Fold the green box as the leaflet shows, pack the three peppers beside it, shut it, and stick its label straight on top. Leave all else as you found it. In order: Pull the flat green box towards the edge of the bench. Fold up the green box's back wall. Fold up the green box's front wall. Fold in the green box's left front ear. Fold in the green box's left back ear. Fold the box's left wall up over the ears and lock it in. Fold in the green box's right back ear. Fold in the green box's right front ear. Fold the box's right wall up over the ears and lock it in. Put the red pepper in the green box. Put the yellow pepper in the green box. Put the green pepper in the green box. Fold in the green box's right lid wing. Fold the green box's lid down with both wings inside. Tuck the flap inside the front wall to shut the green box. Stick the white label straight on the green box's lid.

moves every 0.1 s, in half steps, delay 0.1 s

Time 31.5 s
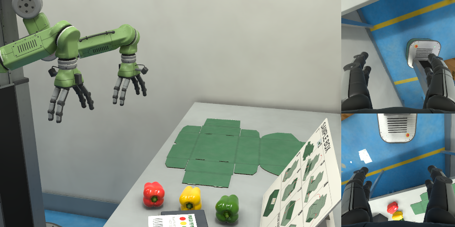C520 R417622590500600500555500583126t518426647i518574647m482574647r482426647e343577581 L457637676500600500445500417126t518574647i518426647m482426647r482574647e382582660

R498500500 L498498500
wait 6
B501502502
B507509510
L500500500 B515520524
B523532537
B529542548
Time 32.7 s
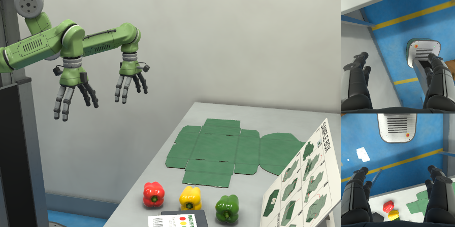C520 R423622594501600500551499586126t518426647i518574647m482574647r482426647e349577582 L459636682501600501449501414126t518574647i518426647m482426647r482574647e385582663

B534549555
B536552558
B535550556
B531545551
B525538543
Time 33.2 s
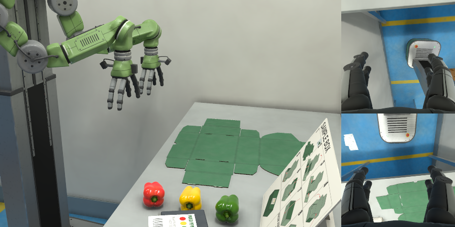C520 R461622624499600500533501594126t518426647i518574647m482574647r482426647e386577595 L478638717499600500467500406126t518574647i518426647m482426647r482574647e406582681

B518527532
B510514518
hold
hold
hold
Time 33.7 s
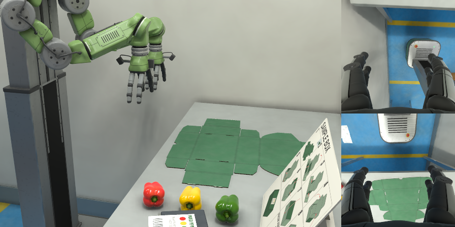C520 R471622637500600499526501597126t518426647i518574647m482574647r482426647e403577604 L481637731500600500474500403126t518574647i518426647m482426647r482574647e414581692

hold
hold
hold
hold
hold
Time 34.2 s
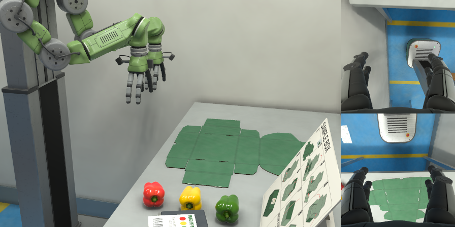C520 R471622636500600500526500597126t518426647i518574647m482574647r482426647e403577604 L481637731500600500474500403126t518574647i518426647m482426647r482574647e415582692

hold
hold
E491500
E468499
E436499
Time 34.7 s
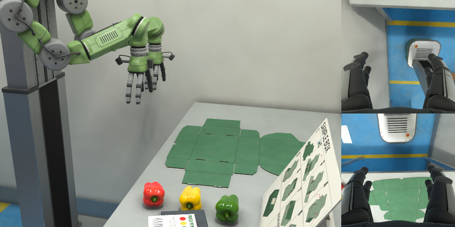C520 R471622636500600500526500597126t518426647i518574647m482574647r482426647e403577604 L481637731500600500474500403126t518574647i518426647m482426647r482574647e415582692

E410498
E402498
E415498
E445499
hold
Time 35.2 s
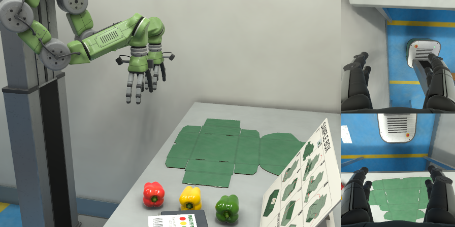C520 R471622636500600500526500597126t518426647i518574647m482574647r482426647e403577604 L481637731500600500474500403126t518574647i518426647m482426647r482574647e415582692

hold
hold
hold
hold
hold
R508478467506482498500t500503500i500497500m500497500r500503500 L503492489504520499500t500497500i500504500m500504500r500496500
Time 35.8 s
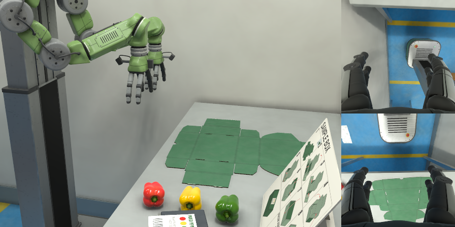C520 R471622636500600500526500597126t518426647i518574647m482574647r482426647e403577604 L481637731500600500474500403126t518574647i518426647m482426647r482574647e415582692

R518458435511462495500t500509500i500491500m500491500r500509500 L508484477507540496500t500491500i500509500m500509500r500491500
R524450419515454494500t500512500i500488500m500488500r500512500 L511482472509548495500t500488500i500512500m500512500r500488500
R523450417514454492500t500510500i500489500m500489500r500511500e501486498 L509482473509548495500t500490500i500511500m500511500r500489500
R523452417512454491500t500507500i500489500m500489500r500511500e506472498 L509482473509550495500t500493500i500511500m500511500r500489500e482508503
R522454422510454489500t500505500i500489500m500489500r500511500e510462497 L509482473507550496500t500494500i500511500m500511500r500489500
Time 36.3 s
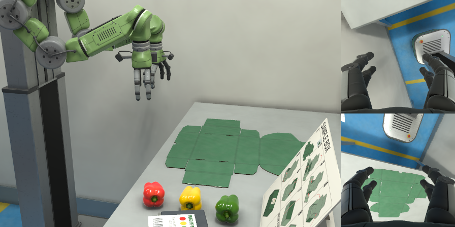C520 R476611619503599512492489599105t518439647i518560647m482560647r482440647e402575603 L483633725504600506442508419105t518561647i518440647m482440647r482560647e411581692

R523458423509454487500t500505500i500489500m500489500r500511500e514462496 L511482472507548496500t500495500i500511500m500511500r500489500
R523458423508456485500t500506500i500489500m500489500r500511500e517464493 L513482472507548496500t500494500i500511500m500511500r500489500
R521462422507456481500t500507500i500489500m500489500r500511500e518472491 L514482467509548495500t500493500i500511500m500511500r500489500
R521464422504456478500t500508500i500496500m500496500r500504500e524482487 L515482463509548495500t500492500i500511500m500511500r500489500
R522464422504458476500t500509500i500496500m500496500r500504500 L518480460509548495500t500491500i500512500m500512500r500488500
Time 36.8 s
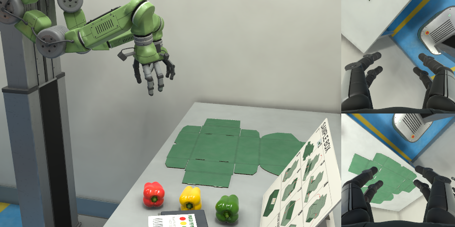C520 R482601599509597523451484586079t518449647i518544647m482544647r482456647e405566602 L487629717512599511413516453079t518551647i518456647m482456647r482544647e407582694

R522466420502458477500t500509500 L520480457509548494500t500491500i500512500m500512500r500488500
R523468417500460475500t500505499i500486498m500486498r500514498 L522480451509548494500t500491500i500505500m500505500r500495500
R525470417497460472500t500498500i500499500m500499500r500501500e533492468 L523480448511548495500t500491500i500505500m500505500r500495500
R525470415494460471500t500501500e530488465 L526478443511548495500t500489500e514510521
R524470413492462471500e529486461 L527476439511548495500t500492499i500514497m500514497r500486497e520508520
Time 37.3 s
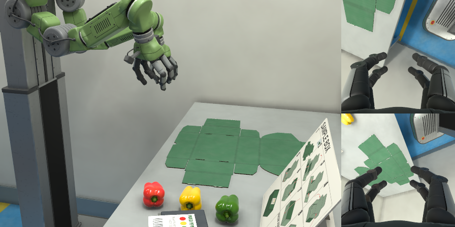C520 R489592578521593530421498561065t518456647i518537647m482537647r482463647e414564596 L494624705522597513403522496053t518537647i518468647m482468647r482532647e405582699

R524470411492464469500e528486457 L528476435511548495500t500498500i500502500m500502500r500498500
R526472410491464467500e527488453 L530476434511548495500t500497499i500502499m500502499r500498499
R526474410489464468500e531498446 L530478434511548495500t500498500i500495501m500495501r500505501e520504505
R523474417490466472500 L531478432511548495500t500498500e538502502
R513482449493480481500 L533476431511546495500e540504495
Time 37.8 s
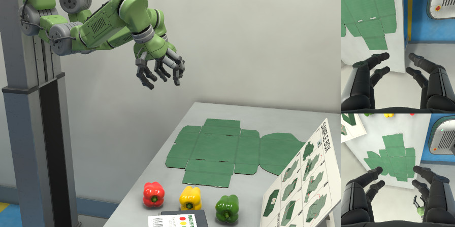C520 R497585554535588533408525531066t518459647i518541647m482541647r482459647e422560583 L502618687532594512412525541041t518530646i518472646m482472646r482528646e412584703

R504492482e503502489 L533476431511546493500e543508491
L531478432512548493500
L529480432512548493500
R497498505 L531480432512546493500
L533480429514546490500
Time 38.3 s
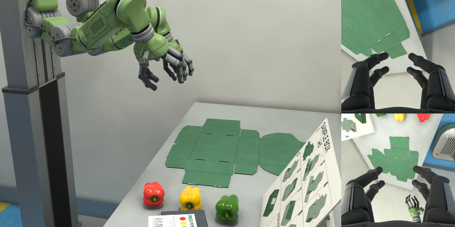C520 R498583550538586533408531525066t518459647i518541647m482541647r482459647e424560579 L511612668541591508439522576043t518530647i518471647m482471647r482529647e423585700

L534480427514546490500
L536480424514546490500
L534482427514546490500
L532482427514548490500
L535480429514548490500
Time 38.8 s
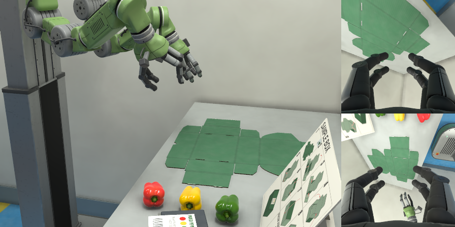C520 R498584550538586533408531525066t518459647i518541647m482541647r482459647e424560579 L521607648551586501477513596043t518530647i518471647m482471647r482529647e433586693

L535480429514546490500
L535482429513546488500
L531482432512544491500
L520488457509528494500
hold
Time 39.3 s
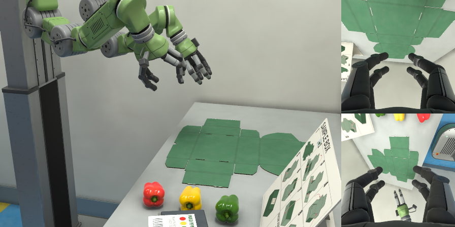C520 R498584550538586533408531525066t518459647i518541647m482541647r482459647e424560579 L530603629556582490518500598043t518530647i518471647m482471647r482529647e443584683

hold
hold
hold
hold
R499498504500498500500 L499500504
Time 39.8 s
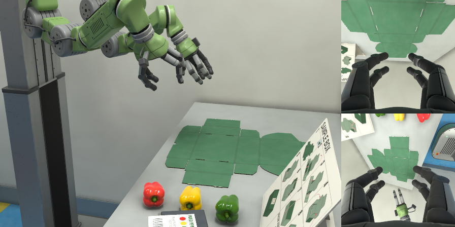C520 R498583550538586533408531525066t518459647i518541647m482541647r482459647e424560579 L530602629556582489519500598043t518530647i518471647m482471647r482529647e443584683

L497498505
hold
R497498505
hold
L499500502
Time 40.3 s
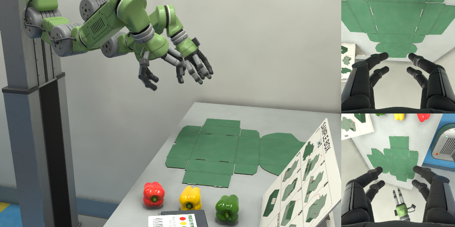C520 R498583550538586534408531525066t518459647i518541647m482541647r482459647e424560579 L530602629556582489519500598043t518530647i518471647m482471647r482529647e443584683

R499502502 L499504502
R499514502 L499514502e502518499
R499526502e502512499 L499528502e504532499
R499538502e502542499 L499538502e504544499
R498546501e503558497 L501544502e502548499
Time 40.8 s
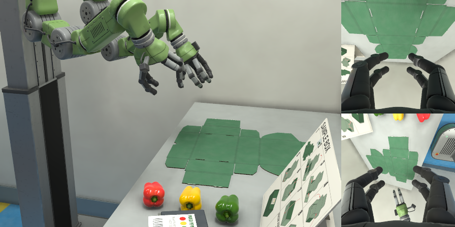C520 R498588550538586534408531525066t518459647i518541647m482541647r482459647e424562579 L530607629556582489519500598043t518530647i518471647m482471647r482529647e443587683

R499556502e502564499 L499558502e499554502
R499558502e498556501 L499560502e497552503
R497552503e500552500 L499552502e499548502
R497544503e500546500 L499544502e500546500
R499540502e502544499 L499540502e502546499
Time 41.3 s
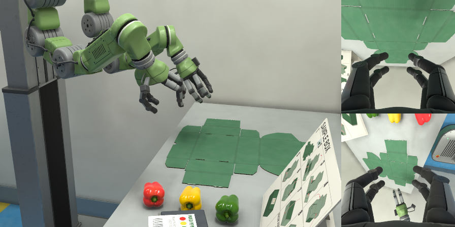C520 R498602550538586534408531525066t518459647i518541647m482541647r482459647e424577579 L530621629556582489519500598043t518530647i518471647m482471647r482529647e443600683

R499546502e502548499 L497546503e500546500
R499546502e500548500 L498546501e500546500
R499544502e500546500 L498544501e502546499
R499542502e500544500 L499542502e502546499
R498542501e502546499 L499544502e502546499
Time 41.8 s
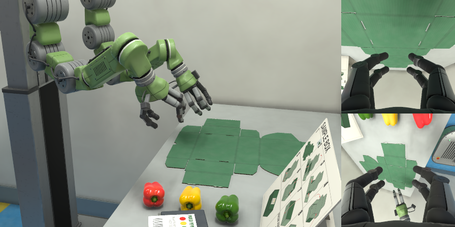C520 R498614550538586534408531525066t518459647i518541647m482541647r482459647e424589579 L530633629556582489519500598043t518530647i518471647m482471647r482529647e443612683

R499544502e502546499 L499544502e502546499
R499544502e500546500 L499544502e502546499
R499542502e500546500 L499542502e502546499
R498534501e502542499 L499536502e503544497
R499524502e501532498 L498524501e503536497
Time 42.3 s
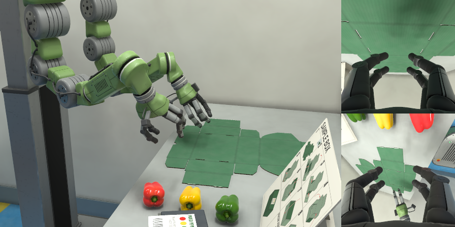C520 R498626550538586534408531525066t518459647i518541647m482541647r482459647e424601579 L530645629556582489519500598043t518530647i518471647m482471647r482529647e443625683

R499512502 L498512501e503520497
hold
hold
L499502504
hold
hold
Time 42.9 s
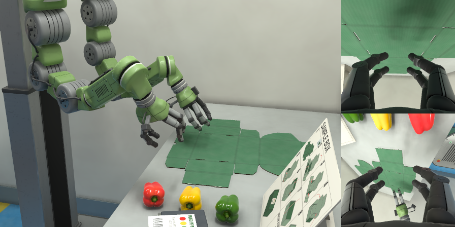C520 R498628550538586534408531525066t518459647i518541647m482541647r482459647e424605579 L530647629556582489519500598043t518530647i518471647m482471647r482529647e443629683

L490532509
L477580521500502500500
L475590523
L487562514
L497536505
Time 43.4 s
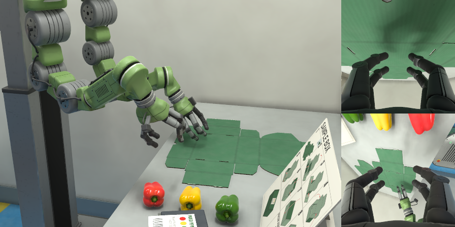C520 R498628550538586534408531525066t518459647i518541647m482541647r482459647e424605579 L527660632556582489520499598043t518530647i518471647m482471647r482529647e437632688

L499530502
R513502509510510508500 L481522505
R534506520527528517500 L455520516500502500500
R549508528540538525500 L436520523501504502500i500498501
R552508532543540528500 L431518527i500498501
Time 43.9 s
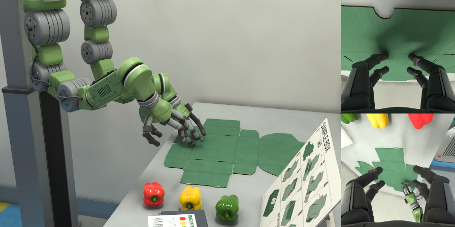C520 R501629552536585538409523535066t518459647i518541647m482541647r482459647e427603578 L523664633557581488520501598042t518529646i518472646m482471647r482529647e433634692

R551506530543542528500 L426518526503506503500i500498501
R549506530543542528500 L427518528t501501501
R549508530543542528500 L427518528503506503500i500498502
R550508530542542526500 L427518528503508503500t502502501i500498502
R550510530542542526500 L444518523
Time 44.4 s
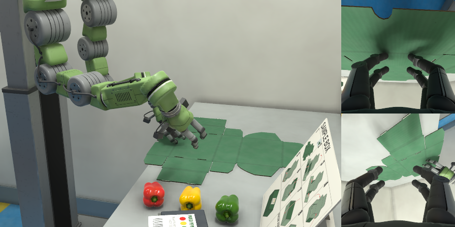C520 R515631560533575558428480567066t518459647i518541647m482541647r482459647e436597573 L506664638557581485524501597042t518528646i518471646m482471647r482529647e422634703

R549510530542542526500 L469518515
R551508530543542528500 Lt501503501
R551510530543542528500 Li500497501
R549510530542542526500
R548510531542542526500 Lt502503500
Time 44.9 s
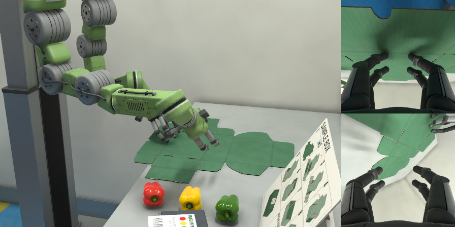C520 R528633568539559571466438571066t518459647i518541647m482541647r482459647e442596571 L500664640556581484526501597042t518529647i518471647m482471647r482529647e418633708

R548508531542542526500
R548508533543542528500
R535506524532532520500 Lt502503501i500496501
R516504512515516508500
hold
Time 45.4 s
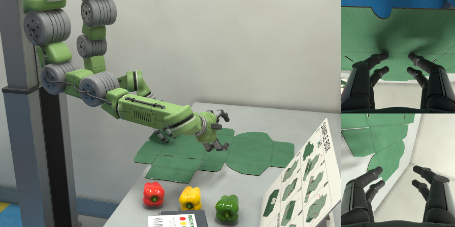C520 R541636576553543573506412548066t518459647i518541647m482541647r482459647e445597573 L500664640556581484526501596042t518529646i518471646m482471647r482529647e418633708

Li500496501
Lt501504501
Li500495501
hold
hold
Lt502505501
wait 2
R492530502 L475518513
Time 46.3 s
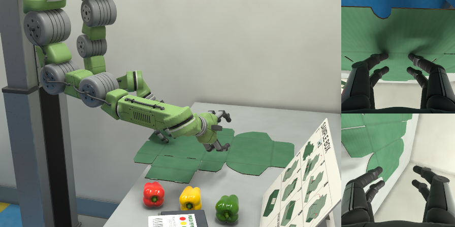C520 R541636576554543573507412547066t518459647i518541647m482541647r482459647e444598573 L500664640556581484526501597042t518529646i518471646m482471647r482529647e418633708

R486562504500498500500 L453518519i500494502
R481578507 L444520521502500501500t501505502
R483570507 L447522518
R489546505 L459526515
L472518510t500501500
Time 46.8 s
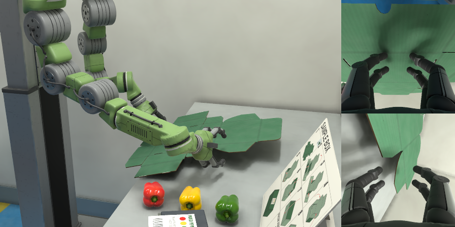C520 R538652577553542573507412546066t518459647i518541647m482541647r482459647e444603573 L489667644556582485526500597050t519533648i518468648m482471647r482529647e414631716

L485506506t499497499
R498498501 L491504505t499496499i500499500
Li500501500
L498502501i500502499
Li500503499
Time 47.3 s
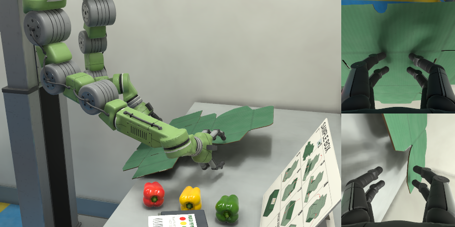C520 R538652576553543573507412547066t518459647i518541647m482541647r482459647e443604573 L486668645555582485526500597048t518530647i518466648m482471647r482529647e413630720

R502498506500498500500 Li500504499
R513498524501494496500
R524496543499490490500 Lt500500499i500505499
R529498552499490490500
R527498553500494494500 Li500504500
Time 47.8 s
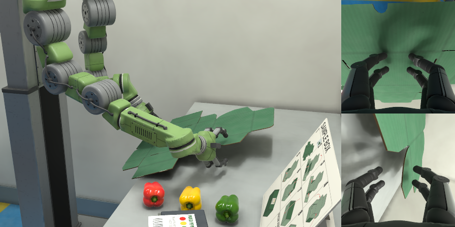C520 R541652582551540576501412547066t518459647i518541647m482541647r482459647e446604574 L486668645555582485526500597045t518530647i518469646m482471647r482529647e413630719

R524500552501498496500
R521500548 L498498501i500504500
R513502532 L496490501500498500500
R503500512 L494478500500494500500
R498498501500500500500 L496470501500492500500
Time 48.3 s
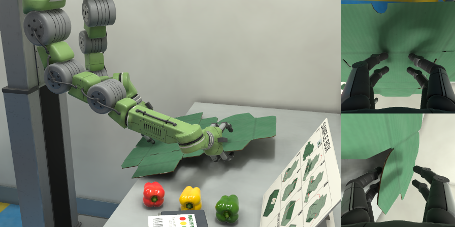C520 R547652593551539577498411546066t518459647i518541647m482541647r482459647e449605578 L486667645555582485525500597043t518530646i518471646m482471647r482529647e414630719

L507468502500492500500i500500501
L530478513500494500500i500498500
L553486521
L565494528
Rr500500499 L565498528
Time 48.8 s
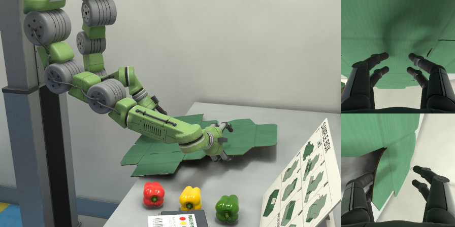C520 R547652593551539577498411546066t518459647i518541647m482541647r482459647e449605578 L494661648555582488520500598043t518530646i518471646m482471647r482529647e414631715

L544512517
L520528507
Rr500501500 L508538500
R494494502499498496500r500501500 L504540501i500499501
R479476506500490477500 L505540503
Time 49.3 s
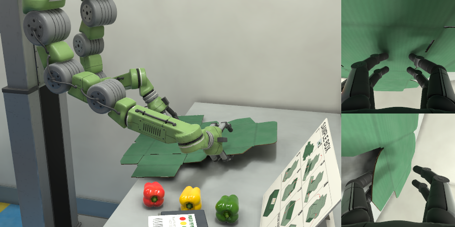C520 R546652593551539577497411546067t518458647i518541647m482541647r482459646e449605578 L502664650556582488520501598043t518530645i518472645m482471647r482529647e414632710

R461456510502482454500t500502500 L505540503t500498501i500502501m500504499r500496499
R451446511503478443500 Lt500493500i500509500m500512497r500488497
R447448512503476441500 Lt500487498i500517497m500519494r500481494
R444454515500474440500r500501501 Lt500485497i500519496m500518494r500482494
R438464517497474441500r500502501 Lt501486498i500516498m500508498r500492498
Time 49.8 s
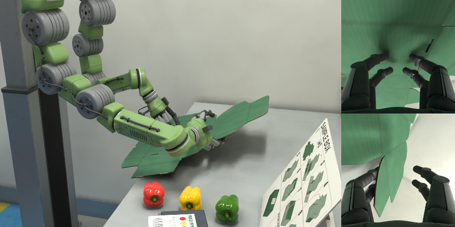C520 R534639596549516586453422541066t518459647i518541647m482541647r482457646e440610580 L502664650556582489520500598038t517530645i518476643m482484643r482515643e414632710

R432472518489478443500r500504501 Lt501491500i500503501m500497502r500503502
R426480518483482443500 Lt502496502i500494504m500490504r500510504
R420496519478486442500r500507500 Lt501499503i500490505m500489504r500511504
R418510520477488444500 L506538492493502496500t501500503i500488505m500490503r500509502
R420526519476490448500r500509499 L503538495488502478500t501501503i500487505m500489504r500509502
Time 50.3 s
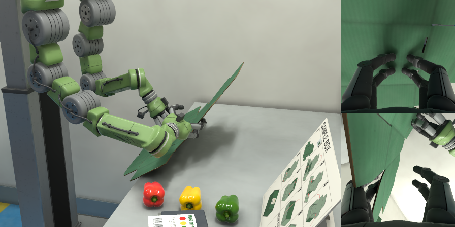C520 R513633601540506592415465539066t518459647i518541647m482541647r482454647e428617585 L501664651557582491520497598022t517525643i518488641m482486642r482517644e415632710

R424536518473490453500r500510499 L499538498485500459500t501501503i500486505m500488504r500509502
R431546521473486462500t500499500r500510499 L498536499484502446500t501502503
R441552520471480468500r500510499 L501534496482504447500i500486505m500490503r500503501
R455554516470480475500r500509499 L509530494484504465500t502503502r500502500
R466552511470484479500r500508499 Li500486505
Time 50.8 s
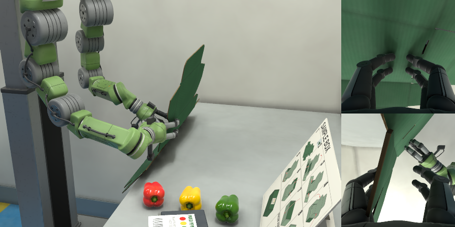C520 R492642605533516593406510531066t518459647i518541647m482541647r482459646e414622592 L497665652583554485520497598023t517525644i518486641m482480644r482526646e409629726

R473546507471488483500 Li500486505m500492503r500502500
R477540508474490486500
R489526505483492492500 Lt500503503
R501514504r500511500
Rr500512500 Lt500503502
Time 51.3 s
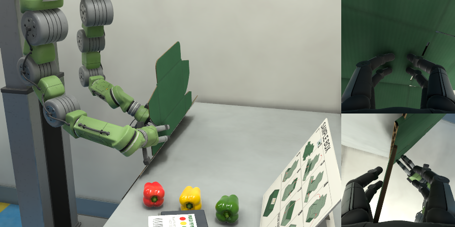C520 R485651606528531591406529519066t518459647i518541647m482541647r482456646e409624596 L497665652584552484520498598025t518526644i518485642m482479643r482527645e409628730

Rr500513500
hold
R508506500r500514500 L530518488
R510506499 L531518485 B498501500
R514506496r500514500 L535518484 B496502500
R515506494r500514500 L539518481 B495503500
R516506491 L540518481 B494503500
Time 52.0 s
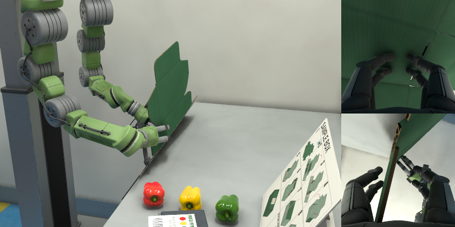C520 R486651607528531591406529519066t518459647i518541647m482541647r482457646e409624596 L497665652584552484520498598025t518526644i518485642m482479643r482527645e408629729

R520508490 L542518478 B492504500
R524508487r500513499 L545518475 B490504500
R526508487r500513499 L547518475 B489505500
R527506485 L549518473 B489505500
R528506482 L550518472 B488506500
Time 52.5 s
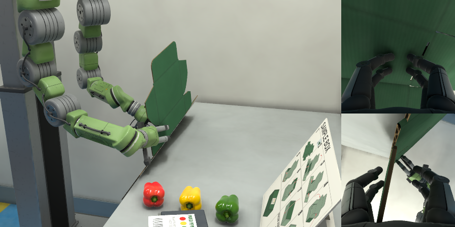C520 R485651607528531591406529519066t518459647i518541647m482541647r482459647e409623596 L497665652584552484520498598025t518526644i518485642m482479643r482527645e406631728

R530506482 L552518470 B487506500
R532506481 L554518469 B486507500
R532506481 L554518469 B485507500
R534506479 L556518469 B485507500
R534506479 L556518469 B485507500
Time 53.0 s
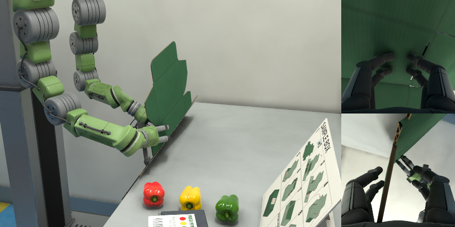C520 R486651607528531591406529519066t518459647i518541647m482541647r482459647e410622596 L497665652584552484520498598025t518526644i518485642m482479643r482527645e403633726

R534506479 L555518467 B485508500
R536508478 L555518467 B484508499
R534508479r500512499 L556518469 B485507499
R532506479r500511499 L556518468 B485507500
R532506479r500511498 L554518469 B486507500
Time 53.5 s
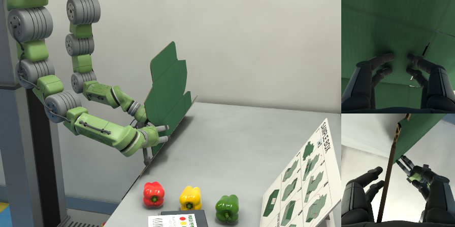C520 R485651607528531591406529519066t518459647i518541647m482541647r482460647e410620596 L497665652584552484520498598026t518526644i518485642m482480643r482528645e401635724

R532508479 L554518469 B486506500
R530508482 L552518471 B487506500
R528506482 L550518472 B488506500
R526506483 L547518473 B489505500
R525508485r500510499 L547518475 B490504500
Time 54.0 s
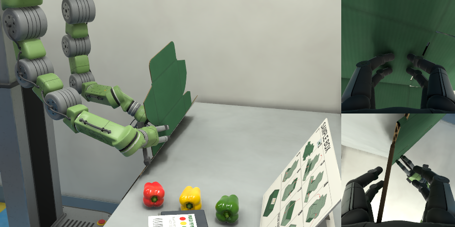C520 R485651607528531591406529519066t518459647i518541647m482541647r482460646e410618596 L497665652584552484520498598026t518526644i518485642m482480643r482528645e399636723

R523506486 L544518478 B491504500
R520506489 L542518478 B493504500
R518506491 L538518481 B494503500
R515506494 L537518484 B495502500
R513506494 L534518487
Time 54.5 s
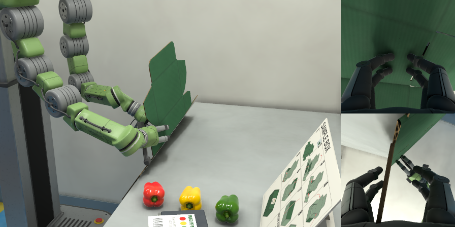C520 R485651607528531591406529519066t518459647i518541647m482541647r482460646e411615596 L497665652584552484520498598026t518527644i518485642m482480643r482528645e398636722

Rr500509500 L532518487 B499501500
hold
hold
R508504498t500501500r500508500 L508506500500500500500
R511502487509504512500i500498500m500498500r500504500 L510506499498500501500
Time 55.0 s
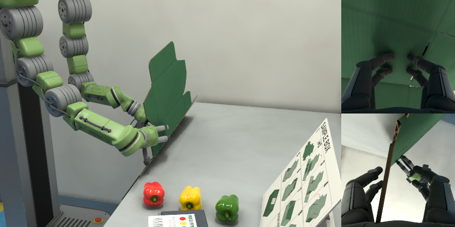C520 R485651607528531591406529519066t518459647i518541647m482541647r482460647e411615596 L497665652584552484520498598026t518527644i518485642m482480643r482528645e398636722

R512494476518506522500t500508499i500488498m500488498r500512498 L514508498496500499500t500502501i500487504m500490504r500502501
R509478473522508529500t500520496i500471493m500471493r500528493 Li500485505m500488504
R512466474523510531500t500531491i500457485m500457485r500544484 Li500483505m500487504
R511460480522508529500t500529490i500461483m500461483r500543481 L515508496t500503501i500481505m500486504
R512454482522508527500t500494504i500510506m500510506r500490504 Li500480505m500485505
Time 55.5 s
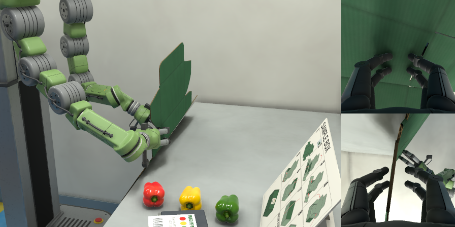C520 R487647601528523593404508527020t518479643i518515641m482515641r482480643e415610591 L496665652584552483521499598032t518529646i518480643m482478644r482529646e397636724

R515450479519508524500t500487508i500523511m500522511r500484508 Li500479505m500484505r500502501
R515448477518506522500t500486507i500526511m500525510r500481508 Lt501500500i500479505m500484505
R515452479515504519500t500496501i500510502m500510502r500491503 Lt500499500i500478505m500484504
R517456479512504515500t500478500i500496500m500496499r500498500e509482487 Li500477505m500485503
R519460478507504511500t500483499i500478492m500477492r500522493e509484487 Li500475505m500486502
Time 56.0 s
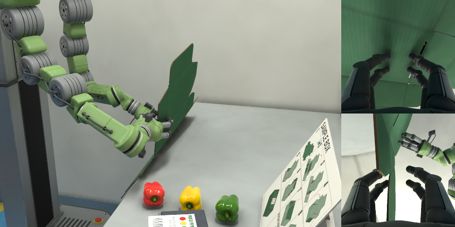C520 R490634597530513595407483532039t518472648i518527647m482527648r482471648e418602586 L496665653584552482521500598038t519530647i518476644m482471647r482530647e397636724

R518466481505502505500t500503498i500462482m500461482r500542481e511482487 Li500474505
R513478486502500501500t500527493i500456471m500456471r500551469e508484490 Li500473505
Ri500472481m500471481r500534478 Li500472505m500490501
Rt500513496i500484489m500476484r500531480 Li500472504m500493501
Rt500499501i500487492m500479486r500530482
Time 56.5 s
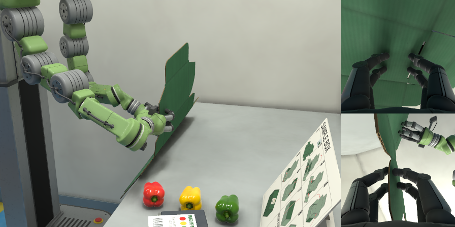C520 R492627593530511595408477532000t518480643i518495635m482502638r482489641e420599584 L496664653583552482521501598040t518530647i518473645m482465648r482530647e397636724

R506504498500500500500t500496502i500490494m500481488r500527485 L504502499500500500500m500496501
Li500472504m500497500
Rm500481488 L507504496m500504499
Rt500501500 Li500483501m500507498
Rt500501500 Li500484501m500507499
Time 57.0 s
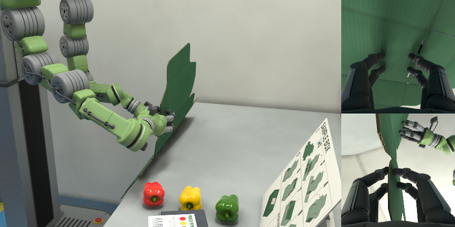C520 R493627593531511595408477532003t518476645i518495636m482502639r482489642e420598583 L496664653582553480523501597050t518530647i518464648m482463648r482530647e396636725

Rt500499500i500491494m500483489r500526485 Li500486501m500505499
Rt500494501i500495497m500487493r500521489 L511510495i500487501
Rt500491502i500498499m500490495r500518491 L516516491501494498500i500489501
Ri500499499m500491495 L517518493i500489501
Rt500499500i500495497m500487492r500521489 Li500490502
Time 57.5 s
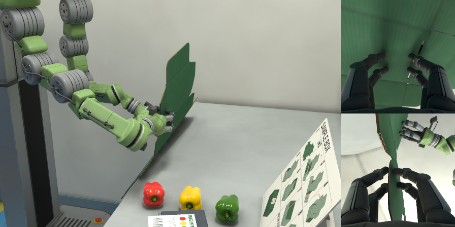C520 R493627593531511595408477532008t518472646i518496636m482502639r482489642e420598583 L496664652583553480523501597049t518530647i518465647m482470647r482530647e396636724

Rt500509497i500488491m500480487r500527483 L516516498
Rt500514496i500484489m500476484r500531480 Li500490503
Rt500511497i500484489 Li500491503
Rt500502500i500487491m500479486r500529482 Li500492504
Rt500494502i500491495m500484490r500525486
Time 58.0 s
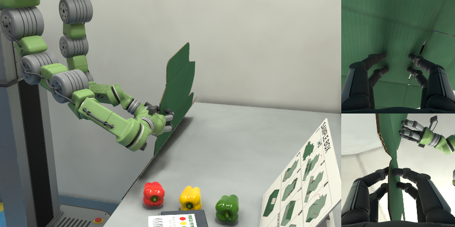C520 R492627593531511595408477532000t518480643i518495636m482502639r482489642e420599583 L496664652583553480522501597047t518530647i518466646m482470647r482530647e397636724

Rt500489503i500497498m500489494r500519490 Li500493504
R509506502t500488503i500499500m500492496r500516493 Li500493504
Rt500490502i500502501m500494497r500514494e502506499 Li500493504
Rt500494501i500502502m500495498r500513495 Li500494504
Rt500496500i500502501m500496498r500512495
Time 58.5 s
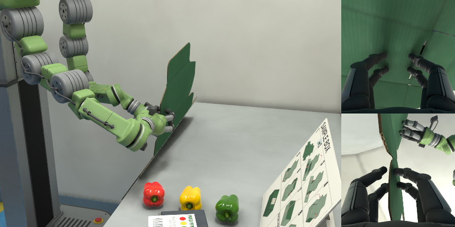C520 R493627593531511595408477532014t518467647i518497637m482503640r482489642e420599583 L496664651583553480522502597046t518530647i518468646m482470647r482530647e397637724

Rt500497500i500501501m500496498r500511495
R506502500r500510496 L504502501500500500500i500494504
hold
Li500495502
R499500504
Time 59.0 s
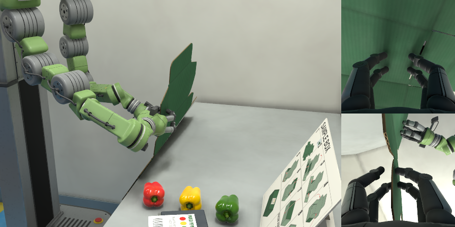C520 R494627592531511595408477532022t518463647i518501639m482504640r482489642e420599583 L495664652581554479524503597045t518530647i518468648m482470647r482530647e396637725

Li500495501
hold
Rt500499500i500500499m500496499r500509496 Li500496501
Li500496501
Rt500499500i500500499 L506504500i500497501
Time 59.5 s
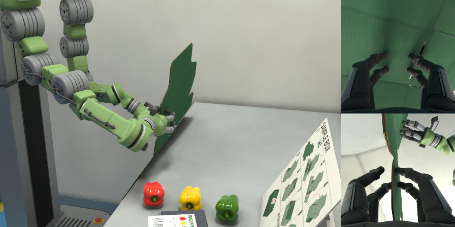C520 R494627592531511595408477532023t518462647i518501639m482504640r482489642e420599583 L495664651582554479524502597045t518530647i518469648m482470647r482530647e396637725

Rt500504499i500494499m500490497r500515495 Li500497500
Rt500513497i500486497m500483495r500522493
Rt500512497
Rm500484494 Li500498501
Rt500501500
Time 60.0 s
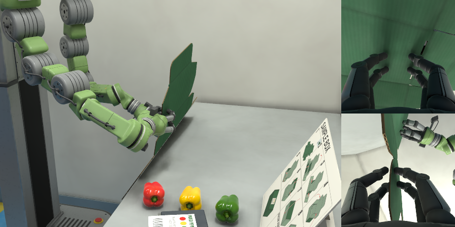C520 R494627592531511595408477532008t518474644i518497641m482502643r482488646e420599583 L496664651582554479523502597045t518530647i518469646m482470647r482530647e396637724

Rr500524489
hold
Li500498501
hold
hold
hold
hold
Li500499502
hold
hold
Li500499501
hold
hold
hold
hold
hold
hold
hold
hold
Li500500501
hold
hold
hold
hold
hold
hold
hold
hold
hold
hold
hold
hold
hold
hold
Li500501501
hold
Rm500485492
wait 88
R502502506 L509504502501502496500
R504500507 L511506501502506493500
R511490511496498499500 L515500500
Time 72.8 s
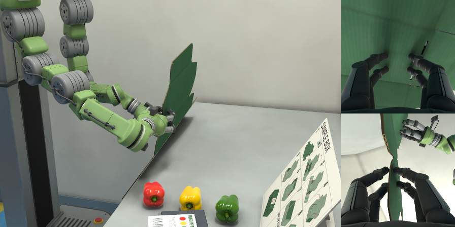C520 R494627592531510595408477532007t518473645i518497641m482501643r482488646e420599583 L496664651582553478525502597043t518530647i518470646m482470647r482530647e396637725

R523478515492496500500 L520492499
R529470517489494499500 L526486497501500498500
R531470515489494499500 L530482496
R530470513489494499500 L531480494t500501500
R530470511489494499500 L529482494
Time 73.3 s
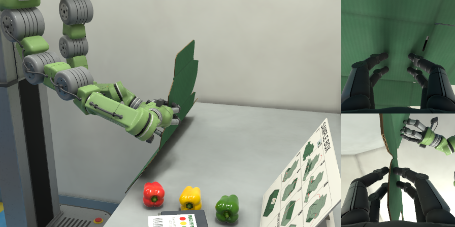C520 R498622595527516595407479530007t518473645i518496641m482501643r482488646e424596584 L498662651582553477527500596043t519529646i518471646m482470647r482530647e397637723

R530472511489494499500 L529484494
R530472513489494499500 L526486495
R530472513491494498500 L520494497i500498502
R528472513491494498500 L512500499t499500501
R517480508493496498500 Li500497502
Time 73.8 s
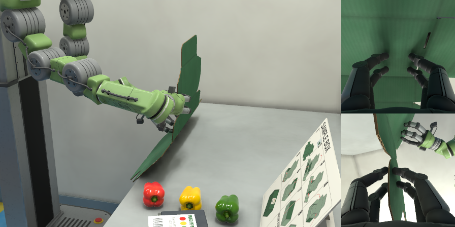C520 R506615598522524594405482527005t518473645i518495640m482501643r482488646e431588584 L503657650582552477527500596042t519530646i518472646m482470647r482530647e400636720

Li500496502
Li500496502
R499496498 Li500495502
hold
Li500494502
hold
Li500493502
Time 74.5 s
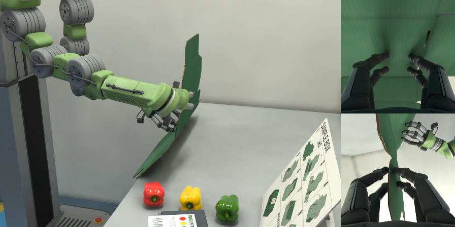C520 R508613599521527594405483526006t518473645i518495640m482501643r482488647e433586584 L503656650582552477527500596041t518530646i518472646m482470647r482530647e400636720

hold
hold
Lt500501500i500492502
hold
Li500491502
hold
hold
Li500490502
Lt501502501
Li500490502
Li500489502
hold
hold
Lt500503501
Li500489503
hold
Lt500504501i500488503
hold
hold
Li500487503
hold
Lt500504501
Li500486502
Lt500505501
hold
Li500485502
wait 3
Lt500505501
hold
Lt500506501i500485503
hold
hold
Li500485502
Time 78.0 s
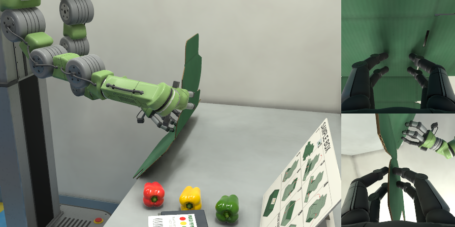C520 R508613599521527594405483526006t518473645i518495640m482501643r482488647e433586584 L503656650582552477527500596045t518531647i518470647m482470647r482530647e400636720

Lt500503500
Li500485502
hold
Lt500502501
Lt500501501
hold
Lt500501500
Lt501500500
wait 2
Lt500500501
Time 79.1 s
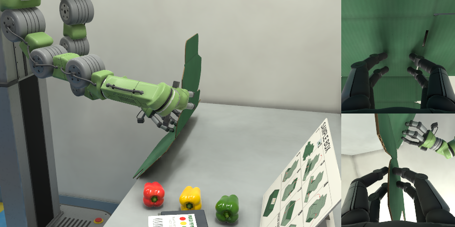C520 R508613599521527594405483526005t518473645i518495640m482501643r482488647e433586584 L503656650582552477527500596046t519531647i518469646m482470647r482530647e400636720

Li500487503
Lt500500501i500488503
hold
Li500489502
Lt500499500
hold
hold
Li500490502
Lt499499499
hold
Li500491502
hold
Lt501500500
hold
Li500491502
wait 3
Li500492502
Lt500501501
hold
hold
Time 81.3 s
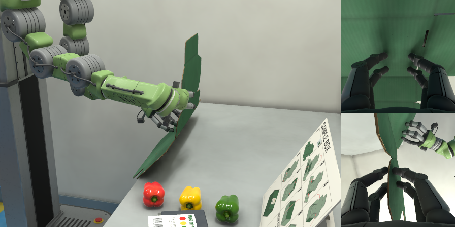C520 R508613599521527594405483526005t518473645i518495640m482501643r482488647e433586584 L503656650582552476527500596044t519529646i518469647m482470647r482530647e400636720

hold
Li500493502
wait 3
R504510499498500494500 L510516499
R510522497499498490500 L515520502
R507532496498498484500 L517522502i500494502
R501536498496498478500 L516526500t499502500
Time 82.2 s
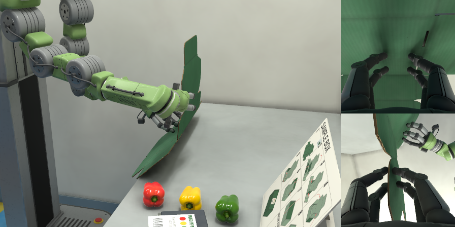C520 R509615599521526594404487526005t518473645i518494640m482501643r482488647e433587584 L504657650582552477527500596044t519529647i518468647m482470647r482530647e400636720

R494542500496500476500 L514528498t499503500
R489542499495500474500 L508530500i500496503
R484548500495500474500 L505534503t500503501i500496503
R482550501496500476500 L501536504
R476552502496500476500 L495538505
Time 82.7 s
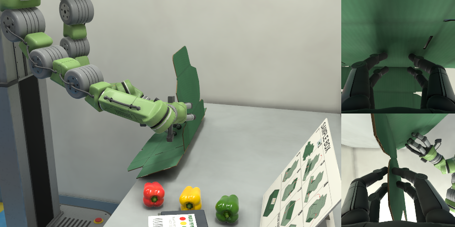C520 R507626598526525593403507525005t518473645i518494640m482501643r482488647e430596584 L506659649583551476527501596045t518530646i518469647m482470647r482530647e401636719

R471552506494502477500 L491538506t501501500i500496502
R465552509493502475500 L488540509
R464550512495500474500i500494497m500486492 L486542510t501500500
R469534515496500478500t500501500i500502500m500494496r500516492 L488540509i500497501
R475518515495500483500t500502501i500518505m500510501r500501498 L492536508t501499500
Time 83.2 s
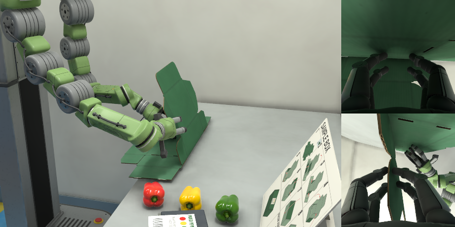C520 R500639598532522592408528526005t518473645i518494640m482501643r482488647e421609588 L505663649583550476527502596046t518531647i518469647m482470647r482530647e400637720

R471516516493500483500t500503502i500528507m500521503r500490500 L494534510
R463524516495498483500i500527506m500522504r500487501 Li500498501
R458532513496498486500t500501501i500517503m500516502r500487501 Lt502499500
R463532510497500488500i500507500m500507500r500491500 Li500500501
R472530510497500490500i500501500m500501500r500498500
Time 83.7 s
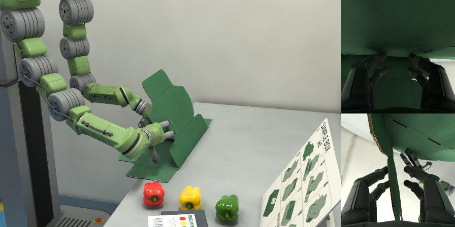C520 R491645602536521591413543524032t518475647i518523647m482523647r482477647e412618593 L504663650584549475527502596047t518530647i518467647m482470647r482530647e399637721

R479526508498498492500t500502499r500501500 Lt502499500i500501501
R489516505t500503499r500503500 L494534508
R497508503500500500500 Li500502501
Rt500503499
Li500503500
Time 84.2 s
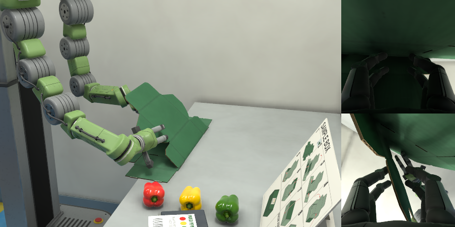C520 R487650603537520591416549523033t518475647i518524647m482524647r482476646e407622596 L504663649584549476527502596047t518530647i518468647m482470647r482530647e399637721

R502500499501500502500t501500499i500503500m500503500r500497500 Lt503499499
R511494501504504514500t501494500i500508500m500508500r500492500 Lt503498499i500504500
R518490504504508524500t501493500
R510498508501510529500t500494500
R497510513497508526500t500497500 Li500505501
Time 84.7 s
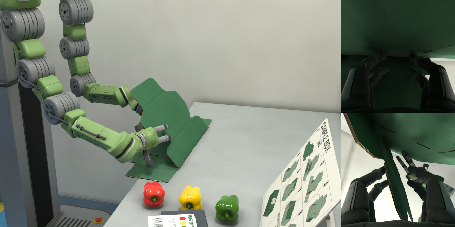C520 R489649603538522590412539528046t519468647i518530647m482530647r482469647e408621596 L505663649584549476527501596047t518531646i518468647m482470647r482530647e400637721

R492514515493506520500 Li500505500
R492512515491504513500 Lt503497500
R494508510 Li500506500
Rt500503500
Rt500505500 Lt503496500
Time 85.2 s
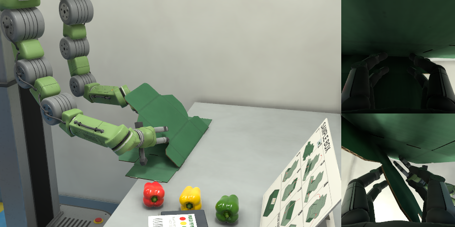C520 R486651605539532587409529530052t519464647i518532647m482532647r482468647e404623600 L504663649584549476527501596046t518531647i518468647m482470647r482530647e400637721

Rt500506499 Li500507500
Rt500506499
Rt500507499
R501500504502500501500t500503500i500505500m500505500r500496500 Li500508499
R507488502512506505500t500497500i500509500m500509500r500491500 L494532508504504507500
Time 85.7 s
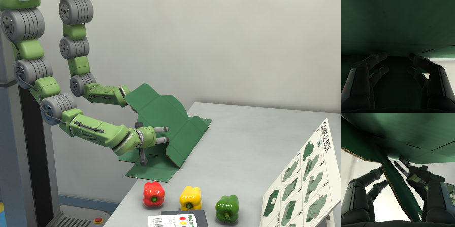C520 R487651605539532587409529530051t518465647i518532647m482532647r482468647e404624600 L504663649584549476527501596046t519530647i518468647m482470647r482530647e400637721

R515476500523512510500t500496500 L496530507505508511500t502496499i500509499
R522470498530518511500t500495500 L498528507508506521500
R530468496530522511500 L502530506510504530500t502496499
R536468496528526511500t500498500 L501530504513502534500i500509498
R542466495526528512500i500501500m500501500 L501532504514500536500
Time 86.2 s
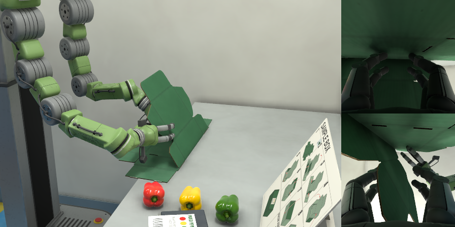C520 R492644604549517586413513547065t518459647i518540647m482540647r482460647e404624600 L505663649575561475531501595045t519530646i518469647m482470647r482530647e402636718

R548468493522528513500 L501532504514500536500i500509498
R555472489521528515500 L501532504512500536500
R567474486517528518500t500501500 L501532504512500536500
R574478484516528521500 L501532504512500536500t502495500
R574484484515526525500 L501532504511500534500i500505500
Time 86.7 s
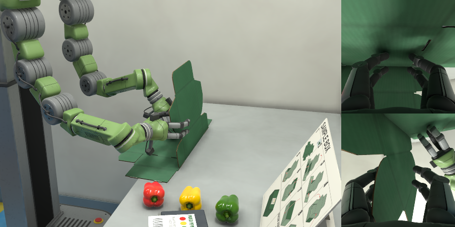C520 R507637601567510574427491568066t518458647i518541647m482541647r482459646e404624602 L507664649555582482531500595041t519530646i518473645m482470647r482530647e414632709

R567490478511524526500 L501532504511500532500i500504501
R537492453505524519500 L497532505506500523500i500503501
R506496424499524511500
R488500408495524505500 L491530505t501497500i500502501
R475500416494522502500 L491526505
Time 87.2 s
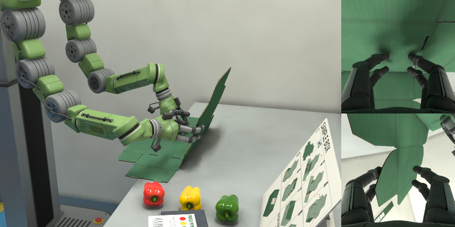C520 R517635588579517559445475580066t518459647i518541647m482541647r482459646e408621599 L508665648539591487532499595040t519529646i518473646m482470647r482530647e424627702

R443500457494514502500 L491500505i500501502
R412496503494504502500 L491476506501504502500i500500502
R406494527485494504500 L497470505502516501500t500499500
R420494528473486509500 L501480504507530502500t499502500i500497500
R443498519468482511500e486488508 L502494501510536506500t499503500i500497499e512496497
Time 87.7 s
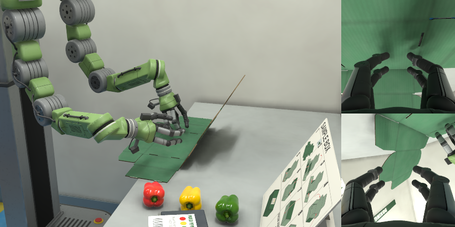C520 R500635582582525552451482585066t518459647i518541647m482541647r482459647e396625603 L507661649537592486539498592037t520526646i518473647m482470647r482530647e425626702

R462502514466480513500 L504500501510538506500
R472504512466480513500 L506502500510538506500
R474504511466480513500 L505502503510538506500
R475502513466480511500 L503500503510538506500
R473500514466482511500 L503500503510538506500
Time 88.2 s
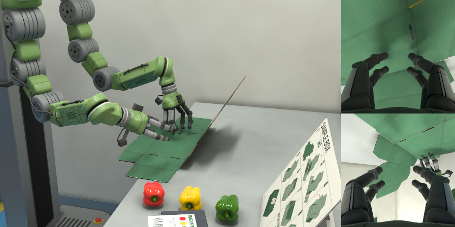C520 R490637585569550553439500579066t518459647i518541647m482541647r482459647e394623605 L509661649527595484568493573043t519529646i518471647m482470647r482530647e430624701

R473504514464482514500 L505502503510538506500
R475504515464482514500 L505500503510538506500
R476506519466484511500 L504500501512538505500
R475506521465484509500 L504500501511538503500
R476506527465484509500 L504500501509538504500
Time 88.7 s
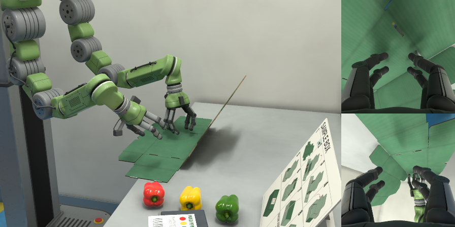C520 R483638588555572543427517566066t518459647i518541647m482541647r482459647e394621608 L510662649517598486589491544043t519529646i518471647m482470647r482530647e436621698

R476510533463484510500 L503500503510538506500
R475514540463486508500 L505500503510538506500
R476518548462486504500 L504500501510538506500
R474522559463486502500 L504500501510538506500
R474524567463488500500 L504500501509538504500
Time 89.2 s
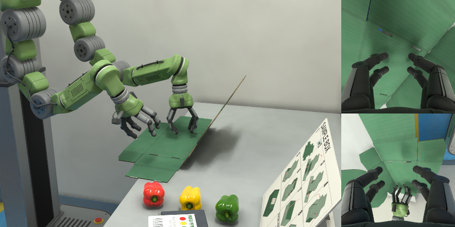C520 R477643597546586522418531547066t518459647i518541647m482541647r482459647e390623616 L511662649508599491599493510043t519529646i518471647m482470647r482530647e441617695

R473528576464490495500 L504500501509538504500
R470532583464490491500 L502502501510538506500
R463536585470492481500 L502500501510538506500
R455540587476494471500 L502502501509534504500
R450544582484496465500 L501512502507522502500
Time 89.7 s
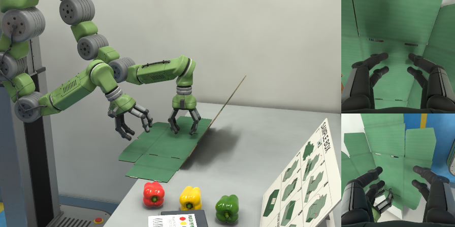C520 R469651617553585499419551528066t518459647i518541647m482541647r482459647e370631627 L512663650501600498597499475043t519529646i518471647m482470647r482530647e447612692

R450550576490496463500 L496522501
R456566566496496470500 L496528501
R463578555501494479500 L497528503
R478556533503496489500 L499520502
R493524512503498495500 L497520503r500501500
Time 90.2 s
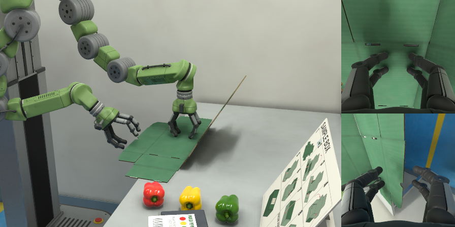C520 R458666634572569497433571521066t518459647i518541647m482541647r482459647e340629619 L512667650501600500595499468043t519529646i518470646m482470646r482529646e448612691

hold
hold
Li500500501
Lt500501500m500501501r500501501
R502500499
R503502497
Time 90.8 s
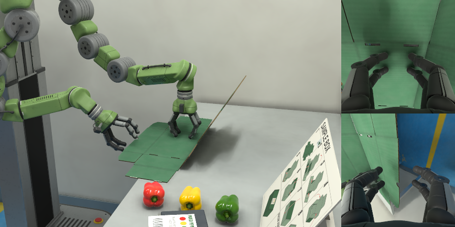C520 R458667635573568498434572522066t518459647i518541647m482541647r482459647e338628618 L512667650500600500595500468043t519529646i518470646m482470646r482529646e448612691

hold
hold
R502500501 Li500500502m500502502r500502502
hold
R515502496 L495522503
R546508486 L495530503m500502501
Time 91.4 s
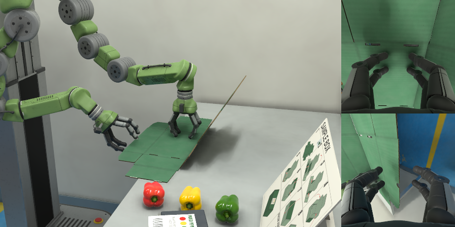C520 R458668635573568498434572522066t518459647i518541647m482541647r482459647e338628618 L512667650500600500595500468044t519530646i518470647m482470647r482529647e448612691

R563504479 L497534503
R557486483501500502500
R540462487500502506500 Lr500503501
R527442491501502510500 L495534503
R527432493502502514500
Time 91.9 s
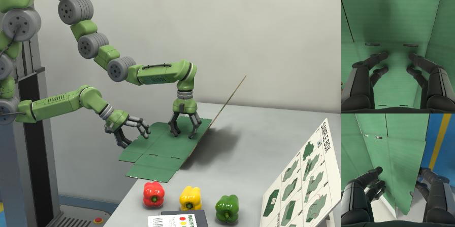C520 R470665631572569498433571522066t518459647i518541647m482542647r482459647e349632624 L513667650500600500595500468044t519530646i518470647m482469647r482529647e449611690

R539432490503504518500m500497500 Lm500503500
R552440486503504520500m500494500 Li500501500r500504500
R565452480503504520500i500496499m500493500
R571466479503502520500i500494499m500492500 Li500500501r500504501
R573482478504502524500i500493499m500491499
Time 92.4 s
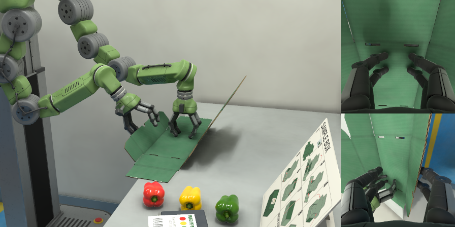C520 R479650628561579498424560525071t518459647i518546647m482546647r482459647e371633626 L512667650500600500595500469043t519530646i518471646m482471646r482530646e448611690

R568496482505502526500i500492499 L495532503500500500500
R560506484506502523500i500491500m500492500
R537516492505502526500m500493500
R503526503503504532500i500492500 Li500498502m500500502r500501502
R481536513502504539500i500493500 Lm500499502
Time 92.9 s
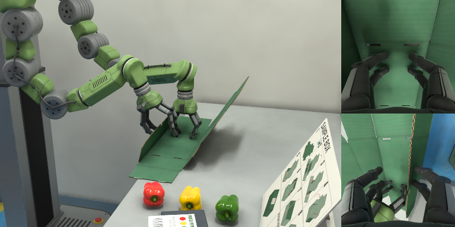C520 R493650623542591501413540528068t518459647i518542646m482539646r482459647e397627625 L513667649500600499595499469043t519530646i518471646m482472646r482531646e448612691

R482546517502504545500m500498500
R493550514501504549500m500499500 Lr500501501
R503550512501502551500i500499500m500500501 Li500497502m500498501
R505546509503502543500m500501500 Lr500500501
R503538503502502524500i500500501
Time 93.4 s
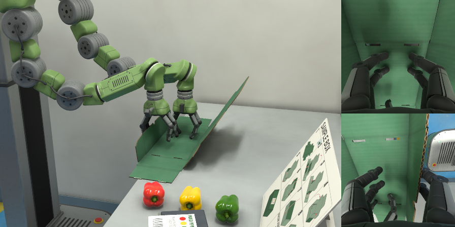C520 R488661627504600501405503531063t518459647i518538646m482538647r482459647e412618626 L513667649501600499595499469043t519530646i518471646m482472646r482531647e448612691

R498536501 Li500497502m500498501
R496538499501500502500i500501500
R496534501501500502500m500500501
Lr500500501
Ri500501500 Li500496502m500497501
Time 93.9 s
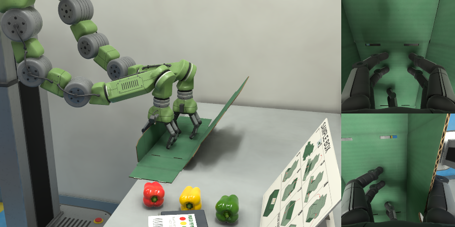C520 R488666627494600502405494531063t518460646i518539647m482540646r482460646e417616626 L513667649501600499595499469043t519530646i518471646m482472646r482531647e448612691

Rr500498501 Li500495502m500496501
Ri500501500m500499500r500498502 Lr500499500
R486530504i500501500 L486532508m500495501
R471530508 L468528513i500495502r500498500
R465530509t500499501r500498502 L462526514m500494502
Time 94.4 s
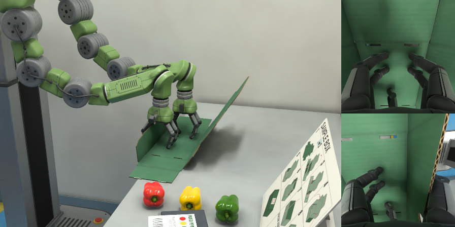C520 R488667627496600502405495532066t518459646i518540646m482541647r482459646e416617626 L512667649501600499595499469041t519530646i518473646m482473646r482532647e448612691

R477530506i500499500 L476526511i500490503r500494500
R488530501t500508500i500491500m500492499r500514501 L489526507i500488503m500492502r500492500
Ri500490499m500490499r500516500 Li500487503r500491500
Rt500509499m500492499 Li500486503m500491503r500491500
Rt500508499m500495499r500516499 Li500485503m500491503
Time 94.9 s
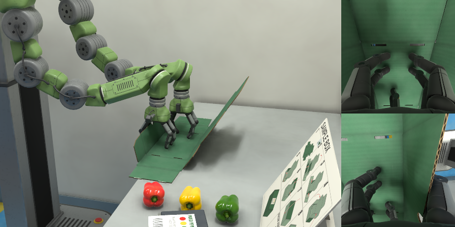C520 R486667628497600502405497532062t518456647i518535646m482536646r482452646e413618626 L510667650502600499595498469039t519530646i518475646m482473646r482533647e445614692

Ri500498500r500515500 L489526507m500491502r500492499
Rt500505500 Li500484502m500490502
R483526505t500505500m500499500 L484524509
R475522507t500503501i500502501m500502501r500507501 L474518511i500483502m500489502
R471520508t500502501i500504501m500503501r500506501 L472514512i500483502m500488502r500499500
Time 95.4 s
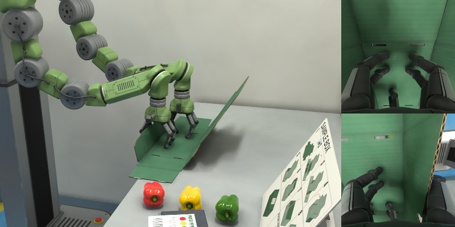C520 R486667628496600502405496531056t518459646i518531646m482532645r482458645e413618627 L510667650501600499595499469041t519530646i518473646m482473646r482525646e445614692

R476520504t500505500i500501500m500501501r500508501 L478514510r500501500
R488522501i500501500r500506501 L493516504i500487502m500489502r500503500
R503528497t500506500m500501500r500506501 L508522500i500490502r500505500
R509532495i500501500 L514524496i500492502
Rt500500501i500501500r500503501 L508526500i500497501m500496501
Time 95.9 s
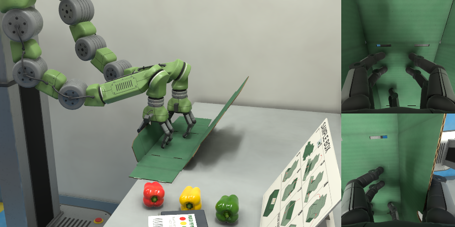C520 R484667628496600502405495531054t518463646i518533646m482534646r482461646e412618627 L508666651500600500595500468052t519530646i518462647m482465647r482527646e444615693

Rt500497501r500500501 Li500501501m500500501
Li500504501m500502501
Li500507501m500504501
Li500509501m500506500
Li500511501m500508501
Rr500499501 Li500513500m500509500
Li500515500m500510500r500500501
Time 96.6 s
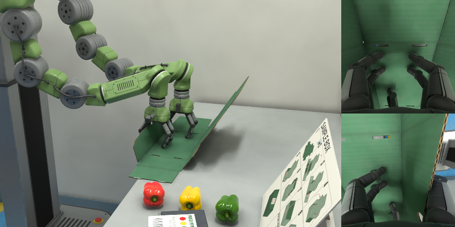C520 R485667628496600502405495531053t518466646i518535646m482536646r482464645e413618626 L509667651499600500595501468054t519530646i518460648m482463648r482530646e446613692

Li500517499m500511499
Li500518499m500512499
R498530499 Li500520498m500511499
R498528499 Li500522498m500503500
R499512498 L501530502i500524497m500498500r500499500
R503494497e514494498 L497532503i500520497m500496500
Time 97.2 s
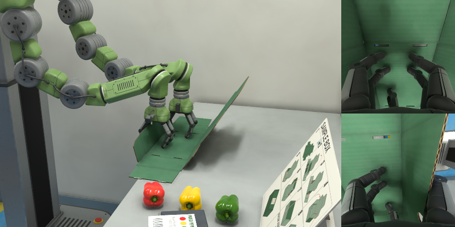C520 R485667628495600502405495531053t518466646i518535646m482536646r482464645e413618626 L509667651499600500595501468049t519530646i518465647m482475647r482530646e446613692

R522488490501496504500 L497534503i500516498m500495500r500501501
R538488488500494500500t500498500i500504500m500503500r500499500 L495532503i500508499
R528504490t500496500i500508500m500506500r500496500 Li500495501m500497502
R509516495501500502500i500507500m500506500 Lt499503502i500488502r500504502
Rm500503500 Li500485502m500497503r500505502
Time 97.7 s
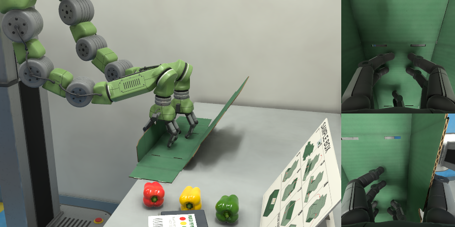C520 R490665626494600502404493529063t518461647i518541646m482540646r482462646e419616626 L509667651501600499595498468028t519528645i518484645m482471645r482527645e445615692

R500510500 Li500485502r500506502
Lt499504501i500486502
R502502499m500499501 L502502499500500500500t500504501i500487502m500496503r500507502
Ri500498501m500498501 Li500488502
hold
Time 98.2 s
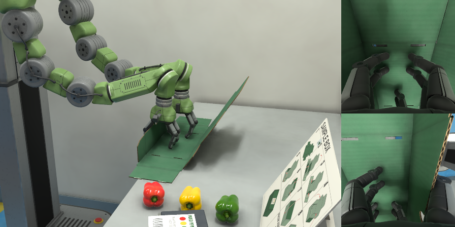C520 R490666626493600502405493529069t518459647i518544646m482544646r482459646e419616626 L509667651501600499595499468044t518530647i518471646m482471646r482529647e445615692

Ri500497500m500497500 Lt500499499i500498500r500499499
Rm500497500 Lt500498499i500500501r500497499
Rm500497500 Li500502501m500499501
Ri500498500m500497500 Lt500499500i500503500
Li500504500
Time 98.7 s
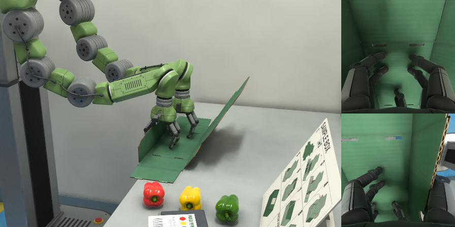C520 R491666626493600502405493529066t518459647i518541646m482542647r482459646e419616626 L510666650501600499595499468049t518530646i518465647m482470648r482531647e445615692

L496510501i500505499m500498500
R496508501 L494524502501500502500i500505500
R494516502 L493534504502498501500i500505500
R494526502501500502500 L493534504502498501500i500506500
R496532501 Lm500498501r500499500
R496532501r500500501 Li500506500
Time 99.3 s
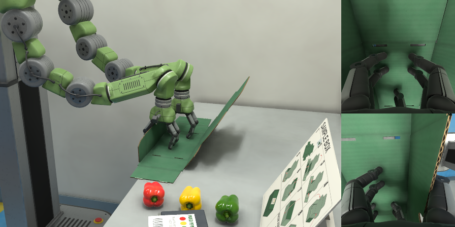C520 R490666626494600502405494529065t518459646i518541647m482541647r482459646e419616626 L510667651501600500595499469046t518530646i518468646m482471646r482531646e446614692

hold
Rr500499502 Li500506501m500496502r500497501
R496530501 Li500507501
Rt500499501r500498502 L497522505t500505500i500502501m500490501r500501500
R496532501503498510500i500500501 L500488515498500501500t500511500i500495501m500483501r500508500
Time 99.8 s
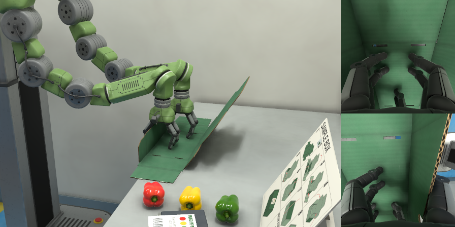C520 R490667626496600502404496529065t519460646i518540647m482540647r482460646e418617626 L509667651501600500595499469045t518530646i518469646m482472646r482532647e446614692

R496534501 L507458535493500496500i500491501m500480500r500510500
Rt500496501m500500499r500495502 L521442571476500482500i500490500m500489500
L527456607466502474500m500500499r500504500
Rt500493501i500499499r500492502 L526478628464502473500m500504500
Rm500498500r500492502 L517494632466502474500m500504500
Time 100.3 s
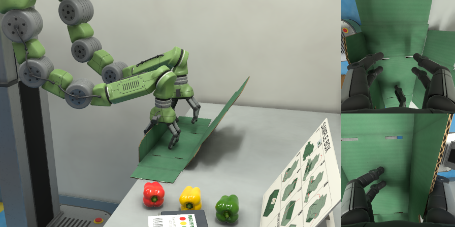C520 R491667626496600502404496529064t519462646i518542647m482541646r482462646e418617626 L513657667513598482593482469065t518540646i518460647m482457647r482541647e440620703

Rt500493501i500499499r500492502 L496506625471502477500m500502500
Rt500493502r500491503 L473514598477500483500
Rt500492502 L446520539487500491500
Rm500499501r500490503 L448522485496500501500
R494536502t499492501 L493518460499502511500m500499500
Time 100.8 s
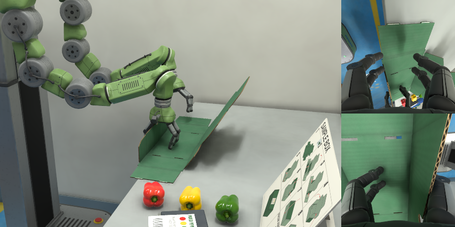C520 R490667626497600501404496529064t519461647i518541646m482541646r482461646e418617626 L507659689527589463589462474065t518541646i518459647m482460647r482541647e421631719

Rt499492501r500490502 L542514456497504521500
Rr500490502 L569510455496504532500
L563508450494504541500
Rt500492500r500489502 L536502443491504544500
Rt500492500r500489502 L508498438484502542500m500502500
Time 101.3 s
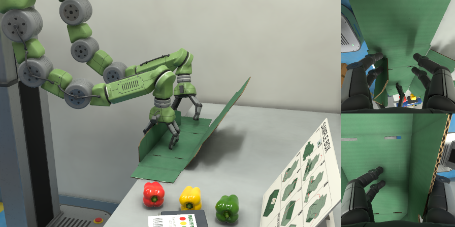C520 R491667626497600501404497529065t518460647i518541646m482541647r482461647e417618626 L516661677502591459595485472066t518541646i518459647m482457647r482541647e438623715

Ri500500501r500488502 L490502440471500533500m500503500
Rt500493500r500487502 L485508444463500522500
L485512450460500515500
Rt500495500m500500499r500486501 L490512455466500511500
Rt500497500 L491512457473498509500
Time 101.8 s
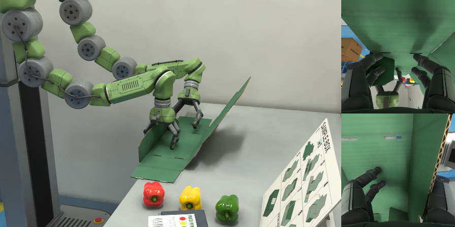C520 R491667626497600502404497529070t518455647i518541647m482541647r482461646e417618626 L512662662481575436596500472066t518541646i518459647m482460647r482541647e449617714

Rt500498501 L492508461481498505500
Rt500499501r500485502 L490508463488500503500m500499500
Rt500500501m500500501 L493506467494500502500m500498500
Rr500484502 L493504467496498501500
Rt500501500i500499499 L494504471m500497500
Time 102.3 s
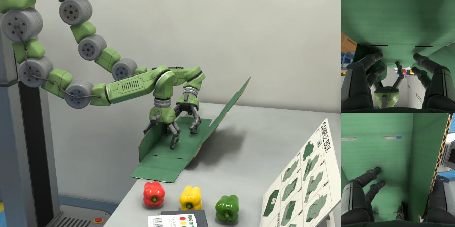C520 R491667626497600501404497529070t518455647i518541647m482541646r482461646e417618626 L510663652479565427596500472066t518541646i518459647m482461647r482541647e448619712

Rt500502500 L497504482498500501500
Rt500503500r500483501 L505502503502500499500
Ri500499500 L514500536512500497500
Rt500504500r500482501 L521498563523500494500m500498500
Rr500481501 L524496574531500492500
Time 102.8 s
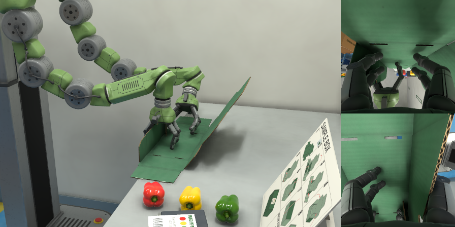C520 R491667626497600502404497529069t518456647i518541646m482542647r482461646e417618626 L510663654480569430596500472066t518541646i518459647m482460647r482541647e448619712

Rt500505500 L524494574535500491500
Rr500480501 L531494579538496488500m500498499
Rt500506500m500499500 L539496585535490484500m500500499
Rt500507500r500479501 L551500598521482484500m500501500
Rr500478501 L551504596507480488500
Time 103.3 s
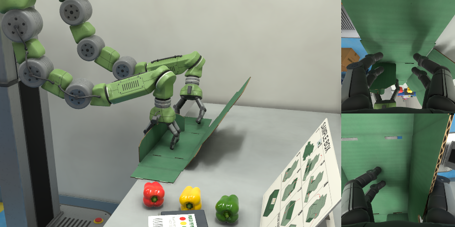C520 R491667626497600502404497529068t518456646i518541646m482541647r482461646e417618626 L518661676492588452597496477066t518541646i518459647m482458646r482541647e448617715

Rt500508500 L533506560500488494500
Rr500477501
Ri500500501
Rt500506500r500476501
Rm500498500
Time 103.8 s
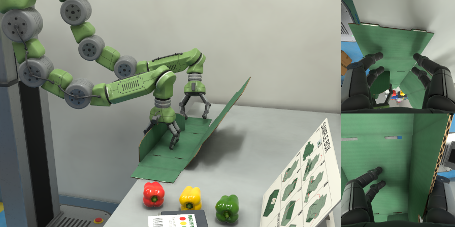C520 R491667626497600502404497529066t518458646i518541647m482541647r482461646e417618626 L524662687499588453598492484066t518541646i518459647m482459646r482541647e449617720

Rr500475501
L505504497
Rt500506500 L507506494
Ri500500499m500500499
Rr500475500 L503504495
L503502497
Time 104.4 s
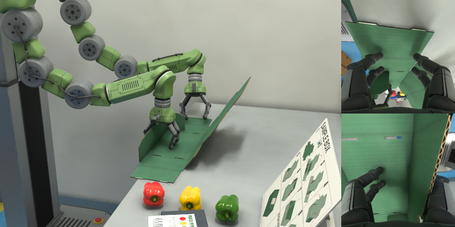C520 R491667626497600502404497529064t518460647i518541647m482540646r482461646e417618626 L524662686499588453598492484066t518541646i518459647m482459646r482541647e449617719

Rt500504500r500474500
L506502498
R488534501t500503500m500500501 L539496492502500506500
R483534498501500512500 L578488481506498513500
Rm500500501r500475500 L580492460505498511500
R491534496 L550508439
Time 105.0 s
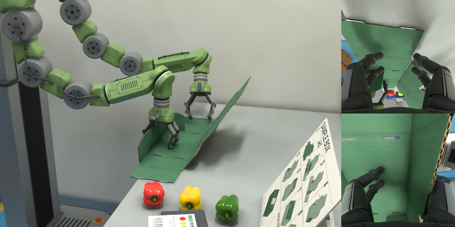C520 R490667626497600502404497528064t518461647i518541646m482541646r482457646e416618626 L532661684495589454599497484066t518541646i518459647m482459646r482541647e459610718

Rt500501500r500478500 L506510445
Rr500478500 L470498465502500499500
Ri500499501 L446490483501500502500
Rt500500501r500479500 L437488488501500504500r500499500e446548500
R491534496 L442492476501500504500e455540493
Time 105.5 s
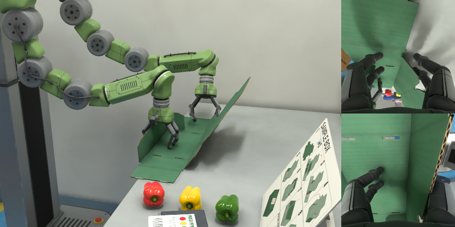C520 R489667626497600502404497528064t518461647i518541646m482541647r482457646e416618626 L532660674493589455599500485066t518541646i518459647m482459646r482543647e460607713

Rr500480500 L450498460501500504500r500497500e465528487
Rt500499500r500481501 L463502448
Rr500482501 L475506447r500496500
Rr500483501 L488506462
L496504485t500502500i500498500m500498500r500499500
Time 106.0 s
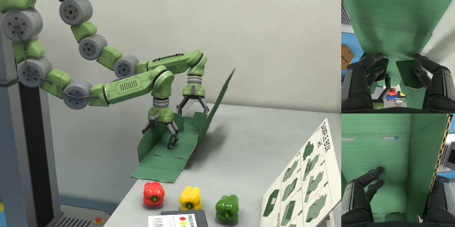C520 R489667626497600502404497528065t518460647i518541647m482541647r482456646e416618626 L520659665492589455599502485066t518541646i518459647m482459647r482542646e451615710

Rr500484501 L513492532t500508500i500493500m500493500r500505500
Ri500500499r500485501 L529480577t500513500i500487500m500487500r500513500
Rt500499500m500500499 L527480571t500516500i500484500m500484500r500520500
Rr500486501 L513492532t500516500i500483500m500483500r500519500
Lr500512500
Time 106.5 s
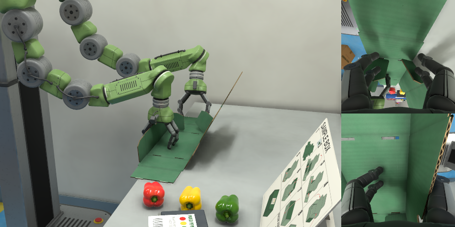C520 R489667626498600502404497528065t518460647i518541646m482541647r482456646e416618626 L523656675492589455599502485090t518553647i518448647m482448647r482553647e453613714

Rt500498500r500487502 Lr500505500
L503502495501500502500
Rr500488501
Rm500500501r500489502
R491534496i500499501 L496502507509498494500
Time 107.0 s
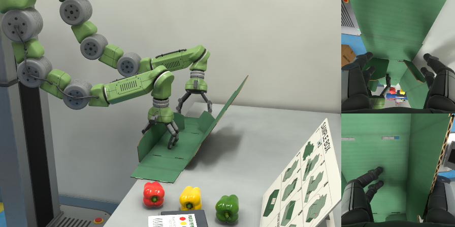C520 R489667626498600502404497528066t518459647i518541646m482541646r482456646e416618626 L523656675491589455599503485112t518564647i518436647m482436647r482564647e454612714

R485534500r500490502 L478496527528490480500
R484534502 L462492545541480466500
R484534502t500499500r500491502 L454492554539470459500
L455494558530462457500
Rr500494503 L459498557518456458500
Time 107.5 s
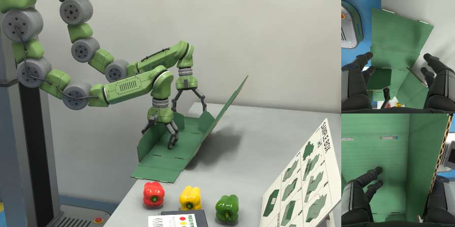C520 R489667626498600502404497529068t518457647i518541647m482541647r482454646e415619626 L517655684515596477599484497112t518564647i518436647m482436647r482564647e437622714

Rt500502500r500496503 L465500553507452457500
Rr500498503 L468504552501450456500
Rt500502500r500499503 L470510551499450457500
Rm500499500r500500503 L473524553497452457500
Ri500500499r500501503 L479544553494462462500
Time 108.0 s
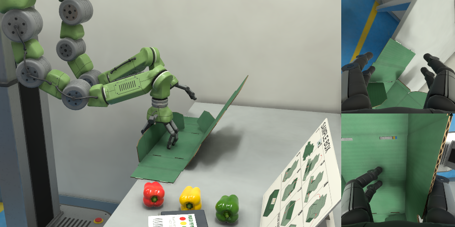C520 R488667626498600502404497529066t518458646i518541647m482541647r482453646e415619626 L508654699556583499578448534112t518564647i518436647m482436647r482564647e406634719

Rr500503503 L490568546491480473500
Rr500504503 L506570531490492484500
Rr500505503 L535540505
Rr500506502 L549494489499500498500
Rr500507502 L535448491504500501500
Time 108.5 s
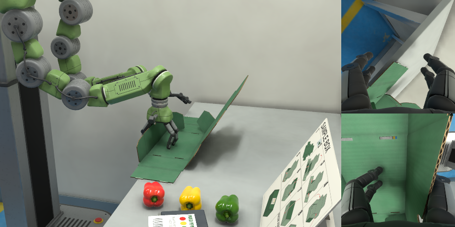C520 R488667626498600502404498529066t518459647i518541646m482541647r482453647e415619626 L508666709571570505558437551112t518564647i518436647m482436647r482564647e391636724

Rr500508502 L521426494500504508500
Rr500508502 L529426494491520521500
Ri500500501r500509502 L543434484482536534500
Rr500510502 L540440464475546540500m500504501
Ri500500501r500511502 L531444444471548539500m500506502
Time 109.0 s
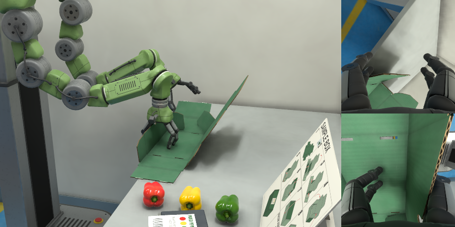C520 R489667626498600502404498529066t518459646i518541646m482541647r482454646e415619626 L516651706561579493572448545112t518564647i518436647m482432645r482564647e409634720

Rm500499499r500512502 L521448430471546537500m500507502
Rr500513502 L512454422470542535500m500507502e603448499
Rt500499500r500514502 L502464417469538531500m500505501
Ri500499500 L496478414470534527500
Rr500515502 L492492415473528522500m500501500
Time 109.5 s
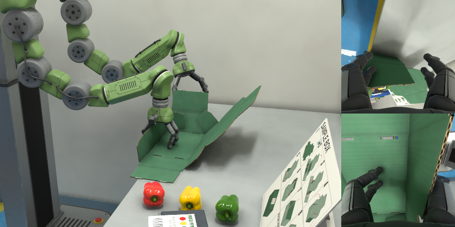C520 R489667626498600502404498529066t518459646i518542647m482540646r482455646e415619626 L520639688525585454596483520112t518564647i518436647m482439647r482564647e436621720

Rm500501501r500515502 L496502445482520517500m500499500
Rr500516502 L508510508500506506500m500498500
Rr500517501 L521516563516496498500m500497500
Ri500498499 L525528584523492494500m500497499
Rr500517501 L527538584527492491500m500497499
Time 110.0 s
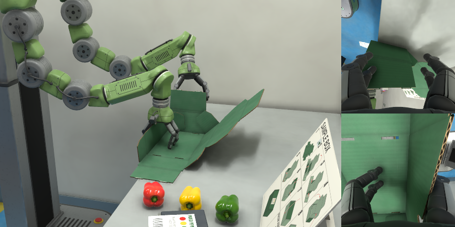C520 R489667626498600502404498529067t518459646i518542647m482542647r482456647e415619626 L521640682509583445600495508112t518564647i518436647m482439647r482564647e444616720

Rr500518501 L526548582528492490500
Rr500519500 L523544568527492493500m500498499
Rm500499500 L512526538517494495500m500499500
Rr500520500
Ri500501501
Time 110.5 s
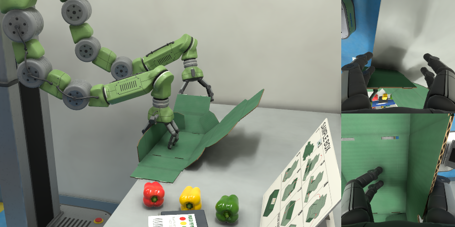C520 R489667626498600502404498529065t518459646i518540646m482542647r482456647e415619626 L527650701517592464598487512112t518564647i518436647m482435646r482564647e444619722

Rr500520500 Lm500501500
Rr500521500
Rm500499500
Rr500522500 L498498499
hold
Ri500499500r500523499
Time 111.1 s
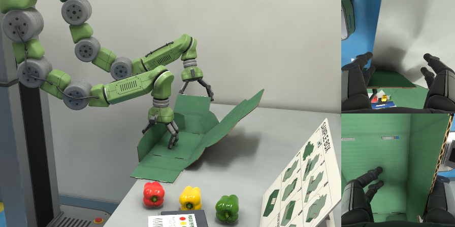C520 R490667626498600502404498529067t518459646i518542647m482541647r482456647e415619626 L526650701517592465598486513112t518564647i518436647m482436647r482564647e443619722

Rm500499500
hold
Rr500524499 L501500498t500502500i500498500m500498500r500502500
R485534500 L530502488498502501500t500508500i500492500m500492500r500507500
R489534499i500498500r500525499 L567506474497502503500t500510500i500490500m500490500r500509500
R489534499 L592508465497502503500t500507500m500491500
L595508462497502503500
Rt500501500 L583502455492502502500m500500501
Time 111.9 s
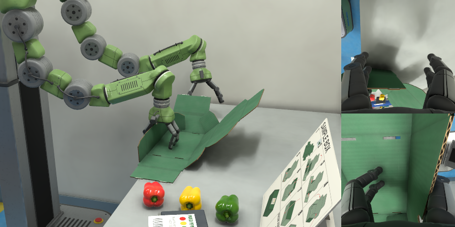C520 R490667626498600502404497529066t518459646i518541647m482541647r482459646e416618626 L538651697515592463599489511126t518574647i518426647m482426646r482573647e454613721

L567496447490504503500m500502500
R482534501 L533488437485504504500m500502500
L501480427481504505500
Rr500520499 L485484427481504505500
L482492432481506505500
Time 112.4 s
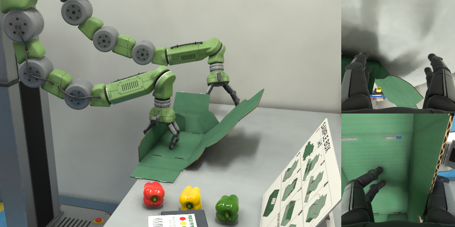C520 R491667626498600502404497529065t518459646i518541647m482541647r482461646e416618626 L551650682509587452600495508126t518574647i518426647m482426647r482574647e468599717

Ri500500499 L484504440481506507500
Rt500500501r500519499 L485512446483506507500
L492508463490504503500
L495504483
Rr500510500
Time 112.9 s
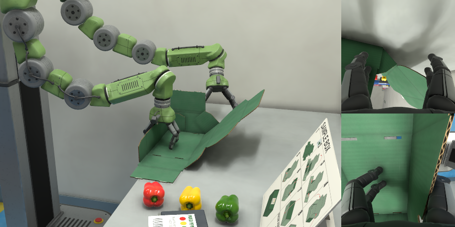C520 R490667626497600502404497529066t518459647i518541646m482541647r482468646e416618626 L547650668501580440600501503126t518574647i518426647m482426646r482574647e470598714

Ri500500501r500497501
Rr500485501
Rt500504501r500481501
Rr500479501 L500504492499504498500m500498500
R489532499t500505501r500481501 L498506486497510497500
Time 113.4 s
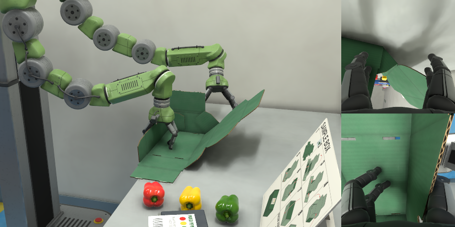C520 R490667626497600500404497528069t518456646i518541647m482541647r482472646e416618626 L547650667501580440600501503126t518574647i518426647m482427647r482574647e470598714

Rt500506501r500482501 L497508482497512497500
Rr500483501 L497506480497512495500
Rt500507501r500484501 L487490481490514494500
Ri500499500r500485501 L471472485482516494500m500499499
R488532501506500513500t500509501 L458460491480516495500r500497501
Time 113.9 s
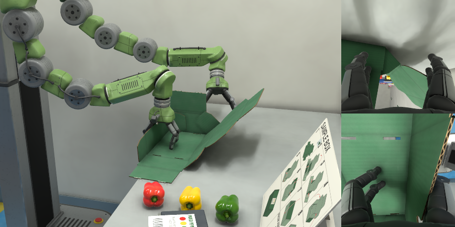C520 R490667626497600500404497529070t519456647i518541647m482541647r482461645e416618626 L545650665497577436600498494126t518574647i518426647m482426647r482576646e471596713

Rr500487501 L447458494484516494500r500496502
Rt499511500 L440460493488516493500r500495502
Rt499512500 L438464494492516492500r500494502
Rt499513499r500495501 L437470496494514493500
Rr500497502 L436478501497512495500m500499499r500496501
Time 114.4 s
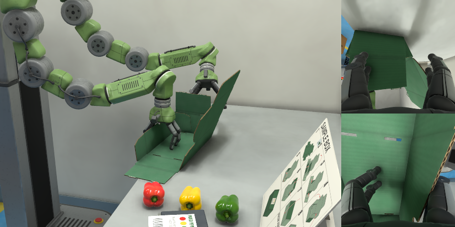C520 R490667626497600500405497530070t519456647i518541647m482541647r482452646e417618626 L533641664493569427598491483126t518574647i518426647m482426647r482574646e460607716

Rt499513499r500499502 L437486505497512495500
Rm500501500r500501503 L439490504497512495500e458530505
Rt499505500r500503503 L457500487499510496500e472524497
Rt500501500r500504503e510500499 L480510464502510493500m500500501e493514483
Rt500498501r500505503 L494522462512508493500m500501501r500490505
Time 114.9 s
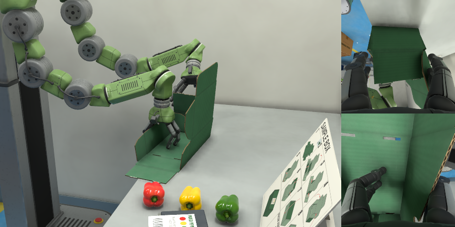C520 R490667626497600502404497529058t518468646i518541647m482541647r482452646e416618626 L518638665491567427596487476126t518574647i518426647m482425646r482580644e450615717

Rt500496501r500507503 L499532471523506494500r500488505
Rt500495501i500498500r500508503 L497538482528504495500r500486506
Rt500493501r500510503 L496540486528502497500r500482507
Rt501492501r500511503 L494540487529502499500r500480508
Rt501491500r500512502 L493538489527504501500r500478509
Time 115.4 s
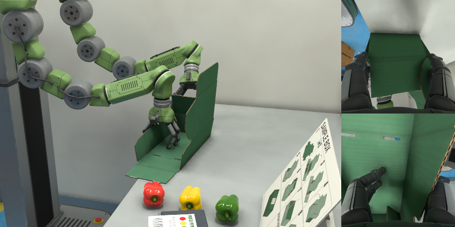C520 R490667626497600502405497530059t518466647i518541647m482541647r482452646e416618626 L518644661495579439595485474126t518574647i518426647m482426646r482584642e449617713

Rt501492500r500513502 L493530489519506501500r500476509
Rt500494500r500514502 Lr500474510
Rt500499500r500516502 Lm500503501r500473510
Rt500502500r500517501 L492522492504508501500r500472510
Ri500499500r500518501 Lm500504502r500471510
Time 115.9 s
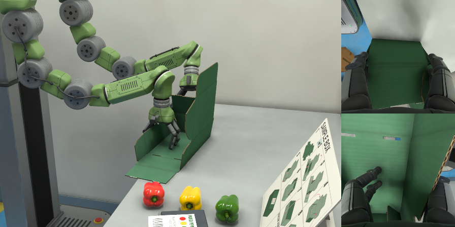C520 R490667626498600502405497530068t519456647i518541647m482541647r482452647e416618626 L518647661496585448596489474126t518574647i518426647m482423645r482581643e449616710

Rr500519501 Lm500505502r500470509
Rr500520501 Lr500469509
Rt500502500r500521500 Lm500506503r500468509
Rr500522500 Lm500507503r500468508
Rr500523500 Lm500508504r500468508
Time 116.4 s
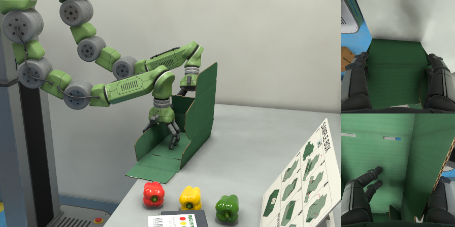C520 R490667626498600502405497530068t519458647i518542646m482541647r482453647e416618626 L518648661495585448596490475126t518574647i518426647m482423645r482578645e450615710

Rt499502500i500496501r500524500 Lr500469507
Rr500525500 Lm500510504r500470507
Rr500527499
Ri500494501r500528499 Lm500511504
Ri500494500r500529498 Lm500511504
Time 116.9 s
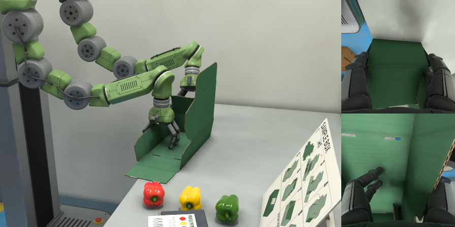C520 R490667626498600502405498530068t518460647i518543647m482541647r482453647e416618626 L518648661494585448596491474126t518574647i518426647m482423646r482572647e450615710

Rr500529498 Lm500512504r500473506
Rt501499500i500494500r500528498 L495512491501506496500r500474506
R489534499r500519498 L504500493499504496500m500513504
R493534498r500501500 L512488493497502495500r500476506
Rr500483502 L517478493495500495500m500513504r500489502
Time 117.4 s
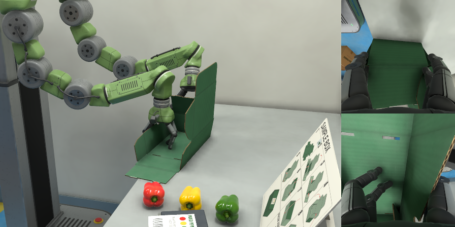C520 R490667626497600501404497529066t518458646i518540647m482541647r482481645e416618626 L518648661494585448596492475126t518574647i518426647m482424646r482563650e450615710

Rt500502501r500479502 L523474494493502498500r500499500
Ri500498500r500479501 L531476494492508500500m500507503r500506499
Ri500499500r500479501 L542480493492516502500r500513497
Rt499506501i500501500r500480501 L545484490492526502500m500505502r500518495
Rt499509501r500481501 L540484487491538498500m500505502r500516495
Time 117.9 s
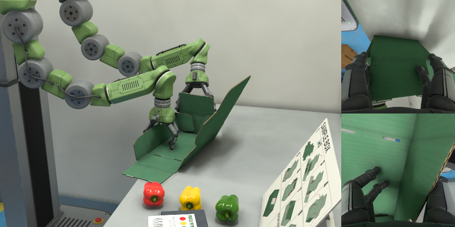C520 R490667626496600500404496529068t519453646i518538647m482541647r482468645e417618626 L524643660491582443595490470126t518574647i518426647m482430648r482558652e457609710

Rt499511501i500502500r500483501 L531486485493550496500m500504502
R487532499506498513500t499513501i500502500r500484501 L516488490495546495500m500503501r500506498
R491530498509498518500t499514501i500502500 L500492494498528499500m500503501r500504499
R495530495510500522500t499514501r500486502 L487500499m500498499r500503499
R497530495509500525500t499514501i500501500 L484500502500502500500m500495498
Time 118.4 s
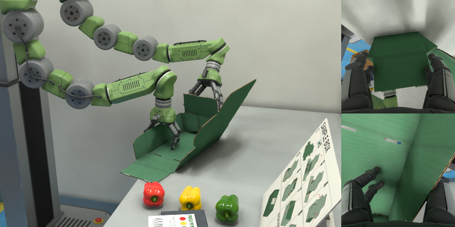C520 R491667625495600501404495529070t519454646i518540647m482541647r482456645e418617626 L530640658472579445579486440126t518574647i518426647m482432649r482575646e472592707

R493532496508500523500r500492502 L488502501m500494498
R491534496t500512500 L494502500r500498501
Rr500491501 Lr500497501
R485536498 Lr500496501
Rt500509500 L499502498r500495502
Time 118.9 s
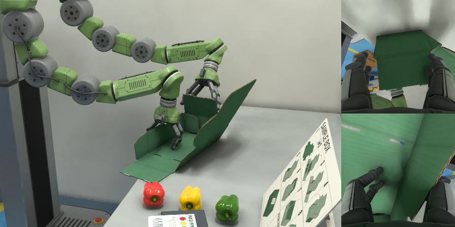C520 R493666625490599504405489528066t518461647i518542646m482541647r482458647e423613625 L528640659472579445579486440126t518574647i518426647m482426647r482578645e470595708

Rt500508500i500498500
R481536499r500490501 L496502499r500495502 B501500500
R477536500t500507500 L494500500 B503500500
R475536500 L491500498 B505500500
R474536503i500498501 L489502499r500496501 B506500500
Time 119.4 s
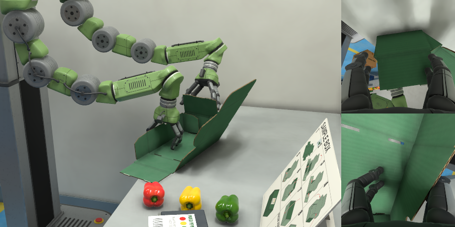C520 R493666625490599504405489528065t518461647i518541646m482541647r482458646e423614625 L528640659472579445579486440126t518574647i518426647m482426647r482574647e470596708

R470536504t500506500r500491501 L485502500 B507500500
R468536504 L484500502r500498501 B508500500
R466536505 L480502503 B510500500
R462536506t500505500 L478502504 B511500500
R460536507r500492502 L476502504 B513500500
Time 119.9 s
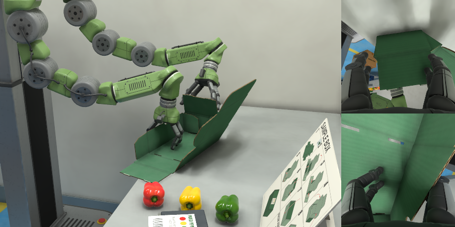C520 R493666625490599504405489528064t518461647i518541647m482541647r482458646e423615624 L528640659472579445579485440126t518574647i518426647m482426647r482573647e470599708

R460536507i500499500 L476502504r500499500 B514500500
R458536507r500493502 L474502505 B514500500
R456536508t500504500 L472502505 B515500500
R455536508 L469502506r500501500 B516500500
R453536509t500503499i500499499 L469500506 B517499500
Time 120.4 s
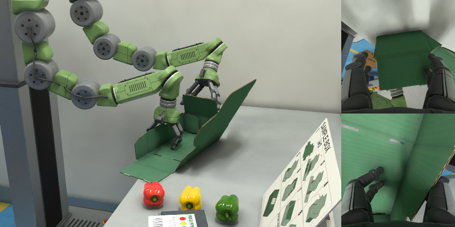C520 R493666625490599504405489528064t518461647i518541647m482541647r482458646e423617623 L528640659472579445579485440126t518574647i518426647m482426647r482573647e471604707

R453536509 L468500504 B517499500
R452534507t500502500r500493502 L468500504 B517500500
R454534506i500499500 L468502504r500501500 B517500499
R455534508t500499500 L469502506 B517500499
R452534507t500498500 L469502506 B517500500
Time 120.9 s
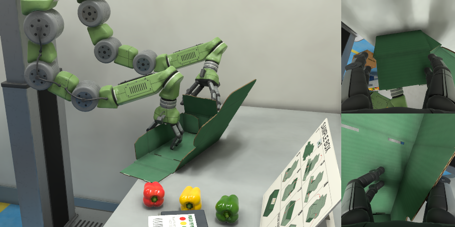C520 R493666625490599505405489528062t518463646i518541646m482541647r482458646e424618621 L528640659472579445578485440126t518574647i518426647m482426647r482573647e472608707

R454534506t500497501 L469502506 B517500500
R456534506t500497501r500494503 L469502506 B517500500
R456534506t500496501 L470502504r500500499 B516500500
R458534505t500495501r500494503 L472500503 B516500500
R460534505t500494501 L474502505 B515500500
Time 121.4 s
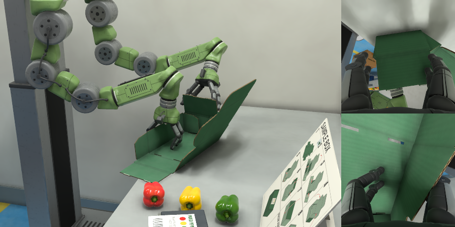C520 R493666625490599505405489529062t518463646i518541646m482541647r482458646e424619619 L528640659472579445579485440126t518574647i518426647m482426647r482574647e472610706

R462534504i500499501 L476502504 B514500500
R464534504t500493501 L478502504 B512500500
R466534503t500492501r500494503 L478500504 B512499500
R469534502t500491501r500495502 L480502501 B511500500
R471536502 L484502500r500500501 B509500500
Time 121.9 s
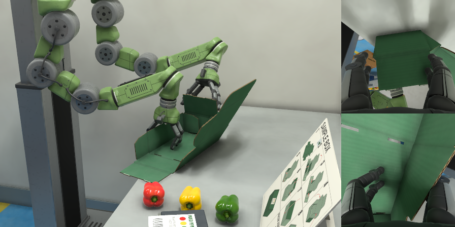C520 R493666625490599505405489529063t518462647i518541647m482541647r482458647e424620617 L528640659472579445579485440126t518574647i518426647m482426647r482574646e473611705

R475536500t500490500 L487502499 B507500500
R477534500 L490502501r500499501 B506500500
R479534499t500489501 L493502498 B505500500
R483534498t500490501 L496502499 B504500500
Ri500499500
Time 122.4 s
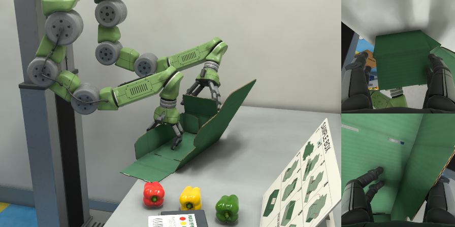C520 R493666625490599505405489529065t518460646i518541647m482541647r482458646e425620617 L528640659472579445578486440126t518574647i518426647m482426647r482575647e473611705

Rt500490501r500496503
hold
Rt500489501
hold
hold
R485520500502500508500i500499499r500496502 Lr500498501
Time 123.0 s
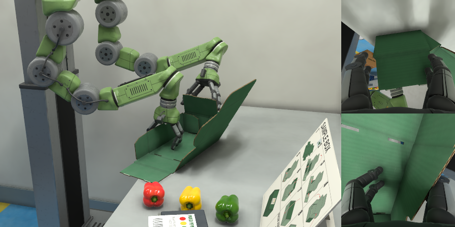C520 R493666625490599505405489529065t519459646i518541647m482541647r482458647e425620616 L528640659472579445578486440126t518574647i518426647m482426647r482575647e473611705

R473536499503500512500e487498499 L504504499498502499500
R479536497504500515500e499488498 L511516503479508485500e493528512
R487530497t500497500r500501501 L518528505459514472500r500498500
R491530496t500499501r500503502 L523542500449512464500
Rt500501501r500505502 L526544495451504464500
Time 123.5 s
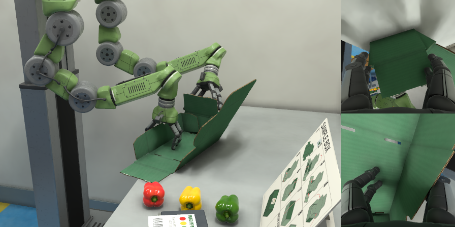C520 R491666625490599506405488529072t519452647i518540646m482541647r482453647e423618616 L531644659478570432571464440126t518574647i518426647m482426647r482573647e472617707

Rt500502501i500500501r500505502 L527534501473478483500r500501500
Rt500502500r500506501 L530518511497454505500r500501500
Rt500503500r500506501 L539512508513444517500
Rt500503500r500506501 L549512497518446520500
Rt500505500r500507501 L563510481520456521500m500501500r500501500
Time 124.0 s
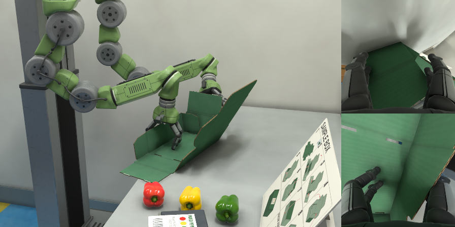C520 R492666625490599506405488529072t519454647i518542647m482541647r482455647e423618616 L540650660503563422583455467126t518574647i518426647m482425646r482573647e464628711

Ri500498500r500508501 L574512466519472524500
Rt500506501 L570514454513496525500m500502500
Rt500507501r500509501 L556514448506520523500
Ri500498500 L530508449502540516500
Rt499507500r500509500 L506502453500554508500
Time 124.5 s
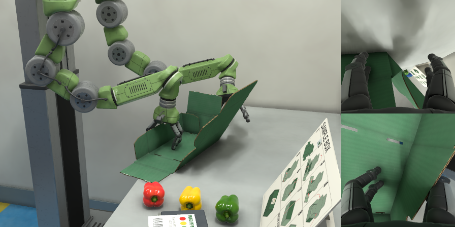C520 R492666625489599506405488529070t519456647i518542647m482541647r482457647e423618616 L556654651493572431591477467126t518574647i518426647m482426646r482574647e482620705

Rt499508500r500509500 L485496459496560501500m500502501
Ri500498500 L476494465495558497500
Rt500508500r500507500 L480496480497538497500
Rt500509500
Rt501510501r500501500 L496498499m500499500
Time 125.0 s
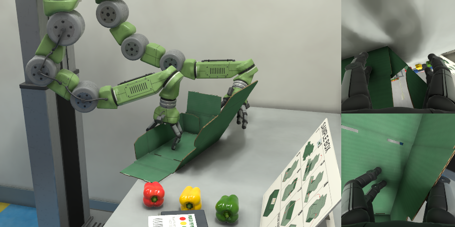C520 R492666625489599505405488529069t518456646i518541646m482541647r482464647e423618616 L553654643463570439568476431126t518574647i518426647m482428647r482574647e500606698

Ri500498501
Rt501511501r500499500 L496498499
R487528497506494513500t501512501r500496500 L486496504499504502500m500499500
R488528495506484513500i500498500r500495500e512492499 L473492509498508507500e499502502
R490528492505480511500t500512500 L467482515502508506500e485504506
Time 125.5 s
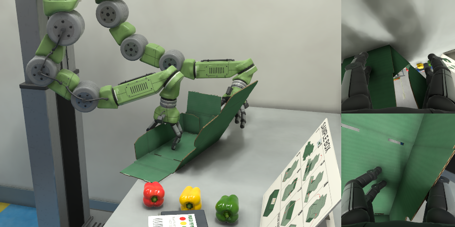C520 R493666624488599504404488525067t519458647i518541647m482541647r482463647e424617616 L551653644461569439567476430126t518574647i518426647m482426647r482574647e500606698

R490530492505480511500r500496500 L463470518
R488528495505486511500r500495500 L463464518504502501500r500499500
Rr500493501 L464466520507502502500
R485528498t499504501r500493501 L466468520507502502500
Rr500492501 L467474517507500502500
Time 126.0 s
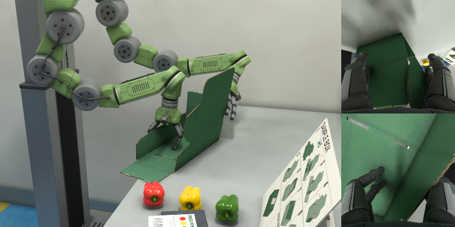C520 R493666623487599502402487514061t519463646i518540647m482541647r482463646e425616616 L542645650458571443566480427126t518574647i518426647m482426647r482574647e493607700

Rt499503501 L469478515505500503500
Rt499502501r500491501 L473482514505500503500
Rt499501501r500490501 L483490507r500497501
Rt500500501r500489501 L492496500
Rt500499501 Lr500495502
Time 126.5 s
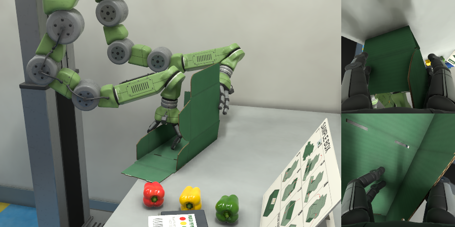C520 R493666623487599502402487514061t518464646i518541647m482541647r482462646e425616616 L536641654458572445567484428126t518574647i518426647m482426647r482577645e487604702

Rt500498501r500488501
Rt500497501i500498499r500487501 L497498497499498498500r500495502
Rt500496501r500487501 L489494499495482497500r500495502
Rt500495502r500486501 L482488501491466496500r500495502
Rt500494502i500498500 L474492497492460502500
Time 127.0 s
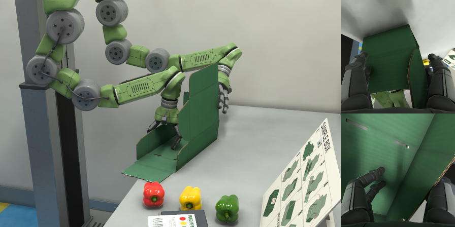C520 R493666623487599503402487513061t518464646i518541646m482541647r482462646e425616616 L535640653463571440573483434126t518574647i518426647m482426647r482574646e485605703

Rt500493502r500485501 L472498489498466507500
L482502486500480506500
Rt500492502i500499501r500485501 L491504490m500501500
hold
Rt501491502i500499501r500484501 Lm500502500r500494502
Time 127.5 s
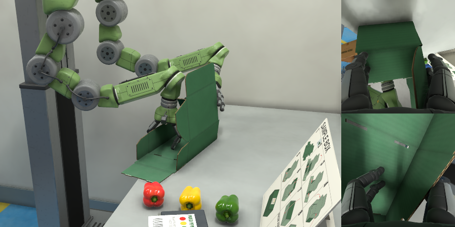C520 R493666624487599503402487513062t518463647i518540646m482541647r482461646e425616616 L531639652473569432585484450126t518574647i518426647m482425646r482576646e473613706

Rt501490501 L498506494502500499500r500494503
L499518496513498494500m500503501r500493503
Rt501489501i500500499 L499532496524496489500
Rr500485501 L499540496528496488500
Rt501489501i500501500 L499542496527498491500r500492503
Rt501489501i500501500r500485501 L499542496525498493500m500504502
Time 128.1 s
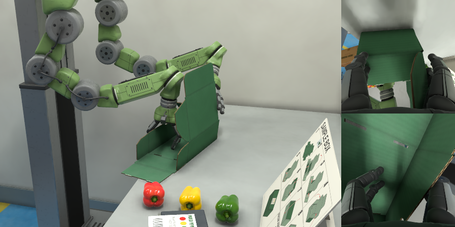C520 R492666624487599503402487513062t518461647i518540646m482541647r482459646e425616616 L531643653478577441586486451126t518574647i518426647m482424646r482576646e472614704

Rt501488501 L497542497521498494500r500491504
L497534497515500494500m500505503r500490504
Lm500505502
Rt501488500
hold
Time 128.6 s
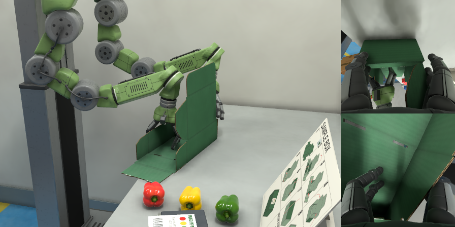C520 R492666624488599503402487513065t518460647i518541646m482541647r482458647e425616616 L531648653482585451587490451126t518574647i518426647m482425647r482574647e471615702

Rr500487501 L503516495
L516516490r500493502
L531516483
Rt500491501r500488501 L540514481m500508503
R497524495 L542512480m500512505r500499500
R492498492t500493501r500491501 L531512485m500515506r500503499
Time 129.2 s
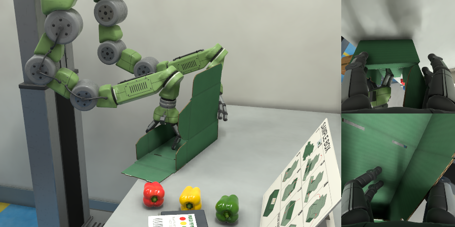C520 R492666624488599504402487514069t519456646i518541646m482541647r482455646e425616616 L535649651482586451587491451126t518574647i518426647m482419643r482568649e475614701

R488464487504504507500t500495501r500492501 Lm500517507r500506498
R492426488513514494500t500502500r500498500 Lm500519507r500506498
R498402492521524480500t500507499r500508499 Lm500521508
R506400500527532470500t500507499r500511499 Lm500522508
R521412509527534470500t500505499e474498497 Lm500523508e492508502
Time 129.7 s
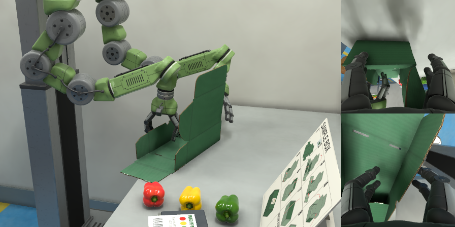C520 R491653621494599513403491522071t519454647i518541646m482541647r482449647e420609615 L539649649481586452587492450126t518574647i518426647m482419643r482573647e479613699

R554446525524528473500r500505500 Lm500523508
R583480540521522478500 Lm500523507
R598498548518520481500 Lm500523507
R594502547516520481500 Lm500523507
R558500532511512487500
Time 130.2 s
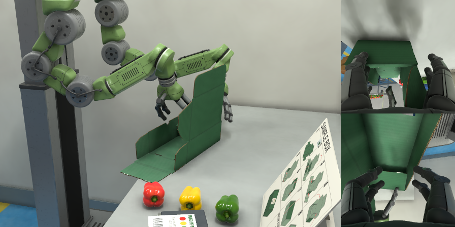C520 R507640629521593531411506544066t519459646i518541646m482541647r482459647e423613615 L538649649481586453586492450126t518574647i518426647m482425646r482573647e479612699

R520500513
hold
Lm500512503
Lm500509502
Lm500506501
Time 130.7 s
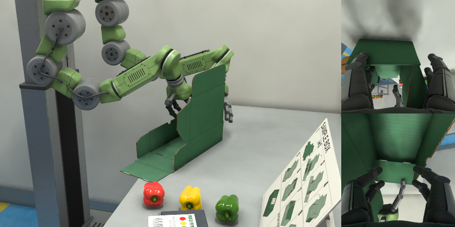C520 R515640633528590534413508549066t519459646i518541646m482541647r482459647e427615615 L539649649481586453586491450126t518574647i518426647m482435650r482573647e478613699

Li500500499m500505501
R496502501 Lm500503501
Lm500501500
Lm500499500
Lm500498499
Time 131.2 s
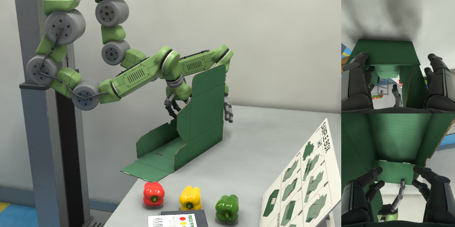C520 R514640633528590534413509549066t519459646i518541646m482541647r482459647e426615615 L539649649482586452586491450126t518574647i518426646m482434649r482573647e478613700

Lm500497499
R504514501502504499500 Li500501501m500496499
R516540500507512496500 L499508502i500501501m500495499
R520562499513514494500 Lm500493498
R519570501519512495500 Lm500492497
R519568509523508494500 L503508503494502502500i500502501m500491497
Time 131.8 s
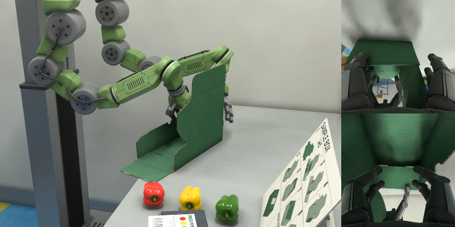C520 R518649633532587538417507556066t519459646i518541646m482541647r482459647e425619615 L539649649482586452586491451126t518574647i518425646m482432649r482573647e478613700

R518566520523504494500 L509510502483502513500m500491496
R523554531516500498500 L515510500475500521500m500491496
R527538540505500503500 L516508500471500524500i500504501
R528522542495500505500 L518504497469500525500m500500501
R525510539489500507500 L516504498470500527500i500505502m500503502
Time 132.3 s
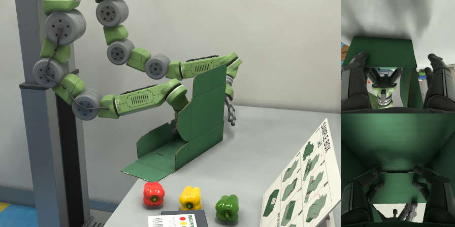C520 R524663641534581548419500558066t519459646i518541646m482541647r482458647e426624615 L542651648468572438587496451126t518574647i518424646m482422645r482573647e485611701

R518502528489500505500 L514502496472498526500
R509502518m500500501r500501500 L512502491472496526500
R506504515 L506502484477494523500i500508503
R509504518500504500500 L494502479i500511505m500501500
R512506520 L490504478i500515506
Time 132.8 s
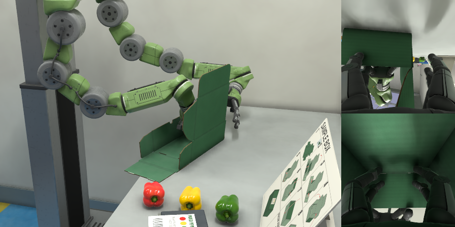C520 R527664645530585544418500557066t519459646i518541646m482541645r482459646e432623616 L546651648454549426586503448126t518574647i518417643m482425647r482573647e499605704

R508510514m500499502 L488510480i500518507
R505512509 L492518486i500521508
L493524489i500524509
R501508502m500499502 L495522491i500524509
R498512499 L497520495498490501500i500526509
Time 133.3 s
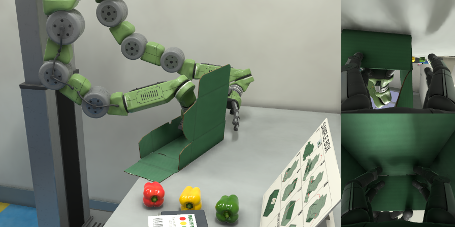C520 R528665647530585544418500557066t519459646i518540646m482541647r482459647e433623616 L545653647453548426585504448126t518574647i518417642m482426646r482573647e500604703

R497514495t499501501i500501501 L497522497i500528510
R494518493 L498522499i500530510
R494520493 L498522499i500531510
Ri500502502m500499500 Li500531509m500502501
Li500530509m500503501
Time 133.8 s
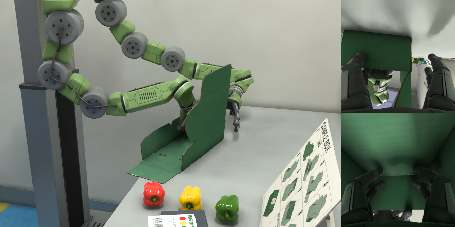C520 R528665646531584544419500558065t517460647i518540645m482541648r482459647e433623616 L546654648453548426587507450126t518574647i518422645m482424646r482573647e502604703

Rt501499500m500500499 Li500531508
hold
Rm500500499 Li500532508m500503501
Rt501499500i500503503 Li500533508
R502516499498496501500t502499500 L499510496494492493500m500503501
R510510506498490501500 L499490498494486493500i500534509
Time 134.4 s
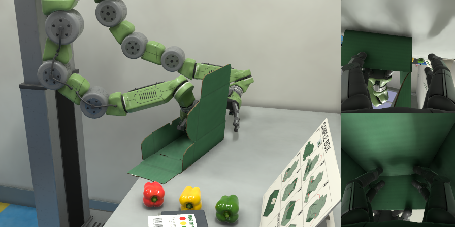C520 R527665646531585543419500558065t518459647i518540646m482540647r482459647e433623616 L546654648453548426587508451126t518574647i518423645m482425646r482573647e502604703

R505508509499486498500 L494482502494482493500i500534508
R485508514501488498500m500501500 L480486503494482493500i500531507
R468508519501488498500m500503500 L466492503495482497500i500525505
R460508521501488496500t499502500m500504500r500501500 L459494503496482499500i500522504m500498499
R460510521501488498500i500506501m500506500r500503500 L459496503498482499500i500520504
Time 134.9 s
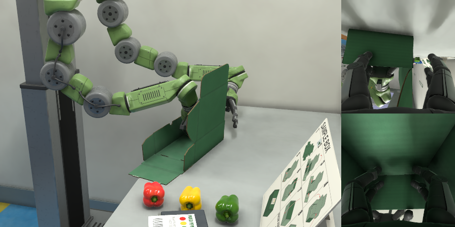C520 R526664647525585545413499549065t520457647i518538647m482537646r482457647e434622616 L543652651461549422591505458124t518574647i518434650m482428647r482573647e491610706

R462510521501488498500i500508501m500508501 L463496502498482501500i500517503
R462510521501488498500i500510501m500510501r500504500 L464498504497482503500i500516503
R462510521502490499500i500511500m500511501 L466498503496482501500i500514503
R460510521502490499500i500512500m500512501r500504500 L464498504498482501500i500514503
R460510519502488499500i500512500m500513502 L464498504499482502500i500514503
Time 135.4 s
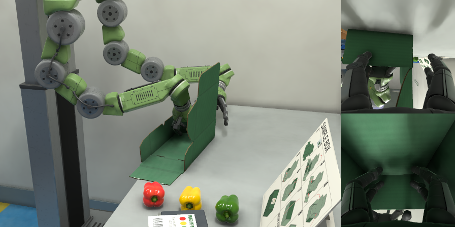C520 R517664650521585548408500540061t519459647i518536647m482535645r482458647e428623616 L535651655470549418594504467126t518574647i518432649m482426647r482573647e477617709

R460508519502488499500i500511500m500514502 L464498506497482503500i500514504
R460508519502490499500i500510501m500515502 L464496506497484503500i500515504
R460508521501490498500m500515502 L464498506499484502500i500515504
R462508519499490498500m500515501 L464496506498482501500
R467508517500492500500i500504500m500515501 L464498506498482501500i500516505
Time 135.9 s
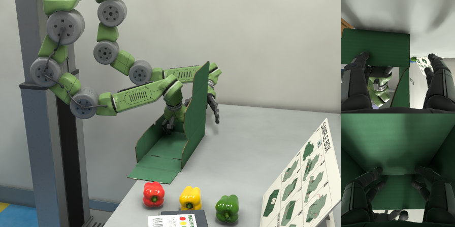C520 R508664653516585550405500530069t519459647i518544647m482538646r482461647e422623616 L526651658477549416597504475126t518574647i518426647m482426647r482573647e464620711

Ri500503500r500499500 L464498506499482502500
R490512509i500502500m500515501r500498500 L472498503499484502500
R495518503i500499500 Li500516505
R495522503t500498500i500497500r500498500 Li500512503
Rt500497500i500496500 Li500510503
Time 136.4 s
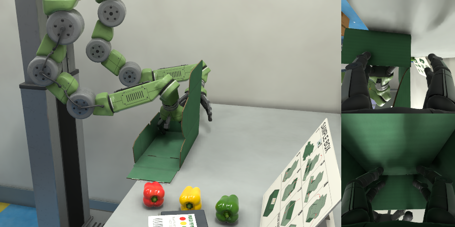C520 R504664654513585551403500525071t518461646i518548646m482543647r482460646e420623616 L520651662483549414598503483126t518574647i518431649m482426647r482573647e454622712

Ri500494501m500510500 Li500509502
Rt501496500i500493501 Li500508502
Rt501496501i500492502 Li500506502
R497520505t501496501i500491502m500509501 Li500505502
R499520504t501496501i500489501 L499500490i500504502 B499500500
R501522504t501495501i500488501 L501500489i500503501 B498499500
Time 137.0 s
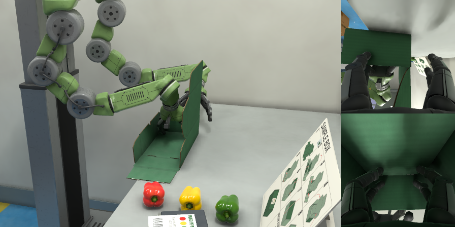C520 R504665654513585551403499525071t518461646i518548646m482543647r482459646e420623616 L520651662483549414598503483126t518574647i518431648m482426647r482573647e454622712

R503522505t501494501i500486501m500508501 L504500491i500503501 B496499500
R505522505i500485501 L506500490i500502501 B495498500
R508522506t501493501i500484501m500507501 L510500489i500501501 B494498500
R512522505i500483501 L512500491i500499500 B493497500
R516522504i500482500 L514500490i500498500 B492497500
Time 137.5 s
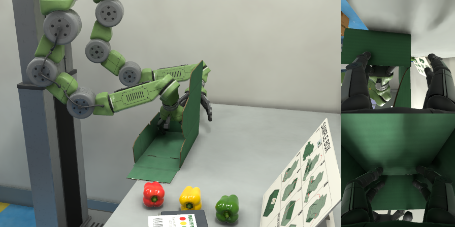C520 R504664654513585551403499525071t518460647i518547647m482542647r482459646e420623616 L520651662483549414598503483126t518574647i518431649m482426647r482573647e454622712

R518522505i500481500 L514500490i500498499 B491497500
R520522505i500480499m500507500 L516500491i500497499 B490497500
R520522505t502493501i500479499 L518502491i500496498 B489496499
R522522506i500478499 L523502492i500494498 B488496499
R526522505i500478499 L523502492i500494498 B487496500
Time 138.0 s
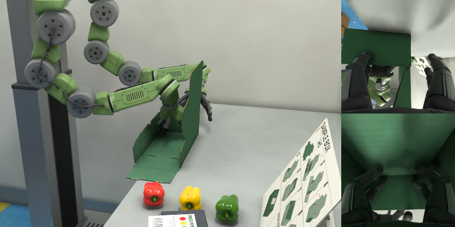C520 R504664654513585551403499525069t518460647i518545646m482542647r482459646e420623616 L520651662483548414598503482126t518574647i518431648m482426647r482573647e454621712

R528522505i500478499 L525500491i500493498 B486496500
R528522505t502493500 L525502491i500492497 B486495500
R531522506i500478498 L527502491i500491497 B485495500
R532522504i500478498 L529502492i500492496 B485495500
R533522506i500479498 L529502492i500492496 B484495500
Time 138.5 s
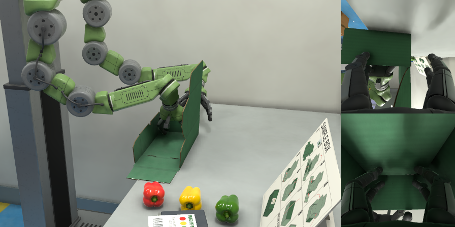C520 R504665654513585551403500525064t519459646i518539646m482541647r482459646e420622616 L520651662483548414598503483126t518574647i518427647m482426647r482573647e454620712

R533522506i500487499 L529502494i500494497 B484494500
R531520506i500495500m500505501 L529502494 B483494500
R531520506t501491501i500501501 L532500495 B483494500
R530520504i500505502m500504501 L532500495 B483495500
R530520504t501491501i500508502m500504501 L532500495i500497499 B484494500
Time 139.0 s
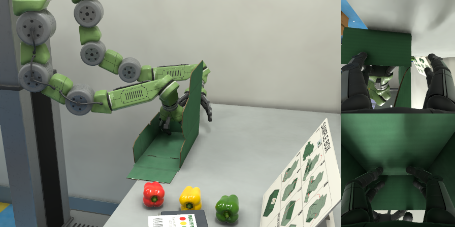C520 R504665654514585551403501525048t519460646i518525645m482543646r482459646e419620616 L520651661484548414598503483126t518574647i518424645m482426647r482573647e453617711

R531520506t501491501i500512502m500503501 L532502495i500499500 B484494499
R531520506i500515503 L532502495 B484494499
R528520505i500517503m500501501 L529502494i500501501 B483495500
R526520503i500519502m500500501 L528500495i500502501 B484495500
R524520504i500522502m500499501 L528500495i500502501 B485495500
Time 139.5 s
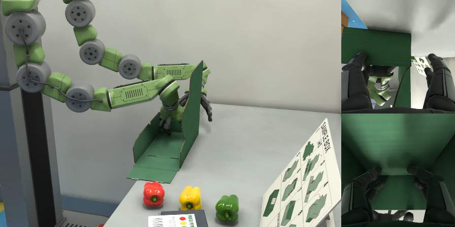C520 R505665653514585551403501525054t519457647i518527645m482545647r482459646e419617616 L520651661484548414598503483126t518574647i518423645m482426647r482573647e454614711

R522522506t501495500i500523502m500498501 L528502495i500502501 B485495500
R522522504t501497500i500523502 L527502493i500503501 B485495500
R520522505t500498500i500523502m500496501 L525502493 B486495500
R518522505t500499500i500524501 L523502494i500504502 B488496500
R516522504t500500501i500525501m500495500 L521502492i500504502 B488496500
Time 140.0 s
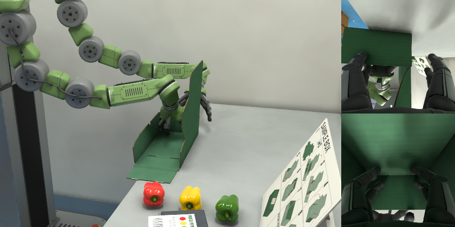C520 R504665653514585551403501525063t519455647i518534646m482545647r482459646e419614616 L520651661483548414598504483126t518574647i518423645m482426647r482573647e454609711

R514522505t500501500i500526500m500494500 L521502492i500505502 B489496500
R510522506t500502500i500525500m500493500 L517502493i500505503 B490497500
R507522504m500492500 L514502492i500506503 B491497499
R507522504t500503500i500520501m500492500 L514502492 B492497499
R505522505t500504500m500491500 L512502491i500507502 B493498500
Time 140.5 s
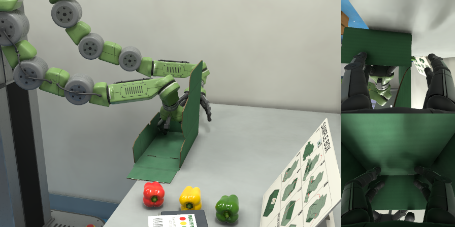C520 R504665653514585551403500525072t518456647i518543646m482545647r482459646e419610616 L519651661483548414598504483126t518574647i518423646m482426647r482573647e454605711

R501522504i500518501m500490499 L509502489 B495499500
R497522505t500504500i500516500m500490499 L508502492i500508503 B496499500
R497522505t500504500i500514500 Li500509503 B497498500
Rm500493499 L504500491i500510504
Rt501504500i500511501m500494500 Li500511504 B499500500
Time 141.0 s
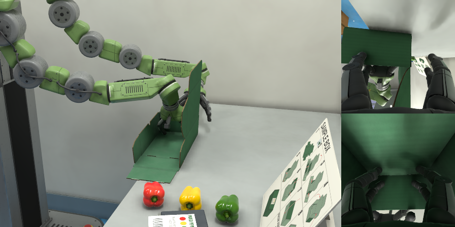C520 R505664653513585551403500526073t518458647i518547647m482539646r482459646e419608616 L519651661484548414599504483126t518574647i518423645m482426647r482573647e455602711

Ri500510501m500496500 L499500490i500511504
Ri500509501m500498500 Li500512504
Ri500508501m500499500 Li500512504
Ri500507501m500500501 Li500513504
Ri500506501m500501500
Rt500502499i500505501m500502500 Li500513505
Ri500504501m500503500 Li500514505
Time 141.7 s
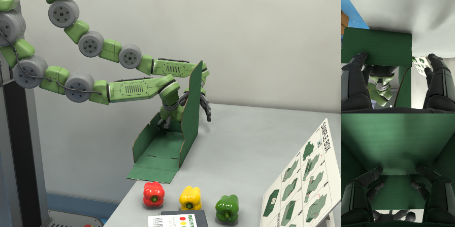C520 R504664653513585551403500526070t519460647i518546647m482536646r482459646e419608616 L519651661483548414599504483126t518574647i518424645m482426647r482573647e454602711

Ri500503501m500504500
Ri500502501m500505501 Li500515505
Rt500501500m500506501
R498508501500500500500i500501501m500506501 L498500494500498500500i500516506
R495522504499500498500i500500502m500507501 L499500488498494501500
R495528505t500500501i500499501m500507501 L505498496502486499500i500515505
R493526504501500498500i500496501m500506501 L512492515510480497500
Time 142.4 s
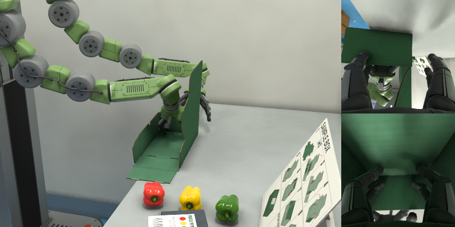C520 R505664653513586550403499525070t519461646i518548647m482539646r482459646e420608616 L519651661483548414598504483126t518574647i518426647m482426647r482573647e455602711

R493526504502498499500t499498501i500494501m500507501 L519478532521484494500
R494526502i500493502 L515464546535498492500i500507502
Rt500497500i500492501 L507450548545512490500i500492497
Ri500491501 L497444542549520489500i500488496
Ri500489501 L482448532542522488500i500489496
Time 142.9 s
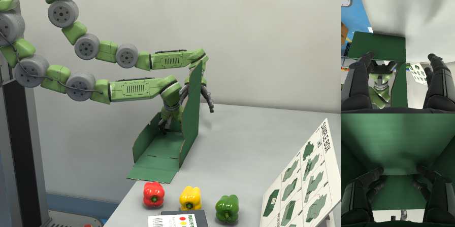C520 R505665653512585551403499525071t518461646i518548647m482541647r482459646e421607616 L522644670490567426599501488121t518574647i518437650m482426647r482574647e451601712

Rt501496501i500488501 L459458524531516492500
Ri500487501 L440472514517510493500
Ri500485501 L428486503506506492500
Ri500484500 L428496489500504492500
Rt501496500i500484500 L434502472498502492500
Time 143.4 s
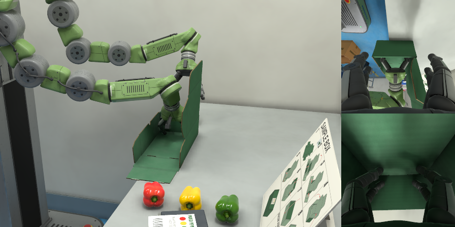C520 R505664653512585551403499524071t518460647i518547647m482541647r482459646e421607616 L511635676490583445597496477126t518574647i518427647m482426647r482574647e442599709

Ri500483500 L446504455
Ri500482500 L459504441499502498500
Rt501496501i500481500
L502502508
Ri500480499 L522500542499502502500r500497501
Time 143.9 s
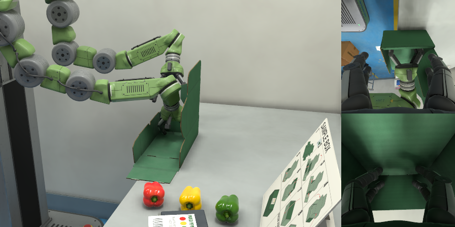C520 R505665653512585551403499524071t518459646i518546647m482541647r482459646e421607616 L498635666494583444597491476126t518574647i518426646m482426647r482576646e429606705

Ri500479499m500505500 L536500548499500504500r500498501
R495514495498500499500 L537502560501500504500t500494500i500506500m500506500r500493501
R493492481494500500500i500481499 L527502584t500488500i500511500m500511500r500488500
R487464462490500501500t502498500m500502500 L489500580t500489500i500512500m500512500r500488500
R481436447490500501500i500502500m500497499 L431498542504500499500t500491500i500511500m500511500r500490500
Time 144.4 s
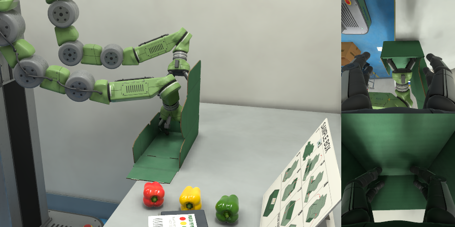C520 R504664652512586549403499524057t518456647i518530646m482545647r482459646e420608616 L506635681492582444597493476119t518568647i518433647m482433647r482567647e436601711

R471420431490500501500t500503500i500513501m500496500 L408494484510500499500t500494500i500511500m500511500r500489500
R465416418492500500500t499503499i500515501m500496500e494488485 L429490424520500499500t500495500i500511500m500511500r500489500e441488460
R466424406492500502500 L465492387529500498500t500495500i500511500m500511500r500489500
R470438398495500504500 L486498375531500500500t500493500i500511500m500511500r500489500
R471458394497498503500 L497502376531500500500t500492500i500505500m500504500r500491500
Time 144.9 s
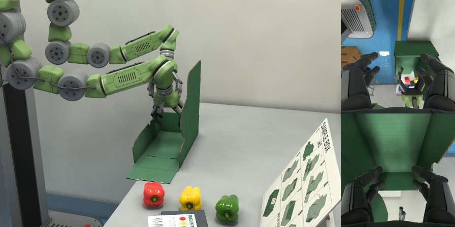C520 R498646634512590542403501525064t519459646i518539647m482542647r482459646e415605611 L491634674493589455597495476090t518556647i518450647m482450647r482550647e422600706

R469474388 L502502377531500498500t500491500i500505500m500505500r500496500
R466488383 L512514387534500495500t500491500i500504500m500504500r500497500
R465496381500500500500 L532530396537500492500t500500499i500505500m500505500r500495500
R466504383502500499500 L540556419533500491500t500489499i500523497m500523497r500476496
R470508382e494484448 L533584447521498492500t500499500i500501500m500501500r500499500
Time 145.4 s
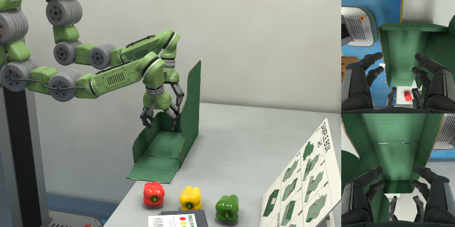C520 R490640605511591541403500524065t519459646i518540647m482541647r482459646e411602599 L495638645495599484597501475070t518544647i518458647m482458647r482542647e431597687

R486520388501504498500e501488450 L520608476511498495500t500494500i500503500m500504500r500498500e511530480
R506538401501510496500 L509616495t500501500i500489501m500490501r500512501
R529558417500514492500 L504598505
R550572432499516488500 L500566506
R547562454499514488500 L499540504t500501500i500498500
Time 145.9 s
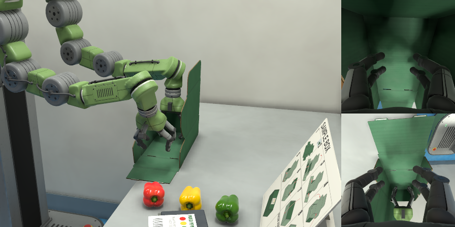C520 R490648577516589543405503530065t519459646i518540647m482541647r482459646e412602586 L500663637498600496597501476063t518540646i518461647m482462647r482539647e435603679

R525532479e510508491 L499530502e501530502
R505506496497504497500e502508499 L495532505e501526502
R501500504
Lt500502501i500503502m500499500
hold
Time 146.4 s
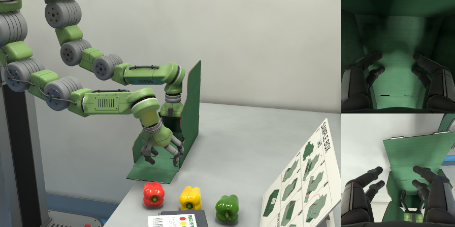C520 R495656571523588541407508536065t519459646i518540647m482541647r482459646e414604583 L501667637499600496597500476067t518540646i518457645m482460646r482541646e436606679

Lm500498500
Lt500503501i500504502
Lt500504501i500505502
R503498503 L493532506i500505503
Li500506503
Lt500505501
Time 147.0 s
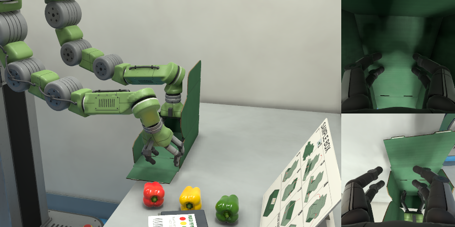C520 R496656571523588541407508536065t519459646i518540647m482541647r482459646e415604583 L501667637500600497597500476067t518539646i518457645m482459646r482541646e436606679

Li500506503m500500501
Li500506503m500501500
R506504507 Lt500505501i500507503m500501500
R519520532500502500500
R524534558
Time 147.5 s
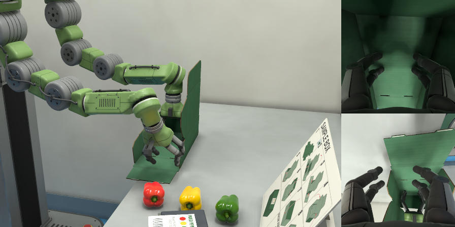C520 R497656572523588541407508536065t519459646i518540647m482541647r482459646e415604583 L501667637499600497597500476066t518540647i518458647m482459647r482541646e436605679

R497530557501502504500 Lt500505500i500507502
R464518543502500508500
R449510541503500510500
R456510550503500512500 Lt501506500i500508502
R475508559503500510500
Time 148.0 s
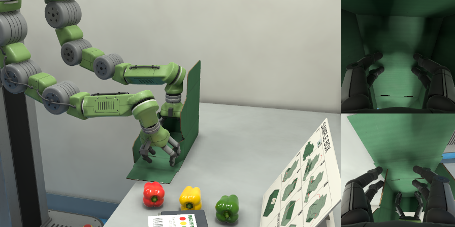C520 R491662585519589541407503537065t519459646i518540647m482541647r482457646e410610590 L501667637499600497597501476067t518541646i518458647m482459647r482541646e436605678

R495508566r500503500
R509506562 Lt500502500i500506501m500502500r500498500
R510502545 Lt499494500i500509500m500508499r500492500
R494494485497498497500 Lt499489499i500515498m500515498r500485498
R472486427491496490500 Lt499486499i500520498m500516498r500482498
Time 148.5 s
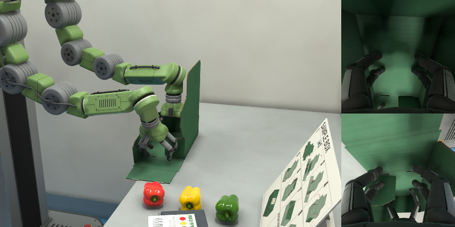C520 R490663598517589542407500537065t519459646i518540647m482541647r482459646e407613597 L501667637499600497597501476070t519542646i518457646m482463646r482539646e436605679

R462480409477492477500 Lt500489499i500517499m500507499r500491499
R458482422466490466500 Lt500493500i500514500m500498500r500501500
R444486447463490463500r500499500 Lt500497500i500508501m500493501r500507501
R430494471468490467500 Lt500498500i500506501m500492501r500508501
R442506516480494481500 Lt500499501i500505502m500493501r500507501
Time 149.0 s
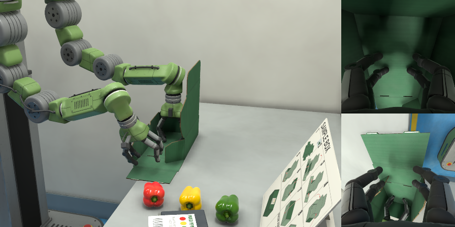C520 R478659579537590522409531527065t519459646i518540647m482541647r482459646e392620598 L501667637500600497597499476064t519539646i518459645m482470645r482530645e436606679

R468518550495502495500 L493530506t500499501i500504502m500494501r500506501
R508520537513518511500 Lt500500501i500503502m500495501
R538516504527534524500 Li500502502m500496501
R552510486533540530500 Lm500496500r500503500
R553510490534534532500
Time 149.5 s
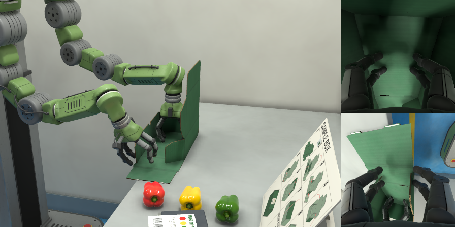C520 R476662583536591523412524542065t519459646i518540647m482542647r482459646e384623602 L501667637500600496597499476064t519539646i518459645m482465646r482537646e436606679

R555504510526508526500 Lt500501500i500502501m500496500
R556496530517478518500m500497500
R544490548514458506500
R529490559518456497500 Li500501502
R518498559529470492500 Lm500498501
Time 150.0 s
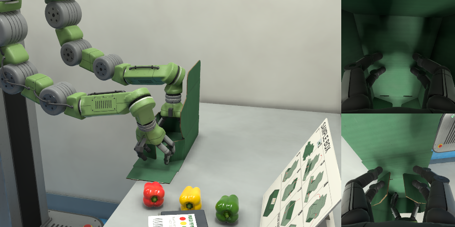C520 R488662590516589542406500535065t519459646i518540647m482541647r482459646e407612593 L501667637500600496597499476064t519538646i518458645m482462646r482538646e436606679

R515504556539486489500m500499500
R513508548539496489500
R512510544535500490500
R511510541527500493500m500501500
R509508539519502495500
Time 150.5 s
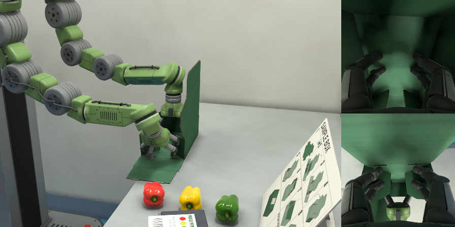C520 R492662604517571569403500525065t519459646i518540647m482539647r482459646e411611591 L501667637500600496597499476064t519538646i518459645m482463646r482538646e436606679

R510504537510502497500r500500501
R510504535506500498500m500502500
R509500533
R508500529502500499500m500502500
R505502519m500502500
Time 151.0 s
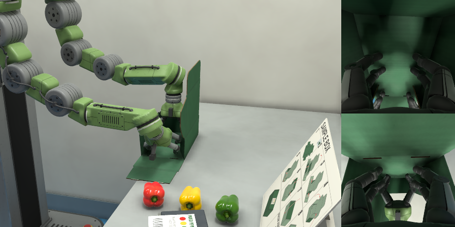C520 R494663612519565574403500525065t519459646i518540647m482540647r482460647e411613593 L501667637500600496597500476064t519538646i518459645m482463646r482538646e436606679

Rm500502500
Rr500499500
R501500496498500501500m500502499r500499499
R495498472490500503500
R488496449483500505500
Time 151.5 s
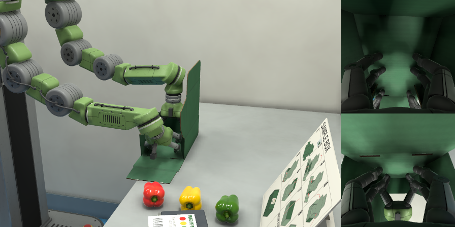C520 R494663613519565573403500525065t519459646i518540647m482541646r482460647e411613594 L501667637500600496597500476064t519538646i518459645m482463646r482538646e436606679

R483496436477500506500m500502500
R482498434473500507500r500498500
R486494440463500510500
R488490447456500512500m500501501
R493490469467500509500m500499501
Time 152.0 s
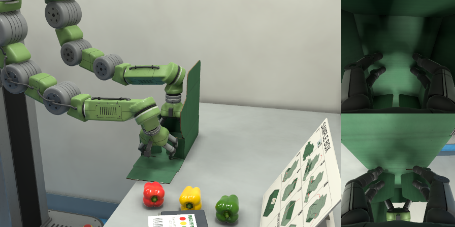C520 R490662596514583554403500525065t519459646i518540647m482542646r482459646e410611592 L501667637500600496597500476064t519538646i518459645m482463646r482538646e436606679

Rr500501500
hold
Rm500499500
hold
hold
R500502500
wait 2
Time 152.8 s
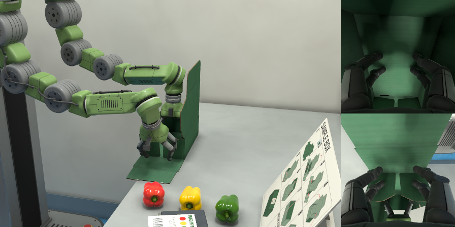C520 R489661593512588546403500525065t519459646i518540647m482541647r482459646e410609593 L501667637500600496597500476064t519539646i518459645m482463646r482538646e436606679

hold
R483486476479512498500
R466472451459526495500
R457466443452534492500
R457472448454536490500
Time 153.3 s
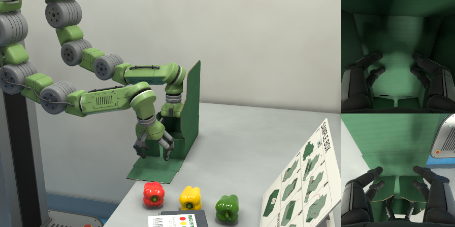C520 R486659588517593532406506533065t519459646i518540647m482541647r482459646e404612596 L501667637499600496597500476064t519538646i518458645m482462646r482538646e436606679

R455484458460540482500
R452494468468544475500
R448502477476546471500
R448508483479546468500
R449512487480546466500
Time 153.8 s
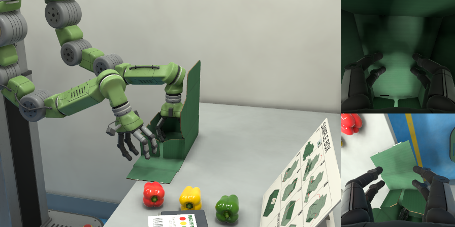C520 R474655576538592491428535559065t519459646i518540647m482541647r482459646e382623606 L501667637499600496597500476064t519539646i518459645m482463646r482539646e436606679

R451514487480544466500
R453528482485540467500
R456548477489532468500
R466566474495520474500
R483572476499508482500
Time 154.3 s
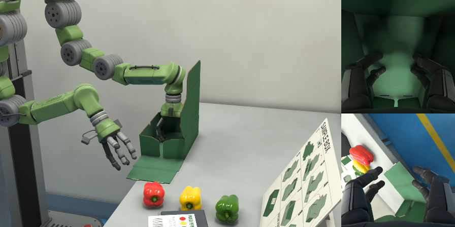C520 R461660570554575462467561572065t519459646i518540647m482541647r482459646e355630614 L501667637499600496597500476064t519539646i518459645m482463646r482539646e436606679

R517550479501502489500
R545516483
R546476487498500501500
R533448491499500502500
R522426496504494507500
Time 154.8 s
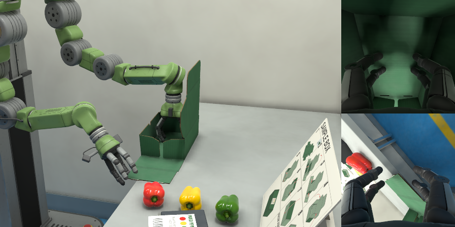C520 R465668565559570459475564573065t519459646i518541647m482541647r482459646e356632614 L501667637499600496597500476064t519539646i518459645m482463646r482539646e436606679

R519418501512486513500
R524418506520472521500
R532424512526462526500m500497500
R537436521528454527500
R539446529528450527500m500496500
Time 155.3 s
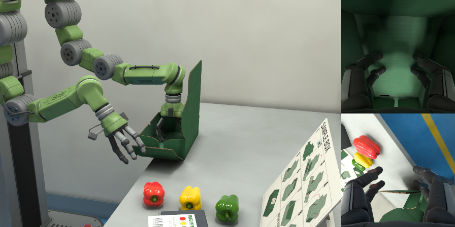C520 R471649566554581478454550574065t519459646i518541647m482543647r482459646e371626608 L501667637499600496597500476064t519539646i518459645m482463646r482539646e436606679

R542456540529448523500e591444448
R543464550532448520500e591446452
R543472559534450518500e582442459 Le494522508
R543478565533450516500
R541488574535452513500
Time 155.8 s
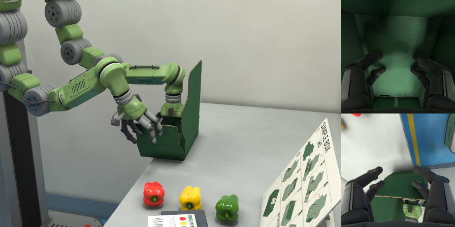C520 R481639578537590523418520553065t519459646i518541647m482540647r482459646e395612596 L501667637499600496597500476064t519539646i518459645m482463646r482539646e436606679

R540498576534456509500
R532512570535468505500
R525524562532482502500
R517534547527492499500m500500499
R511540532522498498500
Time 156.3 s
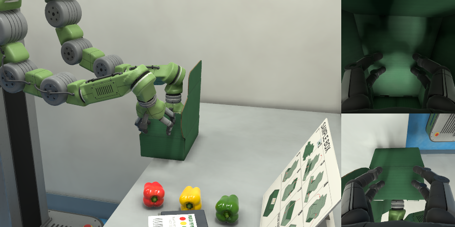C520 R489639597517580558403502525065t519459646i518541647m482540647r482459646e409603592 L501667637499600496597500476064t519539646i518459645m482463646r482539646e436607679

R504544514514502498500m500501500
R500544500504502501500
R498546499497500503500r500499501
R499546502492500502500
R499532502492502502500m500501501
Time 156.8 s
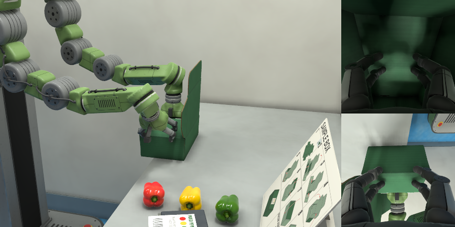C520 R490648601516573566403500524066t519459646i518541647m482540646r482460646e410607591 L501667637500600496597500476064t519539646i518459645m482463646r482539646e436607679

hold
Rm500502501
hold
L494522508495500504500
L495480514481500505500
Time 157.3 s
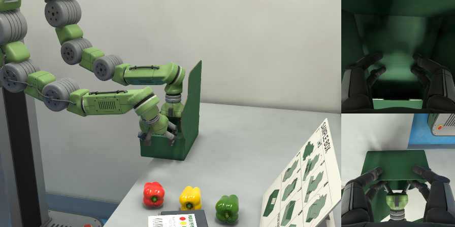C520 R490651601516575564403500524066t519459646i518541647m482541647r482459647e410608591 L501667637500600496597500476064t519539646i518459645m482463646r482539646e436607679

L500430521467500509500
Rr500498500 L503388510458500507500t500501500i500499500m500498500r500502500
Ri500499500m500498500 L495382489457500503500i500499500m500498500
Rr500497500 L484408448462502498500
Rr500497500 L478438421467502494500
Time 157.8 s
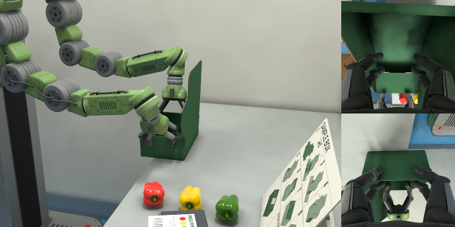C520 R491651601516575564403500524066t519459646i518541647m482542647r482460647e410608591 L501649637495596471597498476065t519541646i518459646m482460647r482540646e435604686

L483468438478502496500
R498508501m500499500 L491488475
L498498501498500501500
Rm500498500
R498508501500500500500m500498501 L501504502498500501500
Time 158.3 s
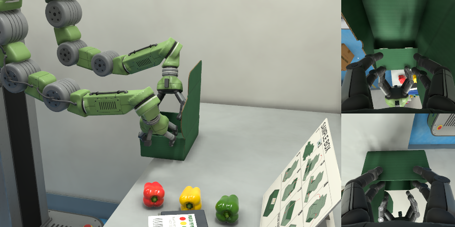C520 R490651601516575564403500524066t519459646i518541646m482542646r482460646e410608592 L498640625497590457597491476066t519541646i518459646m482459647r482541646e433603685

R499506496517500495500r500497501 L499530496493500504500
R500504494535500490500m500497501 L496556493488500508500
R500502492544500488500 L495572491484500509500
R500500492542500488500 L496570486482502511500
R498500494527502493500t499500501 L492568479481502514500
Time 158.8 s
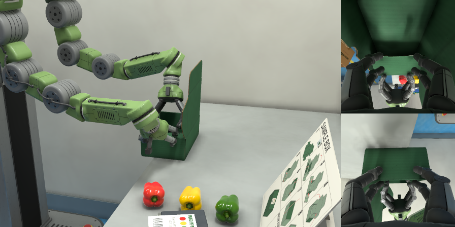C520 R491651600518559579403500523066t519459646i518541646m482541647r482457647e411608587 L497650623493586450597494476066t519541646i518459646m482459647r482541646e432608687

Rm500501499r500502499 L490560470485500512500
L485544461
L485526454504498501500m500499500
L485512454512500497500
Rt500500499 L486506456514500496500m500498500
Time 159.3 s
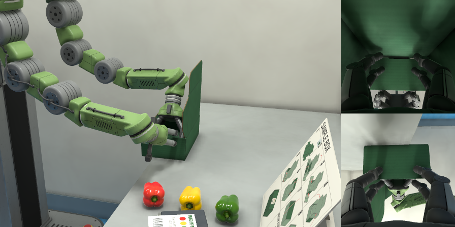C520 R491651599521548585403500524066t518459647i518541647m482540647r482459646e411608584 L495663614486581443597500476066t519541646i518459646m482460646r482541646e435611685

R502500514 L485504461r500500501
R505502528i500500501 L486506464504500499500
R506506529 L489510474m500499502
R504510524 L492514486
R501514520t500500501i500499502 L492508488m500500502
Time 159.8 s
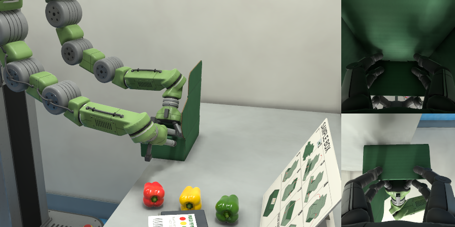C520 R491650599521550584403500524066t519459646i518541645m482541646r482459646e411607584 L494664608487585449597500476066t519541646i518459646m482459645r482541646e435609680

R501516518 L492508488m500500502r500500501
R500518516 L493510491
R500518515t499500501i500500502 L495514495t500500501m500500502
R499520511 L497516497r500499501
R498522509i500501502 L498520501500498500500
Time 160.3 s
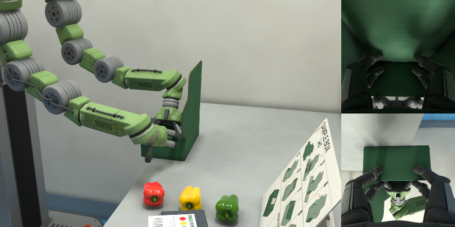C520 R491651599521549584403500524065t519459646i518540646m482541646r482459646e412607583 L494664608487585449597500475066t519541646i518459646m482459647r482542647e436609680

Rt499499501i500501502 L496520501i500500501
Rr500500501
Rm500501501 Lt500501500r500500499
Li500500502
Lm500500499
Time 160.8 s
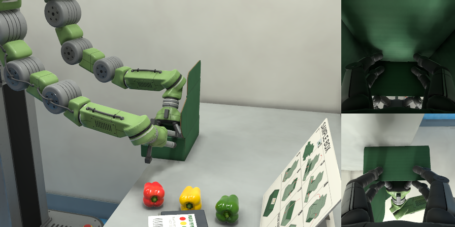C520 R491651598521548585403500524065t518460647i518540647m482541646r482459647e413607583 L494664609487585448597500476066t518541647i518459646m482459648r482541647e436609680

Rt500499500i500502501
hold
R500512515492500502500t500498500 L498516499
R500504516486500504500 L498512499
R502496516485500504500t500499500r500500499 L497506497i500500502
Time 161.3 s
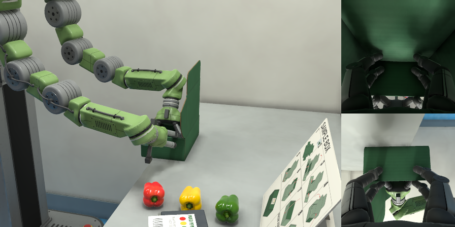C520 R491652598521550584403500524066t518459647i518541647m482541647r482459647e413607583 L494664608487585449597501476066t518540646i518459646m482459647r482541647e436608680

R503490518485502504500 L496502495t501502501m500501500
R502490516490502503500 L496502495498500499500
L495502495m500502500
Ri500500499 Li500501501
Rm500499499
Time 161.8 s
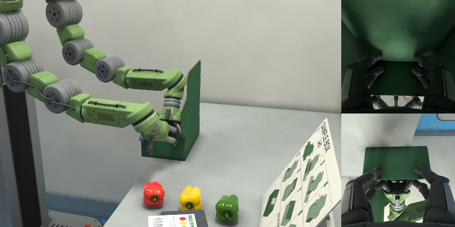C520 R491650599519559578403500523067t519459647i518542647m482542647r482459646e411607586 L495664609486585449597501475068t519542647i518458647m482458646r482541646e436608680

Li500501500
Li500501500m500501501 B506496500
Rt500501500i500500501 Lt500499499 B517488500
B530480499
B539474499
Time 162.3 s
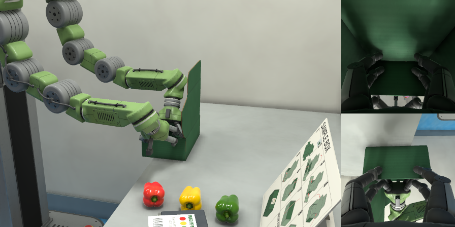C520 R493650598519560578403500524067t519458647i518541646m482541646r482459646e413607584 L496663607487585449597500475068t519542647i518459647m482459646r482541646e438608677

Rt499500500 Li500502499r500499501 B544471499
B544470500
Rt499500500 Lr500500501 B540473500
Ri500499501 B533478500
B522485499
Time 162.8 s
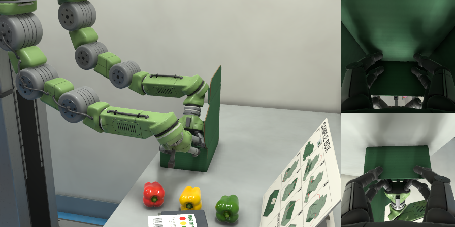C520 R511650576519559578403500524066t518460646i518542646m482541646r482459646e430607564 L514664586486585449597501475066t519541646i518458647m482458647r482540647e455608658

Lm500502501 B510493499
Ri500498501
Rt500499501 Lt499500501
Li500502500
Lm500501500
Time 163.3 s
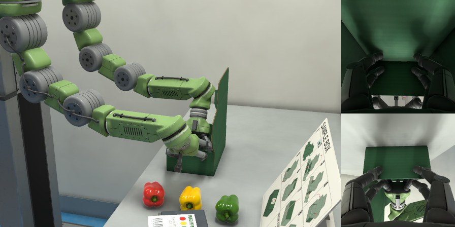C520 R514650571519559578403500524066t519458647i518541647m482541646r482459646e434607559 L517664581486585449597500475066t519541647i518460646m482460647r482541647e459609652

Li500501500
Lt501500499
Rt499501500
hold
Li500500501
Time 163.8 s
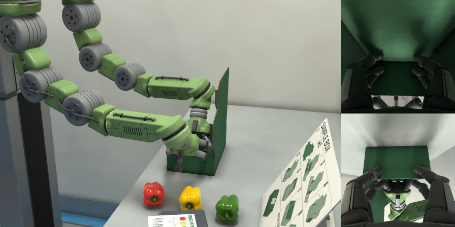C520 R515650571520559578403500524066t519458647i518540647m482541646r482459646e434607559 L518664581486585449597500475065t519541646i518460646m482460646r482542647e460608652

Lm500500501r500499500
R492498500500500500500 L492498500500500500500
R477498498 L477498498
R464498498500502500500i500501500 L463500496i500499500
R456498498t500501499 L457500495499502498500m500499500
R458498497i500501499 L457500495i500498500
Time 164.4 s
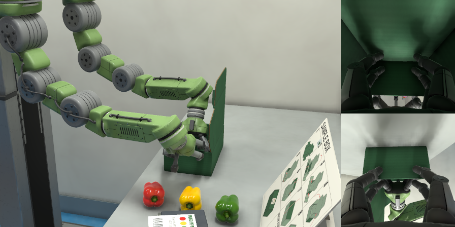C520 R511650571520560578403500525065t518459647i518540647m482541646r482459646e431609560 L514664580486585449597501475064t519541646i518461647m482460647r482541647e457610653

R460500497500502500500 L459500495500502500500
R464492489496502501500 L469488507502500499500m500498500
R472476475488500503500i500501500 L489464526506500498500i500498500
R480460464475500507500t500499500 L504432543513500496500i500499500
R480454466458502514500i500500501 L507402548523502494500m500500499
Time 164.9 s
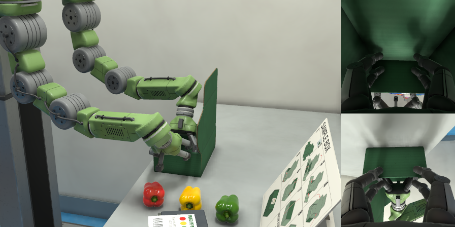C520 R502648567521563575404500526065t518460646i518541646m482541646r482459646e423611561 L506661581486586450596500474066t519541646i518459647m482459647r482541647e450612655

R476458467448510521500t500495500i500504500m500505500r500495500 L503390557529500492500t500495501i500505500m500505500r500495500
R470464459449524525500t500490500i500509500m500510500r500490500 L500398575530500490500t500489501i500511500m500511500r500489500
R467474449458538526500t500485501i500515500m500515501r500485501 L496426597527500486500t500496500i500506499m500506499r500494499
R466484443468548526500t500483500i500518500m500517500r500483500 L488460615523500485500t500485497i500523495m500523495r500477495
R467490441473554524500t500487500i500514500m500514500r500486500e483480507 L485486627519500486500t500497500i500503500m500503500r500497500e476502525
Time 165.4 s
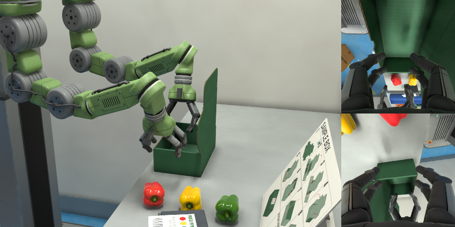C520 R495639555516589542410496543084t518450646i518550647m482550647r482450647e420604565 L507638599495595470596497474051t519533647i518466647m482466647r482533647e448602657

R467492441477558523500 L486496630515500487500t500492499i500510499m500510499r500490499
R467494441477558523500 L493498633513500486500t500503501i500494502m500494502r500507502
R467496441477556523500 L502498634509500489500
R468492438475556523500 L516494633507500494500
R468492438475556523500 L528494629503500495500
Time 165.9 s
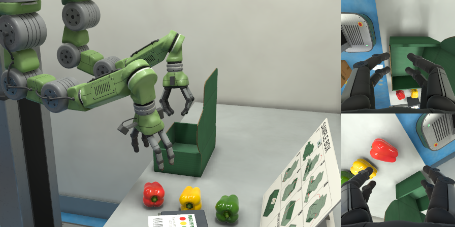C520 R486638538510598515444493582110t518437647i518563647m482563647r482437647e417599566 L506636632506598482596489473040t519528646i518473646m482473646r482527646e436607670

R474494451480546518500 L541492626496500499500r500501500
R487496475490524509500 L556488619487502504500
L553488595483502507500
R498500501498500501500 L529494552
hold
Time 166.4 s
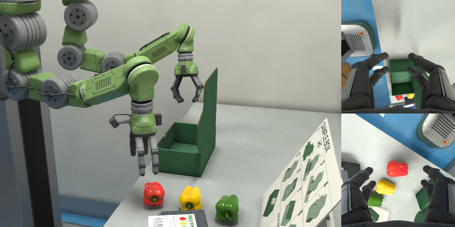C520 R481637528500600500473500596110t518437647i518563647m482563647r482437647e418596565 L517634662505596474596488473043t519529646i518471646m482471647r482530647e443603680

hold
hold
hold
hold
R499498502
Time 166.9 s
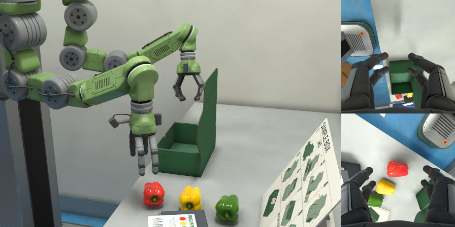C520 R481637527500600500472500596110t518437647i518563647m482563647r482437647e418597566 L518634664505596474596488473043t519529646i518471646m482471647r482530647e444603680

hold
hold
hold
R518540503500508500500t500498500i500502500m500502500r500498500
R536580509500514500500 L498498501
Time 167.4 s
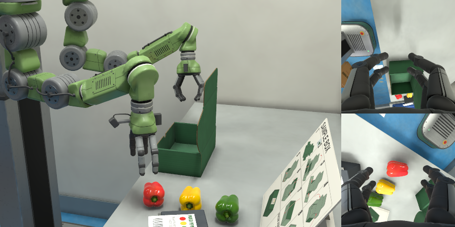C520 R481637528500600500473500596110t518437647i518563647m482563647r482437647e418597566 L518634664505596474596488473043t519529646i518471646m482471647r482530647e444603680

R531592508500512500500
R518582505
R505574503499502498500
R499564502
R496540501
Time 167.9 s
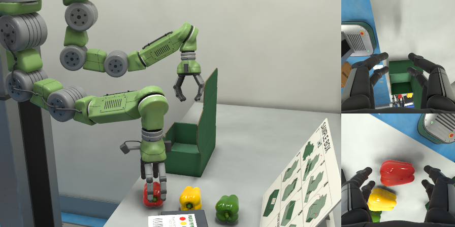C520 R487659529499600500480500598114t518435646i518565647m482565647r482435647e421607566 L518634664505596474596488473043t519529646i518471646m482471647r482530647e443603680

hold
R498502501
Rt501504500i500498500m500498500r500503500
Rt501510500i500493500m500492500r500508500
Rt500513500i500489500m500488500r500512500
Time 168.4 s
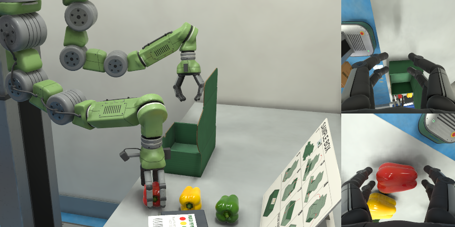C520 R487663529500600500480500598111t518437647i518564647m482564647r482436647e420609566 L518634664505596474596488473043t519529646i518471646m482471647r482530647e444603680

Ri500489500m500489500r500512500
Rt500505500i500489500m500488500r500512500
Rt500503500i500489500m500488500r500512500
Rt500504500i500489500m500488500r500499500
Rt500506500i500489500m500501500r500497500
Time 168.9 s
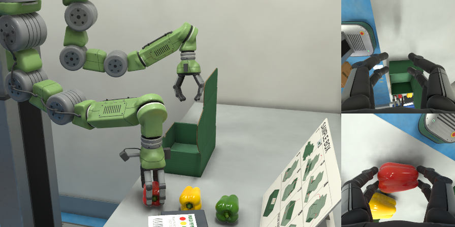C520 R487663529500600500480500598082t518449647i518548647m482548647r482451647e420609566 L518634664505596474596488473043t519529646i518471646m482471647r482530647e443603680

Rt500504500i500502500
Rt500501500i500497500m500494500r500511500
Rt500505500i500490499m500483499r500517500
Rt500508500i500482498m500477498r500521499
Ri500484498m500481498
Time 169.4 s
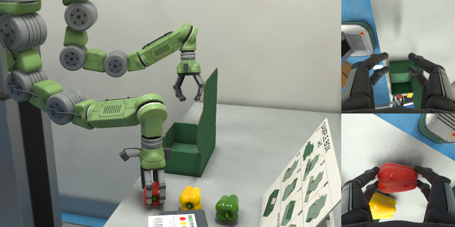C520 R487663529500600500480500598075t518452647i518543647m482546647r482451647e420609566 L518634664505596474596488473043t519529646i518471646m482471647r482530647e443603680

Rt500508500i500487499r500521499
Ri500489499m500484499
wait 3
R498450501
R499402502
R504382515501488498500
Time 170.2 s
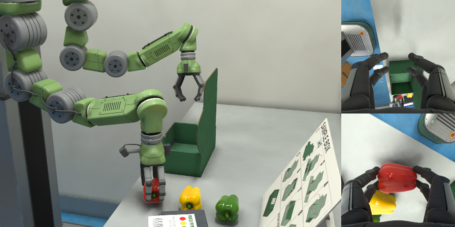C520 R487657529500600500480500598071t518453647i518541647m482545647r482451647e420608566 L518634664505596474596488473043t519529646i518471646m482471647r482530647e443603680

R509396531501472498500
R515428546501456498500
R518462557503444495500
R523486566505440495500
R525494574505440495500
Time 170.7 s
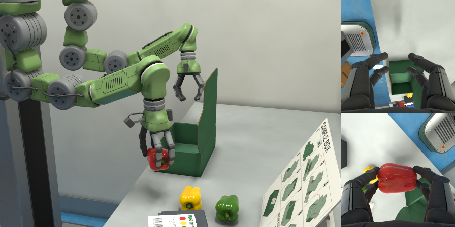C520 R491638539503600502448500585071t518453647i518541647m482545647r482451647e421598568 L518634664505596474596488473043t519529646i518471646m482471647r482530647e443603680

R528498588503444495500
R532500599503448495500
R535500611503460495500
R538500614503472495500
R536502615501480498500
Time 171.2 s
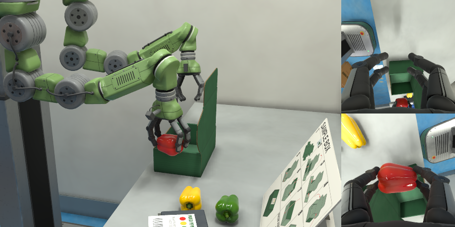C520 R499638565505600506416501555071t518453647i518541647m482545647r482451647e424600576 L518634664505596474596488473043t519529646i518471646m482471647r482530647e443603680

R535504613501482498500
R537502612501482498500
R537502612501482498500
R535500613503482497500
R535502613503482497500
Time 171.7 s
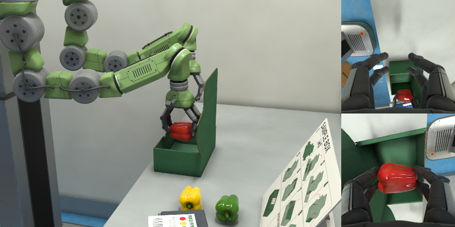C520 R510640594505600507408502539071t518453647i518541647m482545647r482451647e431599586 L518634664505596474596488473043t519529646i518471646m482471647r482530647e443603680

R535502613501482498500
R533502605501482498500
R520498565
R506498523501496498500
hold
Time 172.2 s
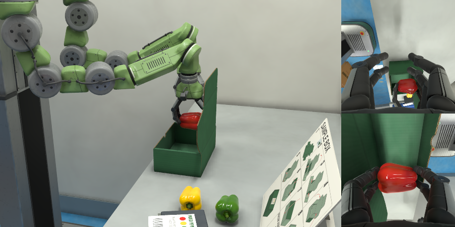C520 R518640619505600508404503527071t518453647i518541647m482545647r482452647e440595597 L518634664505596474596488473043t519529646i518471646m482471647r482530647e443603680

hold
hold
hold
R499498498
R499496496
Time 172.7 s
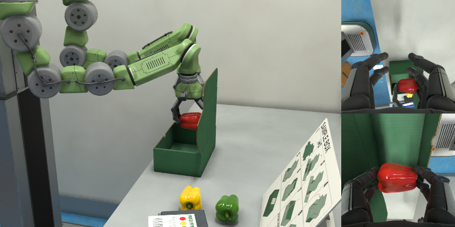C520 R518641618506599509404503527071t518453647i518541647m482545647r482452647e440596597 L518634664505596474596488473043t519529646i518471646m482471647r482530647e443603680

hold
hold
hold
hold
R496536499
R496574499
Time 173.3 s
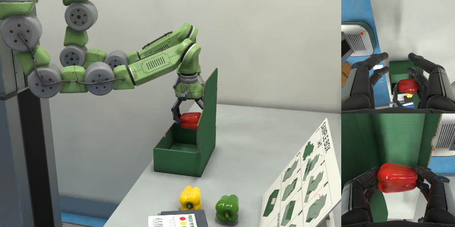C520 R518640618506599509404503527071t518453647i518541647m482545647r482452647e440596597 L518634664505596474596488473043t519529646i518471646m482471647r482530647e443603680

R496588499
R498574499
R496558499
R496542499t500505500i500492499m500487499r500515499
R498522499t500502500i500497500m500496500r500505500
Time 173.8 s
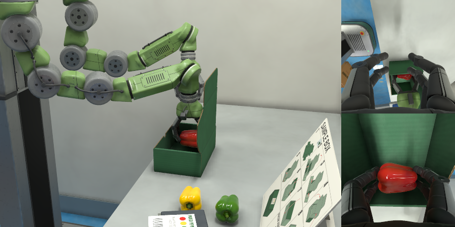C520 R517659618505599509404503527071t518453647i518541647m482545647r482452647e439604596 L518634664505596474596488473043t519529646i518471646m482471647r482530647e443603680

R498506499t500499500i500501500m500501500r500499500
Ri500501500m500501500r500499500
Rt500498500i500501500m500501500r500498500
Rt500498500i500502500m500502500r500498500
Rt500496500i500506500m500504500r500496500
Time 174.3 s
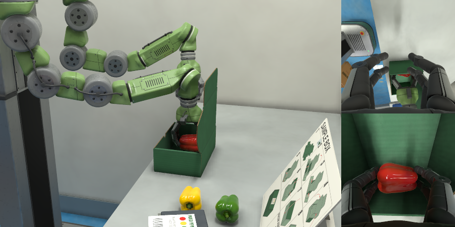C520 R517662618506599509404503527075t518451647i518543647m482548646r482449647e438606596 L518634664505596474596488473043t519529646i518471646m482471647r482530647e443603680

Ri500510500m500505500
Rt500499500i500507500m500503500
Rm500501500r500501500
R498492499r500502500
R498456499r500503500
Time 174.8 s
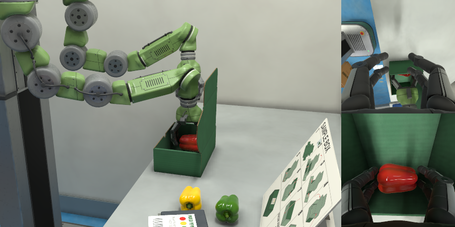C520 R517662618506599509404503527087t518448647i518551647m482552647r482445647e438606596 L518634664505596474596488473043t519529646i518471646m482471647r482530647e443603680

R497416497t500497500i500503500m500503500r500499500
R495394491t500491500i500509500m500508500r500493500
R490398478t500490500i500510500m500510500r500491500
R478430442499498498500i500508500
R465466404501498496500
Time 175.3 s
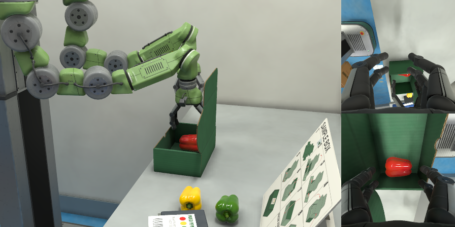C520 R517643616507599509404504527101t518441647i518558647m482558647r482441647e439598596 L518634664505596474596488473043t519529646i518471646m482471647r482530647e443603680

R459488381501500496500
R457492377501500496500
R456492377499500496500
R456492379499500496500e465520456
R457494381499500496500
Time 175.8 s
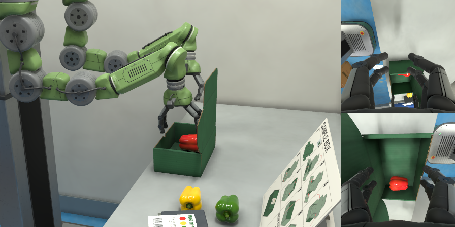C520 R507637588512599510404509526108t518438647i518562647m482562647r482438647e427601584 L518634664504596474596488473043t519529646i518471646m482471647r482530647e444603680

R456494379499502496500
R460492380499506496500
R465494381499512498500
R481496393501530502500
R498496409502550506500
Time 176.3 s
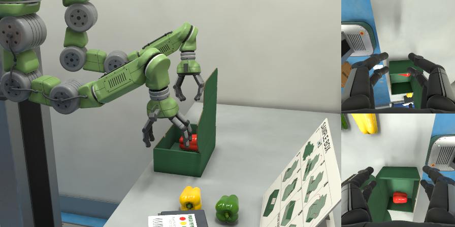C520 R497636557516598509405512530108t518438647i518562647m482562647r482438647e420604573 L518634664505596474596488473043t519529646i518471646m482471647r482530647e444603680

R510500431500562508500
R516500446498564509500
R519500455498562509500
R521500457500562508500
R521500457500562508500
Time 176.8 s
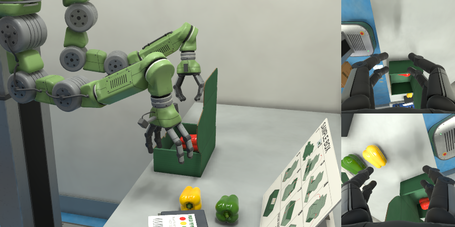C520 R500636538512599503432506573108t518438647i518562647m482562647r482438647e426598567 L518634664505596474596488473043t519529646i518471646m482471647r482530647e444603680

R519500457500562508500
R519500457500562508500
R519500457500562508500
R521500457502562508500
R520500459502556508500
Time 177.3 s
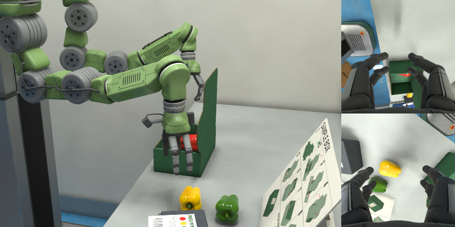C520 R505636526504600500482501598108t518438647i518562647m482562647r482438647e435590560 L518634664505596474596488473043t519529646i518471646m482471647r482530647e444603680

R510498475499536504500
R502498491
hold
hold
hold
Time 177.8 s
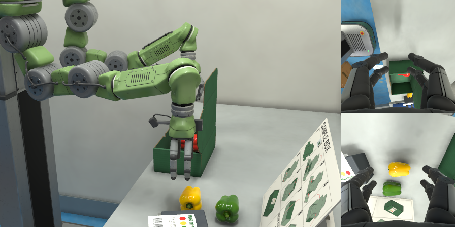C520 R508637521500600500509500600108t518438647i518562647m482562647r482438647e440585556 L518634664505596474596488473043t519529646i518471646m482471647r482530647e443603680

hold
hold
R499498502
R497498503
hold
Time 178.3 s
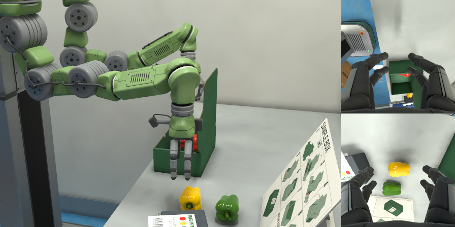C520 R508637521500600500509500600108t518438647i518562647m482562647r482438647e440585556 L518634664505596474596488473043t519529646i518471646m482471647r482530647e444603680

hold
hold
R518540503500504500500t500495500i500504500m500505500r500495500
R535580505500508500500
R531594506
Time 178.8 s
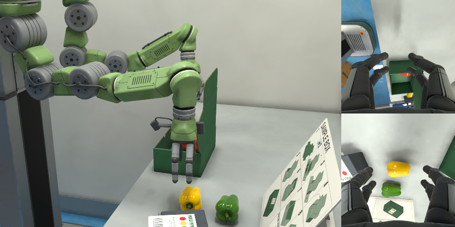C520 R511642521500600500511500599113t518435647i518564647m482565647r482436647e441586556 L518634664505596474596488473043t519529646i518471646m482471647r482530647e444603680

R518582503
R505576503499500498500
R498566501
R496540501
R498514501
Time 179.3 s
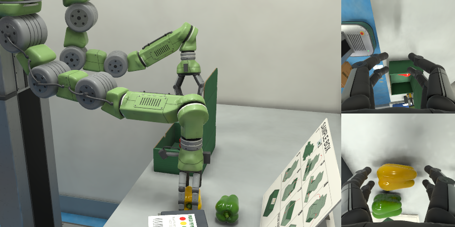C520 R514662522499600500513500599117t518433647i518566647m482567647r482433647e445593556 L518634664505596474596488473043t519529646i518471646m482471647r482530647e443603680

hold
Rt500504500i500498500m500497500r500503500
Rt500509500i500492500m500492500r500508500
Rt500512500i500489500m500488500r500512500
Rt500509500i500489500m500488500r500511500
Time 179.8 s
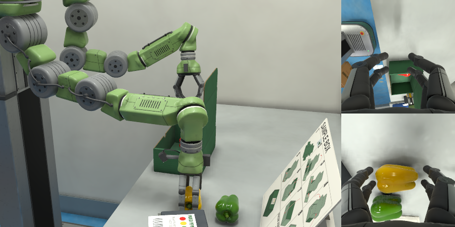C520 R514663522500600500512500599106t518439647i518561647m482562647r482439647e445594556 L518634664505596474596488473043t519529646i518471646m482471647r482530647e443603680

Rt500506500i500489500m500488500r500512500
Rt500504500i500489500m500488500r500512500
Rt500505500i500489500m500488500r500505500
Rt500506500i500490500m500500499r500497500
Rt500508500i500501500m500501500
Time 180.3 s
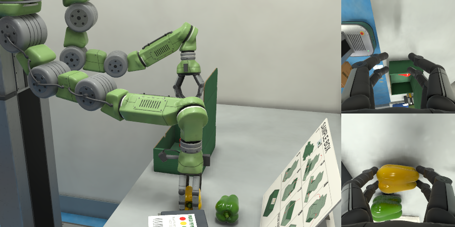C520 R514663522500600500512500599081t518449647i518546647m482547647r482449647e445594556 L518634664505596474596488473043t519529646i518471646m482471647r482530647e443603680

Rt500499500i500498500m500496500r500506500
Rt500501500i500491499m500486500r500513500
Rt500505500i500483498m500478498r500519499
Rt500509500i500483498r500520499
Ri500489499
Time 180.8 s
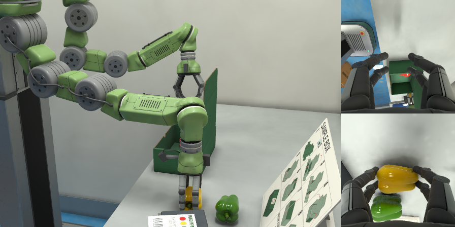C520 R514663522500600500512500599071t518452647i518539646m482545646r482450647e445594556 L518634664505596474596488473043t519529646i518471646m482471647r482530647e443603680

Rm500483499r500521499
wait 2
R498444501
R495394504500498500500m500482499r500519499
R486376518499484498500m500482498
R471394539500468500500
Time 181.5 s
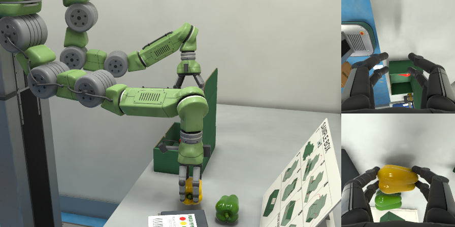C520 R514653522500600500512500599069t518453647i518538646m482545647r482452647e444590556 L518634664504596474596488473043t519529646i518471646m482471647r482530647e443603680

R461430554502450499500
R454466565501440498500
R451490572499434498500
R452494574500434500500
R455498579500434500500
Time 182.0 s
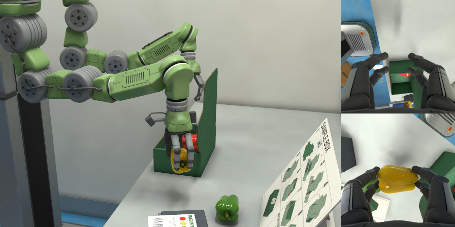C520 R505638535503600499469501595069t518453647i518538646m482545647r482452647e433592565 L518634664504596474596488473043t519529646i518471646m482471647r482530647e444603680

R464500587502434499500
R483500604502438499500
R504500617500444500500
R522504625499452498500
R535506625501460498500
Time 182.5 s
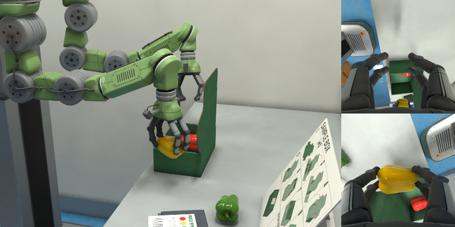C520 R499638560504600501423502564069t518453647i518538646m482545647r482452647e424597576 L518634664505596474596488473043t519529646i518471646m482471647r482530647e444603680

R541504624502464499500
R542502621502466499500e543502542 Le502498499
R541502619501466498500
R538504614501468498500
R524500572501480498500
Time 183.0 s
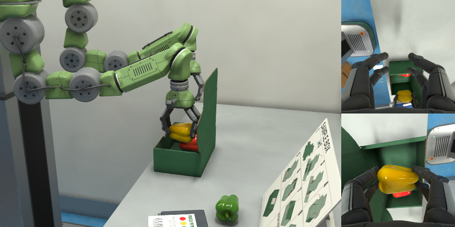C520 R509640592504600502406503535069t518453647i518538646m482545647r482452647e433598587 L518634664505596474596488473043t519529646i518471646m482471647r482530647e443603680

R508498527
hold
hold
hold
hold
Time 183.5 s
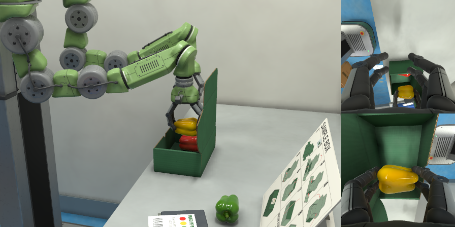C520 R513640601504600503404503526069t518453647i518538646m482545647r482452647e436597591 L518634664505596474596488473043t519529646i518471646m482471647r482530647e443603680

hold
R497498497
hold
hold
hold
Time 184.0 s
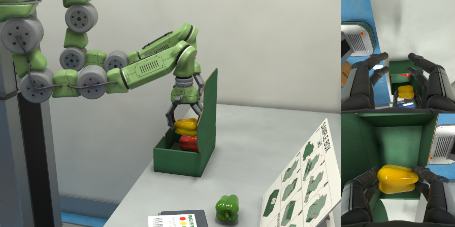C520 R513640601504600503404504527069t518453647i518538646m482545647r482452647e436597591 L518634664505596474596488473043t519529646i518471646m482471647r482530647e443603680

R498538499
R498576501
R496588499
R498574499
R496558499
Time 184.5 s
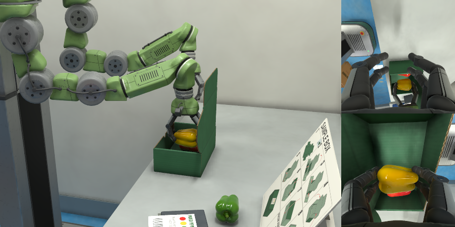C520 R513652601504600503404503527069t518453647i518538646m482545647r482452647e435603591 L518634664505596474596488473043t519529646i518471646m482471647r482530647e443603680

R496542501t500505500i500494500m500486499r500514499
R498522501t500502500i500498500m500495500r500505500
R498506499500500500500t500499500i500501500m500501500r500499500
R498498499t500498500i500501500m500501500r500499500
Rt500498500i500502500m500501500r500498500
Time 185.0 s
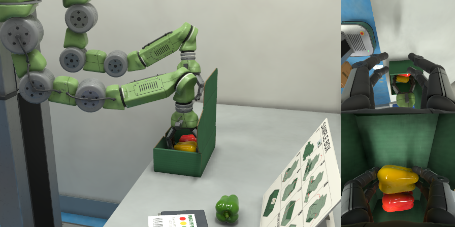C520 R513662601504600503404503527071t519453647i518539647m482546647r482450647e434608591 L518634664505596474596488473043t519529646i518471646m482471647r482530647e443603680

Rt500498500i500502500m500502500r500498500
Rt500496500i500506500m500504500r500496500
Ri500511500m500504500r500496500
Rt500499500r500498500
Rm500501500r500501500
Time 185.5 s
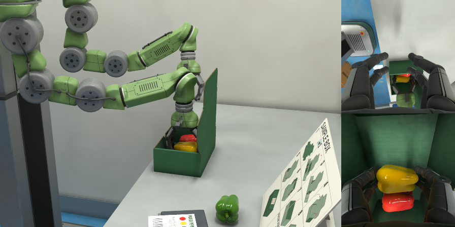C520 R513662601504600503404503527081t518448647i518545647m482550647r482446647e434608591 L518634664505596474596488473043t519529646i518471646m482471647r482530647e443603680

R498492499r500503500
R498454499r500503500
R498414499t500497500i500503500m500503500r500499500
R495394491t500492500i500508500m500508500r500493500
R489400476502500499500
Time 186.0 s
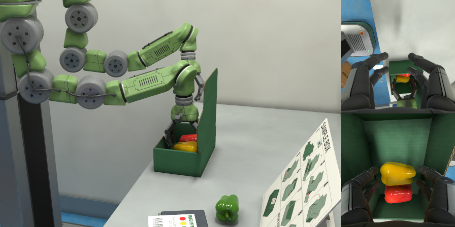C520 R513653601504600503404503527088t518448647i518552647m482552647r482447647e434604591 L518634664505596474596488473043t519529646i518471646m482471647r482530647e443603680

R477430438503500495500
R463466402503500495500
R453486382504500493500
R454488378506498492500
R454490380504498493500
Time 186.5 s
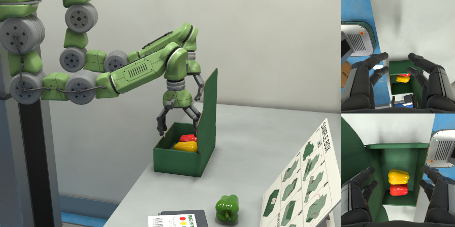C520 R506638583509599505404507527102t519441647i518559647m482559647r482441647e427600583 L518634664504596473596488473043t519529646i518471646m482471647r482530647e444603680

R457490381504502493500
R467494382506514490500
R480498385505528488500
R500502402504544486500
R520506422506554484500
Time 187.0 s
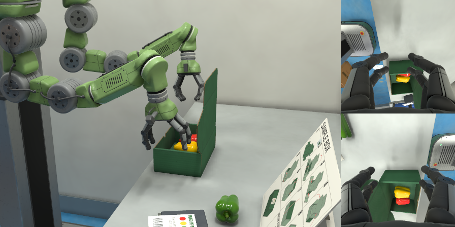C520 R498636552519598509408514536102t519441647i518559647m482559647r482441647e419603572 L518634664505596474596488473043t519529646i518471646m482471647r482530647e444603680

R531508440506560484500
R536508449506562484500
R537510452506564486500
R539508454506564486500
R539510454504562484500
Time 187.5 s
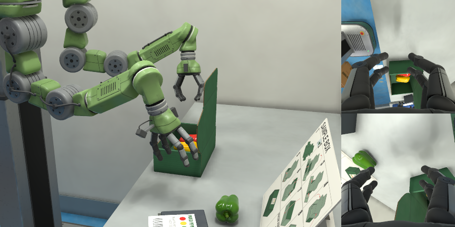C520 R505638535534594501441521578102t519441647i518559647m482559647r482441647e420606567 L518634664505596474596488473043t519529646i518471646m482471647r482530647e444603680

R539510454504562484500
R539510454506562484500
R540508456506562484500
R540508456506562484500
R536508459504560486500
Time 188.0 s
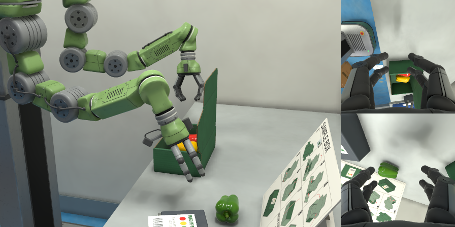C520 R516641522542589485494520598102t519441647i518559647m482559647r482441647e424607565 L518634664505596474596488473043t519529646i518471646m482471647r482530647e443603680

R524504475503538489500
hold
R501498502499502498500
hold
R502502501t500498500i500503500m500503500r500498500e502488501
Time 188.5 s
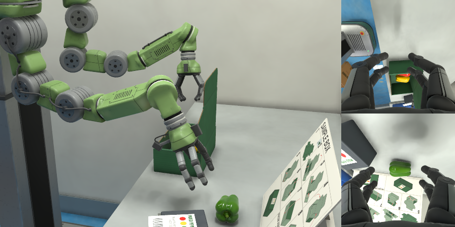C520 R521642515543587475523516596102t519441647i518559647m482559647r482441647e427607564 L518634664505596474596488473043t519529646i518471646m482471647r482530647e443603680

R528520494500502500500t500493500i500507500m500507500r500493500
R553538487501506498500i500507500
R560550485
R556550484501504498500
R539548485
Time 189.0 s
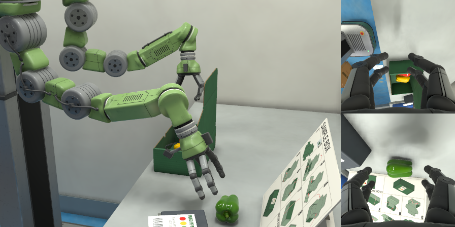C520 R530649513542587475525515596116t519434647i518566647m482565647r482434647e434603562 L518634664505596474596488473043t519529646i518471646m482471647r482530647e443603680

R527546486
R519544486
R520542488
R510526493
R504510499
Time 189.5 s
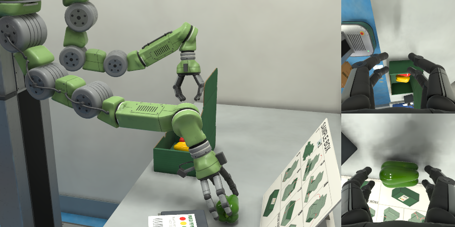C520 R538662509543587475526515595117t519434647i518566647m482566647r482434647e442601558 L518634664505596474596488473043t519529646i518471646m482471647r482530647e443602680

hold
R496498501t500504500i500497500m500498500r500502500
Rt500509500i500492500m500492500r500508500
Rt500512500i500488500m500488500r500511500
Ri500488500m500489500r500511500
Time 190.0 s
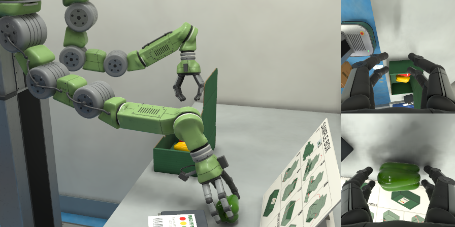C520 R539663509543587475526515595109t519438647i518563647m482563647r482437647e442601558 L518634664505596474596488473043t519529646i518471646m482471647r482530647e443602680

Rt500506500i500488500m500488500r500511500
Rt500504500i500488500m500488500r500511500
Rt500504500i500501500m500488500r500511500
R498498501t500504500m500501500r500499500
Rt500499500i500492500m500494500r500507500
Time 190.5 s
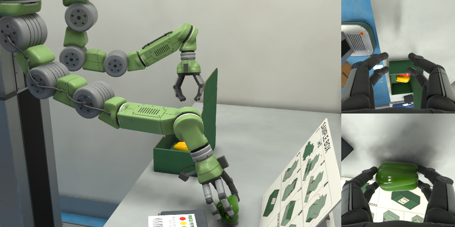C520 R539663509543587475526515595086t519448647i518550647m482548647r482449647e442601558 L518634664505596474596488473043t519529646i518471646m482471647r482530647e443602680

Rt500503501i500483500m500488500r500512500
Rt500508500i500478499m500482499r500518499
Ri500483499m500487499r500516499
Rt500509500m500493499r500516499
Ri500484499
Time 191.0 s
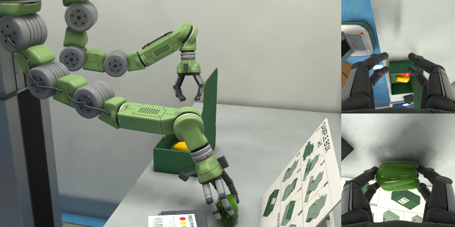C520 R539663509543587475526515595082t518449647i518548647m482539647r482453647e442601558 L518634664505596474596488473043t519529646i518471646m482471647r482530647e443602680

hold
hold
Ri500484499
R499498502
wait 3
R499448502
R497398505500498500500
R484376517499490502500
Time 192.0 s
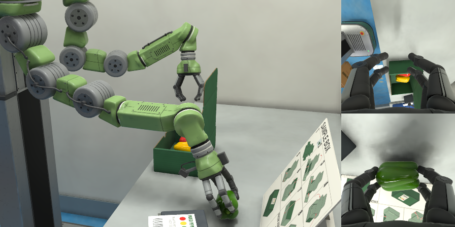C520 R539657509543587475526515595081t518450647i518547646m482539647r482454647e442600558 L518634664504596474596488473043t519529646i518471646m482471647r482530647e443602680

R463394531498480507500
R440428552496464514500
R420464570495452518500
R408488581496444522500
R409494583496442522500
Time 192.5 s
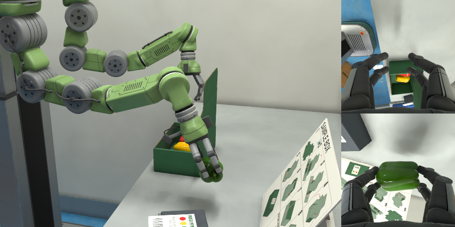C520 R526638522540590483497520598081t518450647i518547646m482539647r482454647e434599563 L518634664504596474596488473043t519529646i518471646m482471647r482530647e443602680

R407496584494442522500
R408498586494442522500
R414498586494442522500
R426500591494440524500
R453502600494440524500
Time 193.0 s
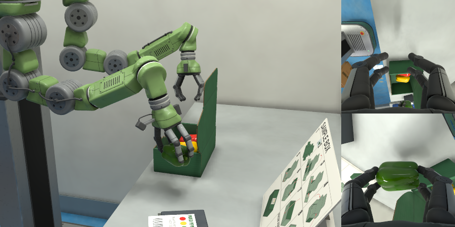C520 R503638544528596495446520582081t518450647i518547646m482539647r482454647e418603572 L518634664504596474596488473043t519529646i518471646m482471647r482530647e443602680

R483502611494442524500
R513504615496444522500
R535506617495446520500
R545508618495448520500
R543506610497452518500
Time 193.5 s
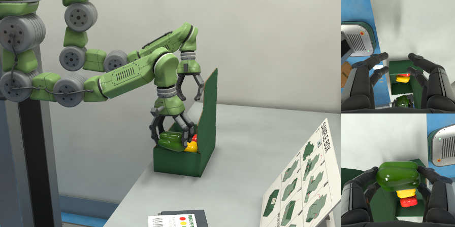C520 R503640573510599499411510544081t518450647i518547646m482539647r482454647e421600580 L518634664505596474596488473043t519529646i518471646m482471647r482530647e443602680

R526500570499470511500
R507498525
hold
hold
hold
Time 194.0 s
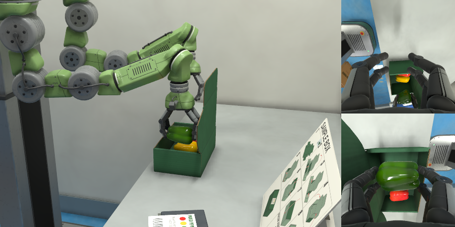C520 R508640585503600499404503527081t518450647i518547646m482539647r482454647e431596585 L518634664505596474596488473043t519529646i518471646m482471647r482530647e443602680

hold
hold
R499498498
hold
hold
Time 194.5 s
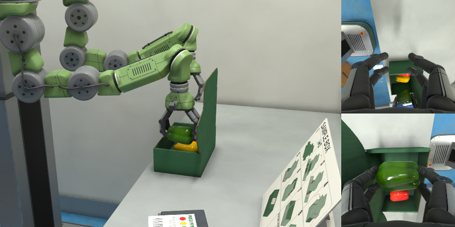C520 R508640584503600499404504527081t518450647i518547646m482539647r482454647e431596585 L518634664505596474596488473043t519529646i518471646m482471647r482530647e443602680

hold
R498538499
R498576499
R498588499
R500574500
R498558501
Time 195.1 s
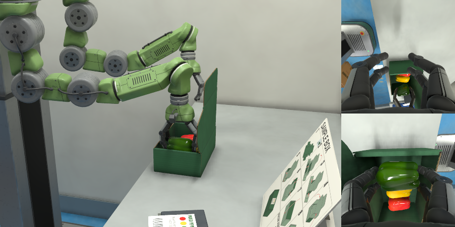C520 R508653584503600499404503527081t518450647i518547646m482539647r482454647e430602585 L518634664505596474596488473043t519529646i518471646m482471647r482530647e443602680

R496542501t500505500i500488500m500495500r500511500
R496522499t500502500i500496500m500498500r500504500
R498508499500498500500t500499500i500501500m500501500r500499500
R498502501t500498500m500503500r500498500
Rt500498500i500501500m500504500r500497500
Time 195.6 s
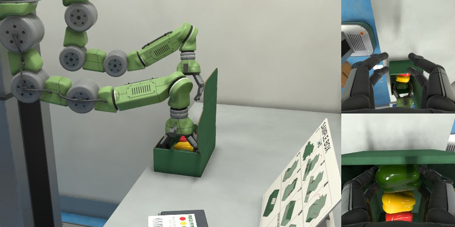C520 R508662584503600499404504527083t518450647i518549646m482538647r482454647e429607585 L518634664505596474596488473043t519529646i518471646m482471647r482530647e443602680

Rt500498500i500501500m500504500r500497500
Rt500496500i500503500m500506500r500495500
Rt500497500i500503500m500511500
Rt500499499
Rt500502499
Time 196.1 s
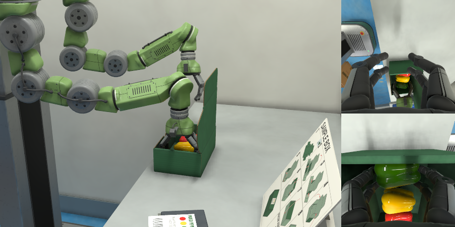C520 R508662584503600499404503526092t518445647i518553646m482546647r482449647e429607585 L518634664505596474596488473043t519529646i518471646m482471647r482530647e443602680

R498492499i500499500
R498456499t500502500e506488500
R498414501e511470501
R500390500
R498396501
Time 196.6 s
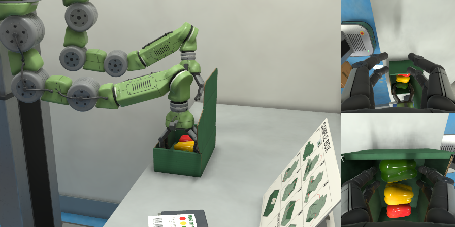C520 R508654584503600499404504526089t518448646i518553646m482552647r482448647e430604585 L518634664504596474596488473043t519529646i518471646m482471647r482530647e443602680

R498434499
R498476499
hold
hold
R483492453520500490500t500502500i500497500m500497500r500503500 L484502449500500506500
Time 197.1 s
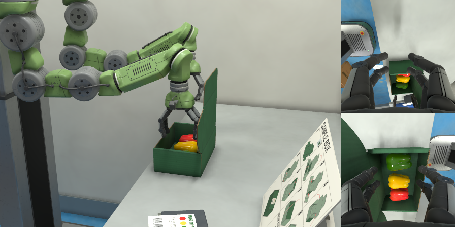C520 R508640584503600499404503526089t518448647i518553646m482552647r482448647e431597585 L518634664505596474596488473043t519529646i518471646m482471647r482530647e443602680

R470484407540498481500t500508500i500491500m500492500r500508500 L468504399501500510500
R469478382549496476500t500511500i500487500m500488500r500512500 L460504372502500514500
R481474381545496477500t500510500i500488500m500488500r500512500 L465506373500500515500
R501470385537496477500t500506500i500488500m500488500r500512500 L490530389499500511500
R520466393531496477500t500504500i500488500m500488500r500512500 L513552411498500507500
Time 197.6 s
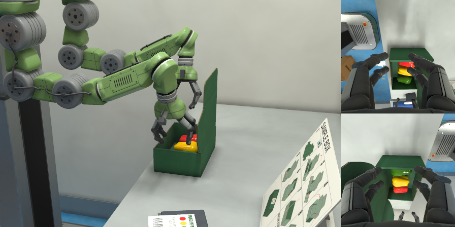C520 R504635564518594529404510526067t518458647i518541646m482542647r482458647e423598571 L511635641496597474596497473043t519529646i518471646m482471647r482530647e443600673

R537464401525496478500t500506500i500495500m500495500r500505500 L517550450
R550468409522496481500t500510500i500495500m500495500r500505500 L508536483
R572478432513498488500t500505500 L498526501
R592488456504500493500t500505500 L495526504
R605498481t500505499i500491498m500491498r500509498
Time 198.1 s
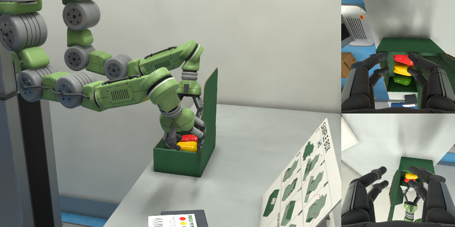C520 R515627539531580551405520526047t518468647i518531647m482531647r482469647e434590551 L513645628493596474596500474043t519529646i518470646m482471647r482530647e447604669

R604504502t500502500i500499500m500499500r500501500 L497526505
R577508537 Li500499502
R540508563 Lt499500501
R490506563 Li500501503
R452500544m500501500
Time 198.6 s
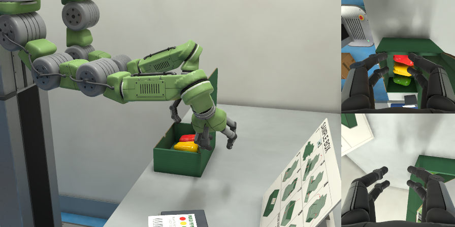C520 R536628542531580551406521526042t518471647i518529646m482529647r482471647e449582549 L514645628494596474597499474044t519529646i518469645m482471647r482530647e447605668

R432502533501500502500 Li500501503
R433504535m500501500 Lt500501501i500501503
R445504549502500508500 Lt500501501i500500503
R461506563504500513500m500502500
R485506573505498517500 Li500499503
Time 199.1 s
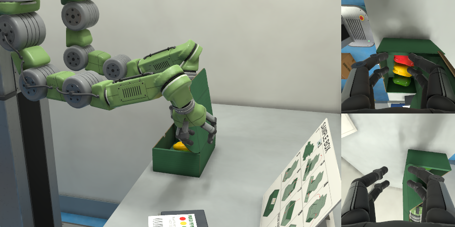C520 R521628552531581551406520527043t518471647i518529646m482528647r482471647e436593557 L513645628494597475596499474043t518530647i518471646m482471647r482530647e447604668

R502504568505498517500m500503500 Li500499503
R502494516504500513500
R493486458502500508500m500505501
R485480425504500505500 Lt501501500i500499503
R485480423 L495524504
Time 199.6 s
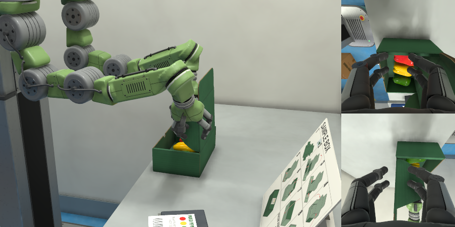C520 R518628559521582553404508527043t518471647i518529646m482530646r482471647e437590559 L513645628493597475596500474043t518530647i518471646m482471647r482530647e447604668

R490488451501500504500m500499500 L488504510i500498503
R497496482499500502500 L481482520496500501500
L487464541489500499500i500494503
L495450566483500499500t500499500i500498500
L508456589475502499500i500500498
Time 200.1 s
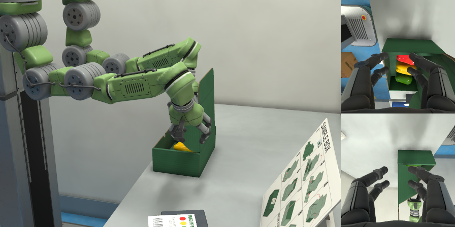C520 R517626548519582554404505527043t518471647i518529646m482531647r482471647e438585554 L511641632493596473596500474045t519531647i518469649m482471647r482530647e444603671

L525466599470502498500i500501498
L551472587471500500500i500501498
L573470561473500501500
L591468522480502503500
L598468487487502506500
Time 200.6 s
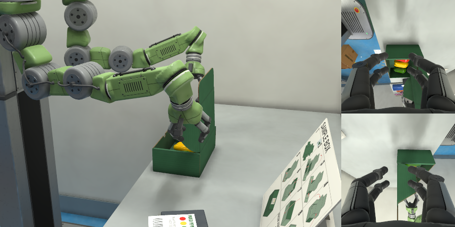C520 R516625549519582554404505527043t518471647i518529646m482530647r482471647e438585554 L521632652493586450596493474043t519530647i518470647m482471647r482530647e451597681

R498498501 L595470459493500506500
L579476447497498503500
L545486460498498501500
L514494482
hold
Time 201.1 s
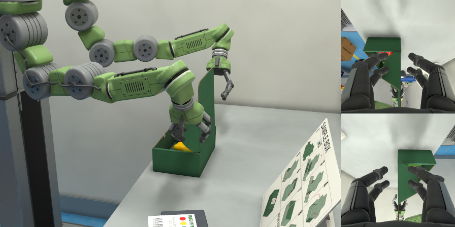C520 R517625549519582554404505527043t518471647i518529646m482530647r482471647e438585554 L543625645488582444596496473043t519530647i518471646m482471647r482530647e473587680

hold
hold
R498500501
hold
hold
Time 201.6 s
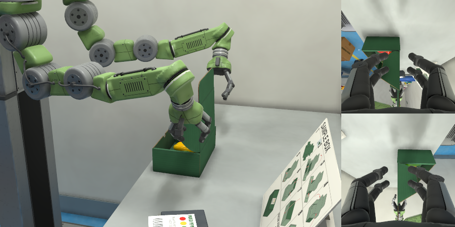C520 R516625549519582554404505527043t518471647i518529646m482530647r482471647e438585554 L543625644488582444596495474043t519530647i518471646m482471647r482530647e473587680

hold
R500498529 L489498474499502498500
R503498555500502500500 L479498448e489516476
R506498567 L474498437e490520470
R505498563 L475498439500502500500
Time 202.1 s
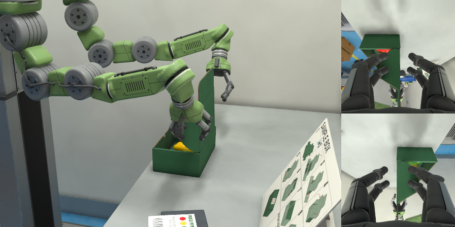C520 R517625554519582554404505527043t518471647i518529646m482530647r482471647e437587557 L541625639489582444596495473043t519530647i518471646m482471647r482530647e472589678

R501498556501502498500 L475498447
R494500547501502496500 L474500458498500499500
R479506535497500488500 L465506479495500489500
R463512523495498481500 L456510500495500481500
R452518515493500475500 L451516510493500475500
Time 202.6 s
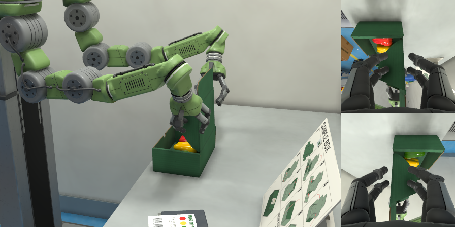C520 R517626567523582553404509528043t518471647i518529646m482529646r482471647e433592564 L535626627491582443596491472043t519530647i518471646m482471646r482530647e466594673

R454520513493500475500 L451518511491500475500
R458526514493500475500 L456526512491500475500
R462530513494500477500 L462532513493500475500m500499501r500497500
R463534510495500481500 L465536510495500481500
R467536509496498487500r500503499 L465536510496500487500r500496500
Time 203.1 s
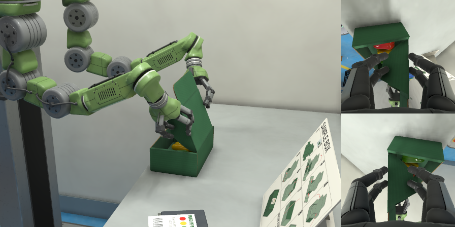C520 R506631570541578547409532527043t518471647i518529646m482530646r482468647e414607572 L524631630510578438591468474043t519530647i518470646m482470647r482532647e446610677

R470538510498500492500r500504499 L467540509498500492500
R474536509499500496500 L471538508499500496500r500495500
R483524505r500505499 L483526505m500500499r500494499
Lm500501499r500494499
Rm500499500r500504500 Lr500494499
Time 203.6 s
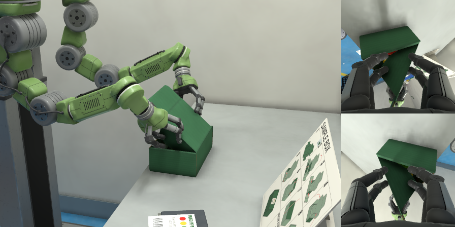C520 R499640572547575546412540525043t518471647i518529646m482531647r482469646e403614576 L517639632516575436588460475043t519530647i518470646m482469647r482532647e434617678

Rm500498500r500504500 Lm500502499r500494499
Lm500503499
Rm500497500 Lr500494500
Rm500496500 Lm500504500
Rr500504500
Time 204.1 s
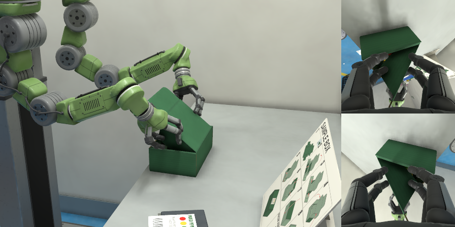C520 R499640572547575546412539525043t518471647i518529646m482532647r482470646e404614576 L517640632515575436588460475043t519530647i518470646m482468646r482531646e434617678

Rm500496499 Lm500504500
Rm500496499 Lm500504499r500494499
R501500498500490500500m500496499r500503500 L502502501501512502500m500504499
R504500493501470502500m500496499 L507504504501532502500m500504499
R509500487501454502500 L514502504500548500500
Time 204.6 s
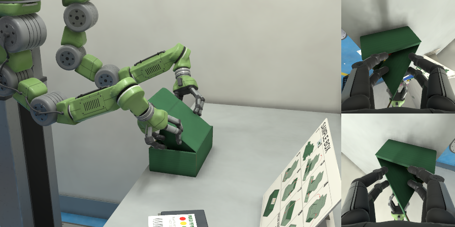C520 R499640572546576547411539523043t518471647i518529646m482530647r482471647e405614575 L517640632513575436588461472043t519530647i518470646m482470646r482530647e436617678

R510500485500448500500 L516500506500552500500
R508476485502466501500 L512500505500542500500
R506434486504498505500r500501500 Lm500502500
R502410493505530511500m500499500r500499500
R497416505507550517500m500502500r500498500 Lr500497500
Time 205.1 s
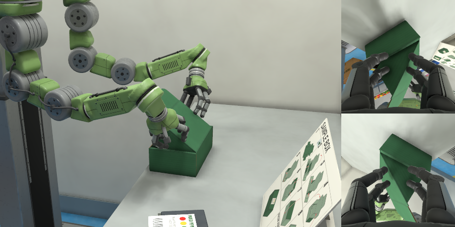C520 R502635568528575559407537497043t518471647i518529646m482527646r482473647e418605567 L520640632489575435572461443043t519530647i518470646m482472646r482528646e451610678

R494432516510558520500
R494442522510562520500r500498500 Lm500500501r500497500
R492450529509562518500 L500500500
R485454537509562516500 Lm500499500r500498499
R477460546506562515500 Lm500499500
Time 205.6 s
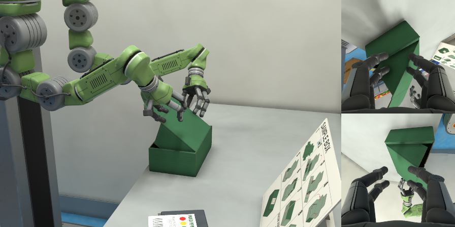C520 R501617572543577546414521546043t518471647i518529646m482529646r482471647e410600573 L519640633490575435572461443043t519530647i518470646m482472647r482528647e450610678

R471464554506562515500
R469470559506562515500 Lm500499500r500499500
R470472562506564515500
R470476564506564513500
R471482566506564513500 Lm500499500
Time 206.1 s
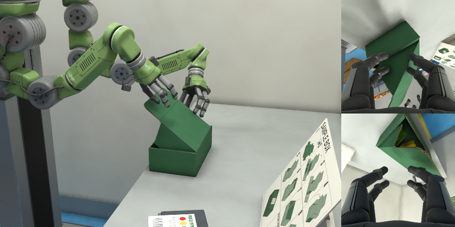C520 R495608585553582522451508587043t518471647i518529646m482529646r482470647e400603582 L519640633490575435572461443043t519530647i518470646m482471647r482529646e450610678

R470492573507564510500 Lm500499500r500499500
R473504580506564507500
R474516586505564505500
R477522589505564505500
R481518572505550503500
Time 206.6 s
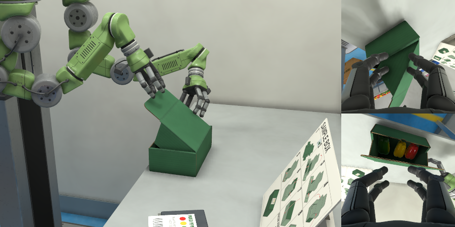C520 R488608604552585495507502600043t518471647i518529646m482529646r482470647e399603589 L519640633490575435572461443043t519530647i518470646m482470647r482529646e450610678

R489510536504526501500
Lr500499500
R498500499
Lr500499500
hold
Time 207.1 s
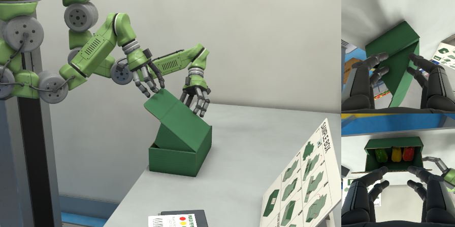C520 R485610613548586485530500595043t518470647i518529646m482529646r482470647e400602593 L519640633490575435573461443043t519530647i518470646m482470647r482529646e450610678

hold
L496500499
R498498499 L496500499
Lr500499500
hold
hold
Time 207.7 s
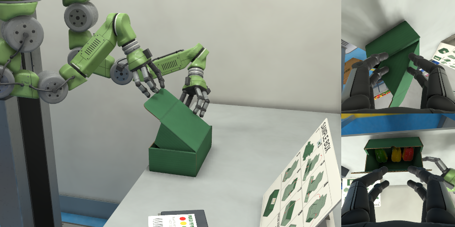C520 R485610613548586485530500595043t518470647i518529646m482529646r482470647e400602593 L519640633490575435573461444043t519530647i518470646m482470647r482530647e450610678

R493532504501498502500 L515490496
R488564508502496506500 L539482489502498501500
R475574509503496512500 L564484478506482507500
R467570509505498519500 L581492469509464510500r500501500
R465570510506500523500 L588498465514452513500r500501500
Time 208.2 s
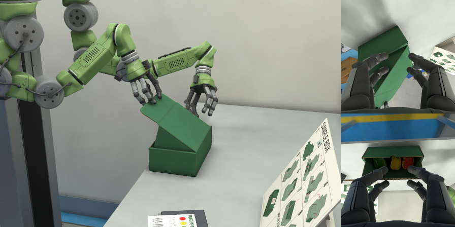C520 R482622615543589487528500596043t518470647i518529646m482529646r482470646e397606592 L529638630492577436578465449043t519530647i518470646m482469647r482529647e457607677

R467572509506500523500m500501501 L590502465514446515500m500501500
R469576507509500525500 L591506462514444515500
R472578506509500525500 L589514461514446513500
R477582506506500523500 L566542455512460507500
R481584505505500517500 L534570451507474504500
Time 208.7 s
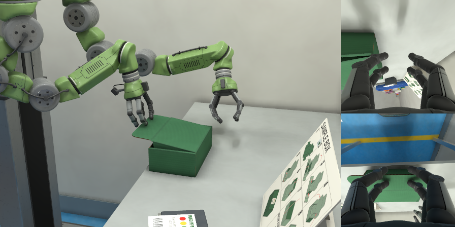C520 R474642617523597493528500596043t518470647i518529646m482530647r482470646e394607590 L553641621508584446597482485043t519530647i518470646m482470647r482530647e472599670

R488580501503500510500e499544498 L498574461e503510482
R496576499m500501500 L474556474
R499572498501500502500 L474530489
R505560496 L487510497
R515520496
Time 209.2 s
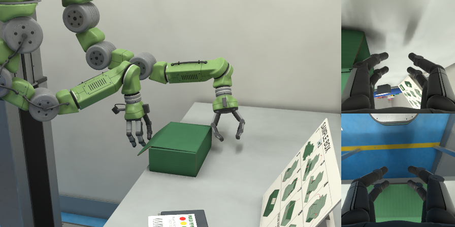C520 R472662618516599495528500596043t518470647i518529646m482530646r482470646e394615589 L552655613511585449598483492043t519530647i518471646m482470647r482530647e471602665

R525478493
R531454491 Li500498500
R533446491 Li500497500
R533444491 L494502500500498500500i500496500
R533446491
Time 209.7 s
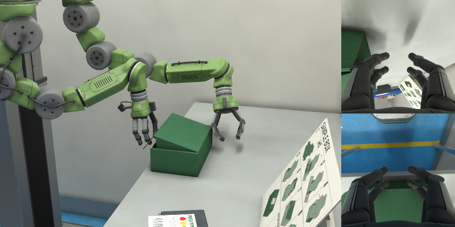C520 R479656616516599495528500596043t518470647i518529646m482530647r482470647e398614591 L553655613511585449598483492041t519530647i518473646m482470647r482530647e471602665

R535452490 Li500495500
R538458487r500501500
R540470487 Li500495500
R538482487 Li500495500
R525498493498502492500m500503501
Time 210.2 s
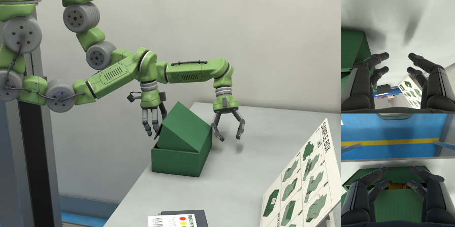C520 R488648613515599495527500596043t518470647i518529646m482526646r482470647e407609593 L553655613511585449598483492041t519530647i518473646m482470647r482530647e471602665

R515508500498502486500m500509502 Li500491500
R500522500496500485500m500509501
R496528499494500487500m500511502 Li500492500
R495526497496500493500m500513504
Rm500514504r500499500 L496504499i500491500
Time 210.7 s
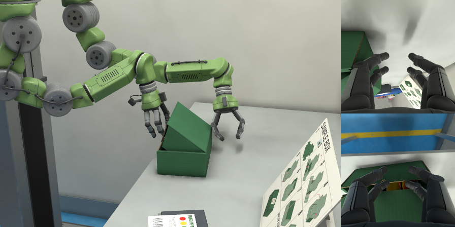C520 R490649613527596493528499596043t518470647i518529646m482523643r482471646e405612592 L552654614511585448598483492042t519530647i518472647m482470647r482530647e471601665

Rm500515505r500499501
R499522498m500516506 Li500491500
Rm500518506 Li500491500
Rm500519506 L496492499
R498518499497502505500m500521506 L499450502i500490500
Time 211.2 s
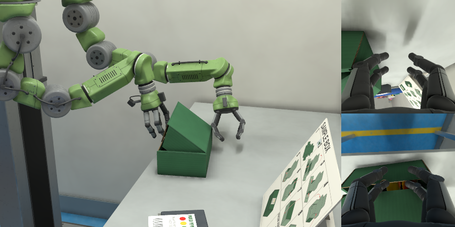C520 R490649613529596494527498596043t518470647i518529646m482524644r482471646e404613592 L552655613510585448598483491042t519530647i518472647m482470647r482530647e471601665

R498514499m500522506 L495406505500498500500
R498512499m500522506e507498502 L464396506492502502500i500498500e480496510
R500510500m500523505e509500502 L424416504486508508500i500505500e457514518
Rm500522504e509504502 L397434504482512511500i500507500e444520522
Rm500520503 L393444503480514512500
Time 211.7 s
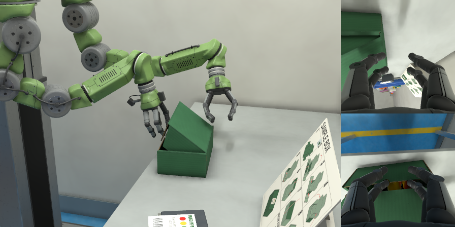C520 R490648612529596493528498596043t518470647i518529646m482531648r482470647e404613592 L542634614507582443598485490048t519530647i518466647m482470647r482530647e466601667

R496514501 L405474503484510511500
Rm500514501 L426504504490508507500
Rm500512501 L447532504
R499512498497498505500m500511501 L462546504
R497502488497490505500m500510501 L476540505i500492501
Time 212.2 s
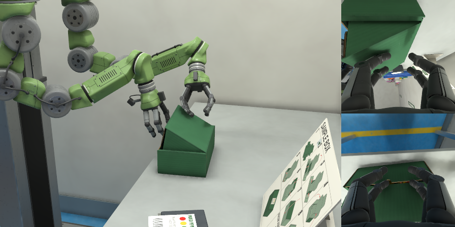C520 R490648612529596493528498596043t518470647i518529646m482535648r482470647e404613592 L522633615499576435598488485038t519530647i518476646m482470647r482530647e452606671

R494486477497482503500m500508500 L487524504i500491501
R477462477495482497500m500505500 L490522503501500502500i500491501
R459440487497486488500m500493498 L490526501i500492501
R441432498495492483500m500489498 L488528501i500492502
R437432505495498481500m500489498 L488524501
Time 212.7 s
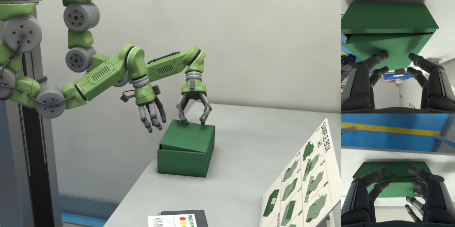C520 R485639608533594495516499599043t518470647i518529646m482539648r482470647e399613590 L520640615498576435598490485043t519530647i518471646m482470647r482530647e448610672

R458456505497500488500m500493499 L492522500
R486484502 L498520501
R500498500500500500500 L500512500
L501506502501498502500t500497500i500501501m500503500r500497500
L499474513500492506500t500491500i500509500m500508500r500492500
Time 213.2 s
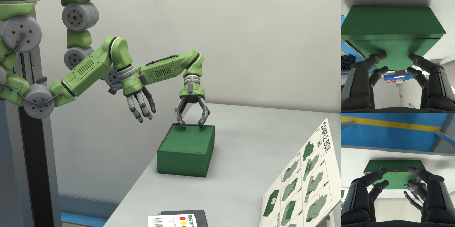C520 R478632609541591494515500599043t518470647i518529646m482530647r482470647e391612588 L518643616498576435598490485046t519530647i518468647m482470647r482530647e447612673

L501438525502484514500t500488500i500512500m500512500r500488500
L501434527503472524500t500492500i500513500m500512500r500489500
L498464523503462534500t500494500i500506500m500505500r500495500
L497484519502456539500i500506500m500504500r500496500
L497486519503454541500t500494498i500507497m500507497r500493497
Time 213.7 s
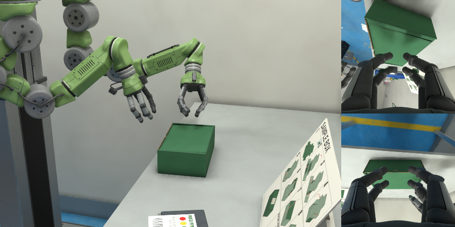C520 R478632609540591494515500599043t518470647i518529646m482530647r482470647e391612587 L519633621497577436599511508020t519517647i518481647m482482647r482518647e448606674

R500500500 L499488519503456541500t500499500i500503500m500502500r500498500
L499488519505456540500
L497488519505456540500
L497488519505456540500
L497488519503456541500
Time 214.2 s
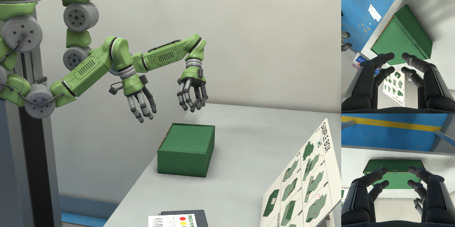C520 R479632609540591494515500599043t518470647i518529646m482530647r482470647e391612588 L519630626494578437577543547015t519515647i518484647m482485647r482516647e448600675

L497488519503456541500e506486507
L497488519503456541500e508494506
L497488519505456540500e508494506
L499488519505454540500e508492506
L499488519504458538500e508494506
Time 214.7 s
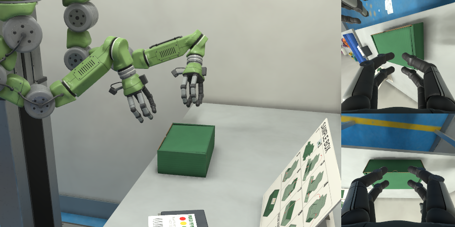C520 R479632609540591494515500599043t518470647i518529646m482530647r482470647e391612588 L518627631491577437533562571015t519515647i518484647m482485647r482516647e449596677

L497492511503474524500e507496504
L497498505501490510500e504498501
hold
hold
R512500455510522499500t500503500i500498500m500497500r500504500 L504508453499502498500
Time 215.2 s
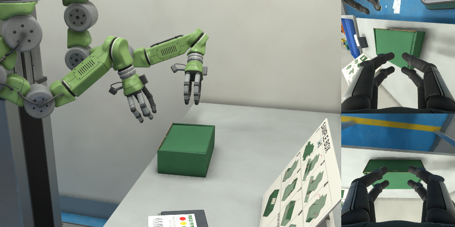C520 R479632609540591494515500599043t518470647i518529646m482530647r482470647e391612587 L519626634490577436511564576015t519515647i518484647m482485647r482516647e450596678

R527500410520546497500t500505500i500495500m500495500r500506500 L508516410500506500500
R532500385526558495500t500505500m500495500 L512522387502506499500
R534498383526558495500t500505500i500495500m500495500r500506500e516500491 L512520393500504500500
R532496385524556495500t500502500i500499500m500498500r500501500e525498491 L505514430499502498500
R531496388524556495500t500508498i500489497m500488497r500512496e530494488
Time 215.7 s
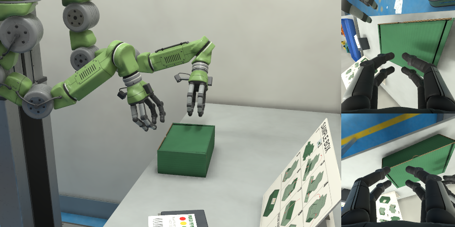C520 R486632585540591494554482582031t518477647i518524646m482524647r482476647e393612586 L521631611487577437514564575015t519515647i518484647m482485647r482516647e455597670

R532496390521558494500t500502500i500498500m500498500r500502500e536492482
R530496390521558494500t500505499i500493498m500493498r500508498e542492478
R527498387523554494500t500498501i500503501m500503501r500497501
R523498380525550491500i500502501r500497501
R513500376522544488500
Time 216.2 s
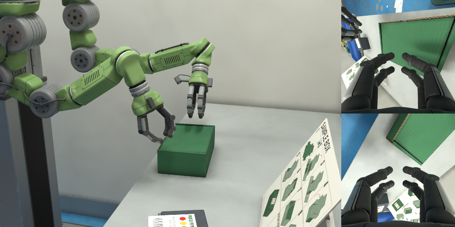C520 R494632556541591494584465541022t518481646i518519645m482519646r482482646e402609581 L521631610488577437514564575015t519515647i518484647m482485647r482516647e455598669

R503498377520538482500
R489498378517530479500
R477498380516520475500
R465498383513512472500
R458500385510506468500
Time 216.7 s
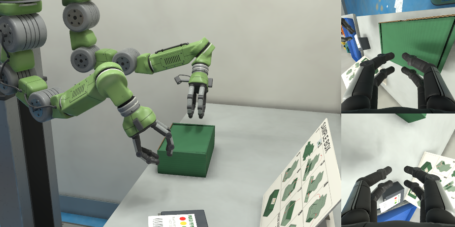C520 R493632523555584498583446510026t518479647i518521646m482521646r482479647e404609571 L521631610488577437514564575015t519515647i518484647m482485647r482516647e455598669

R452500387507500465500
R449500385505498465500
R448502386505496465500
R446502388505496465500
R446502388505498465500
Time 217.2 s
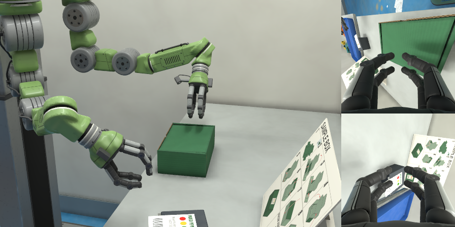C520 R481631493578563505563422506026t518479647i518521646m482521646r482479647e400612559 L521631610488577437514564575015t519515647i518484647m482485647r482516647e455598669

R451500397505498467500
R468498436502498479500
R488496478500500492500
R499498502
hold
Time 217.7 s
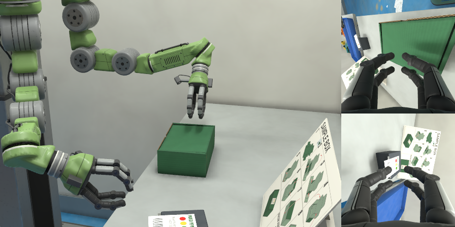C520 R473631475588547508546412504026t518479647i518521646m482521646r482479647e397610544 L521631610488577437514564575015t519515647i518484647m482485647r482516647e455598669

hold
L498498501
R499498502
R499498504 L499496502
hold
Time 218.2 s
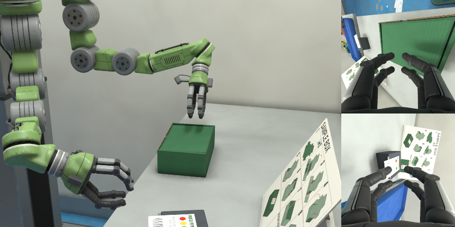C520 R473631476588547508547412504026t518479647i518521646m482521646r482479647e397611545 L521631610488577437514564575015t519515647i518484647m482485647r482516647e455598669

hold
R499496504
hold
R503522495502500491500
R510562483501500475500
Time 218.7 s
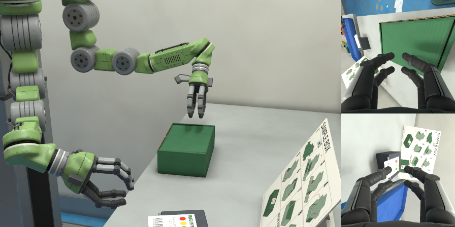C520 R474631476588547508546411504026t518479647i518521646m482521646r482479647e397611545 L521631610488577437514564575015t519515647i518484647m482485647r482516647e455598669

R519590478502500468500
R528586480502502470500
R537564490501502481500
R544538500500502492500
R545514506
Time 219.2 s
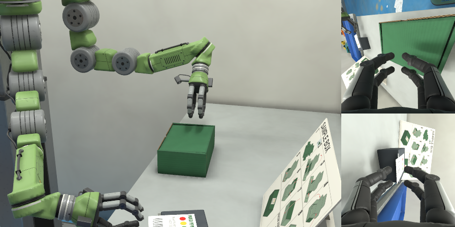C520 R481650472596526509526403502026t518479647i518521646m482521646r482479647e399616539 L521631610488577437514564575015t519515647i518484647m482485647r482516647e455598669

R544504509
R533498505
R518498503
hold
hold
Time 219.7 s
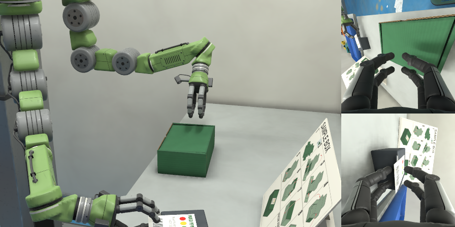C520 R490651472596526508526404502026t518479647i518521646m482521646r482479647e403615537 L521631610488577437514564575015t519515647i518484647m482485647r482516647e455598669

Rt500505500i500496500m500496500r500505500
hold
Rt500505500i500496500m500496500r500505500
Rt500505500i500496500m500496500r500505500
Rt500505500i500496500m500496500r500505500
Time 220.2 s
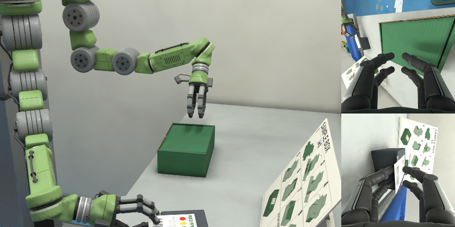C520 R490651473596526508526404502016t518484647i518517646m482517646r482484647e403615538 L521631610488577437514564575015t519515647i518484647m482485647r482516647e455598669

Rt500505500i500496500m500496500r500505500
Rt500505500i500495500m500496500r500506500
Rt500505500i500495500m500496500r500506500
Rt500505500i500495500m500496500r500506500
Rt500504500i500495500m500496500r500505500
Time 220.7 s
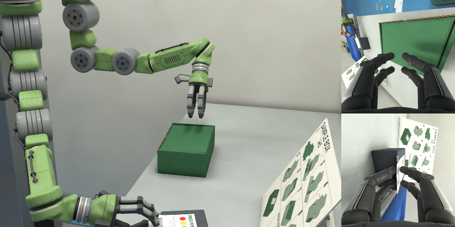C520 R490651472596526508526404502002t518493647i518511646m482512646r482492647e403615538 L521631610488577437514564575015t519515647i518484647m482485647r482516647e455598669

Ri500495500m500496500
Rt500501500i500500499m500496500
Rt500502499i500497498m500498499r500504498
Rt500506497i500492496m500494497r500509496
Rt500509495i500487494m500489494r500514493
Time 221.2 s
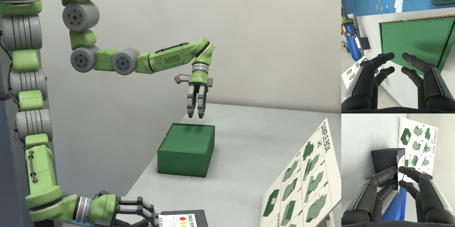C520 R490651472596526508526404502000t518495647i518509646m482509647r482495647e403615538 L521631610488577437514564575015t519515647i518484647m482485647r482516647e455598669

Rt500509495i500486494m500488494r500514493
Rr500513494
R496496501
hold
hold
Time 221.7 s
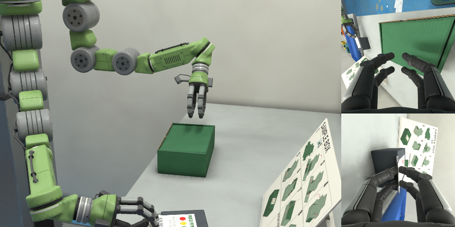C520 R490651472596526508526404502000t518496646i518508646m482508646r482496646e403615537 L521631610488577437514564575015t519515647i518484647m482485647r482516647e455598669

R497482503
R499466502499500498500
R501450504
R505442509500500500500
R519444532500504506500
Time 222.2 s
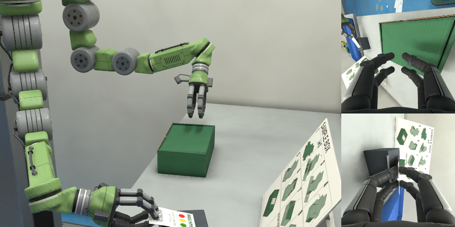C520 R490644473596526508526403502000t518496646i518507646m482508646r482496646e402615539 L521631610488577437514564575015t519515647i518484647m482485647r482516647e455598669

R534452561501506510500
R545466587500510515500
R551478600501512518500
R554484603502514520500
R554484603502514520500
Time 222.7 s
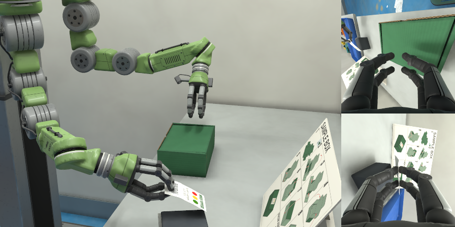C520 R500636491592538500538408499000t518496646i518507646m482508646r482497646e402617555 L521631610488577437514564575015t519515647i518484647m482485647r482516647e455598669

R552484604501512518500
R552484604501512518500
R548486605501512518500
R540488607500510516500
R528492608501508512500
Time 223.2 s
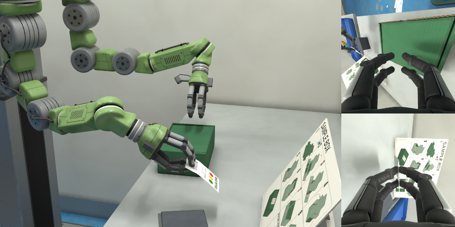C520 R514633518584554490553416492000t518496646i518507646m482508646r482497646e402616570 L521631610488577437514564575015t519515647i518484647m482485647r482516647e455598669

R517494607501508510500
R505496607500506508500
R494498605501504504500
R485500602
R478502600
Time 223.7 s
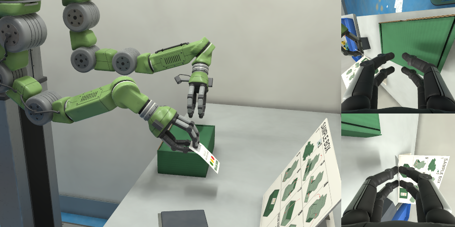C520 R516632546579560485558420489000t518496646i518507646m482508646r482497646e398615580 L521631610488577437514564575015t519515647i518484647m482485647r482516647e455598669

R474504601499500498500
R472504599499500496500
R472504599
R471504597501498498500
R473504597501498498500
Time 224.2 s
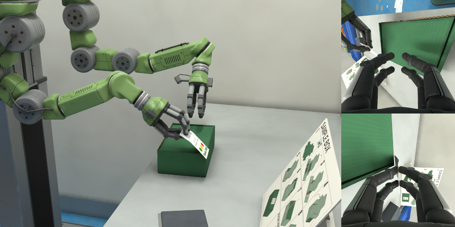C520 R510633572580558484557418489000t518496646i518507646m482508646r482497646e386616585 L521631610488577437514564575015t519515647i518484647m482485647r482516647e455598669

R473504599499500496500
R472504599
R474504592501498498500
R483504557501498498500
R493500521
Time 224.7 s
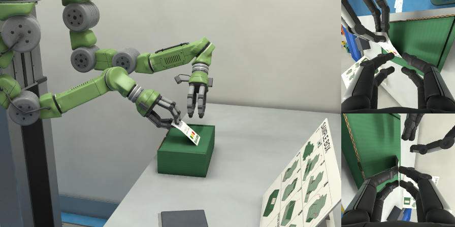C520 R503634596582556484555417489000t518496646i518507646m482508646r482497646e380617584 L521631610488577437514564575015t519515647i518484647m482485647r482516647e456598669

hold
hold
R498500499
hold
R498500499t500508497i500488495m500487494r500513493
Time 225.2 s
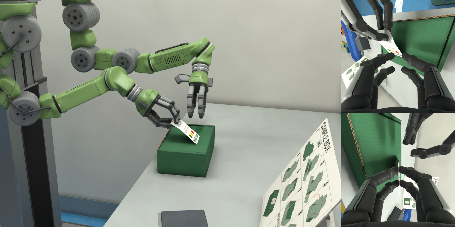C520 R503634597582555484554417489000t518496646i518507646m482508646r482497646e380617583 L521631610488577437514564575015t519515647i518484647m482485647r482516647e456598669

R498500499
hold
R498500499
hold
hold
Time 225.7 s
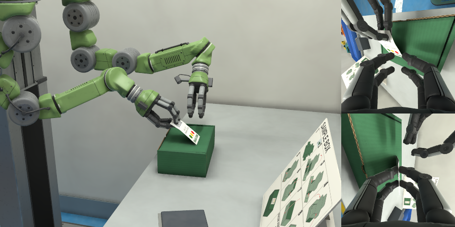C520 R503634597582555485554417489000t518496646i518508646m482508646r482497646e380617583 L521631610488577437514564575015t519515647i518484647m482485647r482516647e456598669

hold
R499514502501500510500 L494506479
R499530502503500520500 L490512457
R500538500505500524500 L487514446
R501536498505500524500 L488512449500500500500
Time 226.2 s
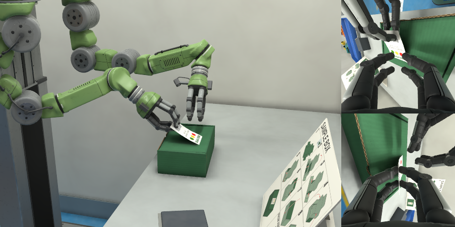C520 R503639597577563485562422488000t518496646i518508646m482508646r482497646e382616584 L520633605488577437514564575015t519515647i518484647m482485647r482516647e455598667

R502532499506500528500 L491508469
R500524500507500527500
R500514500505500517500 L498498501
hold
R498500501
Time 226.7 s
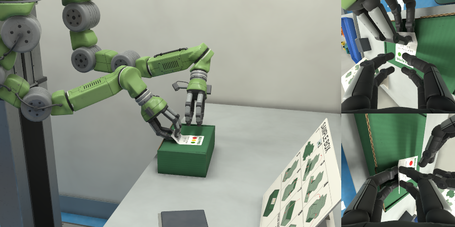C520 R503646597563577488575436485000t518496646i518508646m482508646r482497646e390614586 L519634599488577437514564575015t519515647i518484647m482485647r482516647e455599665

hold
hold
hold
hold
hold
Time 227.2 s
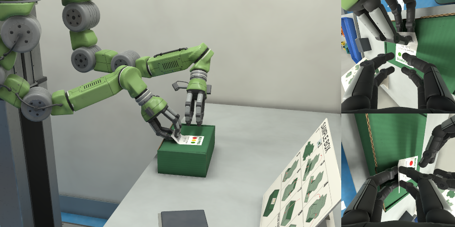C520 R503646597563577488575436485000t518496646i518508646m482508646r482497646e390614586 L519634599488577437514564575015t519515647i518484647m482485647r482516647e455599665

hold
hold
hold
hold
hold
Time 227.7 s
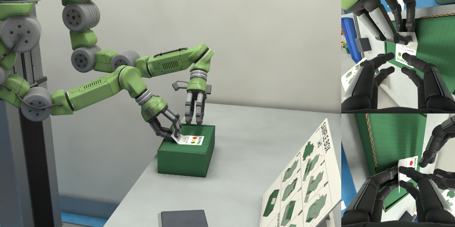C520 R503646597563577488575436485000t518496646i518508646m482508646r482497646e390614586 L519634599488577437514564575015t519515647i518484647m482485647r482516647e455599665

hold
L494520477
L490542457
L491550459
L495544474
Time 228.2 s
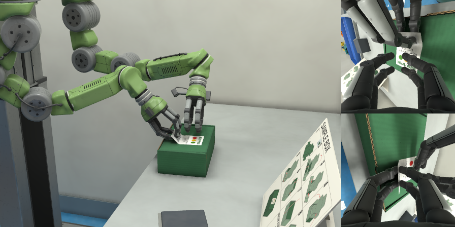C520 R503646597563577488575436485000t518496646i518508646m482508646r482497646e390614586 L518640594487577437514564575015t519515647i518484647m482485647r482516647e455601663

Rt500508496i500487494r500512494 L497538488
L497530497
L496524501r500503501
Lt499504501r500506502
Lt499506502r500509503
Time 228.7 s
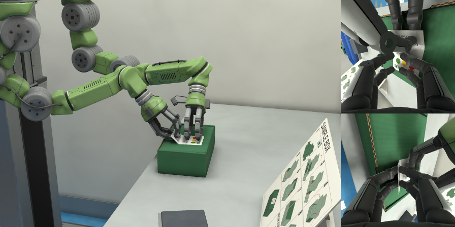C520 R503646597563577488575436485000t518496646i518508646m482508646r482496646e390614586 L518645592489577437515564575011t519511645i518484647m482485647r482509644e455604662

Lt499507502r500510503
Rt500506497i500490496m500490496r500509496 Lt500508503r500512504
R500496500t500502499i500497499m500497499r500503499 L496524499t500509503r500513504
R502496499t500499500i500501500m500501500r500499500 L496528499499502502500t500509503r500514504
R504494499t500499500i500501500m500501500r500499500 Lt500510503r500515504
R504494499t500498500i500502500m500502500r500498500 Lt500511504r500517505
R506494498t500498500i500503500m500503500r500498500 Lt500512504r500518505
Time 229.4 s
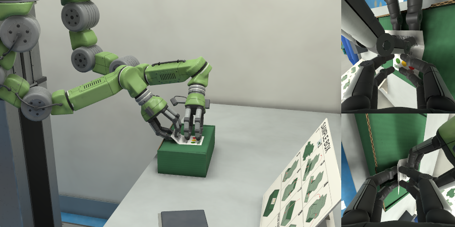C520 R503645597563577488575436485000t518494647i518509647m482509646r482495647e391614586 L518645592490577437516564575011t518511645i518484647m482485647r482510645e455604662

R506494498t500493499i500506500m500506500r500493499 Lt500513504r500519505
R506496498t500487499i500510500m500510500r500487499 Lt500514504r500519504
R504496499t500487499i500507500m500508500r500487498 Lt500515504r500520504
R492496502t500490499i500504500m500504500r500489498 Lr500521504
R478496504 Lt500516505r500522504
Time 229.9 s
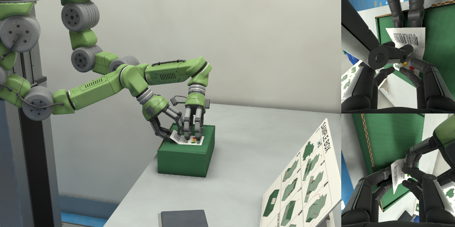C520 R504645597563577488575436485020t518482646i518517646m482518646r482482647e392614587 L518645592490577437516564575012t518513645i518484647m482485647r482511646e455604662

R467496507t500501499i500496499m500497499r500504498 Lr500523504
R460494507t500506499i500491497m500492498r500511498 Lt499517505r500524504
R458492507t500510497i500486495m500487495r500515495 Lt499518505r500525505
R458490507499500502500m500489496 Lr500525505
R463490508t500504499i500495499m500494499r500508496 Lt499519506r500526505
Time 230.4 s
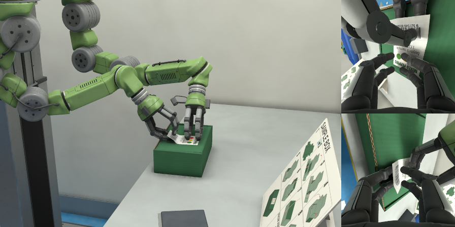C520 R499645598564576488575435485008t518486645i518510644m482512644r482488646e387614585 L518645591489577437515564575013t519513645i518484647m482485647r482511645e455604661

R468492505t500493503i500512504m500510504r500491500 Lr500527505
R478494502i500514505r500488502 Lt499520505r500527504
Rm500510503 Lr500527504
Ri500504501m500504501r500496501
R504502501r500501500 Lr500526504
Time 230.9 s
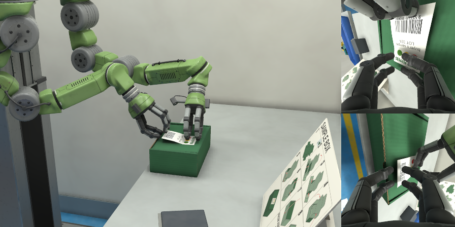C520 R492643599563576488575436485019t518483646i518517647m482517646r482481646e382613584 L518644591489576436516565575015t519515646i518484647m482485647r482514646e455604661

Lr500527504
hold
Rt500499500i500501500m500501500r500499500
R494486493t500493500i500507500m500507500r500493500 L497524505t499518505
R478462481t500488500i500512500m500512500r500488500e482498497 L497506505r500528504
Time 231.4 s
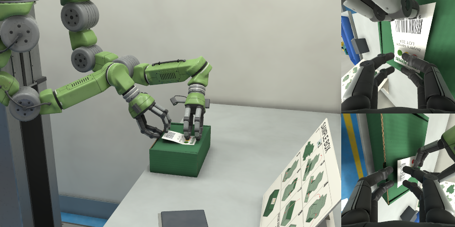C520 R492643599563577488575436485020t518482646i518518647m482518646r482482646e382613584 L518644591489576436516565574015t519515646i518484647m482485647r482514646e455604661

R469452457501502504500t500484500i500516500m500516500r500484500e482504497 L487496499501502504500
R467458432503504510500t500483500i500518500m500518500r500482500 L473496491501508502500r500524503
R466464416502504514500 L465508487501510502500t500509502r500518502
R467466410502504514500t500494500 L467520486t500504501r500512502
R466466408502504514500r500497500 L461526494501504504500t501495498i500502499m500502499r500502499
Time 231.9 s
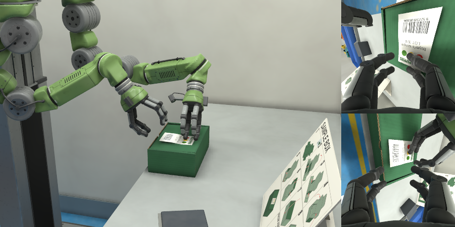C520 R485633586559580488578440483062t518461647i518538647m482538647r482462647e377612584 L515642589486576437519565574026t517527650i518484647m482485647r482529649e454603661

R468468407502504514500i500501500 L447526504t501486496i500508497m500508497r500488496
R470470407502504516500 L439522511t501484494i500514494m500514494r500483494
R468468407502506514500 L437514513t500485494i500516493m500516493r500482494
R475474432501504510500 L452506522t500503501i500493502m500493503r500501503
R487488468 L473500537m500488505r500507506
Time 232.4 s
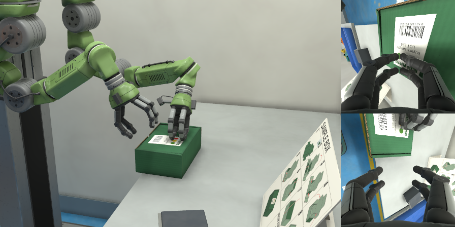C520 R477625562548587489585451479066t518459647i518541647m482541646r482459646e380606586 L503645590485577438520564574000t518509644i518496642m482496642r482509642e444608664

L496500545i500489504r500509506
L514502542r500508503
L533504528r500507502
L547504506t500502501r500508502
L556502493r500509502
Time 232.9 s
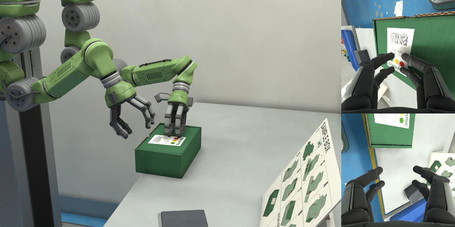C520 R475624558546588488585453478066t518459647i518541647m482541646r482459646e382606586 L503645598484576437519565574014t518514646i518484646m482485647r482512646e443608667

L558504486t500503501r500510502
L543486492t500509501i500494500m500494500r500516501
L520458505t500517501i500489500m500488500r500523501
L500440529t500518500i500484500m500484500r500528499
L483438559t500516499i500482500m500482500r500517498
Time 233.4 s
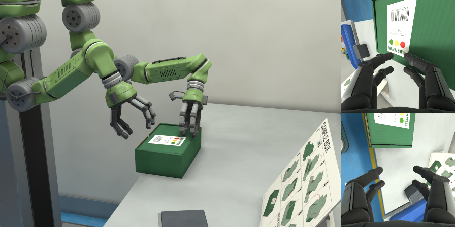C520 R476624557546588488586453478066t518459647i518541647m482541646r482459646e382606586 L515641597483576438519565574027t518523647i518480646m482480647r482526648e454603664

L474448580t500512499i500484500m500484500r500509499
L473456589t500507500r500501500
L473460590
Re502498499 L473462590m500498500e476494532
L473462590e481502530
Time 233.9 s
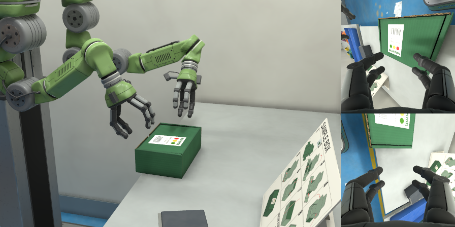C520 R475624558546588488585453478066t518459647i518541647m482541646r482459646e382606586 L509628616485576437519565574065t518541647i518460647m482460647r482542647e446599672

L473462590e483498528
L479470568e489490520
L490486532
hold
hold
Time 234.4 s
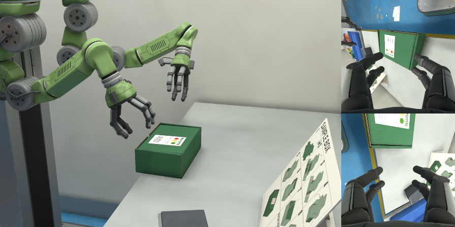C520 R475624558546588488585453478066t518459647i518541647m482541646r482459646e382605586 L504620634485576437519565574066t518541647i518459647m482459647r482541647e442598678

L498500501
hold
hold
R497498503
hold
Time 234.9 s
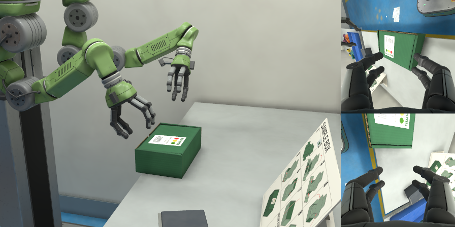C520 R475624558546588488585453478066t518459647i518541647m482541646r482459646e382605586 L504620634484576438519565574066t518541647i518459647m482459647r482541647e442598678

Re537554490
Re536554488
Re537554490
L498498501
hold
L494500493505500496500t500497500i500503500m500503500r500497500
L479510462522500490500t500491500i500509500m500509500r500491500
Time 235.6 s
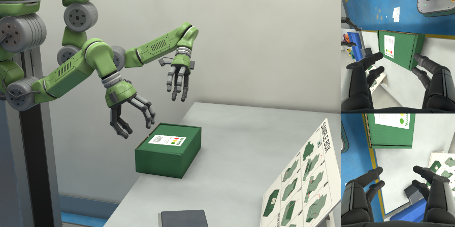C520 R475624558546588488585453478066t518459647i518541647m482541646r482459646e382605586 L504620634484577438519564574066t518541647i518459647m482459647r482541647e442598678

Re500498500 L464518431539502483500t500488500i500512500m500512500r500488500e479526460
L456522417546502479500t500488500i500512500m500512500r500488500
L456524415546500479500t500495499i500507499m500508499r500493499
L459526420543500482500t500483495i500524493m500525492r500476493
L466528424537502485500t500499500i500501500m500502500r500498500
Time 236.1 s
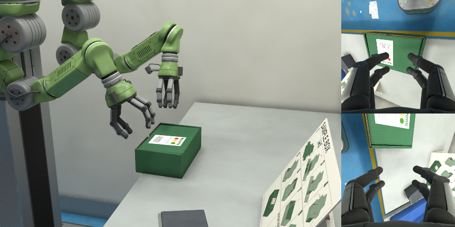C520 R475624558546588488585453478066t518459647i518541647m482541646r482459646e382605586 L496626617497595469527531591038t518527646i518473646m482473646r482527646e437603669

L474532430533502491500t500489497i500514496m500514496r500486496e502496448
Re506506498 L479534433528502494500t500506502i500491503m500490503r500509503e505488451
Re504510499 L482536436522500496500e504480453
R498498501 L484540444518500499500
L490546463511502503500
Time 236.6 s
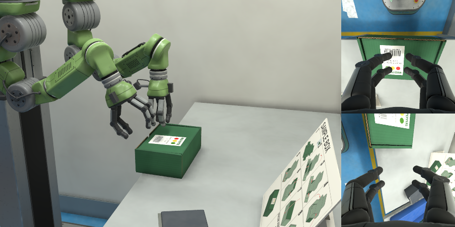C520 R475624558546588488585453478066t518459647i518541647m482541646r482459646e382606586 L490636599503600495530503595032t518524646i518477646m482477646r482523646e437600655

L496550485506502507500
L499538498
L499528502
L497522503
L499518502
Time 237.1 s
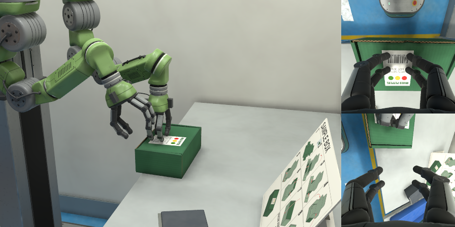C520 R475624558546588488585453478066t518459647i518541647m482541646r482459646e382606586 L489646596500600500530500595035t518525646i518475646m482475646r482526646e439603651

L499512502
L501512502
L512512497m500499501
L525512493r500500501
L533512493
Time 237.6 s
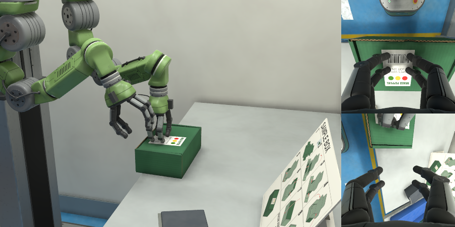C520 R475624558546588488585453478066t518459647i518541647m482541646r482459646e383606586 L491647595501600499530500595035t518526646i518475646m482475646r482525646e439604650

L533512493m500498502r500501502
L533512493i500499501m500497502
L533512493r500503502
L534514495m500496502
L530508496i500499500m500496502r500504502
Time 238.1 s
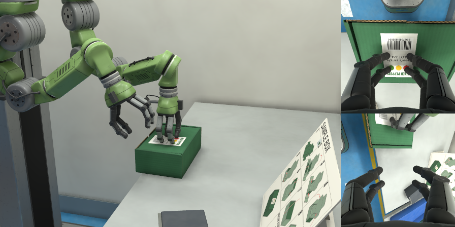C520 R475624558546588488585453478066t518459647i518541647m482541646r482459646e383606586 L499646592501600499531500595035t518526646i518474647m482476646r482523646e445601646

L516492500500498500500m500496502r500505502
L504468505498498494500m500496502
L493438512493500483500
L489422526489502474500m500501499r500499499
L491434558484502480500i500501500
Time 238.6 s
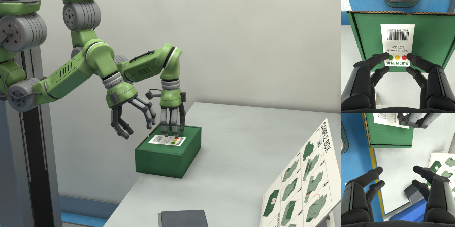C520 R476624557545588488586453478066t518459647i518541647m482541646r482459646e383606586 L502638593509600496530501595036t518526646i518474647m482472648r482528648e445600647

L501456587481502491500
L510474603479504500500
L513482606480504502500
L513486606480504503500
L511484605480504503500e482514555
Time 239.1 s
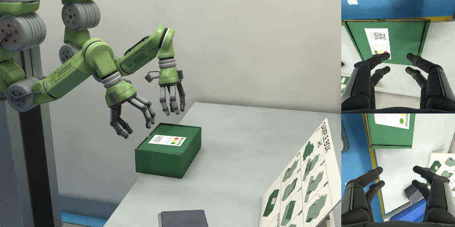C520 R475624558546588488586453478066t518459647i518541647m482541646r482459646e383606586 L503628615515596478533516593035t518526646i518474647m482474647r482526647e437604663

L509484606480504502500e487512549
L508484595482504501500
L506490559488502501500
L502498522
hold
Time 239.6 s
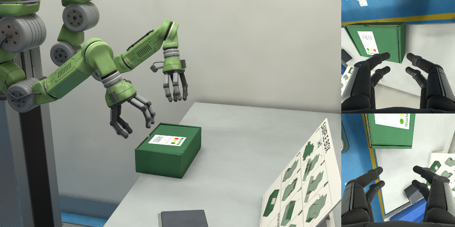C520 R475624558546588488585453478066t518459647i518541647m482541646r482459646e383606586 L505625636513592463536531588035t518526646i518474647m482474647r482526647e432606675

hold
hold
Re494490502 L491500496502500499500
Rt500494500i500506500m500506500r500494500 L457510481510498497500
R500498500500502500500t500490500i500510500m500510500r500490500 L420520460517494493500
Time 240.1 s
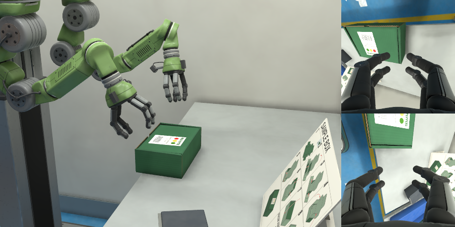C520 R475624558546588488586453478066t518459647i518541647m482541646r482459647e382606586 L504625635513593464535529589035t518526646i518474647m482474647r482526647e432606675

L401526449521494492500
L400526447521494492500
L404536446519494493500
L412546446517494493500
L432564448513496494500
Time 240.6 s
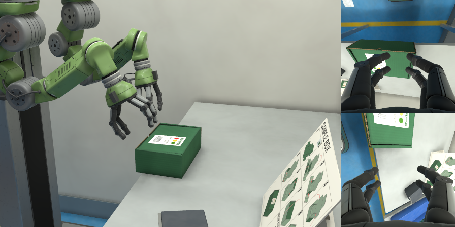C520 R475624557545588488585453477085t518449647i518550647m482550646r482449647e383605586 L480633622522596482531510594035t518526646i518474647m482474647r482526647e416611677

L449580450510498497500
L459590451508498498500
Re504510499 L470590452506498498500e498516499
L496572462504500499500
L521546471
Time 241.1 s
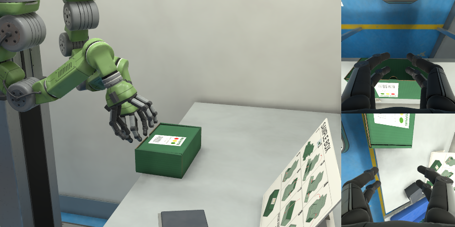C520 R475624558545588488585453478085t518449647i518551647m482551646r482449647e383606586 L469655610526596492529500596035t518526646i518474647m482474647r482526647e413617677

L538522479
L545506483
L548498487499500498500m500501500
L542494488
L510478497
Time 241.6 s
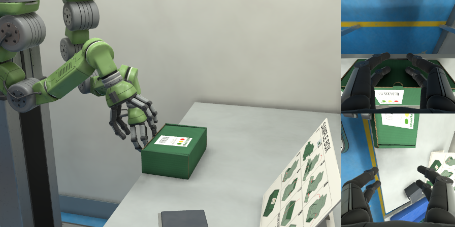C520 R475624558545588488585453478085t518449647i518551647m482551646r482449647e383606586 L480659605526596492529500596035t518526646i518474647m482474647r482526647e419618670

L475456509m500500499
L466428512
L474416511
L485442506
L495478504m500500501
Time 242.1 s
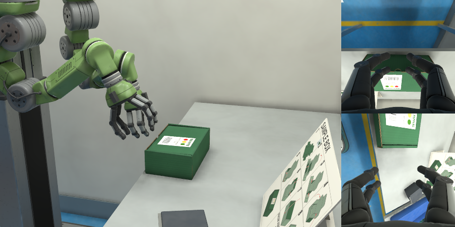C520 R475624558545588488585453478085t518449647i518551647m482551646r482449647e383606586 L476644606527596491529500596035t518526646i518474647m482474646r482526647e418613670

L500496500
L501494504t500503500i500497500m500497500r500503500
L505470526494502502500t500509500i500491500m500491500r500508500
L513446553490502503500t500514500i500486500m500486500r500514500
R497498503 L525446574487504504500t500517500i500483500m500483500r500517500
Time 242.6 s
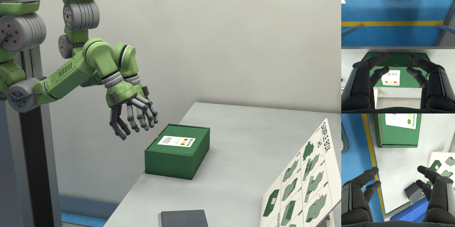C520 R476624557545588488585453477085t518449647i518551647m482551646r482449647e383606586 L476639609526596489530503595046t518531646i518470647m482469647r482531647e418611671

L534462586485504506500t500517500i500482500m500482500r500518500
L540472593483504507500
L542474592485504504500
L544474590485506504500
L543474588485506504500
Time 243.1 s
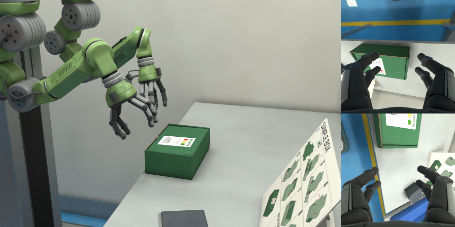C520 R475624558545588488585453478085t518449647i518551647m482551646r482449647e383606586 L486630631520595474533518593084t518550646i518450647m482450647r482550647e414609679

L542476590485504504500
L498500501500500500500
hold
hold
hold
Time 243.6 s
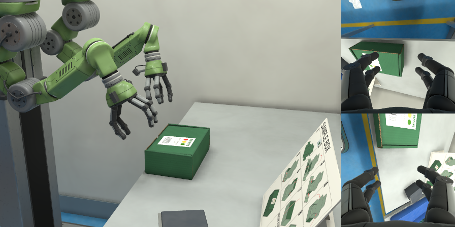C520 R475624558545588488585453478085t518449647i518551647m482551646r482449647e383606586 L490628638518594469535523591085t518551646i518450647m482449647r482551647e414607679

hold
hold
hold
hold
hold
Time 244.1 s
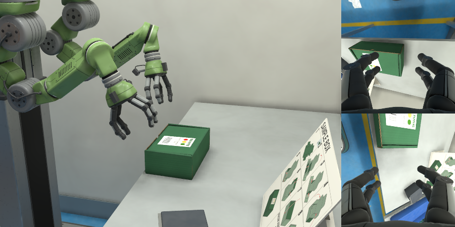C520 R475624558545588488585453478085t518449647i518551647m482551646r482449647e383606586 L490628638518594470535523591085t518551646i518450647m482449647r482551647e414607679

hold
hold
hold
hold
hold
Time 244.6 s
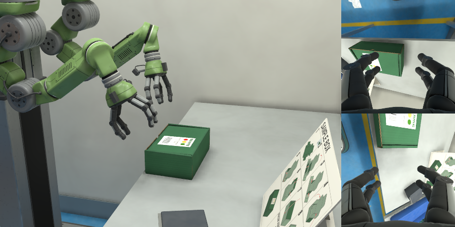C520 R475624558545588488585453478085t518449647i518551647m482551646r482449647e383606586 L489628638518594470535523591085t518551646i518450647m482449647r482551647e414607679

done
